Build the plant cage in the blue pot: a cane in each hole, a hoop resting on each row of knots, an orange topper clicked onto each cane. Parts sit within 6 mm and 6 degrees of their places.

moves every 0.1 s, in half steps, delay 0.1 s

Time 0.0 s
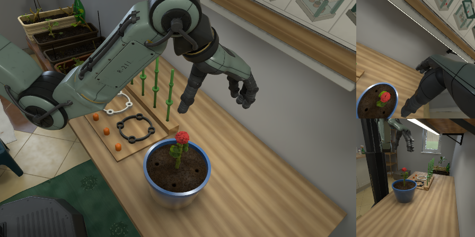C545 R529597359500600500591500541115t519487648i527625649m505626650r484626645e444601353

hold
B495500500
B484500500
B470500500
B459500501
B455500501
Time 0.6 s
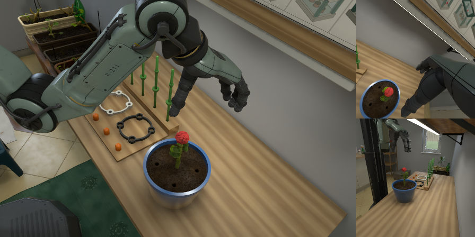C545 R524598357499600500591501541115t519487648i527625649m505626650r484626645e438601350

B456500501
B463500500
B476500500
hold
hold
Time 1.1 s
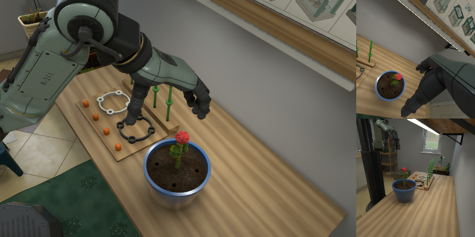C545 R503596347500600500591500541115t519487648i527625649m505626650r484626645e419601342

hold
hold
hold
hold
hold
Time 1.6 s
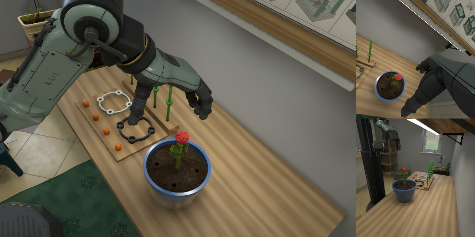C545 R504597348500600500591500542115t519487648i527625649m505626650r484626645e420601342

Ri501500500m501500500r500488501
Ri502500500m502500500r500451492
Ri503500500m502500500r502430465
Rm502500500r503439438
Rr504471444
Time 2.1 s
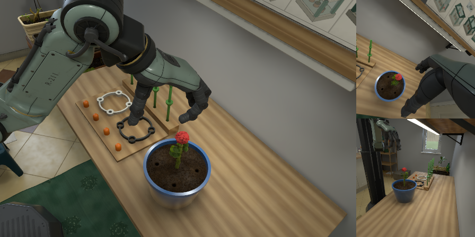C545 R504597348500600500591500541115t519487648i530625649m507626650r484564625e419601342

hold
hold
R501502502i500499500
R498504510506504500500t500504501i500494501m500496500
R496510517513508497500t500507501i500491501m500493500
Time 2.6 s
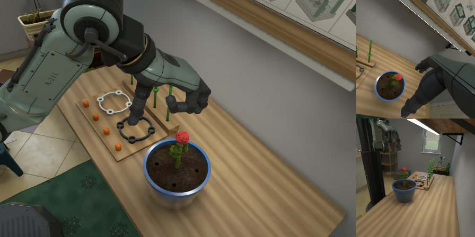C545 R504597348500600500591500541115t519487647i530624649m508626650r487548580e419601342

R494518530522512495500t500510501i500489500m500490500
R494524538528516495500t500510500i500489500m500489500
R493528542530518495500t500510500i500490500m500489500
R493526544532518496500t500511500i501490500m500489500
R492526546532518496500t500511500i500489500m500489500
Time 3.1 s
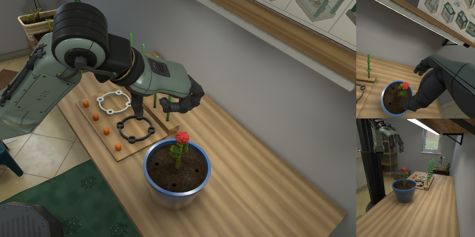C545 R503603358505597523596488527088t520502649i530607650m508610650r487548580e412609343

R492528546532518496500t500511500i500489500m500489500
R492530546533518494500t500511500i500489500m500489500
R493530544531518493500t500510500i500489500m500489500
R490528545531518493500t500510500i500490500m500489500
R490528545532520496500t500509500i500495500m500495500
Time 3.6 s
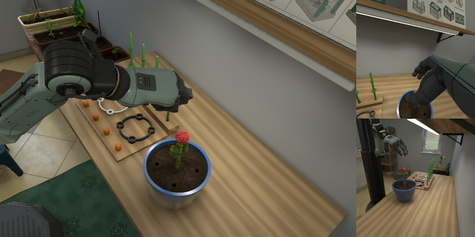C545 R502610372516586549598479505054t520518649i531590650m508593650r487548580e397621348

R492530546532520496500t500508500i500497500m500495500
R492530546531518493500t500503500m500496500
R492530546531518493500t500499500m500499500
R492530546532518496500t500507499i500495499m500496499r500500498
R490530545532518496500t500501500i500499500m500499500r500500499
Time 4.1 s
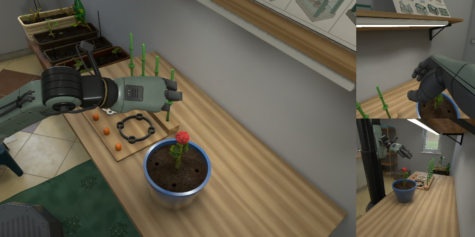C545 R500617385530567568595476480041t520525649i531585650m508586650r487548580e380630353

R490532545531518493500t500505499i500498499m500497499
R492532547531520493500t500498500i500502500m500501500
R491532549533520494500
R491532549532518496500
R492530546530518495500
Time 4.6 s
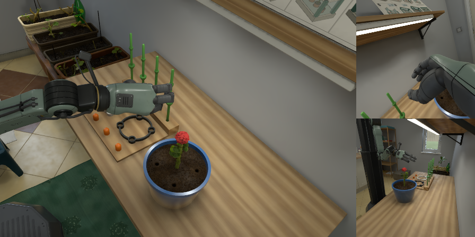C545 R498625399546543578589481458037t520528648i531584650m508585649r487548579e364634358

R493526542528516495500
R495522536524514496500
R496522532521514497500
R497516526517510498500
R497512520513508497500
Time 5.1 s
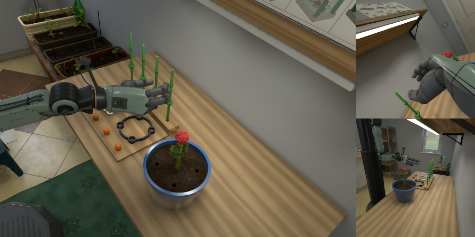C545 R497630409558523578581490442038t520528648i531584650m508585649r487548579e357635359

R498510516511506499500
R497512518511506499500
R497510518511506499500
R499510520511506499500
R506510524511506499500
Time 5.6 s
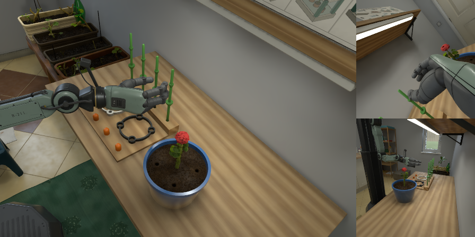C545 R497633414563514576577495437038t520528648i531584650m508585649r487548579e356635360

R512510526509506498500
R511508528509506498500
R511508528508506500500
R513508528508504500500
R519504530
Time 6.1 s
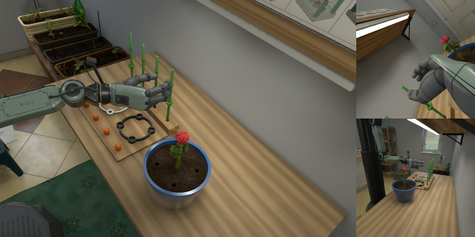C545 R499635421567507574574499433038t520528648i531584650m508585649r487548579e360635364

R520504526502500499500
R513502514
hold
hold
R509500513
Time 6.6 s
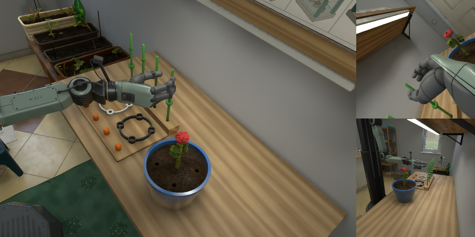C545 R503636426568505574574500432038t520528648i531584650m508585649r487548579e365634367

R521504524t500503500i500497500m500497500
R526504527t500504500i500496500m500496500
R521506522
R511502513t500503500i500496500m500496500
R503500505t500503500i500496500m500496500
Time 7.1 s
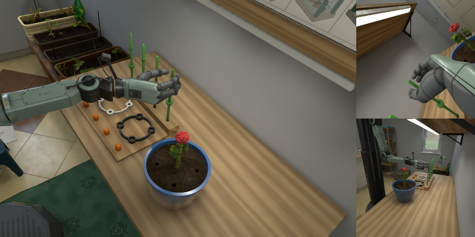C545 R508637431567505574574500432031t520531648i531581650m508581649r487548579e370632370

Rm500496500
Rt500503500i500496500m500496500
Rt500503500i500496500m500496500
Rt500503500i500496500m500496500
Rt499503500i500496500m500496500
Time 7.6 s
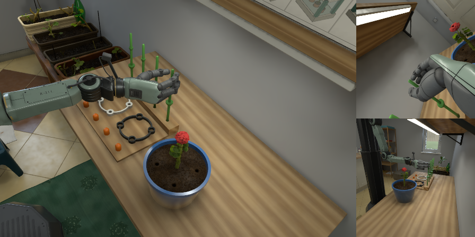C545 R508637432568505574574500432020t520535648i531574650m508575649r487548579e371631371

Rt499503500i500496500m500496500
Rt500503500i500496500m500496500
Rt500504500i500496500m500496500
Rt500504500i500496500m500496500
Rt500504500i500496500m500496500
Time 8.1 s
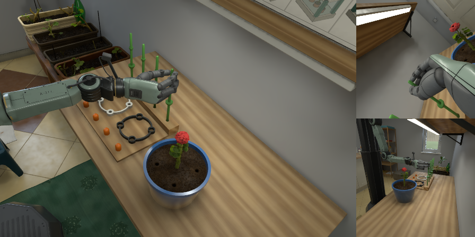C545 R508637432568505574574500432010t520540648i531568650m508569649r487548579e371631371

Rt500499500i500495500m500496500
R500496500t500504499i500498499m500499499
R500480500t501515495i499495497m500495497r500501498
R500460500t503525491i498492496m500492495r500500496
R500448500t503525491i497490496m499490495
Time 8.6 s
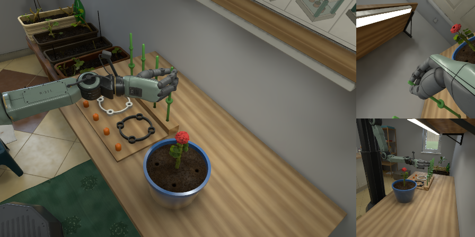C545 R508635432568505574574500432006t519541648i531566649m508567649r487548579e371632370

R500448500i497489496r500500497
R500466500r500500497
Ri498488495r500500497
Rr500500497
Rr500501497
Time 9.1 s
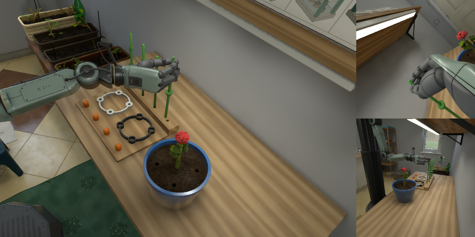C545 R508625432568505574574500432004t519544648i530567650m507567649r487548573e371632371

R501498496
R504488485500502500500r500501497
R508474467500504500500
R516458446500506500500
R522444431500508500500r499502499
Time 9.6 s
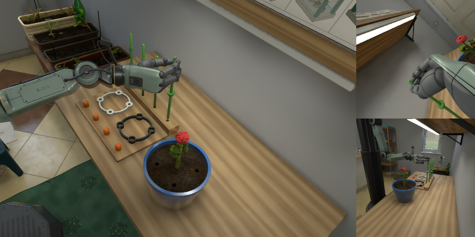C545 R509622428569505573573500431004t519544648i530566649m507567649r487550569e371632370

R526436422500508498500
R527434420500508498500
R525438420500508500500
R525444418498510500500
R529452412499510498500
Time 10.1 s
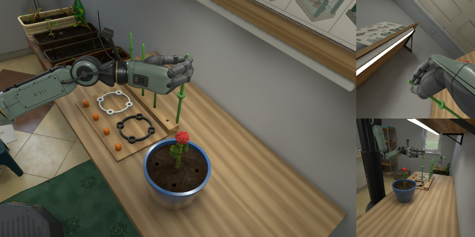C545 R517605405574505567567500426004t519544648i530566649m507567649r486552568e374631366

R530462409500510498500
R531474405500510498500
R531482403500508498500
R532488401500508500500
R531498403500510500500
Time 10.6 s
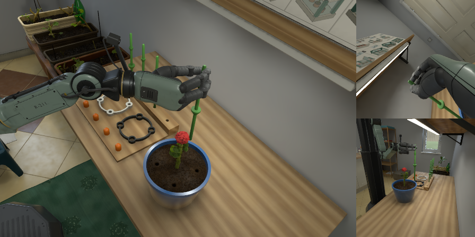C545 R525597382579504561561498421004t519544648i530566649m507567649r486552568e381629361

R528520416500508500500
R521538433500506500500
R512544460500506500500
R504536485
R498520500
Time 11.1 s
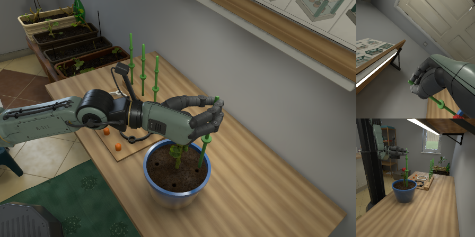C545 R532604361583504556556498417004t519544648i530566649m507567649r486552568e384628355

R498506501
hold
hold
R501508502
R501516502
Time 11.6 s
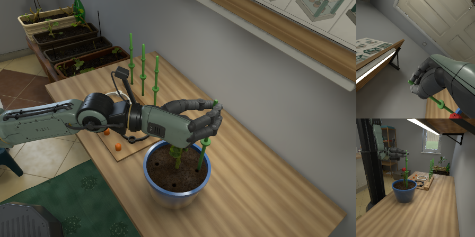C545 R531605361583504556556498417004t519544648i530566649m507567649r486552568e383628355

R501520502501500502500
R500520502
R500512500500500500500
R500504500
hold
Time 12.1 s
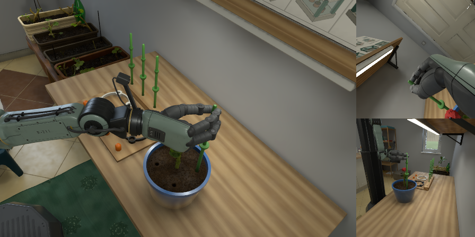C545 R532610361583504556556499417004t519544648i530566649m507567649r486552568e383628356

Rt502522492r500500499
R500504500
R500520500
R500538500
R500556500
R502568500
R502564500
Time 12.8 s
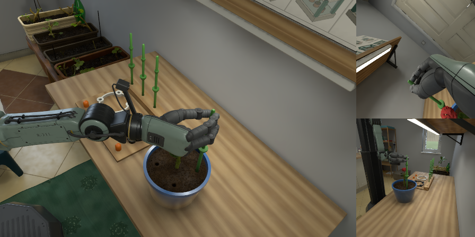C545 R531613361583503556556499417004t520544648i530567649m507567649r486552567e382629356

R502548500
R500520500
R500502500
R500500500
hold
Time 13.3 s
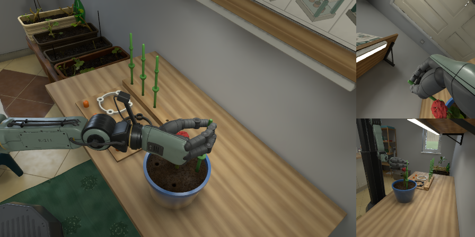C545 R531622361583503556556499417004t520544648i530567649m507567649r486552567e381629356

hold
hold
R500504500t500511497i499494498m500495498
Rt501500500i500499500m500499500
Rt500499500i500501500m500501500
R502502500
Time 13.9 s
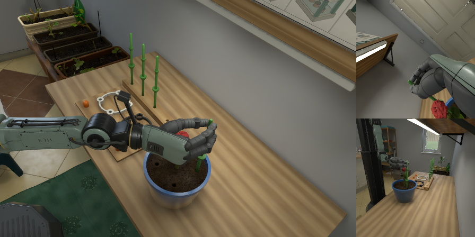C545 R531622361583504556556499417006t520542649i530567650m507567650r486552567e381629356

Rt499500499i500501499m500501499
R500498500i500501500m500501500
Rt499496500i500506500m500506500r500500501
R497498497t500491500i500510500m500510500r500498506
R484494490t500488500i500512500m500512500r501497508
R465492483t500489501i500511501m501511501r501497508
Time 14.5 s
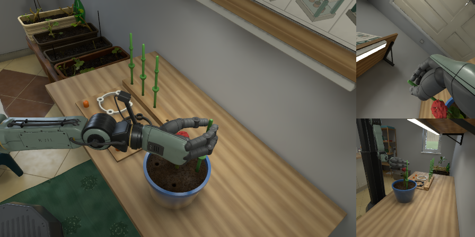C545 R531622361583504556556499417017t519538648i530573649m507574649r486551569e381629356

R439490486500496500500t500494501r500499506
R421490500500494500500r500500505
R430500538500492500500
R448512575500490500500
R460518593500488498500
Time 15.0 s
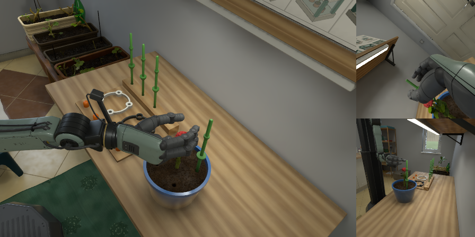C545 R516620362581505559559499419038t519527649i530584650m508584650r487548579e366634355

R461520595500488500500
R462520593500488500500
R460518593500488500500
R460518593500488500500
R462520593500488500500
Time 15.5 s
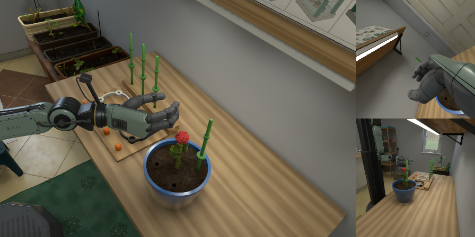C545 R504626387574505567567499426038t519527649i530584650m508584650r487549580e357635358

R462522593500486500500
R462520593500486500500
R462520593500488500500
R462522593500488500500
R463520594502488500500
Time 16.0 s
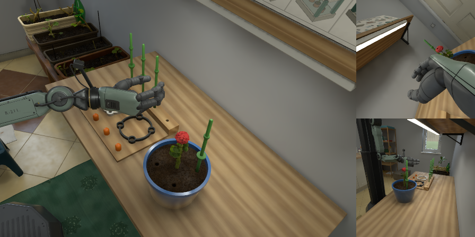C545 R493631413567505574574499433038t519527649i530584650m508584650r487549580e352636360

R468520593500488502500
R485518591500490500500
R505514584500492500500
R517508562
R517504537
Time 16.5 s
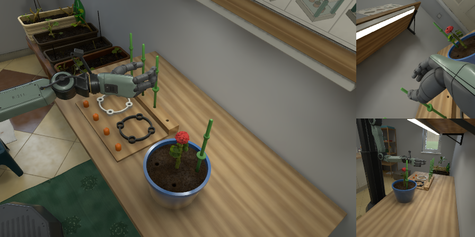C545 R487635438560505580580500440038t519527649i530584650m508584650r487549580e356635364

R510502517
hold
hold
hold
R512502511t500504500i500497500m500498500
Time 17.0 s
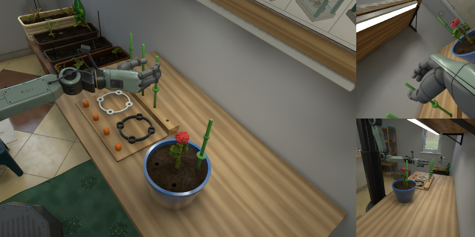C545 R490636443559505580581500441038t519527649i530584650m508584650r487549580e360634367

R521504524t500507500i500494500m500494500
R524504529t500507500i500494500
R519506523t500506500i500493500m500494500
R511502513t500505500i500493500m500494500
R503500505t500505500i500493500m500494500
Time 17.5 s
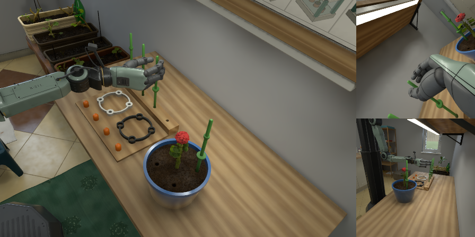C545 R494637449559505580581500441024t519535649i530578650m508578650r487549580e365633371

Rt500505500i500493500m500494500
Rt500505500i500493500m500494500
Rt500506500i500493500m500494500
Rt500506499i500493499m500494499
Rt500501499i500498499m500494499
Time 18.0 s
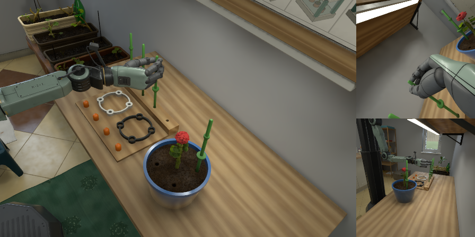C545 R494637449559505580581500441008t520541649i531568651m508569650r487549580e366633372

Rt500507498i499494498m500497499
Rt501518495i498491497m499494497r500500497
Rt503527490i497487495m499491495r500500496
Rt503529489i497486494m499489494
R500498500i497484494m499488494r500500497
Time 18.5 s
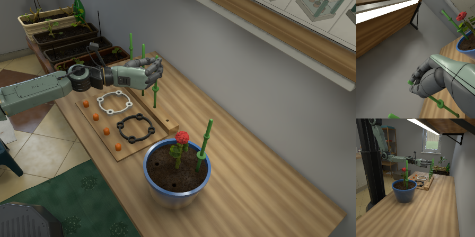C545 R494637449559505580581500441005t520542649i531566651m508566650r487549578e366633372

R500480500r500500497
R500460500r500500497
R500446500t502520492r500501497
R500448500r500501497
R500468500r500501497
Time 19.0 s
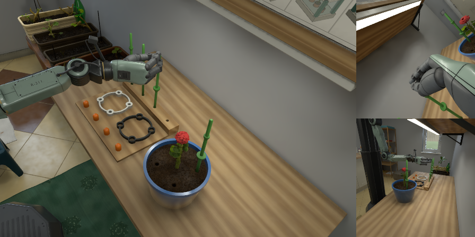C545 R494630449559505580581500441000t520552646i531560649m508561648r487549572e366633372

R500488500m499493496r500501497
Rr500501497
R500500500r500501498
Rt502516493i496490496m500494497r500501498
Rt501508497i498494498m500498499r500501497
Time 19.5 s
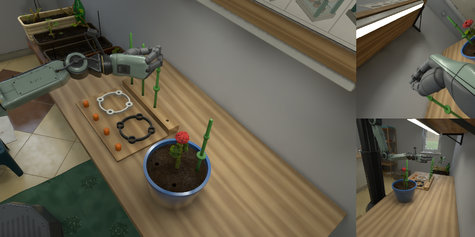C545 R495625449559505580581500441000t520553646i531560649m507561647r487551568e366633372

Rt501505498i499496499m500499500r500500498
R500502500t500496500i500504500m500506501r500498504
Rt499485501i501514501m500514502r500498509
R500500500t499481501i502517501m500517502r500498513
R500498500i500515500
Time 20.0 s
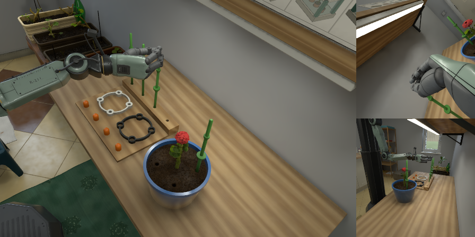C545 R494626449559505580580500441000t520550647i531563650m508564648r487550568e366633372

Rt500492501i499507500
R503502505498500501500t500498501r500500502
R509512513495500503500
R510524517493500504500t501501501m500499500
R506540510t501501500i500499499
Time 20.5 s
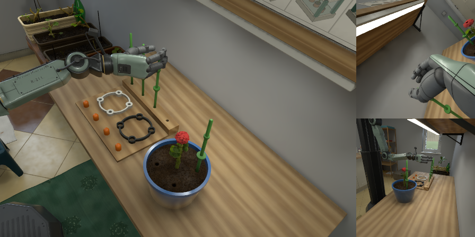C545 R495626450559507580581500441028t519532649i531579651m508579650r487549580e367632373

R501542502
R500538498
R500526500
R500512500
hold
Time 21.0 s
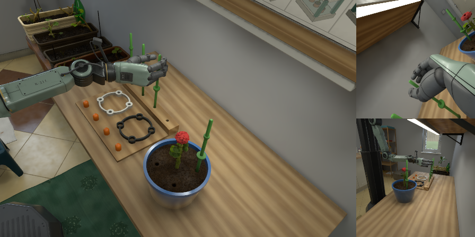C545 R496636452559509580581499441026t520534649i531578650m508579650r487549580e368632374

hold
Rt500503500i500498500m501496500
Rt500504500i500496500m501495500
Rt500504500m500494500
Rt500504500i500496500m500494500
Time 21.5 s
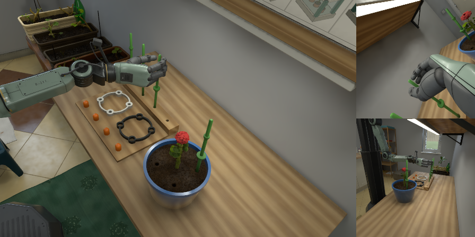C545 R496637452559510580581499441020t520536649i531576650m509575650r487549580e368632374

Rt500504500i500496500m500494500
Rt500504500i500496500m500494499
Rt500504500i500496500m500494499
Rt500504500i500496500m500494500
Rt500499500i500496500m499500500
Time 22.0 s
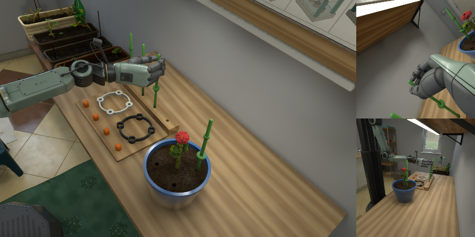C545 R496637452559510580581499441009t520541649i531570650m509567650r487549580e368632374

Ri500495500m500501499
Ri500495500
Ri500495500
Rt500510498i499497499m499496499r500500499
Rt502520494i498494497m499492497r500500496
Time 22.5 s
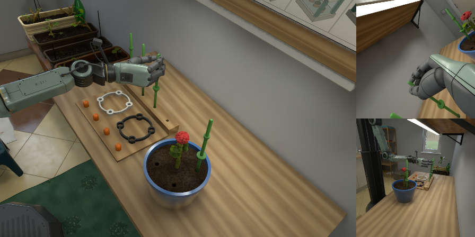C545 R496637452559510580581499441008t520539649i532565651m509568649r487549580e368632374

Rt503528490i497490495m499488495
Ri497488495r500500496
Ri497487495r500500497
Rm499488494r500500497
Rr500500497
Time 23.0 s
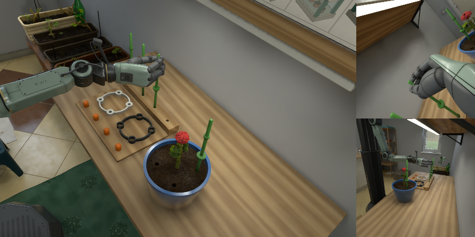C545 R496637452559510580581499441004t520543648i531565650m508566649r487549574e368632374

Rr500501497
hold
Rr500501497
hold
Rr500501497
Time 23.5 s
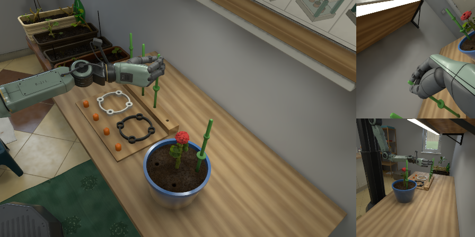C545 R496637452559510580581499441004t520543648i531565650m509566649r487550570e368632374

hold
hold
R500492500r499501499
R500472500
R500454502
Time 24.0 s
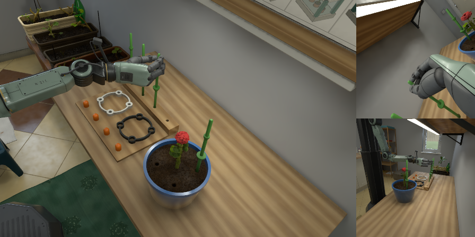C545 R496636452559510580581499441004t520543648i531565650m509566649r487551568e368632374

R500446502
R501454502
R501476502
hold
hold
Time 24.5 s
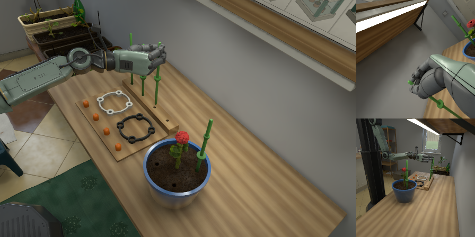C545 R496625452559510580581499441004t520543648i531565650m509566649r486551567e368632374

R505494481500504500500
R508484461500508500500
R514474438502514499500
R520466421502520499500
R525464411500522500500
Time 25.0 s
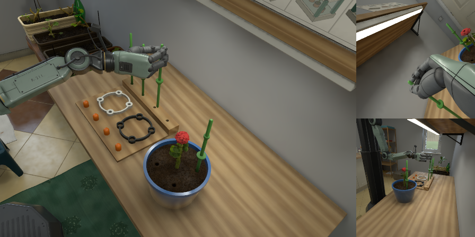C545 R499621442565509575575500434004t520543648i531565650m509566649r486551567e367632372

R525462411500522500500
R523462409502522499500
R523462409502522499500
R525462411502522499500
R525462411500524498500
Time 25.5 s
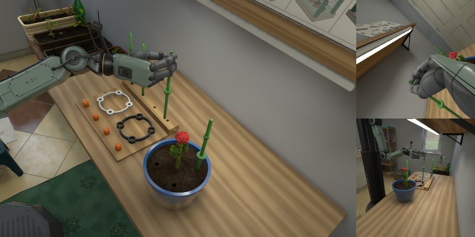C545 R506611417579508561561500421004t520543648i531565650m509566649r486551567e368633369

R525462411500524498500
R525464411502522500500
R525462409502522500500
R525466411500522498500
R522486421500520498500
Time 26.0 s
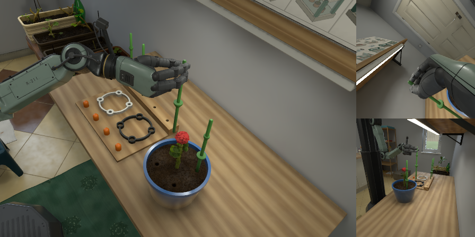C545 R513602393589507545545501411004t520543648i531565650m509566649r486551567e372632367

R519512435502518500500
R512526462502512500500
R503530486
R499520498
hold
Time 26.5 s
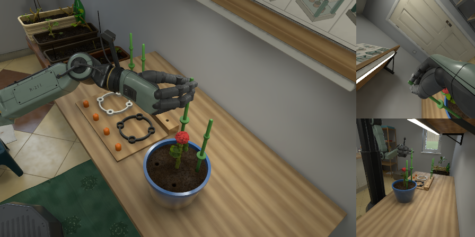C545 R517605379594507534534501406004t520543648i531565650m509566649r486551567e375631365

R500500500
hold
R500502500
R502508500
R504516501498500500500
R502520500
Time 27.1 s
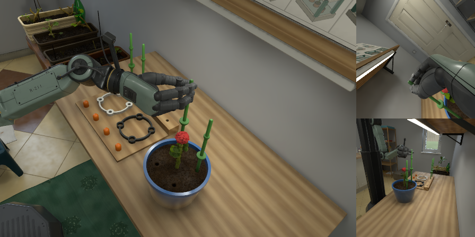C545 R517606379594507534534501406004t520543648i531565650m509566649r486551567e374631365

R500522500
R500512500
R500504500t503524492i497488495m498487494
hold
hold
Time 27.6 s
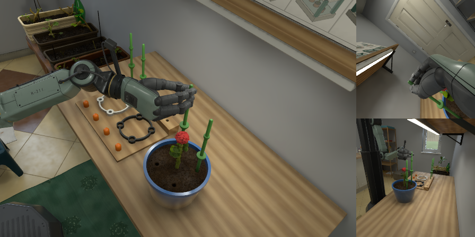C545 R518610379594506534534501406004t520542648i531565650m509566649r486551567e374631365

R500520500
R500538500
R500558500
R502568500
R502562499
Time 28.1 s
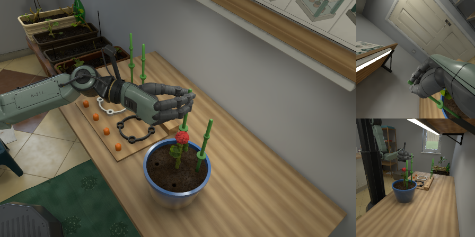C545 R518613379594506534534500406004t521542649i531565650m508565650r486551567e373632365

R502546500
R502520500
R500500500t500524491
R500498500
hold
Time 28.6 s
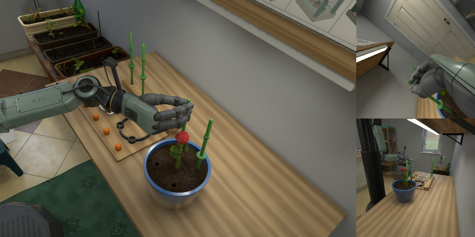C545 R518622379594506534534500406004t521543649i530565650m508565650r486551567e372632364

hold
hold
R500502500t501518494i498491496m499490495
R502504500t500506498i500497499m500497498
Rt500499500i500501500m500501500
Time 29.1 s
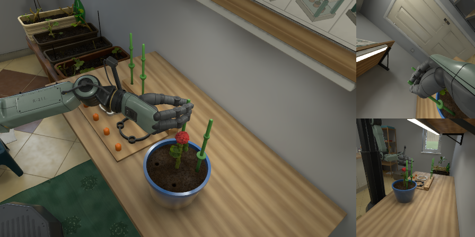C545 R518622379594506534534501406004t520542649i530566650m508566650r486551567e372632364

R500500500
R500500500i500501500m500501500
Rt500499500i500501500
Rt500497500i500503500m500503500
R498498500t499494500i500508500m500508500r500499504
R481494493t499492500i500510500m500511500r500499506
R457490489t499491500i500511500m500512500r501499506
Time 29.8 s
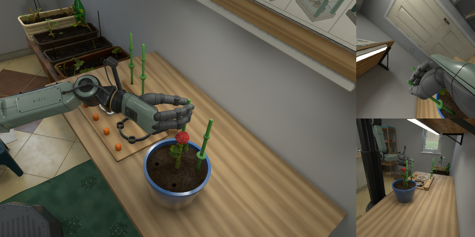C545 R518622379594507534534501406011t520539649i531569650m508569650r486551567e371632364

R430488500500494500500i500508500r501499507
R414490521500488498500t500497500i500505500r500499506
R426502553500482498500r500498505
R448514582500476498500r500499503
R459522595500474498500
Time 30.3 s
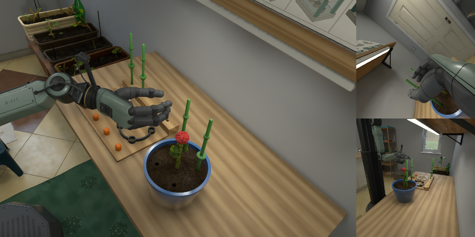C545 R500620383591507541541501409034t519529649i531582650m508582650r486549578e355636360

R462524598500472498500
R461524597500472500500
R461522595500472500500
R461522595500472498500
R462524598500472498500
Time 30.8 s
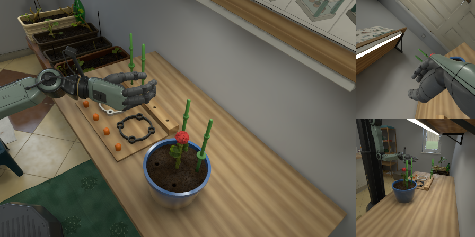C545 R488626410579506562562501421034t519529649i531582650m508582650r487548580e349636359

R462526598500472500500
R462524598498472500500
R462524598498472500500
R467522597500472500500
R483522599500476500500
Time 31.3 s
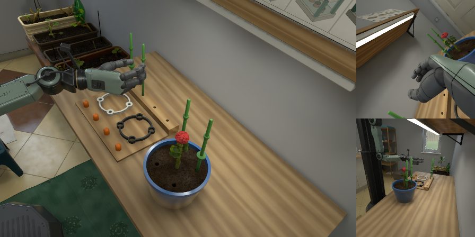C545 R477633437561505579579500439034t519529649i531582650m508582650r487548580e349636360

R501518599500482500500
R520512590
R531508572
R530504553
R522502535
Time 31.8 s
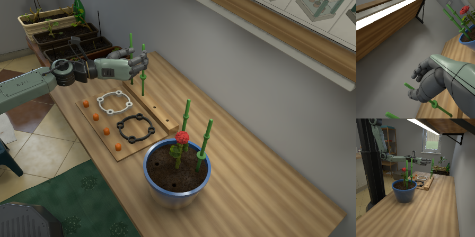C545 R478637462550505586586500450034t519529649i531582650m508582650r487548580e359634370

R510500517
R503500505
hold
hold
Rt500506500i500496500m500496500
Rt500507500i500494500m500495500
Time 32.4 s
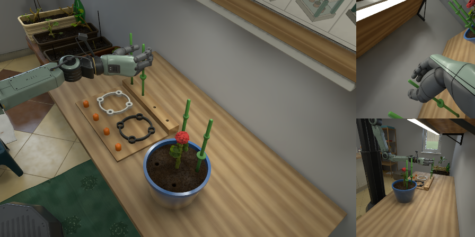C545 R481637467550505586587500450034t519529649i531582650m508582650r487548580e363633374

R502500500t500507500i500494500m500495500
Rt500506500i500494500m500495500
Rt500506500i500494500m500495500
Rt500506500i500494500m500495500
Rt500506500i500494500m500495500
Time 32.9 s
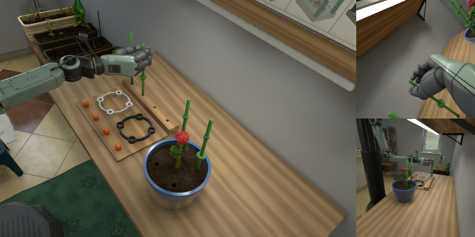C545 R481637467550505586587500450017t519539649i531574650m508575650r487548580e363633375

Rt500506500i500494500m500495500
Rt500506500i500493500m500495500
Rt500501499i500499499m500495500
Rt500508497i499495498m500498499
Rt502518493i498491496m499494496r500500497
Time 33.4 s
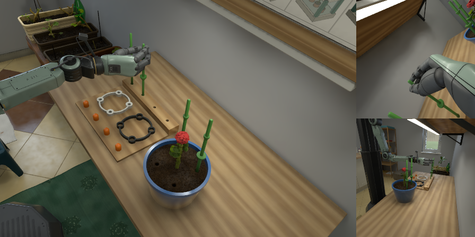C545 R481637467550505586587500450007t519543650i531568651m509569651r487548580e363633375

Rt503527490i497487495m499491494r500500496
Rt503528489i497485494m499489494
Rr500500497
Rm499489495r500500497
Rr500500497
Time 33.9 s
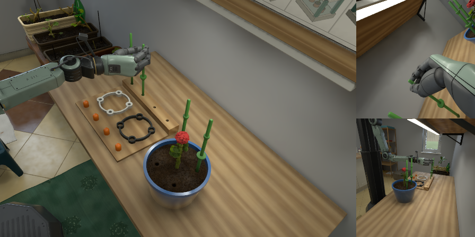C545 R481637467550505586586500450004t519545649i531568650m508568649r487548575e363633375

Rr500501497
Rr500501497
hold
Rr500501497
hold
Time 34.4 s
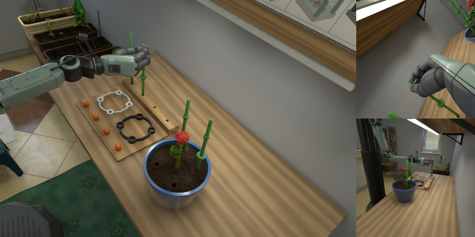C545 R481637467550505586587500450004t519545649i532568650m508568649r487549571e363633375

hold
Rr500501498
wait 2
R500488498
R498468500
R500452500
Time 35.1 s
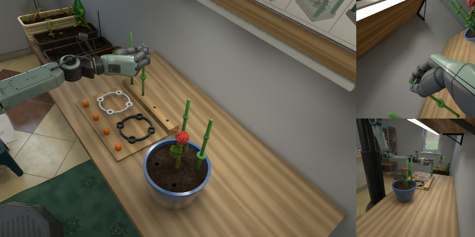C545 R481637467550505586587500450004t519545649i532568650m508568649r487551567e363633374

R500446500
R500456500
R500480500
hold
hold
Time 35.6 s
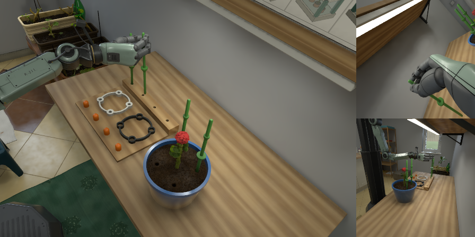C545 R481625467550505586586500450004t519545649i532567650m508569650r487551567e363633374

R501494480
R505486456500504500500
R508478428500508500500
R511472408502512500500
R511470400502512500500
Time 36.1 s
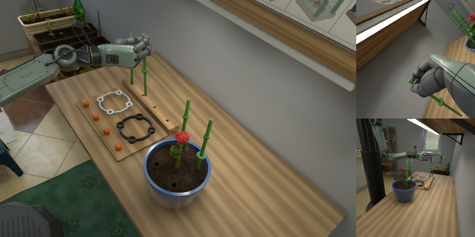C545 R482623458553505585585500447004t519545649i532567650m508569650r487551567e361634371

R513470400500512500500
R513470400500512500500t505526490m499488494r500501500
R514468398502512500500
R514468398502514500500
R514468398502514500500
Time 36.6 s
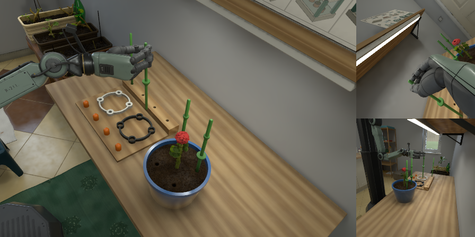C545 R486614430562505579579501438004t519545649i532567650m509569650r487552567e354636362

R514468398500514500500
R514470398500514500500
R513470400502512500500
R513468400502512500500
R513468400500514500500
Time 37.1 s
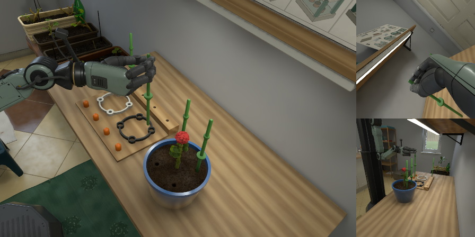C545 R490606401570505571571502430004t519545649i532567650m509569650r487552567e351636358

R514470398500514502500
R516468399502514500500
R515468401502514500500
R520472400500514502500
R529478404500514500500
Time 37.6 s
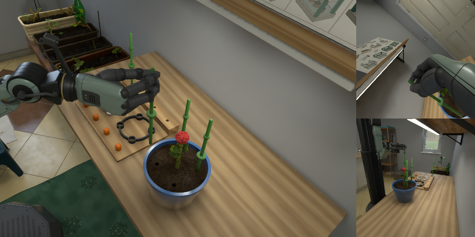C545 R494598376577505563563503422004t519545649i532567650m509569650r487552567e354636357

R551488416502514500500
R570504429502514500500
R572528446500512500500
R559548462500510502500
R535550478
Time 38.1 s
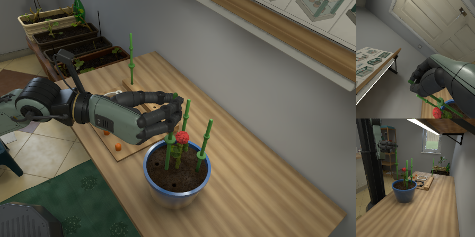C545 R509597351584505553553504415004t519545649i532567650m509569650r487552567e367634354

R512538493500504500500
R500524502
hold
hold
hold
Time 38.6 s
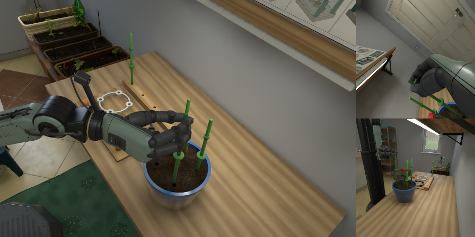C545 R513605348586506550550504414004t519545649i532567650m509569649r487552567e368633354

R502508499
R504516499
R504522501
R502522500
R500514500
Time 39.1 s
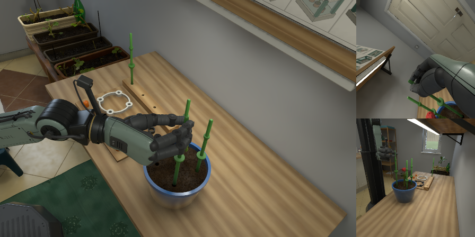C545 R514608348586506550550504414004t519545649i532567650m509569649r487552567e368633354

hold
hold
R500518500
R500538500
R500558500
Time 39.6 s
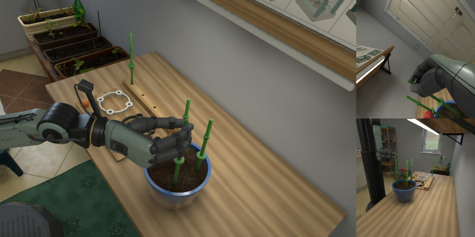C545 R514610348586505550550504414004t520545649i532567650m509569650r487552567e367634354

R502568500
R502564500
R502550500
R500524500
R500502500
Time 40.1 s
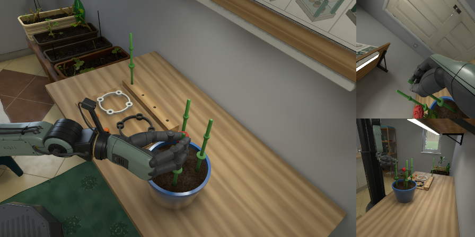C545 R514622348586505550550504414004t521545649i532567650m509569649r487552567e365634354

R500498500
hold
hold
R500502500t502514496i498493498m499494498
R500504500t501500500i500499500m500499500
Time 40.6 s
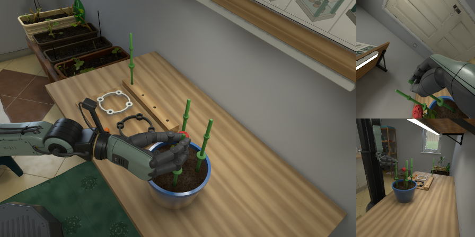C545 R514622348586506550550504414004t520545649i532567650m509569650r487552567e365634354

R500502500t500499500i500501500m500501500
R500500500
Rt500500499i500501499m500501499
Ri500501500m500501500
Rt500496500i500505500m500505500r500500501
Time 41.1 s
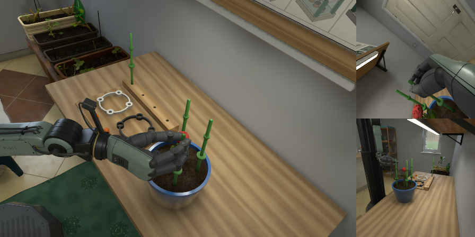C545 R514622348586506550550504414008t520543649i532569650m509570650r487552567e365634354

R497498497t499491500i499508500m500508500r500498505
R482494489t499489500i499510500m499510500r500499506
R463490484t500490500i499509500m499509500r500499506
R437486496500496500500r500499506
R419488516500492500500m500502500r500499505
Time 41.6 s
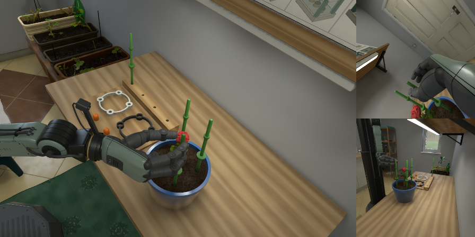C545 R510621346586506550550504414029t519532649i531580650m508581650r487551573e361635354

R433498553499488498500t500499500r500498505
R455508587499486498500
R467514603500484498500
R469514604500484498500
R469516604500484500500
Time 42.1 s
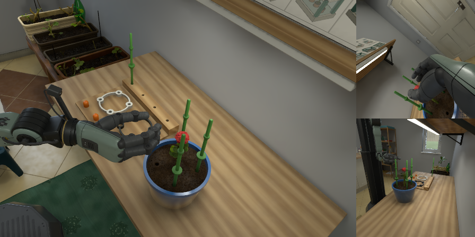C545 R494621362581506559559504419034t520529649i531582650m508583650r487548579e345636356

R467514605500482500500
R467514605499482498500
R469514606499484498500
R469516606500484500500
R469516606500484500500
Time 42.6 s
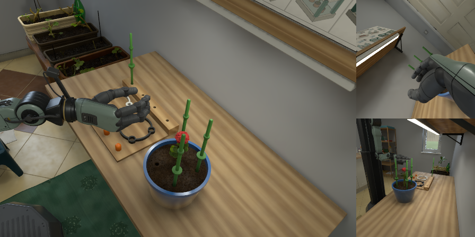C545 R485625391571506570570502428034t520529649i531582650m508583650r487548580e339636355

R467516605500482498500
R467516605500482498500
R469516606500484500500
R469516606498484500500
R469516604498484500500
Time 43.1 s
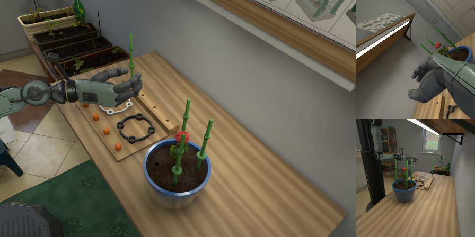C545 R476629420561505579579502439034t520529649i531582650m508583650r487548580e340636354

R469516604500482500500
R467516603500482498500
R467516603499484498500
R469516604498484500500
R471514604500484500500
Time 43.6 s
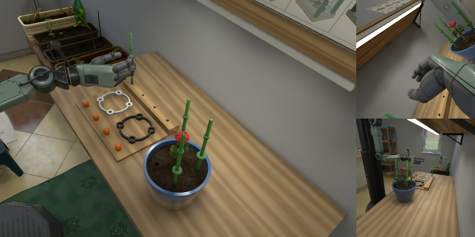C545 R467633445550505586587500450034t520529649i531582650m508583650r487548580e346636358

R486514604500486500500
R503514602498490500500
R516510589
R524506574
R525504554
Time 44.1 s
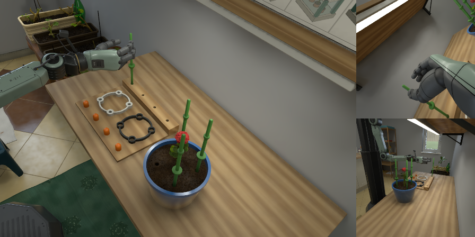C545 R464636476540505591592499460034t520529649i531582650m508583650r487548580e356634371

R518502536
R508502517
R503500505
hold
hold
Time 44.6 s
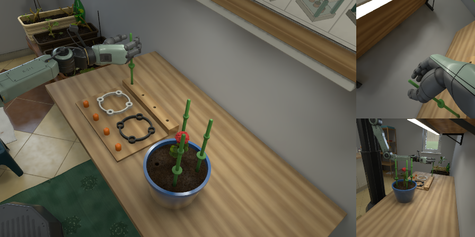C545 R467637485540505592592499460034t520529649i531582650m508583650r487548580e362632379

Rt500503500i500497500m500498500
Rt500506500i500494500m500495500
Ri500494500
Rt500505500i500494500m500495500
Rt500504500i500494500m500495500
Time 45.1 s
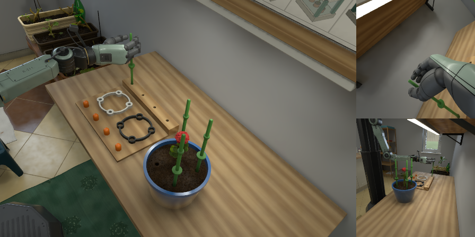C545 R468637485540505592592500460025t520534649i531577650m508579650r487548580e362632379

Rt500505500i500494500m500495500
Rt500505500i500493500m500495500
Rt500505500i500493500m500495500
Rt500505500i500493500m500495500
Rt499503500m500495500
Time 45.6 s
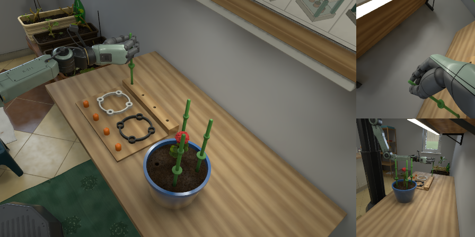C545 R468637485540505592592500460009t520541649i531568651m508571650r487548580e362632379

Rt500500499i500498499m500495500
Rm500495500
Rt500504499i499496499m500499500
Rt501514497i498492498m500497498r500500499
Rt502524493i497488496m499493496r500500496
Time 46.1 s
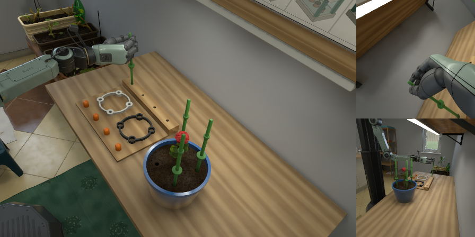C545 R468637485540505592592500460007t520540649i531565651m508566650r487548580e362632379

Rt503529489i497485494m499489494
Ri497484494r500500496
Rm499488494r500500497
Rr500500497
Rt502526490r500501497
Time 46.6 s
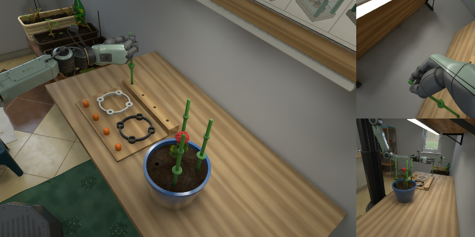C545 R467637485540505592592500460004t520543649i533565651m508566650r487548574e362632379

R500500498i495484493r500501497
hold
Rr500501497
R500500500
hold
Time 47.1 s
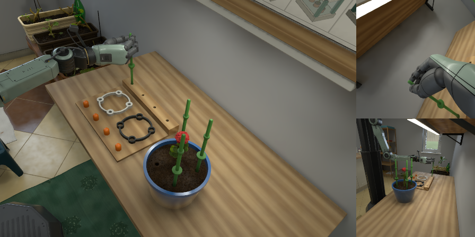C545 R468637485540505592592500460004t520543649i532565651m508566650r487550570e362632378

Rm499489494r500501498
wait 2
R500496500
R500480500
R500460500
R500448500
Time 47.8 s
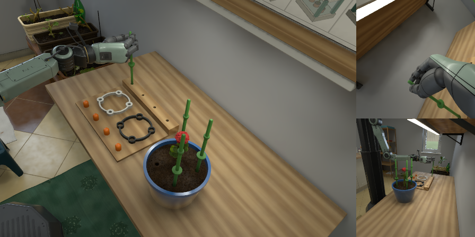C545 R468634485540505592592500460004t520543649i532565651m509566650r487551567e362632378

R498448500
R500466500
hold
hold
hold
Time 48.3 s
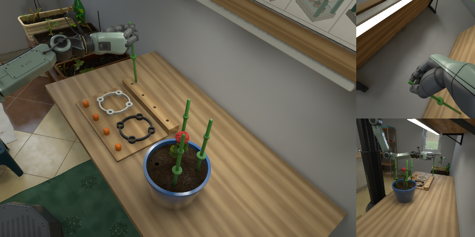C545 R468625485540505592592500460004t519543649i532565651m509567650r487551567e362632378

R505494481502502500500
R509490459502504500500
R515484434500508502500
R522478415500512502500
R524476405501512502500t504526490i495484494m498487493r500501500
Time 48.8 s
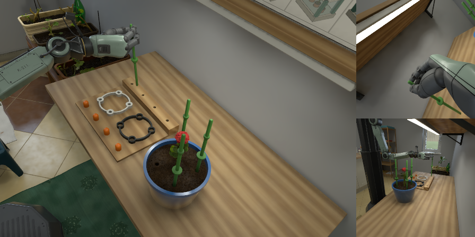C545 R470623474544505590590501456004t519543649i532565651m509567650r487551567e360633374

R524474405502512500500
R527476404502514500500
R527476404501514502500
R524474405501514502500
R524476405502514500500
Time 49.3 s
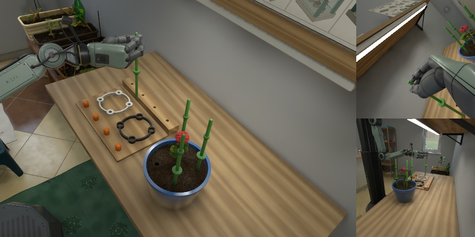C545 R478616447554505584584503446004t519543649i531565651m507566650r487552567e355635365

R525476403502512500500
R526476406501512502500
R526474406501514502500
R524476405500514500500
R525476403500514500500
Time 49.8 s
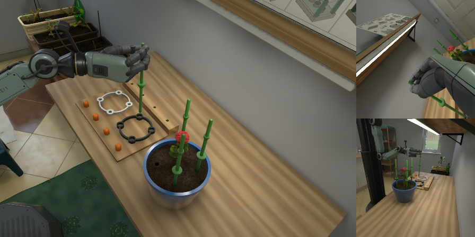C545 R484610423562506578578505437004t519543649i531565651m507566650r487552567e352636360

R527476404501514502500
R526474406501514502500
R526474406502514500500
R526476406501514502500
R524476405501514502500
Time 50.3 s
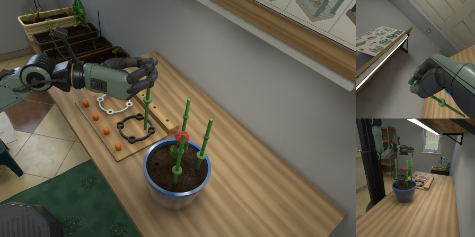C545 R493603394572506569569507428004t519543649i531565651m507566650r487552567e353636359

R525476403500514502500
R526480406500514500500
R523498417502512500500
R517522432501510502500
R510532459
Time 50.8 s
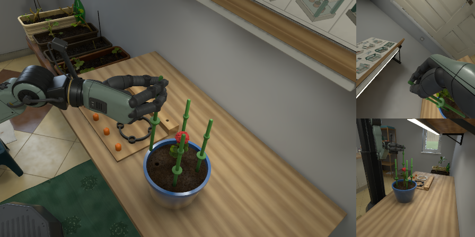C545 R499600369579507561560508421004t519543649i531565651m507566650r487552567e358635357

R503532486500504500500
R500522500
R500508502
hold
hold
R502490499499500496500
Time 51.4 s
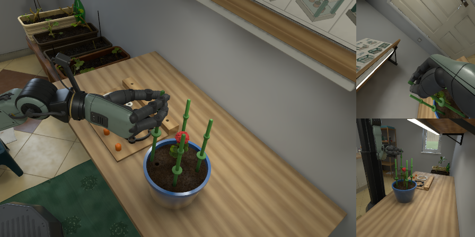C545 R500605365580507559558508419004t519543649i531565651m507566650r487552567e356635356

R502482499498500491500
R502496499500500494500
R500514500
R500516500500500498500
hold
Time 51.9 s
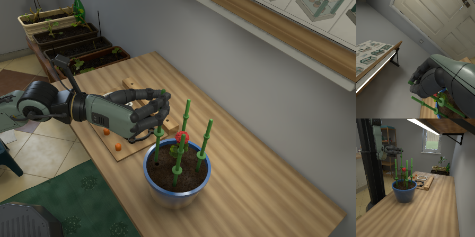C545 R501605365581504559559506419004t519543649i531565651m507566650r487552567e356636356

hold
hold
R500508500
R500516500
R500520500i496483493
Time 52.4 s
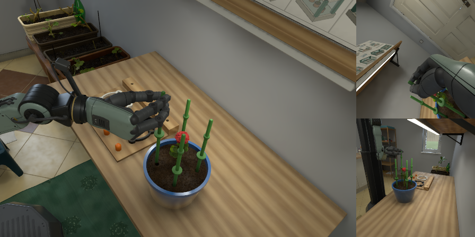C545 R501606365581503559559505419004t519543649i531565651m507566650r487552567e356636356

R500518500
R500512500
hold
hold
R502520500
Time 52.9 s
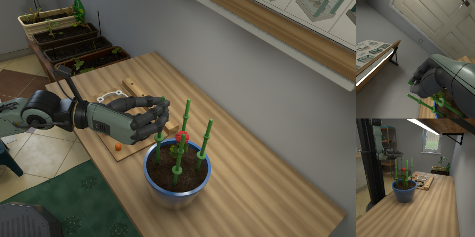C545 R501610365581503559559505419004t519543649i530565651m507566650r487552567e354636356

R502538500
R500558502
R500568500
R502562500
R502548500
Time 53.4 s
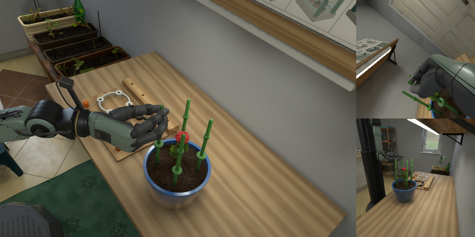C545 R501618365581502559559505419004t520543649i530565651m507566650r487552567e352636356

R500522500
R500500500
Rt502525491
R502500500
R500500500500500500500
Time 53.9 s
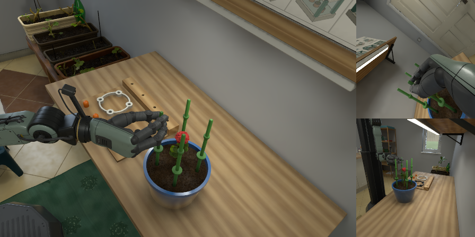C545 R501622365581503559559505419004t519543649i530565651m507566650r487552567e352636356

hold
hold
R502504500t502520494i498487495m500491496
Rt501507498i499495498m500497498
Rt500499500i500501500m500501500
R500500500
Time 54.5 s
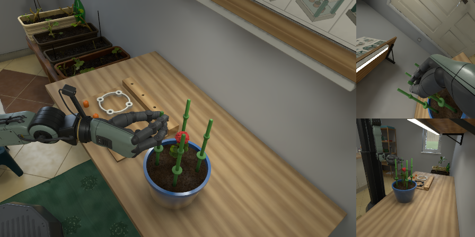C545 R501622365581503559559505419005t519542649i531565651m508567650r487552567e352636356

Ri499501500m500501500
Rt500500499
Rt500498500i499503500m500503500
R496500499t500494500i500508499m500507500r500498503
R484496490t500491500i500514499m500510500r500497507
R468490479t500490500i501512499m500511500r500497508
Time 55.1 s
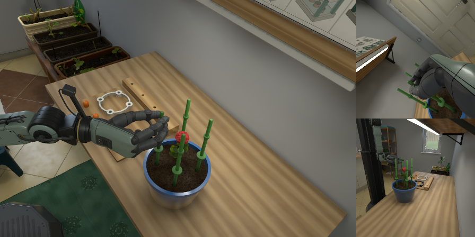C545 R501622365581503559559505419013t519538649i529570651m508571650r487551568e351636356

R453492475494498499500t500490500i501511500m500511500r500498507
R444500475488494499500t500491500i501509500m500511500r500500506
R448506485484490498500t500494500m500506500r500500504
R466516506482488497500t500498500
R482524522478486496500
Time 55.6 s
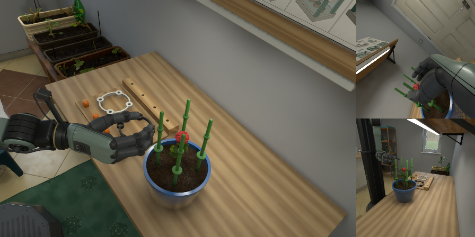C545 R489622359578507562562499422044t519524649i531587650m508588650r487548579e340636357

R488530530474486497500
R488530530472484497500
R486532531472482497500
R483534533472482497500
R483534535470482496500
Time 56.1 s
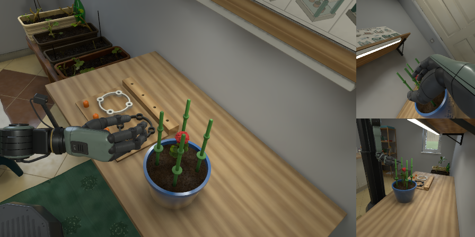C545 R484630367569521569572480434045t519524649i531588650m508588650r487548579e337636357

R485536535470482496500
R484536537469482498500
R484534537469482498500
R485534535469482498500
R485536535470482496500
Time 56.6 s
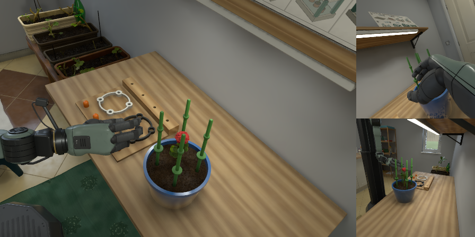C545 R479641377558539571581461455045t519524649i531588650m508588650r487548579e336636357

R484536537470482496500
R484534537469482498500
R484534537469482498500
R484534537472482497500
R484536537472482497500
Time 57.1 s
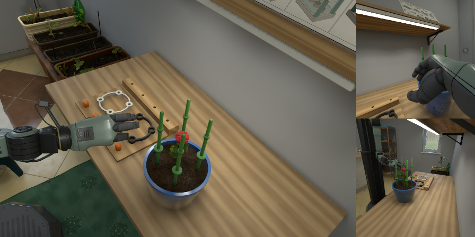C545 R474651387548558566585450482045t519524649i531588650m508588650r487548579e336636357

R484536537469482498500
R484534537469482498500
R484534537470482496500
R484536539470484496500
R484536539471484499500
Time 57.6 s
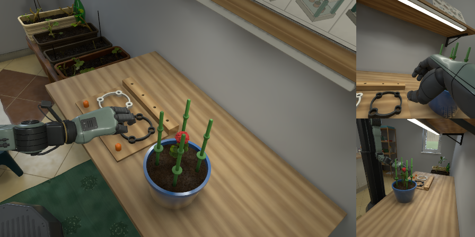C545 R470661396540573555584447509045t519524649i531588650m508588650r487548579e337636356

R484536539471482499500
R484536539469482498500
R484536539470482496500
R484536539472482497500
R485546535474484497500
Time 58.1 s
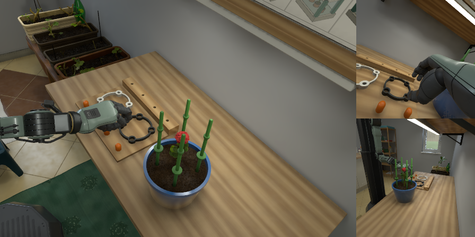C545 R465673407534586537578452540045t519524649i531588650m508588650r487548579e339636355

R486564529478486498500
R491564518485492500500
R496550509494496500500
R500528502
hold
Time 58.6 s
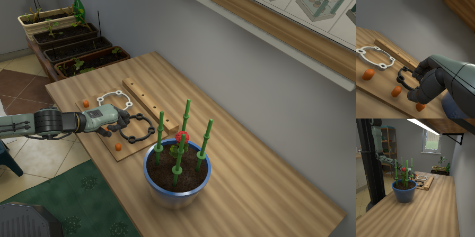C545 R462688413532591524573459555044t519524649i531588650m508588650r487548579e342636356

hold
hold
Rt501503500i499501500m499501500
Rt501511501i497510501m498508501
Rt503521496i497510500
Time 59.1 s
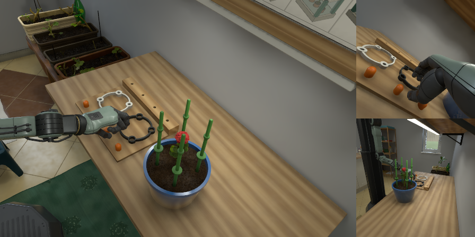C545 R462689413532591525573459555044t520526649i530589650m507588650r487548579e342636356

Rt503522495i497509500m499508500
Rt503522494i499508499m499507499
Rt502517496i500507500m499507500
Rt502515496m500507499
Rt503514496i500502500m500505500
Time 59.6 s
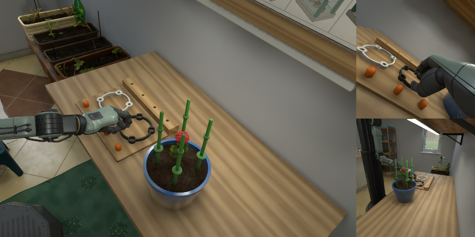C545 R462689413532591525573459555028t523554644i527603650m505600650r487548579e342636356

hold
hold
Rt500502499
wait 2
R498514500
R498528500
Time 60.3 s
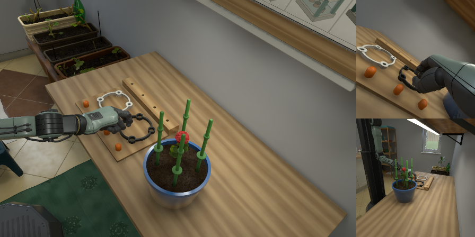C545 R462689413532591525573459555017t526568639i527605650m505605650r487548579e342636356

R500536498
R500536498
R498532500
R498524500
R500514500
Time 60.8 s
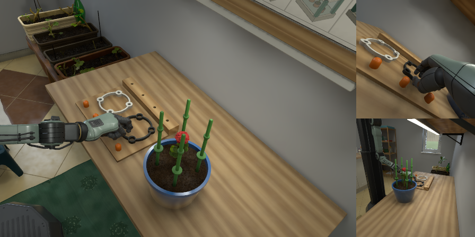C545 R462698413532591525573459555017t526568639i527605650m505605650r487548579e344636356

R500504500
hold
Rt499499500
Rt498499500i500493500m500492500
Rt498500499i500489500
Rt498500498i500489500m500492500
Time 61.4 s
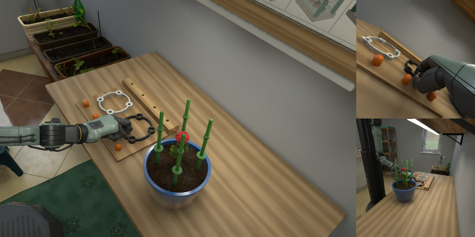C545 R461699413532591525573459555013t525569638i527601650m505601650r487548579e344636356

Rt499501499i500491500m500492500
Rt501500501i500491500m500492500
Rt502499502i500492500m500492500
Rt502499502i500491499m500492500
Ri500489498m500492499
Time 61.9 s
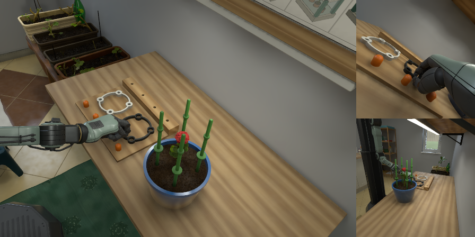C545 R462699413533591525573459555002t525568639i527588651m505591650r487548579e344636356

Rt500501501i500489498m500491499
Rt500502500m500490498
Rt499504499m500491497
Rt499505497i499491498
hold
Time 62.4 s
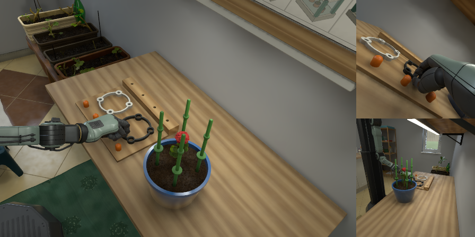C545 R462699413533591525572459555000t525567640i527586650m505586650r487548579e344636356

R498502500
R498490500
R500474500
R502460500t499502499i501499500m500503501
R498460500t498504497i502499499m501505501
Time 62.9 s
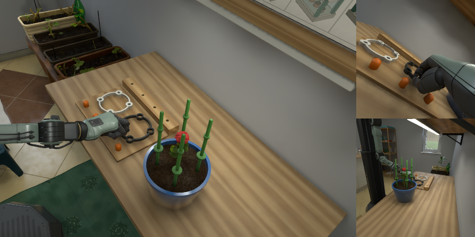C545 R461695413532591525573459555000t525567640i526586650m505584649r487548579e343636356

R498474500t498505496i502498499m501507501
Rt498505497i502497499
Ri501494499m500498499
R502500500t499503499i499492498m499492498
hold
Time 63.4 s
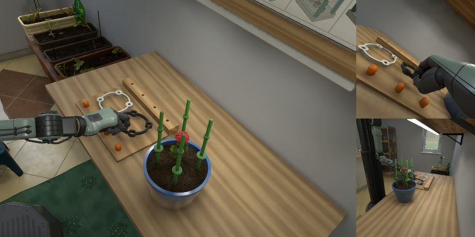C545 R461691413532591525573459555001t523570638i529587650m506592651r487548579e342636356

hold
R504480491t499500500i499497500
R511458480500500498500i499496501
R520432470t500501500i499495501
R524416463502502499500t500502500i500494500
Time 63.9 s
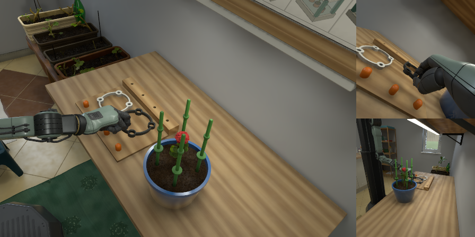C545 R463685410533591525572459555001t523568639i527587651m505588650r487548579e342636356

R527406458503502497500t500504499i501493499
R528404456t500506498i502495499
R530404456500500498500
R530404456503500497500
R527404458
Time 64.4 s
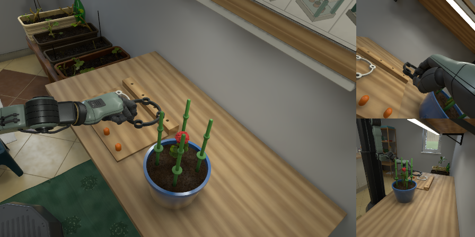C545 R471658398535590526572456554000t524569640i528587651m505588650r487548579e346636356

R527404458500502498500t499501498i499499499
R527404458500502498500t499501497i499500499
R530404456t499500497i498500499
R530404456503500497500t499501497i499498499
R527404458t499502498i500495499
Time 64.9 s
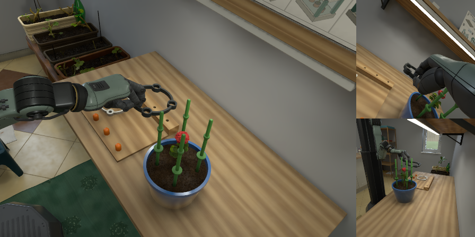C545 R479632386538589527571453553001t523567638i526589650m505587650r487548579e360635355

R527404458500502498500t499504499i501493499
R528404456500502498500
R531408452503500497500
R537422445503500497500t500503500i501498500
R545460431t500505500i501497500
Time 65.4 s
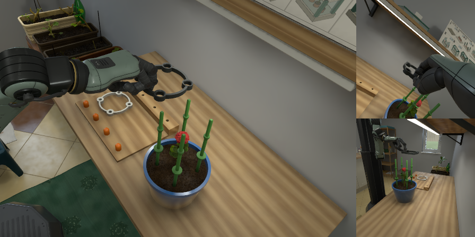C545 R486608375540587529570451551000t523567639i527586650m505587650r487548579e380629350

R551500420501502496500t501507498i502495499
R551530420503502497500t501507497i501493498
R545546431503502497500t500506497i501491498
R528546456t499505498i500489498
R513536481
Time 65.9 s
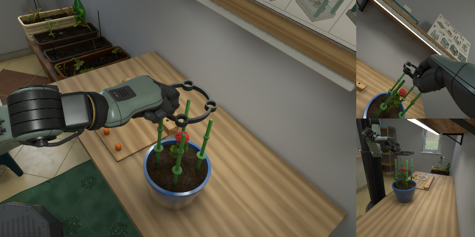C545 R500610354542585531570448549000t524569640i528588650m505588650r487548579e389624341

R503520497
hold
hold
hold
R500500500499502504500
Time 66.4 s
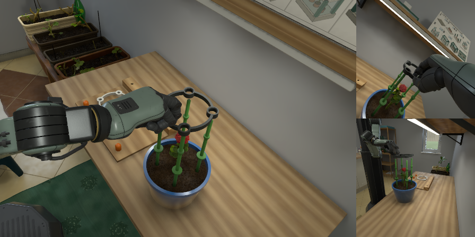C545 R500614353543585530570448549000t523568641i528587650m505588650r487548579e388625340

R502500500498502508500
R501500502498502510500
R502502500498502510500
R500516500498500508500
R500532500
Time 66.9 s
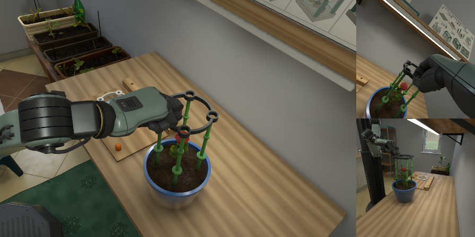C545 R501614353537589528574454549000t523568641i528587650m505588650r487548579e391623340

R500542502
R498546501
R498546500
R500542500
R502530500
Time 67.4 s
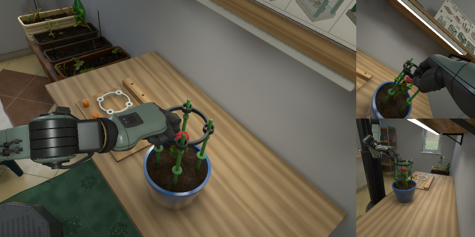C545 R500625353536589528574455549000t523568641i528587650m505588650r487548579e387626342

R503514503
R499506504
R493504502
R495504497
R498506493
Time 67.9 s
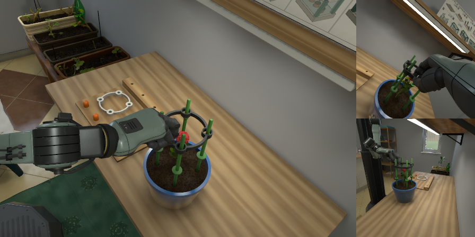C545 R500630353536589528574455549000t523568641i528587650m505588650r487548579e385627343

R503506495
R507506498
R505504503
R502504507
R497506505
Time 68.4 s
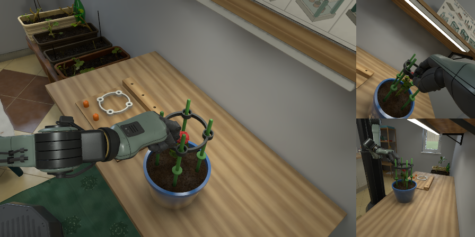C545 R501632353536589528574455549000t523568641i528587650m505589650r487548579e385626342

R493506502
R496508499
R500510498
R500506498
hold
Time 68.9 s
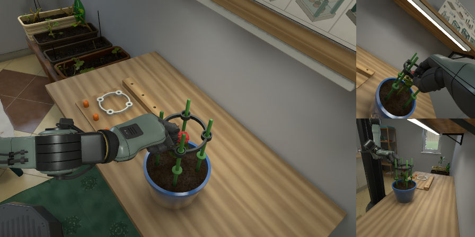C545 R500634353536589528574455549000t523568641i528587650m505589650r487548579e384627343

hold
R500516500500500502500
R500534500497502503500
R500548502497502505500
R501552502496500507500
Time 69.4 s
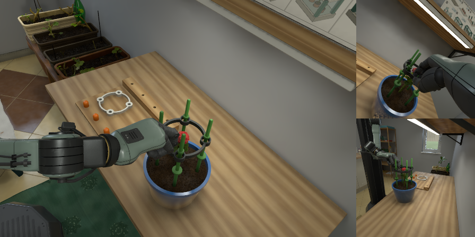C545 R500638353534590527575456549000t523568641i528587650m505589650r487548579e383627343

R500550502497500505500
R500544500497502503500
R500534500
R500522502
hold
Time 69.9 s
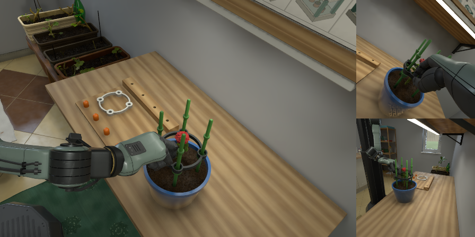C545 R500651353531592524578461550000t523568641i528587650m505589650r487548579e382628344

hold
R500504500t499501498i499499500m500497499
Rt500500499i500499500m500499500
R500504500500500502500t500499500i501500500m500501500
R500502500i501500500
R500500500t500499501i500501500m500501500
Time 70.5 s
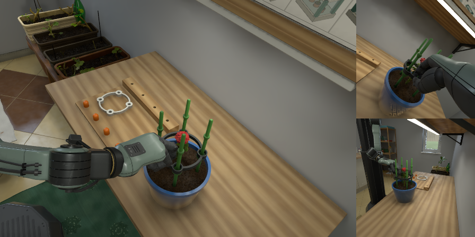C545 R500651353531592524577461550002t523568640i528588651m505589650r487548579e381628344

Rt500499501m500501500
Rt500496501i499503500m500503500
Rt498483504i501506499m500507500
Rt497469506i502509499m502509500
R500496500t497467506i502506500
R500482502t498474504i502502500m502507500
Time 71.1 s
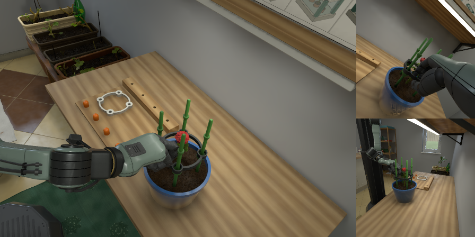C545 R500651353530592524578462550024t522551645i529595650m505595650r487548579e382628344

R498468500t499485502i501498500m503506500
R477464484i501497500m501501500
R451472467t500497500i500497500m501498500
R428490475500500502500t500498500i500497500m500496500
R418504499497500505500i500497500m500496500
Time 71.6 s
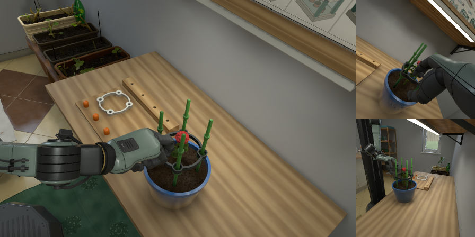C545 R495645350530592524578462550054t520525649i531595650m508601650r487548579e379629344

R429518544496502507500i500497500m500497500
R448530584494502509500i500497500m500497500
R460534601493502511500m500497500
R462532600493502511500i500497500m500497500
R459532597493502511500m500497500
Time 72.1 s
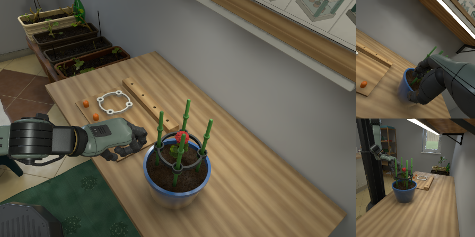C545 R478650363525595519581469550050t519524649i530591650m508596650r487548579e363634351

R456532598496502509500m500497500
R458532599496502509500m500497500
R460532599496502509500m500497500
R462532600496502509500m500497500
R460534599494502509500
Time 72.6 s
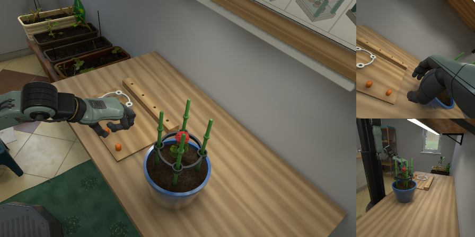C545 R466659390516598512585480549047t519524649i530588650m508591650r487548579e352636357

R461532597494502509500
R459532597496502509500
R461532597496502509500
R460532599496502509500
R460532599496502509500
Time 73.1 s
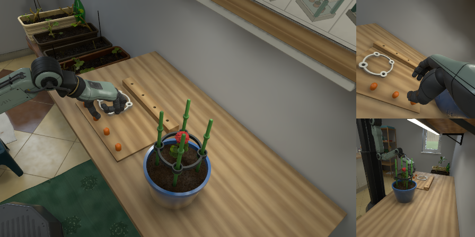C545 R455668417508600506587490548046t519524649i530588650m508589650r487548579e351636360

R461532597496502509500
R461532597496502509500
R461534595494502509500
R466548582496502509500
R476562562498502508500
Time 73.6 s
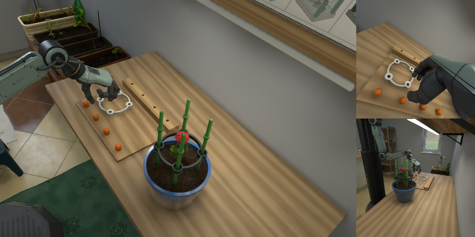C545 R443677443500600499589501546046t519524649i530588650m508589650r487548579e357635368

R485558533
R495540511
R500522500
hold
R500500498500500500500
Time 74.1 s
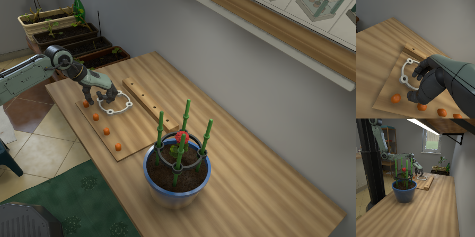C545 R440690452496600498589504545046t519524649i530588650m508589650r487548579e359634373

hold
R500502498t500502500i500498500m500498500
R499512498t500505500i500495500m500495500
R499522498i500495500m500495500
R500524498t500505500i500495500m500495500
R500522498t500505500i500495500m500495500
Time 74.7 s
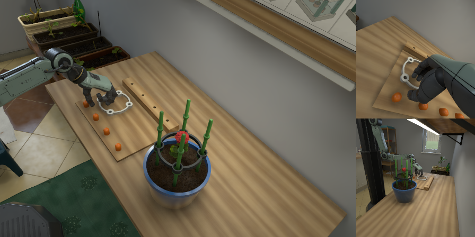C545 R439692452496600498589504545038t520527649i530584650m508585650r487548579e358634372

R500514500i500495500m500495500
R500504500t500505500i500495500m500495500
Rt500505500i500495500m500495500
Rt500505500i500495500m500495500
Rt500505500i500494500m500495500
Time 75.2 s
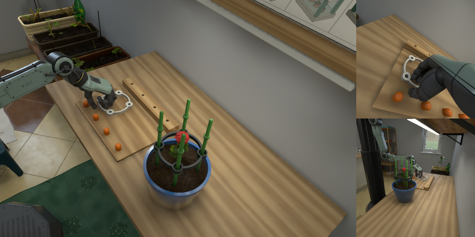C545 R440695452496600498589504545024t520534649i531578650m508578650r487548579e358634372

Rt500505500i500494500m500495500
Rt500505500i500494500m500495500
Rt500505500i500494500m500495500
Rt500505500i500494500m500494500
Rt499505500i500493500m500494500
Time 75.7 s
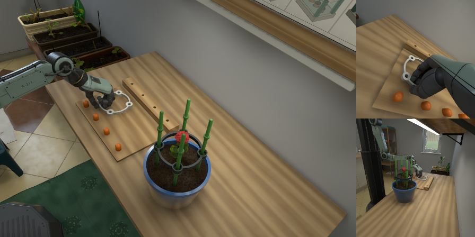C545 R440695452496600498589504545011t520541649i531570650m508571650r487548579e358634372

Rt500501499i500497499m500499499
Rt500507497i499496498m500498498r500500499
Rt501513495i499495497m499496497r500500497
Rt501516495i498493497m499494497r500500496
hold
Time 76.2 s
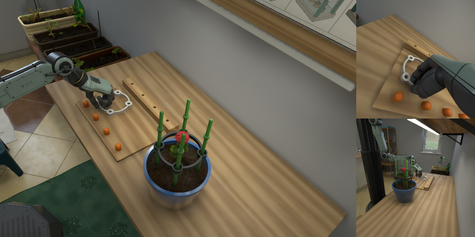C545 R440695452496600498589504545005t520543649i531566650m508567650r487548579e358634372

Rt502514496r500500497
R500502500m500493497r500500497
R500500500r500500497
R500486500r500501497
R500470500r500501497
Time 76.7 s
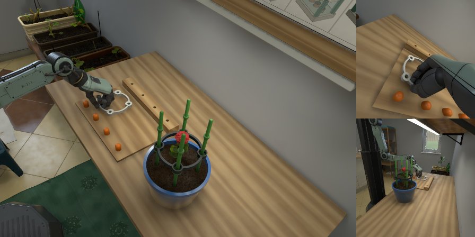C545 R439695452496600498589504545003t520544648i530566650m508567650r487548573e358634372

R500460500
R500460500r500501497
R500474500
hold
Rr500502499
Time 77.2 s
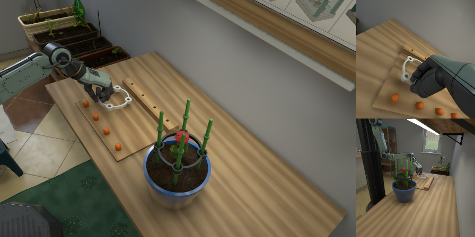C545 R439687452496600498589504545003t520544648i530566650m509567650r487550569e358634372

hold
R502496499
R509484488
R521468476
R533450461500500498500
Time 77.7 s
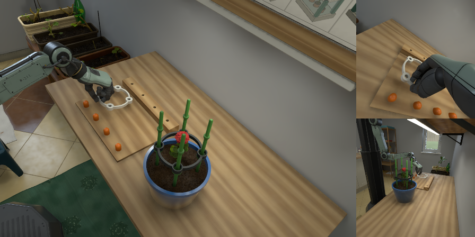C545 R440685451496600498589504545003t520544648i530566650m509567650r487552568e358634372

R540434448
R544426441500502498500
R546424442
R548426442
R548426442
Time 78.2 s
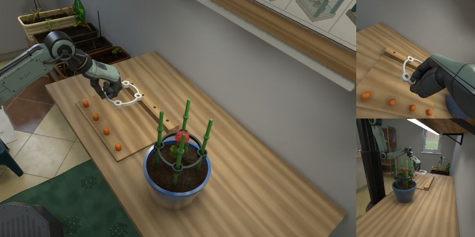C545 R452666435498600499590502544003t520544648i530566650m509567650r487552568e362634370

R548424442500500498500
R546424442
R546424442500502498500
R548426442
R548424442
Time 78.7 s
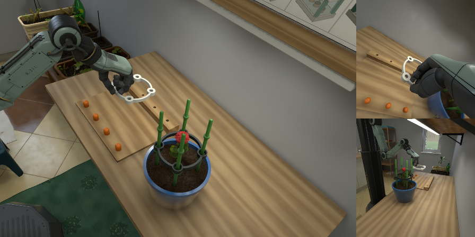C545 R465645419499600500590501544003t520544648i530566650m509567650r487552568e372631370

R548424442499500498500
R546424442
R546424442500502498500
R546424440
R546428440
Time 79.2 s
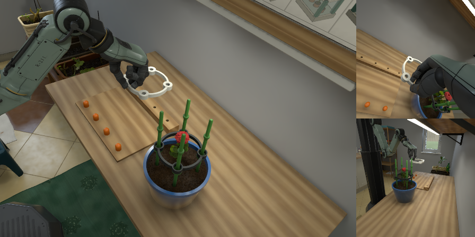C545 R478624403501600501590499543003t520544648i530566650m509567650r487552568e389625369

R547432436500500498500
R549440428
R550452420500502498500
R547464413
R544478408500502498500
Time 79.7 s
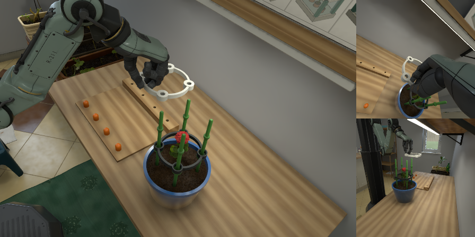C545 R492608383502600501590498543003t520545648i530566650m509567650r487552568e406615362

R543490406499502496500
R542496410
R537500419
R525510444500500498500
R511518472
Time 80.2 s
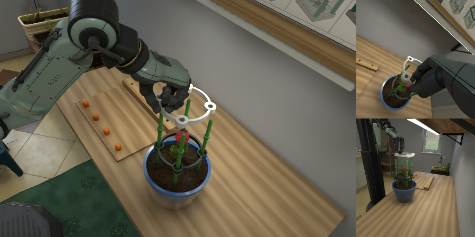C545 R503606359503600501591497542003t520545648i530566650m509567650r487552568e413609349

R502516492
hold
hold
hold
R500498500500502502500
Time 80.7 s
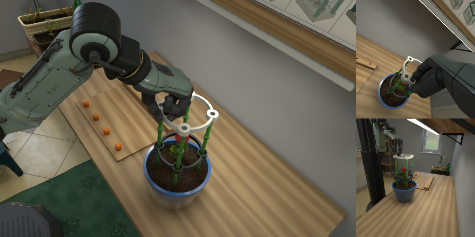C545 R504609357504600501591496542003t520545648i530566650m509567650r487552568e412609347

R501498502497502503500
R503498503495500505500
R501500502495500505500
R501504502497500503500
R501506502497500503500
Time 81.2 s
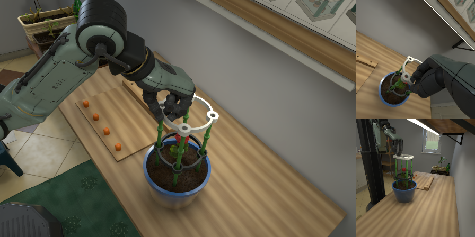C545 R504609358501600498591500541003t520545648i530566650m509567650r487552568e414608348

R501506502
R503504505500500500500
R499504504
R494502500
R493502496
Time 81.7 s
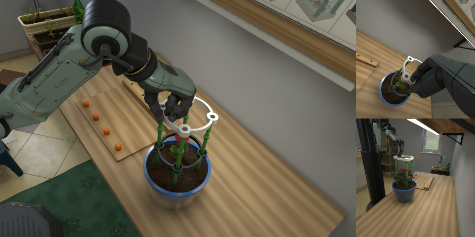C545 R504610358499600497591502541003t520545648i530566650m509567650r487552568e414608349

R498502493
R503504495
R507504498t503513496i499494498m499492496
R502506500
R497508503
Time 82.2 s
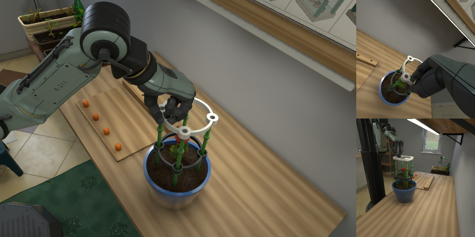C545 R504611357499600497591502541003t520544648i530566650m508567650r487552568e414608349

R497512503
R500514502
R500510500
hold
hold
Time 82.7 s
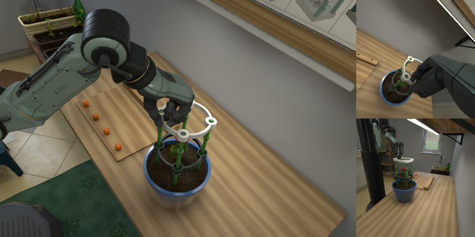C545 R504614358499600497591502541003t520544648i531567650m508567649r487552568e412610349

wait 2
R498512500502500499500
R498524500505500497500
R498532500505500497500
R498534501505500497500
R498534501
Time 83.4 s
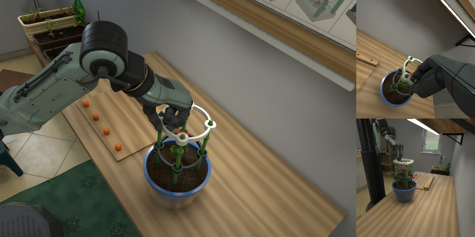C545 R504619358500600500591500541003t520544648i531567650m508567649r487552568e409612349

R498530500
R500522500
R500516500
hold
hold
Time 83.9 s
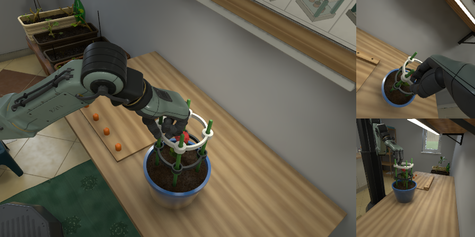C545 R504625358501600501591498541003t520544648i531567650m508567649r487552568e405615349

hold
R500502500t501507498i500496499m500496499
R500504500t501500500i500499500m500499500
R500502500t500499500i500501500m500501500
R498498500
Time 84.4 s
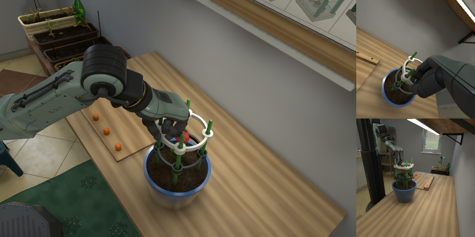C545 R504626358501600501591498541005t520543649i531567651m509568650r487552568e405615349

Rt500499500i500501500m500501500
Ri500501500m500501500
Rt500495499i499506499m500505499r500500501
R500496500t500492499i499510499m500508499r500498505
R500482500t500489500i500512500m500511500r500497508
R498466500t499489501i501511501m500511501r500497508
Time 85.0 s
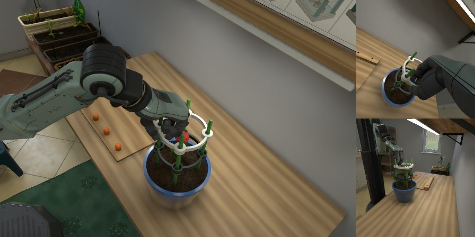C545 R504626358501600501591498541012t520540648i530571650m508571649r487552568e405615349

R488456491t499490500i501509500m500510500r500499506
R472456480t500494500i500506500r500500504
R446466476500502500500t500497500m500503500r500500503
R427486479500504502500
R425524503500508502500
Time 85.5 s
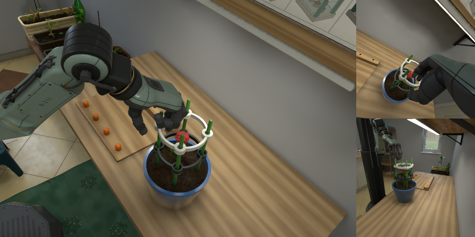C545 R497616354502600501591498541041t519526648i531586650m508586649r487549579e405615347

R433558528500510502500
R440576542500510502500
R443580543500510502500
R447578544500512502500
R453578548500512502500
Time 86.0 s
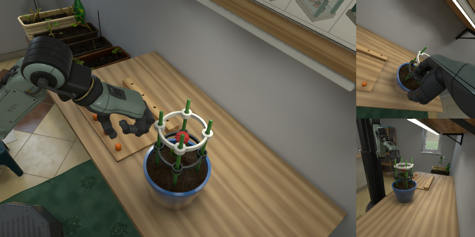C545 R479630361501600501595498532042t519526649i531587650m509586650r487549580e385627352

R459580554500510502500
R466580559500510500500
R473578563500512500500
R479578565500512500500
R487578567502510500500
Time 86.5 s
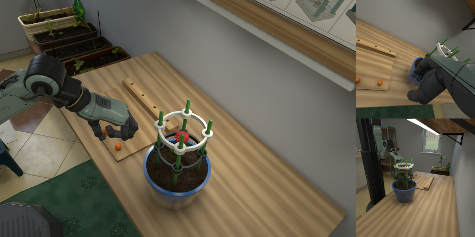C545 R469652376500600500598500522042t519526649i531587650m509586650r487549580e364634358

R493576568502510500500
R497576569500512500500
R498578565500510500500
R497580551500508500500
R499578535500506498500
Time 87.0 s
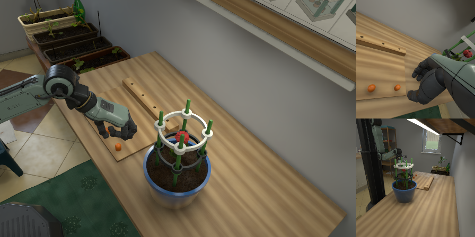C545 R466673394499600500599501511042t519526649i531587650m509586650r487549580e357635361

R499562518
R500542506
R502520500
hold
R500498500
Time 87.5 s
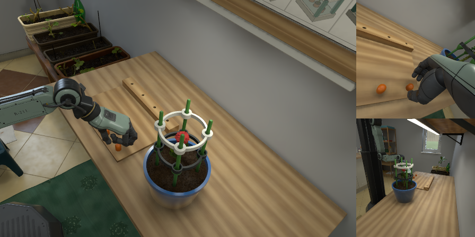C545 R466688399500600499600500509042t519526649i531587650m509586650r487549580e356635361

hold
R500502500t500503500i500498500m500498500
R500516500t500506500i500494500m500495500
R498528500t500509500i500491500m500492500
R498530500t500511500i500489500m500490500
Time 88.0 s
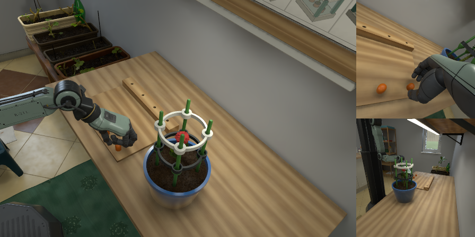C545 R466690399500600500600500509035t519529649i531583650m508583650r487549580e356635361

R498524500t500511500i500489500m500489500
R500516500t500501499i500498499m500499499
Rt500505499i500496499m499497499r500500498
R500502500t501510497i499496498m499496498r500500496
R500502500t501512497i499494498m500494498
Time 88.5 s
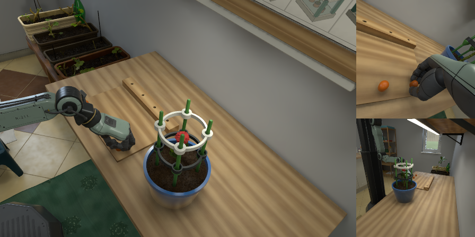C545 R466695399500600500600500509016t519539648i531573650m508574649r487549579e356635361

Rt501507498i499496499m500497499r500500496
Rm500497499r500500497
Rr500500497
Rr500501497
hold
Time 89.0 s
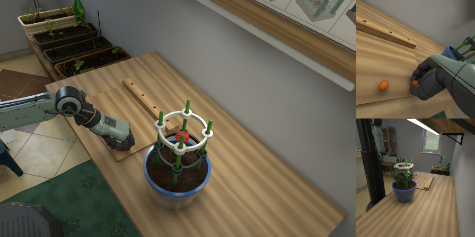C545 R466695399500600500600500509014t520540648i530572650m508573649r487549573e356635361

R500498500t500506498r500501497
R500484500
R500466500r500501497
R500454500
R500454500
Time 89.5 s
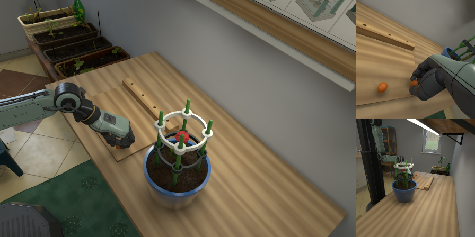C545 R466690399500600500600500509014t519540648i530572650m508573649r487550569e356635361

R500472500r500501499
R500490500
hold
hold
R507484496500502500500
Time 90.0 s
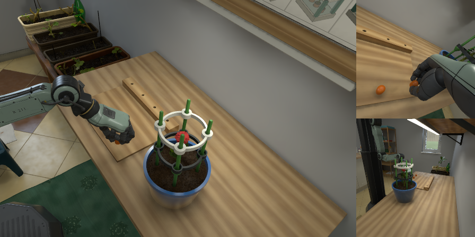C545 R466685399500600500600500509014t519540648i530572650m508573649r487552567e356635361

R517462492500506500500
R529436485500510500500
R536418480500512500500
R538410479500512502500
R541408477500512502500t500508498i500495499m500496499
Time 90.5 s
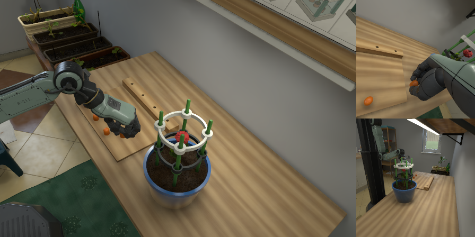C545 R472672396501600500600499502014t519540648i530572650m508573649r487552567e362634363

R541408477500512500500t500509498
R541408477500514500500t501510497m500495498
R541406477500514500500t501511497i499494498m500494498
R539406477498512500500
R539408477498512501500
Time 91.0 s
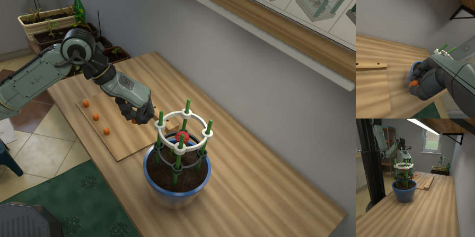C545 R483646390500600501599500490013t519540648i531572650m508573649r487552567e379629367

R541408477500514502500
R543408478500514500500
R546412475500514500500
R554418468500514500500
R563428465498514500500
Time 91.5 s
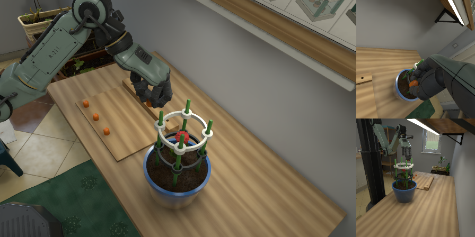C545 R496619383500600501597500476013t519540648i531571650m508573649r487552567e399619370

R574446459498514500500
R582462455500514500500
R587478452500514498500
R589488451499514498500
R585494452499512498500
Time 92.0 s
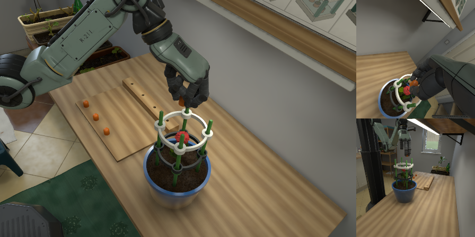C545 R515608372499600500593501464013t519540648i531571650m508573649r487552567e418603368

R575498457500510498500
R553510470501508496500
R529518485499504496500
R509514496499502498500
hold
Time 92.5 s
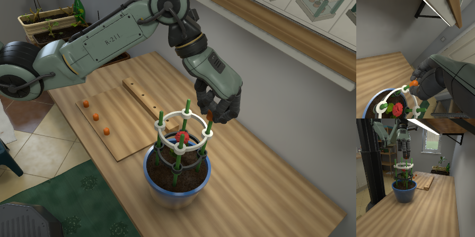C545 R532609362500600500590500456013t519540648i531571650m508573649r487552567e427592364

hold
R500502500
hold
hold
R502510500500500498500
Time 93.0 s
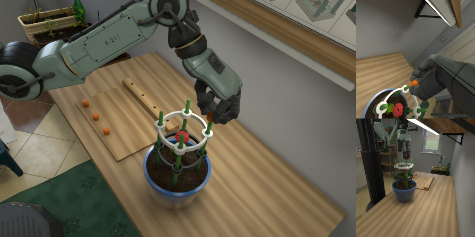C545 R532609362500600500590500456013t519540648i531571650m508573649r487552567e427592364

R502518500
R502522499500500498500t502510497
R502520499
hold
hold
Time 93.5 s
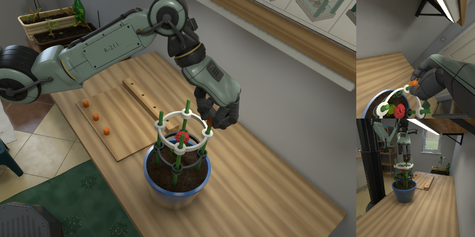C545 R533614362502600500590499456013t520540648i531571650m508572649r487552567e426594364

R500506502t501508498i499496499m500496498
Rt500503500i500499500m500499500
R500504500t500499500i500501500m500501500
hold
R500504500t500499500i500501500m500501500
R500498500t500499500i500501500m500501500
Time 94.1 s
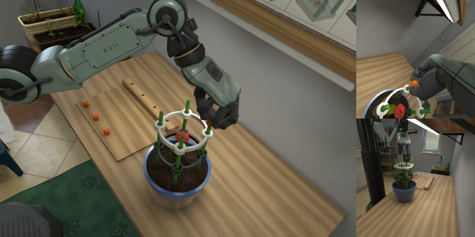C545 R533614362502600500590498456016t520538648i531572650m508573649r487552567e425595364

R500478500t500497500i500503500m500503500
R495456503t500492500i500509500m500508500r500499503
R475438516500496500500t500490500i500511500m500511500r500499506
R455432532500490500500t500491500i500510500m500510500r500499506
R434446547500486502500r500499507
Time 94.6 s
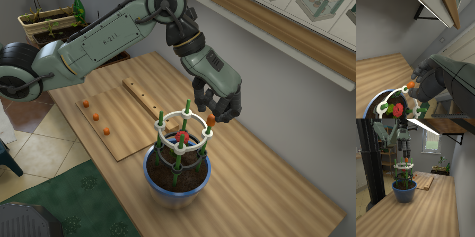C545 R532608363502600500590499456027t520533648i531578650m508579649r487551569e427593365

R420472556500484502500r500499506
R420512556500482502500r500498505
R424544553500482502500r500499503
R430568546500482502500i499501500
R437578544500482502500
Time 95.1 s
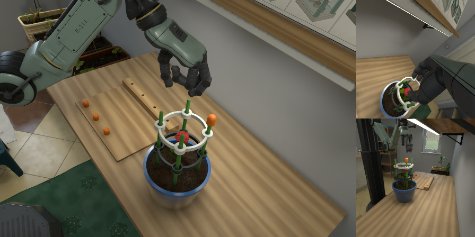C545 R513601376502600500595498469042t520526648i531586650m508587649r487549579e417604370

R439582544501484504500
R437580544501484502500
R438580542500484502500
R438580542500484502500
R440580540500484500500
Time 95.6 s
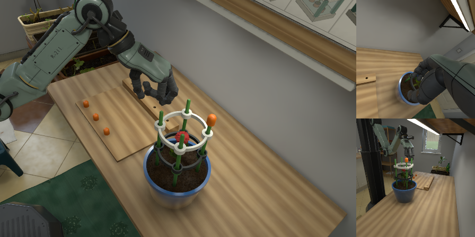C545 R494624389501600500599499486042t520526648i530587650m508587649r487549580e397620371

R440580540502484500500
R440578542501484502500
R440578542500484502500
R440578542500484500500
R440580542502484500500
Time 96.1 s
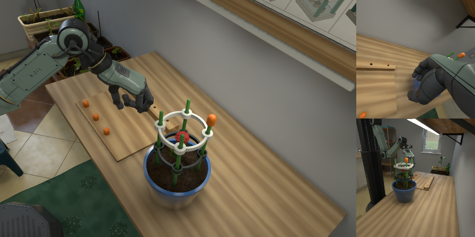C545 R477646400501600500600499502042t520526648i530587650m508587649r487549580e376630369

R438580540502484500500
R438580540500484500500
R440578540500484500500
R444580539501486502500
R455584532502490500500
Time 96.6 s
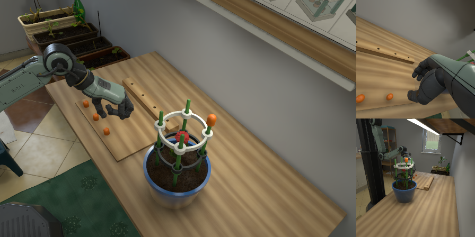C545 R460668412501600499599499517042t520526648i530587650m508587649r487549580e358635364

R467582523502492500500
R483566510
R495544503500498500500
R500522500
R500506500
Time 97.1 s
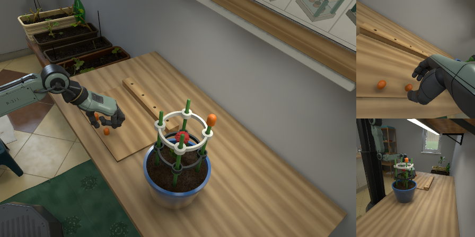C545 R453686417500600500597500523042t520526648i530587650m508587649r487549580e351636361

hold
hold
R500514500t500502500i500497500m500497500
R500528500t500506500i500494500m500494500
R498532500t500509500i500491500m500491500
R500526500t500510500i500489500m500490500
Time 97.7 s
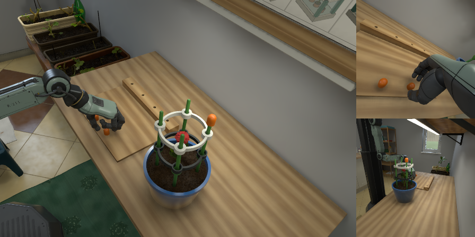C545 R452691417500600500597500523038t520528648i530584650m508584649r487549580e351636361

R500516500t500510500i500489500m500489500
R500506500t500509500i500495500m500496500
Rt500502500i500496500m500496500
Rt500500499i500499499m500499499
Rt500504498i500496498m499496498r500500498
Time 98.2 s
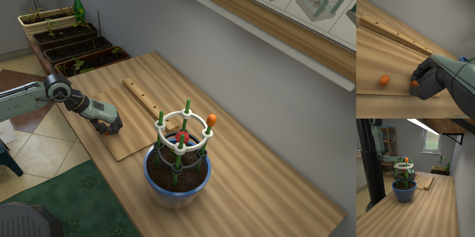C545 R452695417500600500597500523016t520539649i531573650m508574650r487549580e351636361

Rt501510497i499495498m499495498r500500496
Rt501511497
Rr500500496
Ri499495499m500495499r500500497
R500498500m500495498r500500497
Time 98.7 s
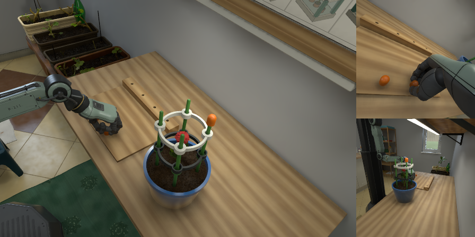C545 R452695417500600500597500523014t520539648i530572649m508572649r487549575e351636361

R500482500r500501497
R500466500t501510497i499494498m500495498r500501497
R500454500
R500456500r500501497
R500472500
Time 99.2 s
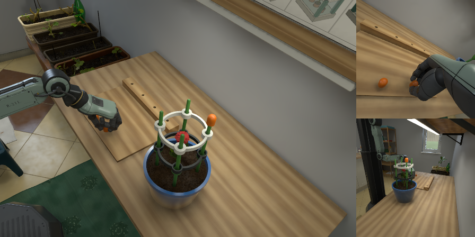C545 R452689417500600500597500523013t520539648i530571650m508572649r487550571e350636361

hold
Rr500501498
hold
R502496499
R507484487500504500500
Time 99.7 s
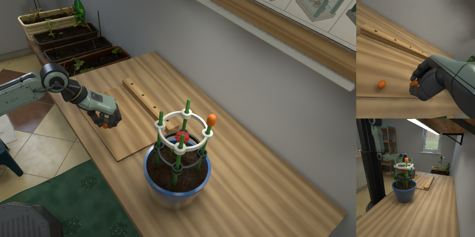C545 R452685417500600500597500523013t520539648i530571650m508572649r487551567e351636361

R515468473500508500500
R526448455500512500500
R535430443500516500500
R539424436500518500500
R539422436500518500500
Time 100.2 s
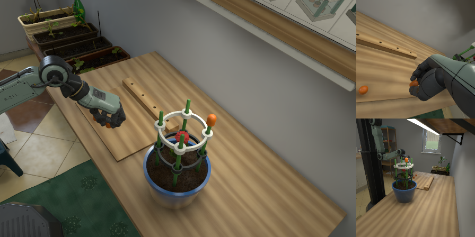C545 R458674408500600500599500515013t520539648i530571650m508572649r487551567e353636361

R539422436498518500500
R537422435498520501500
R537422435500520502500
R540422434498518500500
R540422434498518500500
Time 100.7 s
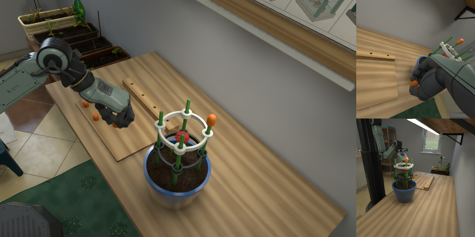C545 R469650388500600501600500495013t520539648i530571650m508572649r487551567e364634363

R539422436498518501500
R539422436498518501500
R541422436498520500500
R543422437500520500500
R547426438500518500500
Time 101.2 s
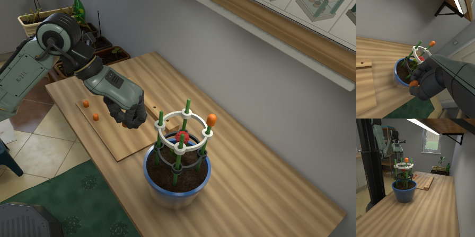C545 R480629371500600500597500477013t520539648i530571650m508572649r487551567e383628363

R559434441498518500500
R570440444498520500500
R581450451500520500500
R589458459500518500500
R590466463498518500500
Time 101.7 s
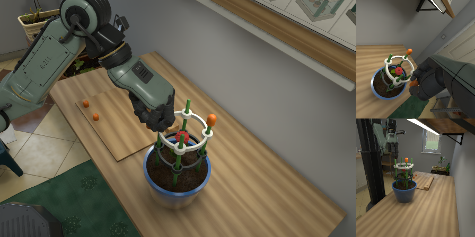C545 R499613355500600501592501460013t520539648i530571650m508572649r487551567e405616360

R582472470499516498500
R559490478499512498500
R532506488499506498500
R513510497
hold
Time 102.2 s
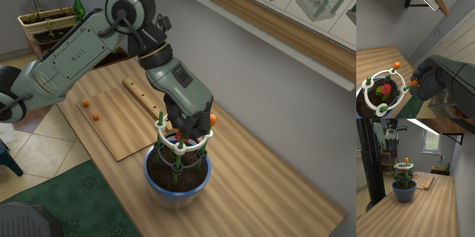C545 R515609349499600500587501451013t520539648i530571650m508572649r487551567e418604358

hold
hold
R500512502
R498520501
R498524501499502498500
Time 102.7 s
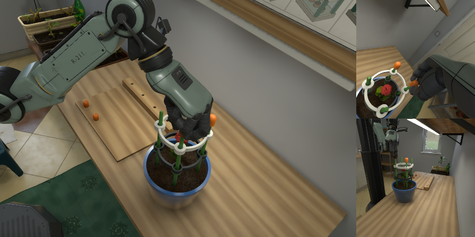C545 R515611349500600500587500451013t520539648i530571650m508572649r487551567e418604358

R500520502
R500512502500500500500
hold
hold
R500506498t500508498i500496499m500496498
Rt500503500i500499500m500499500
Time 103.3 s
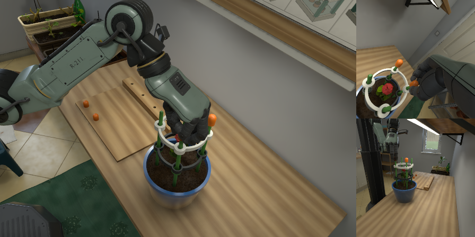C545 R515614349501600499587499450013t520539648i530571649m508572649r487551567e416606358

Rt500499500i500501500m500501500
R500504500
Rt500499500i500501500m500501500
R500498500t500499500i500501500m500501500
R498480500t500497500i500504500m500504500
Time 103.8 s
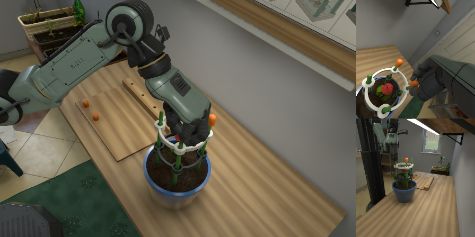C545 R515614349501600499587499450017t519537648i531573650m508573649r487551567e416606358

R499460506t500492500i500508500m500510500r500499504
R494452531500494500500t500489500i500512500m500512500r500497507
R488456563500488500500i500510500r500497508
R481478588500484500500r500499507
R477502599500480502500r500500506
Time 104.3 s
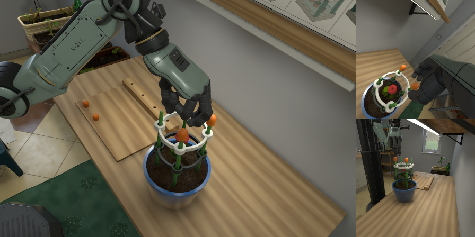C545 R513604358501600499590499456040t519526648i531585650m508586649r487548574e418603361

R467522597500480502500
R455536587500480500500
R446548573502480500500
R441558561502480500500
R438564556502480500500
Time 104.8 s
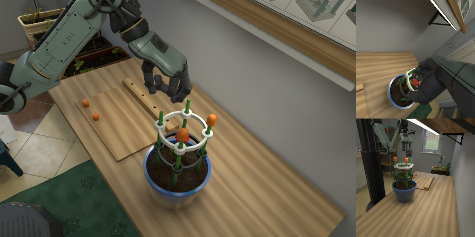C545 R502613382501600499596499473042t519525648i531586650m508586649r487548579e409611371

R436566556501480502500
R435566553501480502500
R435566553500480500500
R435566551500482500500
R437566552502482500500
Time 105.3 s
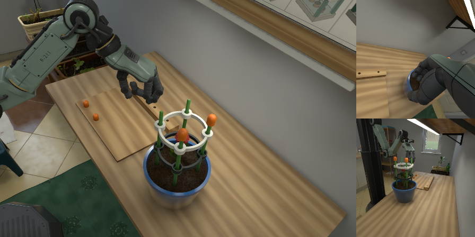C545 R484631397501600499600499492042t519525648i531586650m508586649r487548579e389624372

R437566554501480502500
R437566554501480502500
R437566554500480500500
R437566554500480500500
R435564553502482500500
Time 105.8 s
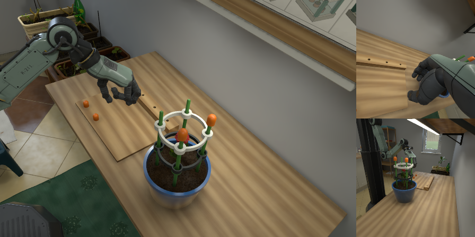C545 R466650412501600499599499511042t519525648i531586650m508586649r487548579e370632370

R435566551502482500500
R437566552502480500500
R437566554501480502500
R437566554501482502500
R440568551502482500500
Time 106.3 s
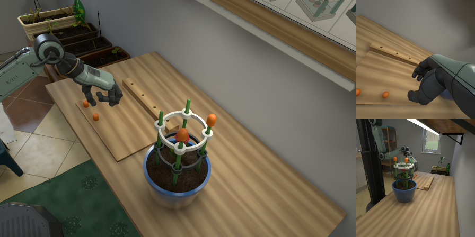C545 R448668427500600500596500528042t519525648i531586650m508586649r487548579e356635365

R453574539502486500500
R466578528502490500500
R482564514502494500500
R495542505
R500520500
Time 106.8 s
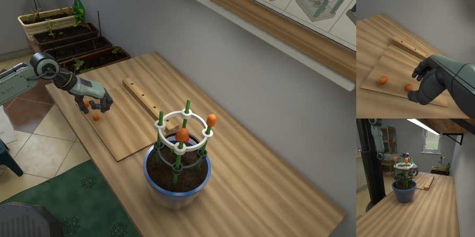C545 R439686435500600500592500538042t519525648i531586650m508586649r487548579e349636361

R500506500500500500500
hold
hold
R500514498t500501500i500499500m500499500
R500530498t500504500i500496500m500496500
R500532498t500508500i500492500m500492500
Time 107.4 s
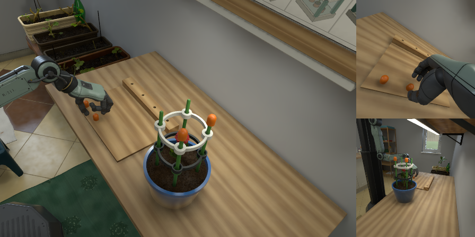C545 R439689435500600500592500538042t519525648i531586650m508586649r487548579e349636361

R500526500t500510500i500490500m500490500
R500516500t500510500i500489500m500489500
R502506500t500509500i500493500m500494500
Rt500507500i500496500m500496500
Rt500497500i499500500m501500500
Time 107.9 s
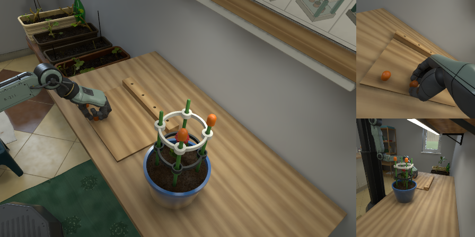C545 R439695435500600500592500538017t519538648i531573650m508573650r487548579e349636361

Rt500501499i499498499m500497499r500500499
R498502500t501506498i499495499m500495498r500500496
Rt501511497i500495499m499495498
R500500500r500500496
Rt501511497i499494498m500494498r500500497
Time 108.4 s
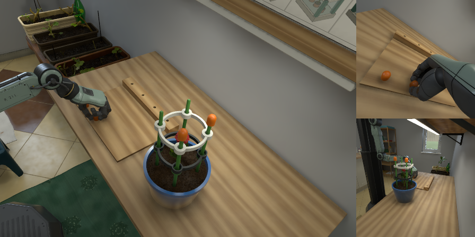C545 R439695435500600500592500538014t520538648i530571650m508572649r487548576e349636361

R500498500i499494498r500500497
R500482500r500501497
R500466500r500501497
R500456500
R500456500r500501497
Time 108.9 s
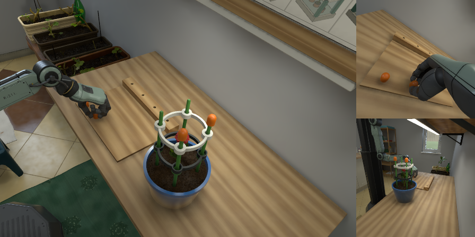C545 R439692435500600500592500538013t520539648i531571650m508571649r487549572e349636361

R500472500
R500490500
Rr500502498
hold
R502498499
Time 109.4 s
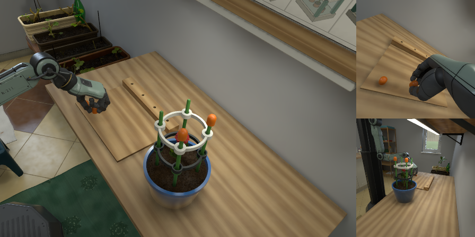C545 R439685435500600500592500538013t520539648i531571650m508571649r487551568e349636361

R513486491500504500500
R527470482500508500500
R545452470500512500500
R560438460500516500500
R565430455498518500500
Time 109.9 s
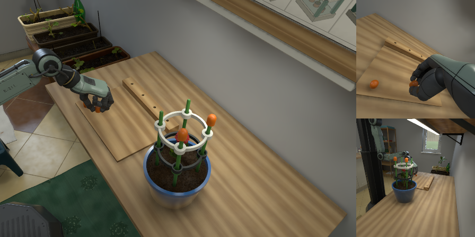C545 R444679431500600500594500533013t520539648i531571650m508571649r487552567e352636363

R567428455498518500500
R567428455498518500500
R566428453498518500500
R566428453500520500500
R567428455500520500500
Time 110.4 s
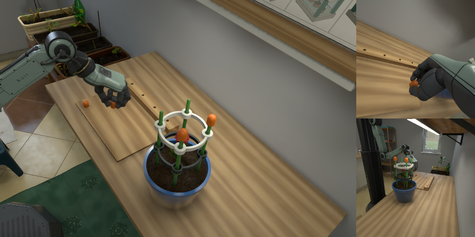C545 R463659418500600500599500516013t520539648i531571650m508571649r487552567e364633368

R567428455498518500500
R565428455498518500500
R565428455498518500500
R565430455498518500500
R568432453498518500500
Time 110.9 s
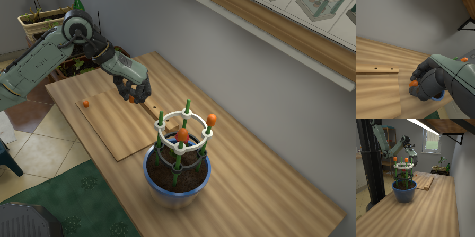C545 R481639406500600500600500498013t520539648i531571650m508571649r487552567e383627373

R570432454500520500500
R570434454500520500500
R573436451499518498500
R573440449499518498500
R573442451500518500500
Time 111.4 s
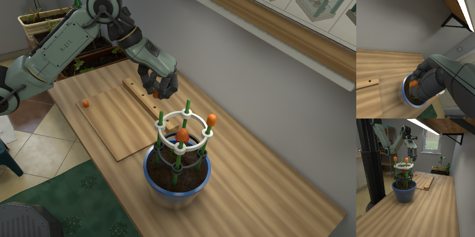C545 R500621393500600500598500480013t520539648i531571650m508571649r487552567e403615374

R570448452500518500500
R565454455499516498500
R547476469499512498500
R527496482
R510506492499502498500
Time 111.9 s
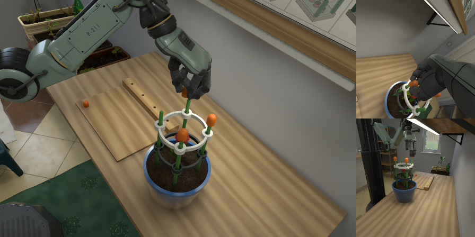C545 R518609380499600500594500466013t520539648i531571650m508571649r487552567e419601372

hold
hold
hold
R500508502
R501518504
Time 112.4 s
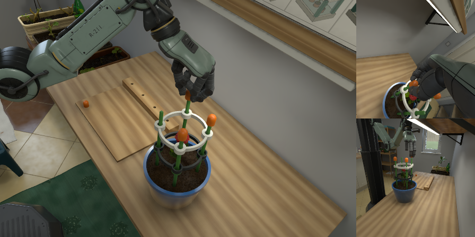C545 R519610379500600499594499465013t520539648i531571650m508571649r487552567e419601372

R501522504
R500518502t499511497
R498512500
hold
hold
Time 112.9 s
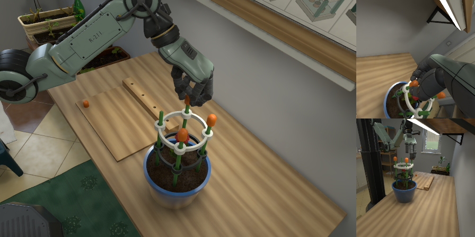C545 R519614380500600499594499465013t519539648i531571650m508571649r487552567e418602372

hold
R500502500t500508498i499496499m500496499
R500504500t500503500i500499500m500499500
R500502500t500499500i500501500m500501500
hold
R502502500t500499500i500501500m500501500
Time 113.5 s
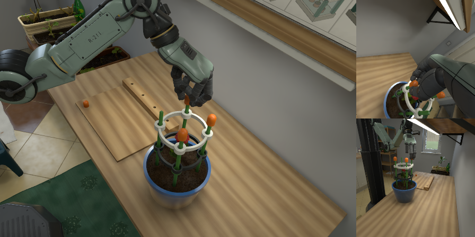C545 R519614380501600499594499465016t519537648i531572650m508572650r487552567e418602372

R502498500t500499500i500501500m500501500
R500478500t500497500i500504500m500503500
R497462505t500493500i500509500m500510500r500498504
R479462526500494500500t500490500i500512500m500512500r500497507
R460476550500488500500t500491500i500510500m500511500r500497509
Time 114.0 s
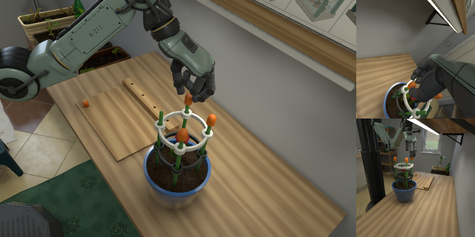C545 R519609381501600499594499465027t519532648i531578650m508579649r487551569e419601372

R446504567500484500500t500495500i500506500r500498507
R439528575500480502500r500499505
R436542572500480502500r500500503
R434548566502480500500r500500502
R430554556502480500500
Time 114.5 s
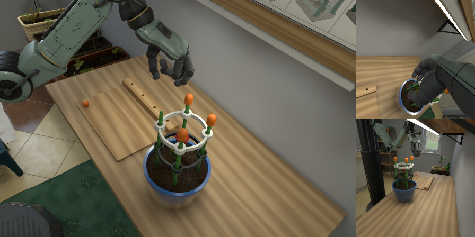C545 R503614399501600499598499482042t519525648i531586650m508587649r487548579e410608378

R429556552500480502500r500500501
R429558550500482502500
R430558548501482502500
R428560548501480502500
R428560548502480500500
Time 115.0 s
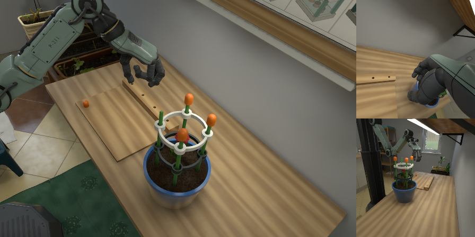C545 R484629414501600500600499500042t519525648i531586650m508587649r487548580e392621379

R428560548500480500500
R428560548500480502500
R428560548501482502500
R430560548502482500500
R430560548502480500500
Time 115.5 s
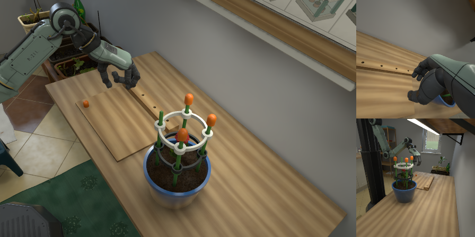C545 R464646427500600500598500518042t519525648i531586650m508587649r487548580e374630376

R428558548500480500500
R428558548500480500500
R428560548502480500500
R428560548501482502500
R428560548501482502500
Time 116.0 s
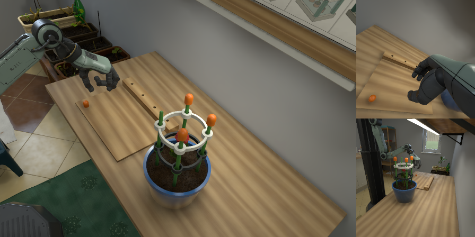C545 R444662440501600500593499537042t519525648i531586650m508587649r487548580e359634370

R430560546502480500500
R435562545502482500500
R445570536502486500500
R462574525502490500500
R480562513500494500500
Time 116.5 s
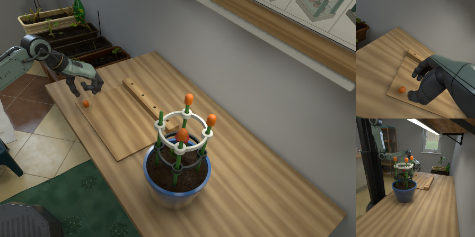C545 R426680452501600500586500551042t519525648i531586650m508587649r487548580e351636365

R495540505
R500520500
hold
hold
hold
R500516500t500503500i500497500m500497500
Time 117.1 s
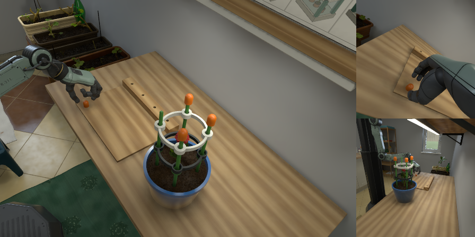C545 R425688453501600500585500552042t519525648i531586650m508587649r487548580e350636364

R500530500t500506500i500493500m500494500
R500532498t500509500i500490500m500491500
R500526498t500510500i500489500m500489500
R498516500t500510500i500489500m500489500
R500506500t500509500i500495500m500496500
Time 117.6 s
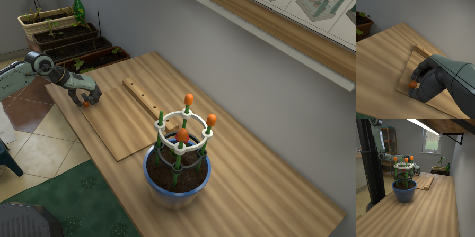C545 R425694453500600500585500552024t519534648i531577650m508578650r487548580e349636364

R500502500t500502500i500496500m500496500
Rt501501499i499498499m500499499
Rt501505498i499495498m499496498r500500497
Rt502511497i499494498m499495498r500500496
hold
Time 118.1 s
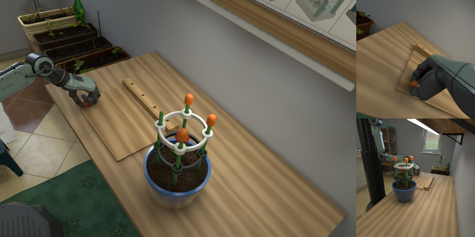C545 R425695453501600500585500552015t519538648i531571650m508572649r487548579e349636364

Rt501510498r500500496
hold
R500498500r500500497
R500482500r500501497
R500466500
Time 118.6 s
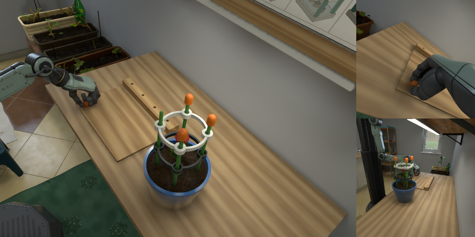C545 R425695453501600500585500552013t519539648i531571650m508572649r487548573e349636364

R500454500r500501497
R500454500
R500472500t501509497r500501497
Rt501510497i498494498m500495498
Rt501511497i498492498m500494498r500501498
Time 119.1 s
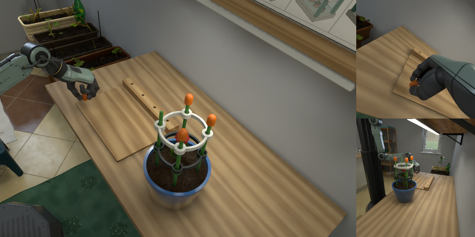C545 R425685453501600500585499552013t519539648i531571650m508572649r487550570e349636364

Rr500502499
R502496499t501512497
R511486488500504500500
R523472473500510500500
R540454457500514502500
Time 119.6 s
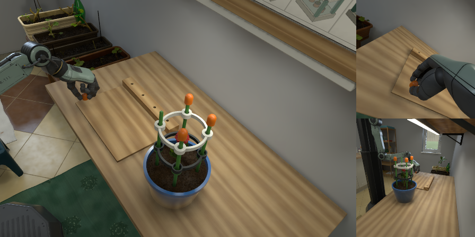C545 R426684452501600500586500551013t519539648i531570650m508571650r487552567e350636364

R552440443500518502500
R558434436500522500500
R558432436500522500500
R558432436498522500500
R558432436498522500500
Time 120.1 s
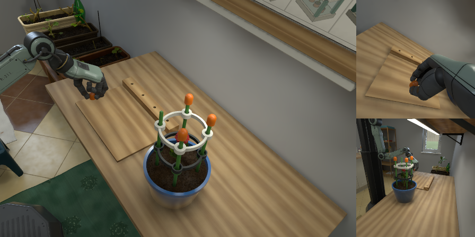C545 R439668437500600501594500535013t519539648i531570650m508571650r487552567e352636365

R560432437498522500500
R560432435498522500500
R560434435498522500500
R561436433498522500500
R561436433498522500500
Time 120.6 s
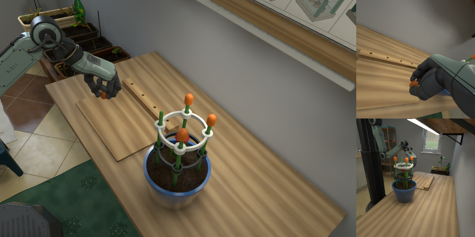C545 R455650419500600501599500515013t519539648i531570650m508571650r487552567e362634368

R563438433498522500500
R563440433498522500500
R563440432498522500500
R561442431498522500500
R561444431500522500500
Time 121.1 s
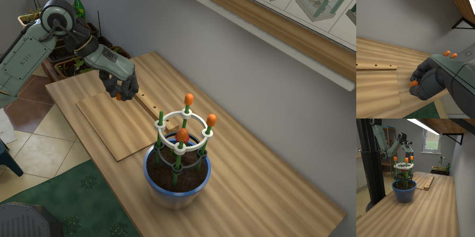C545 R472633400500600501600500494013t519539648i531570650m508571650r487552567e379629371

R563444432500522500500
R565444430498522500500
R564446430498522500500
R561448431498522500500
R561448433499520498500
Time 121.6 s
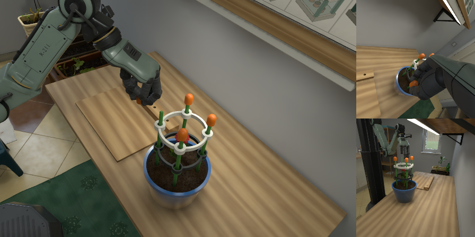C545 R489618381499600501596501474013t519539648i531570650m508571650r487552567e399619369

R555454440499518498500
R538476456500514500500
R521498474500508500500
R509504490499504498500
hold
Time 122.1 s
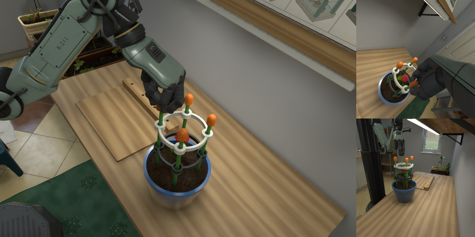C545 R501609367499600501592501460013t519539648i531570650m508571650r487552567e411610366

hold
hold
R500510500
R500520500
R500522502
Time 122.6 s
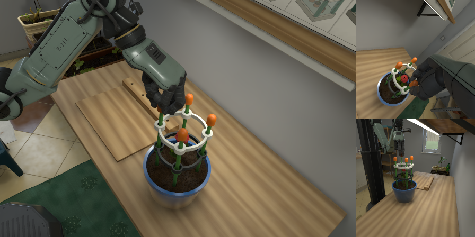C545 R502609367500600500591500459013t519539648i531570650m508571650r487552567e410611366

R500518502
R500512500
hold
hold
R500504500t501506498i499496499m500497499
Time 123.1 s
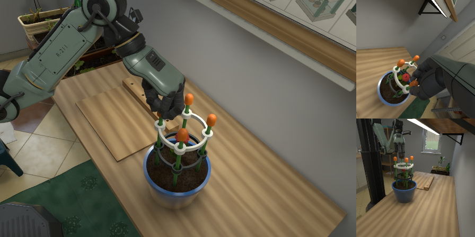C545 R502614367501600500591499459013t519539648i531570650m508571650r487552567e408613366

R500506500t500501500i499500500m500499500
R500504500t500499500i500501500m500501500
R498502500
Rt500499500i500501500m500502500
R500500500i500501500
R500484500t500495500i500506500m500506500r500500501
R498468500499500498500t501491500i500511499m500509500r500498505
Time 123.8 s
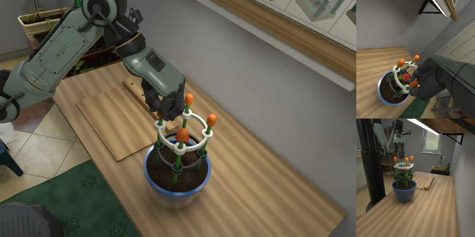C545 R502614367500600500591500459018t518536649i531573651m508574650r487552567e408613365

R496462499499500487500t501494500i500509499m500507500r500499506
R494464499497500479500t501498500i500505500r500499506
R492472498497500472500r500499506
R492478498497500472500r500498505
R492482498497500472500i500499500r500498505
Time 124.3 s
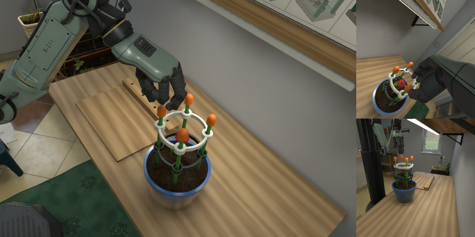C545 R502605366517598498590483460033t519530649i531582650m508581650r487550576e405615366

R494484499496500474500
R494490499498500483500
R496494499499500489500
hold
R500500500
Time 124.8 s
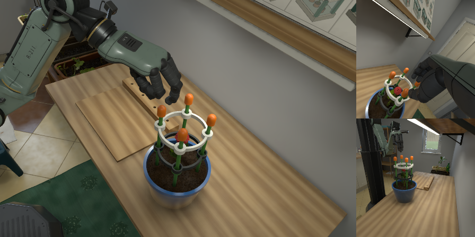C545 R501601366533594496586468460032t519530649i531582650m508581650r487548580e397621366

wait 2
Rt505502500i501505500m500501500
Rt533516497i502526500m501516504r500499508
Rt556540483i503559490m500542505r498510540
Rt556561464i503572476m499578489r494559563
Rt527570449i501560469m497578474r491612537
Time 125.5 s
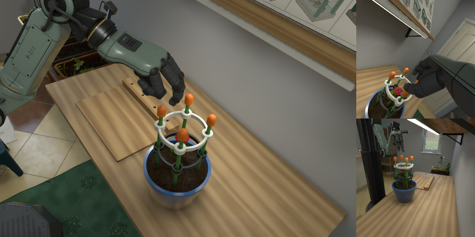C545 R501601366534594496586467460040t552545646i533609650m509599654r487547593e396621366

Rt494558455i500532476r493614496
Rt485534473i500513488m499520485r497570472
Rt493512490i499499501m500503498
Rt497492506i492473522m499479513r500497502
Rt492474515i488434534m499416517r502443524
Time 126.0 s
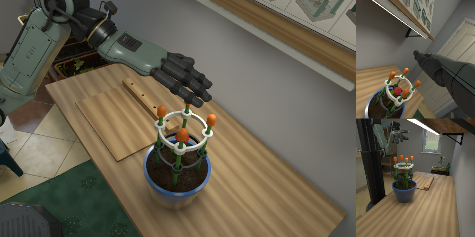C545 R501601366534594496586467460032t573622590i534669619m506676629r478670621e396621366

Rt478457515i491405526m501384478r506393500
Rt464448502i497417508m503406445r508391455
R500498500t467456494r507438435
Ri501482496
Rt488487495i500499499m500499493
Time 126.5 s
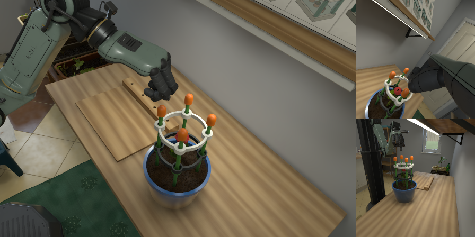C545 R501601366534594496586467460000t541566603i523560650m508553597r486549595e396621366

Rt490493497r500500496
R502508500i498509501
R502520500t490493497i498511501
R502532500i498509501
R500540500t496496497i499502500
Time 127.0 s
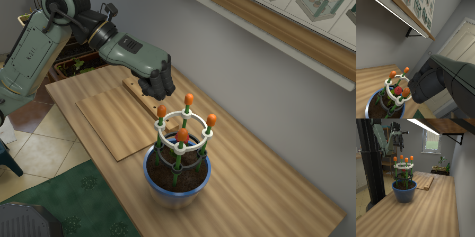C545 R501602366534594496586467460000t537556603i524554647m508552590r487549580e395622366

R498546500t497498498
R500546500500500498500t498499498i500499501
R500548500t499501499
R500556502i500498500
R501564502t499501499i500497500
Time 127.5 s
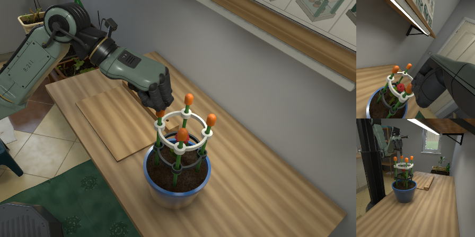C545 R501610366537593496585465460000t528552598i523560648m508552590r487549580e389625364

R506564501t499501499
R506552501i501495500
R506532501i501495499
R513502505
R525468515i501494498
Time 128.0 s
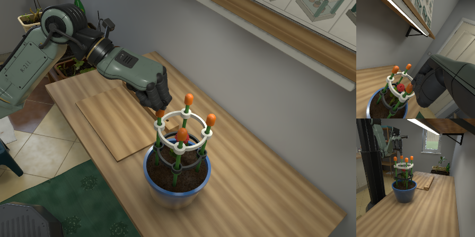C545 R500610366538592496584464460000t527553597i523562650m508552590r487549580e389625364

R543454532i501494498
R566466550i500497499
R569494555i500501501
R556516546i500501500
R538536528i500501500
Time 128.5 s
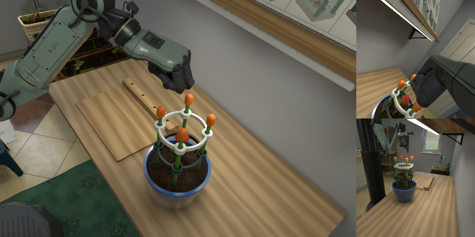C545 R514604375534594496586467460000t527553597i524555648m508552590r487549580e403616370

R516550510i500501500
R502554500
R496560499i499502501
R498568500
R504570499
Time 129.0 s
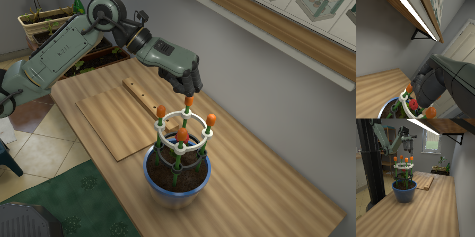C545 R518610379538593496584464460000t527552597i523558649m508552590r487549580e402617371

Ri500499500
hold
Ri501496499
Ri501494498
R507566498
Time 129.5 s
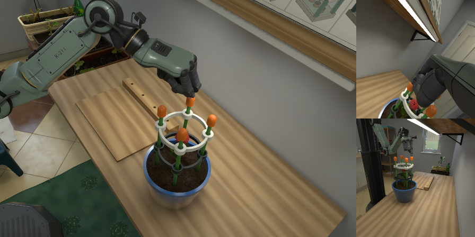C545 R518610379540592496584462460000t527553597i522564651m508552590r487549580e400618371

R509550498
R509528496i501489497
R516496487i502487496
R521462476
R535456451
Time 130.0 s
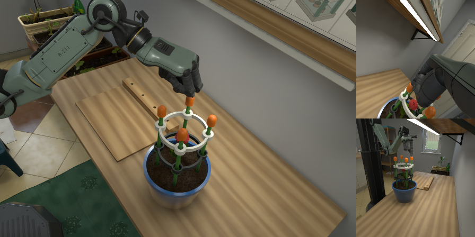C545 R519609379536593496585465460000t527553597i523557649m508552590r487549580e403616371

R549474428i500501500
R550502426i500502501
R542518441
R527538468i500502501
R509552490
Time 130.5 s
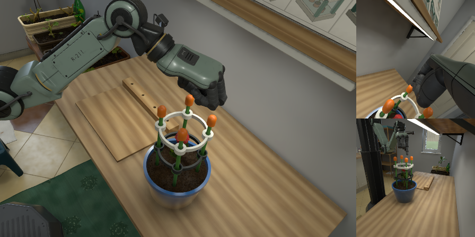C545 R531605363534594496586468460000t527552597i524556649m508552590r487549580e412609364

R498554501
R496562501i499500500
R500566500
Ri500496499
R508548500i501494498
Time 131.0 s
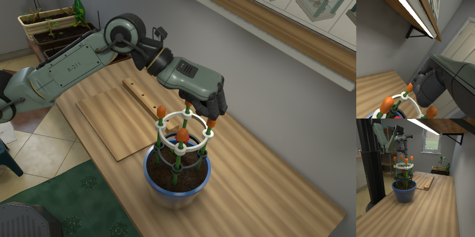C545 R531610362539592496584463460000t527553597i522562650m508552590r487549580e409612363

R504526499
R494494492i501494498
R480462482i501495498
R452456463i501494498
R425474446i500501500
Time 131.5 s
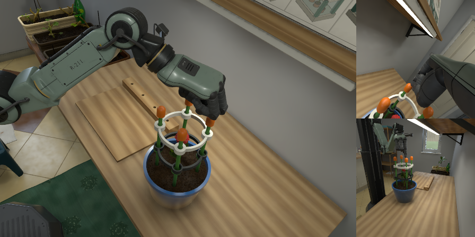C545 R530607360535594496586467460000t527553597i523556648m508552590r487549580e411611363

R423504447
R443522458i500502501
R471540478
R491554494
R500556502
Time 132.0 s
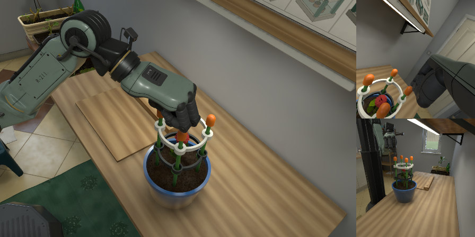C545 R514608348535594496585467460000t527552597i524557649m508552590r487549580e400619357

R498560501
R498566500i499500500
R504564499
R508548500
R508528500i500496499
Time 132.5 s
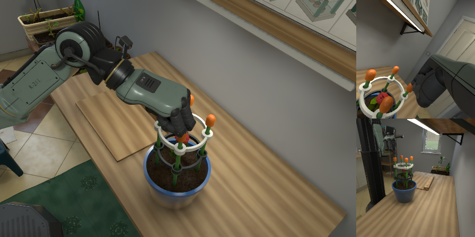C545 R513610348539592496584463460000t527553597i523561650m508552590r487549580e397621357

R506492500i501495498
R500452500
R471430499i500496499
R435430496i500499500
R415450493
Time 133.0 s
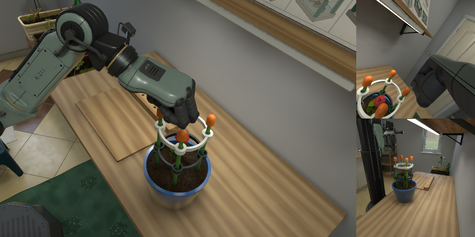C545 R512602348535594496585467460000t527553597i523556648m508552590r487549580e402618357

R415468495i500502501
R433486495
R458492495
R478496498
R490498499
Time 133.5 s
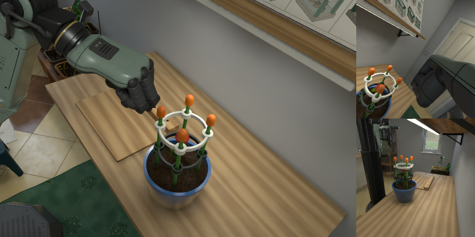C545 R493593346535594496585466460000t527553597i523557649m508552590r487549580e397621356

hold
hold
hold
Rt500501506i499507502m500500503
Rt498495528i498525505m499502519r500498511
R500500500t495470549i499546504m498523545r498509541
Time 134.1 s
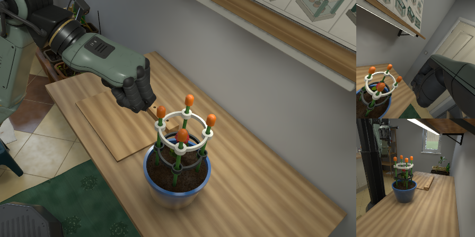C545 R492593346534594496586467460000t527553598i523559649m508552590r487549580e397621356

Rt493441544i502558498m498552554r497540561
Rt495441523i505544496m499564539r496572552
Rt498464504i503527495m499547515r497567525
Rt499484498i503513497m500526501r501534504
Rm500512499r501516498
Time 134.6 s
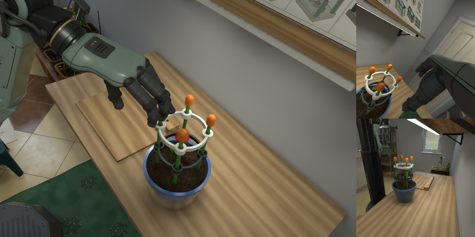C545 R492593346534594496586467460097t520496649i525616652m505607650r483599647e397621356

hold
hold
hold
hold
hold
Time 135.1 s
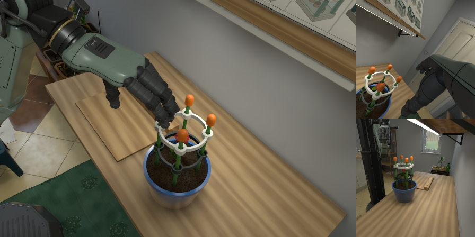C545 R492593346534594496586467460115t519487647i527625649m505625650r483626646e397621356

hold
hold
hold
hold
hold
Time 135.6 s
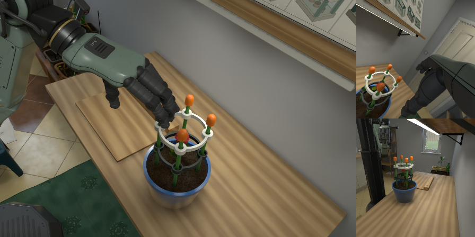C545 R492593346534594496586467460115t519487647i527625649m505625650r483626646e397621356

hold
hold
hold
hold
hold
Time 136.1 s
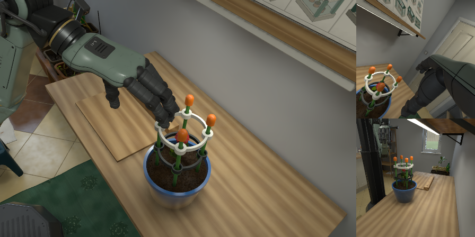C545 R492593346534594496586467460115t519487647i527625649m505625650r483626646e397621356

done
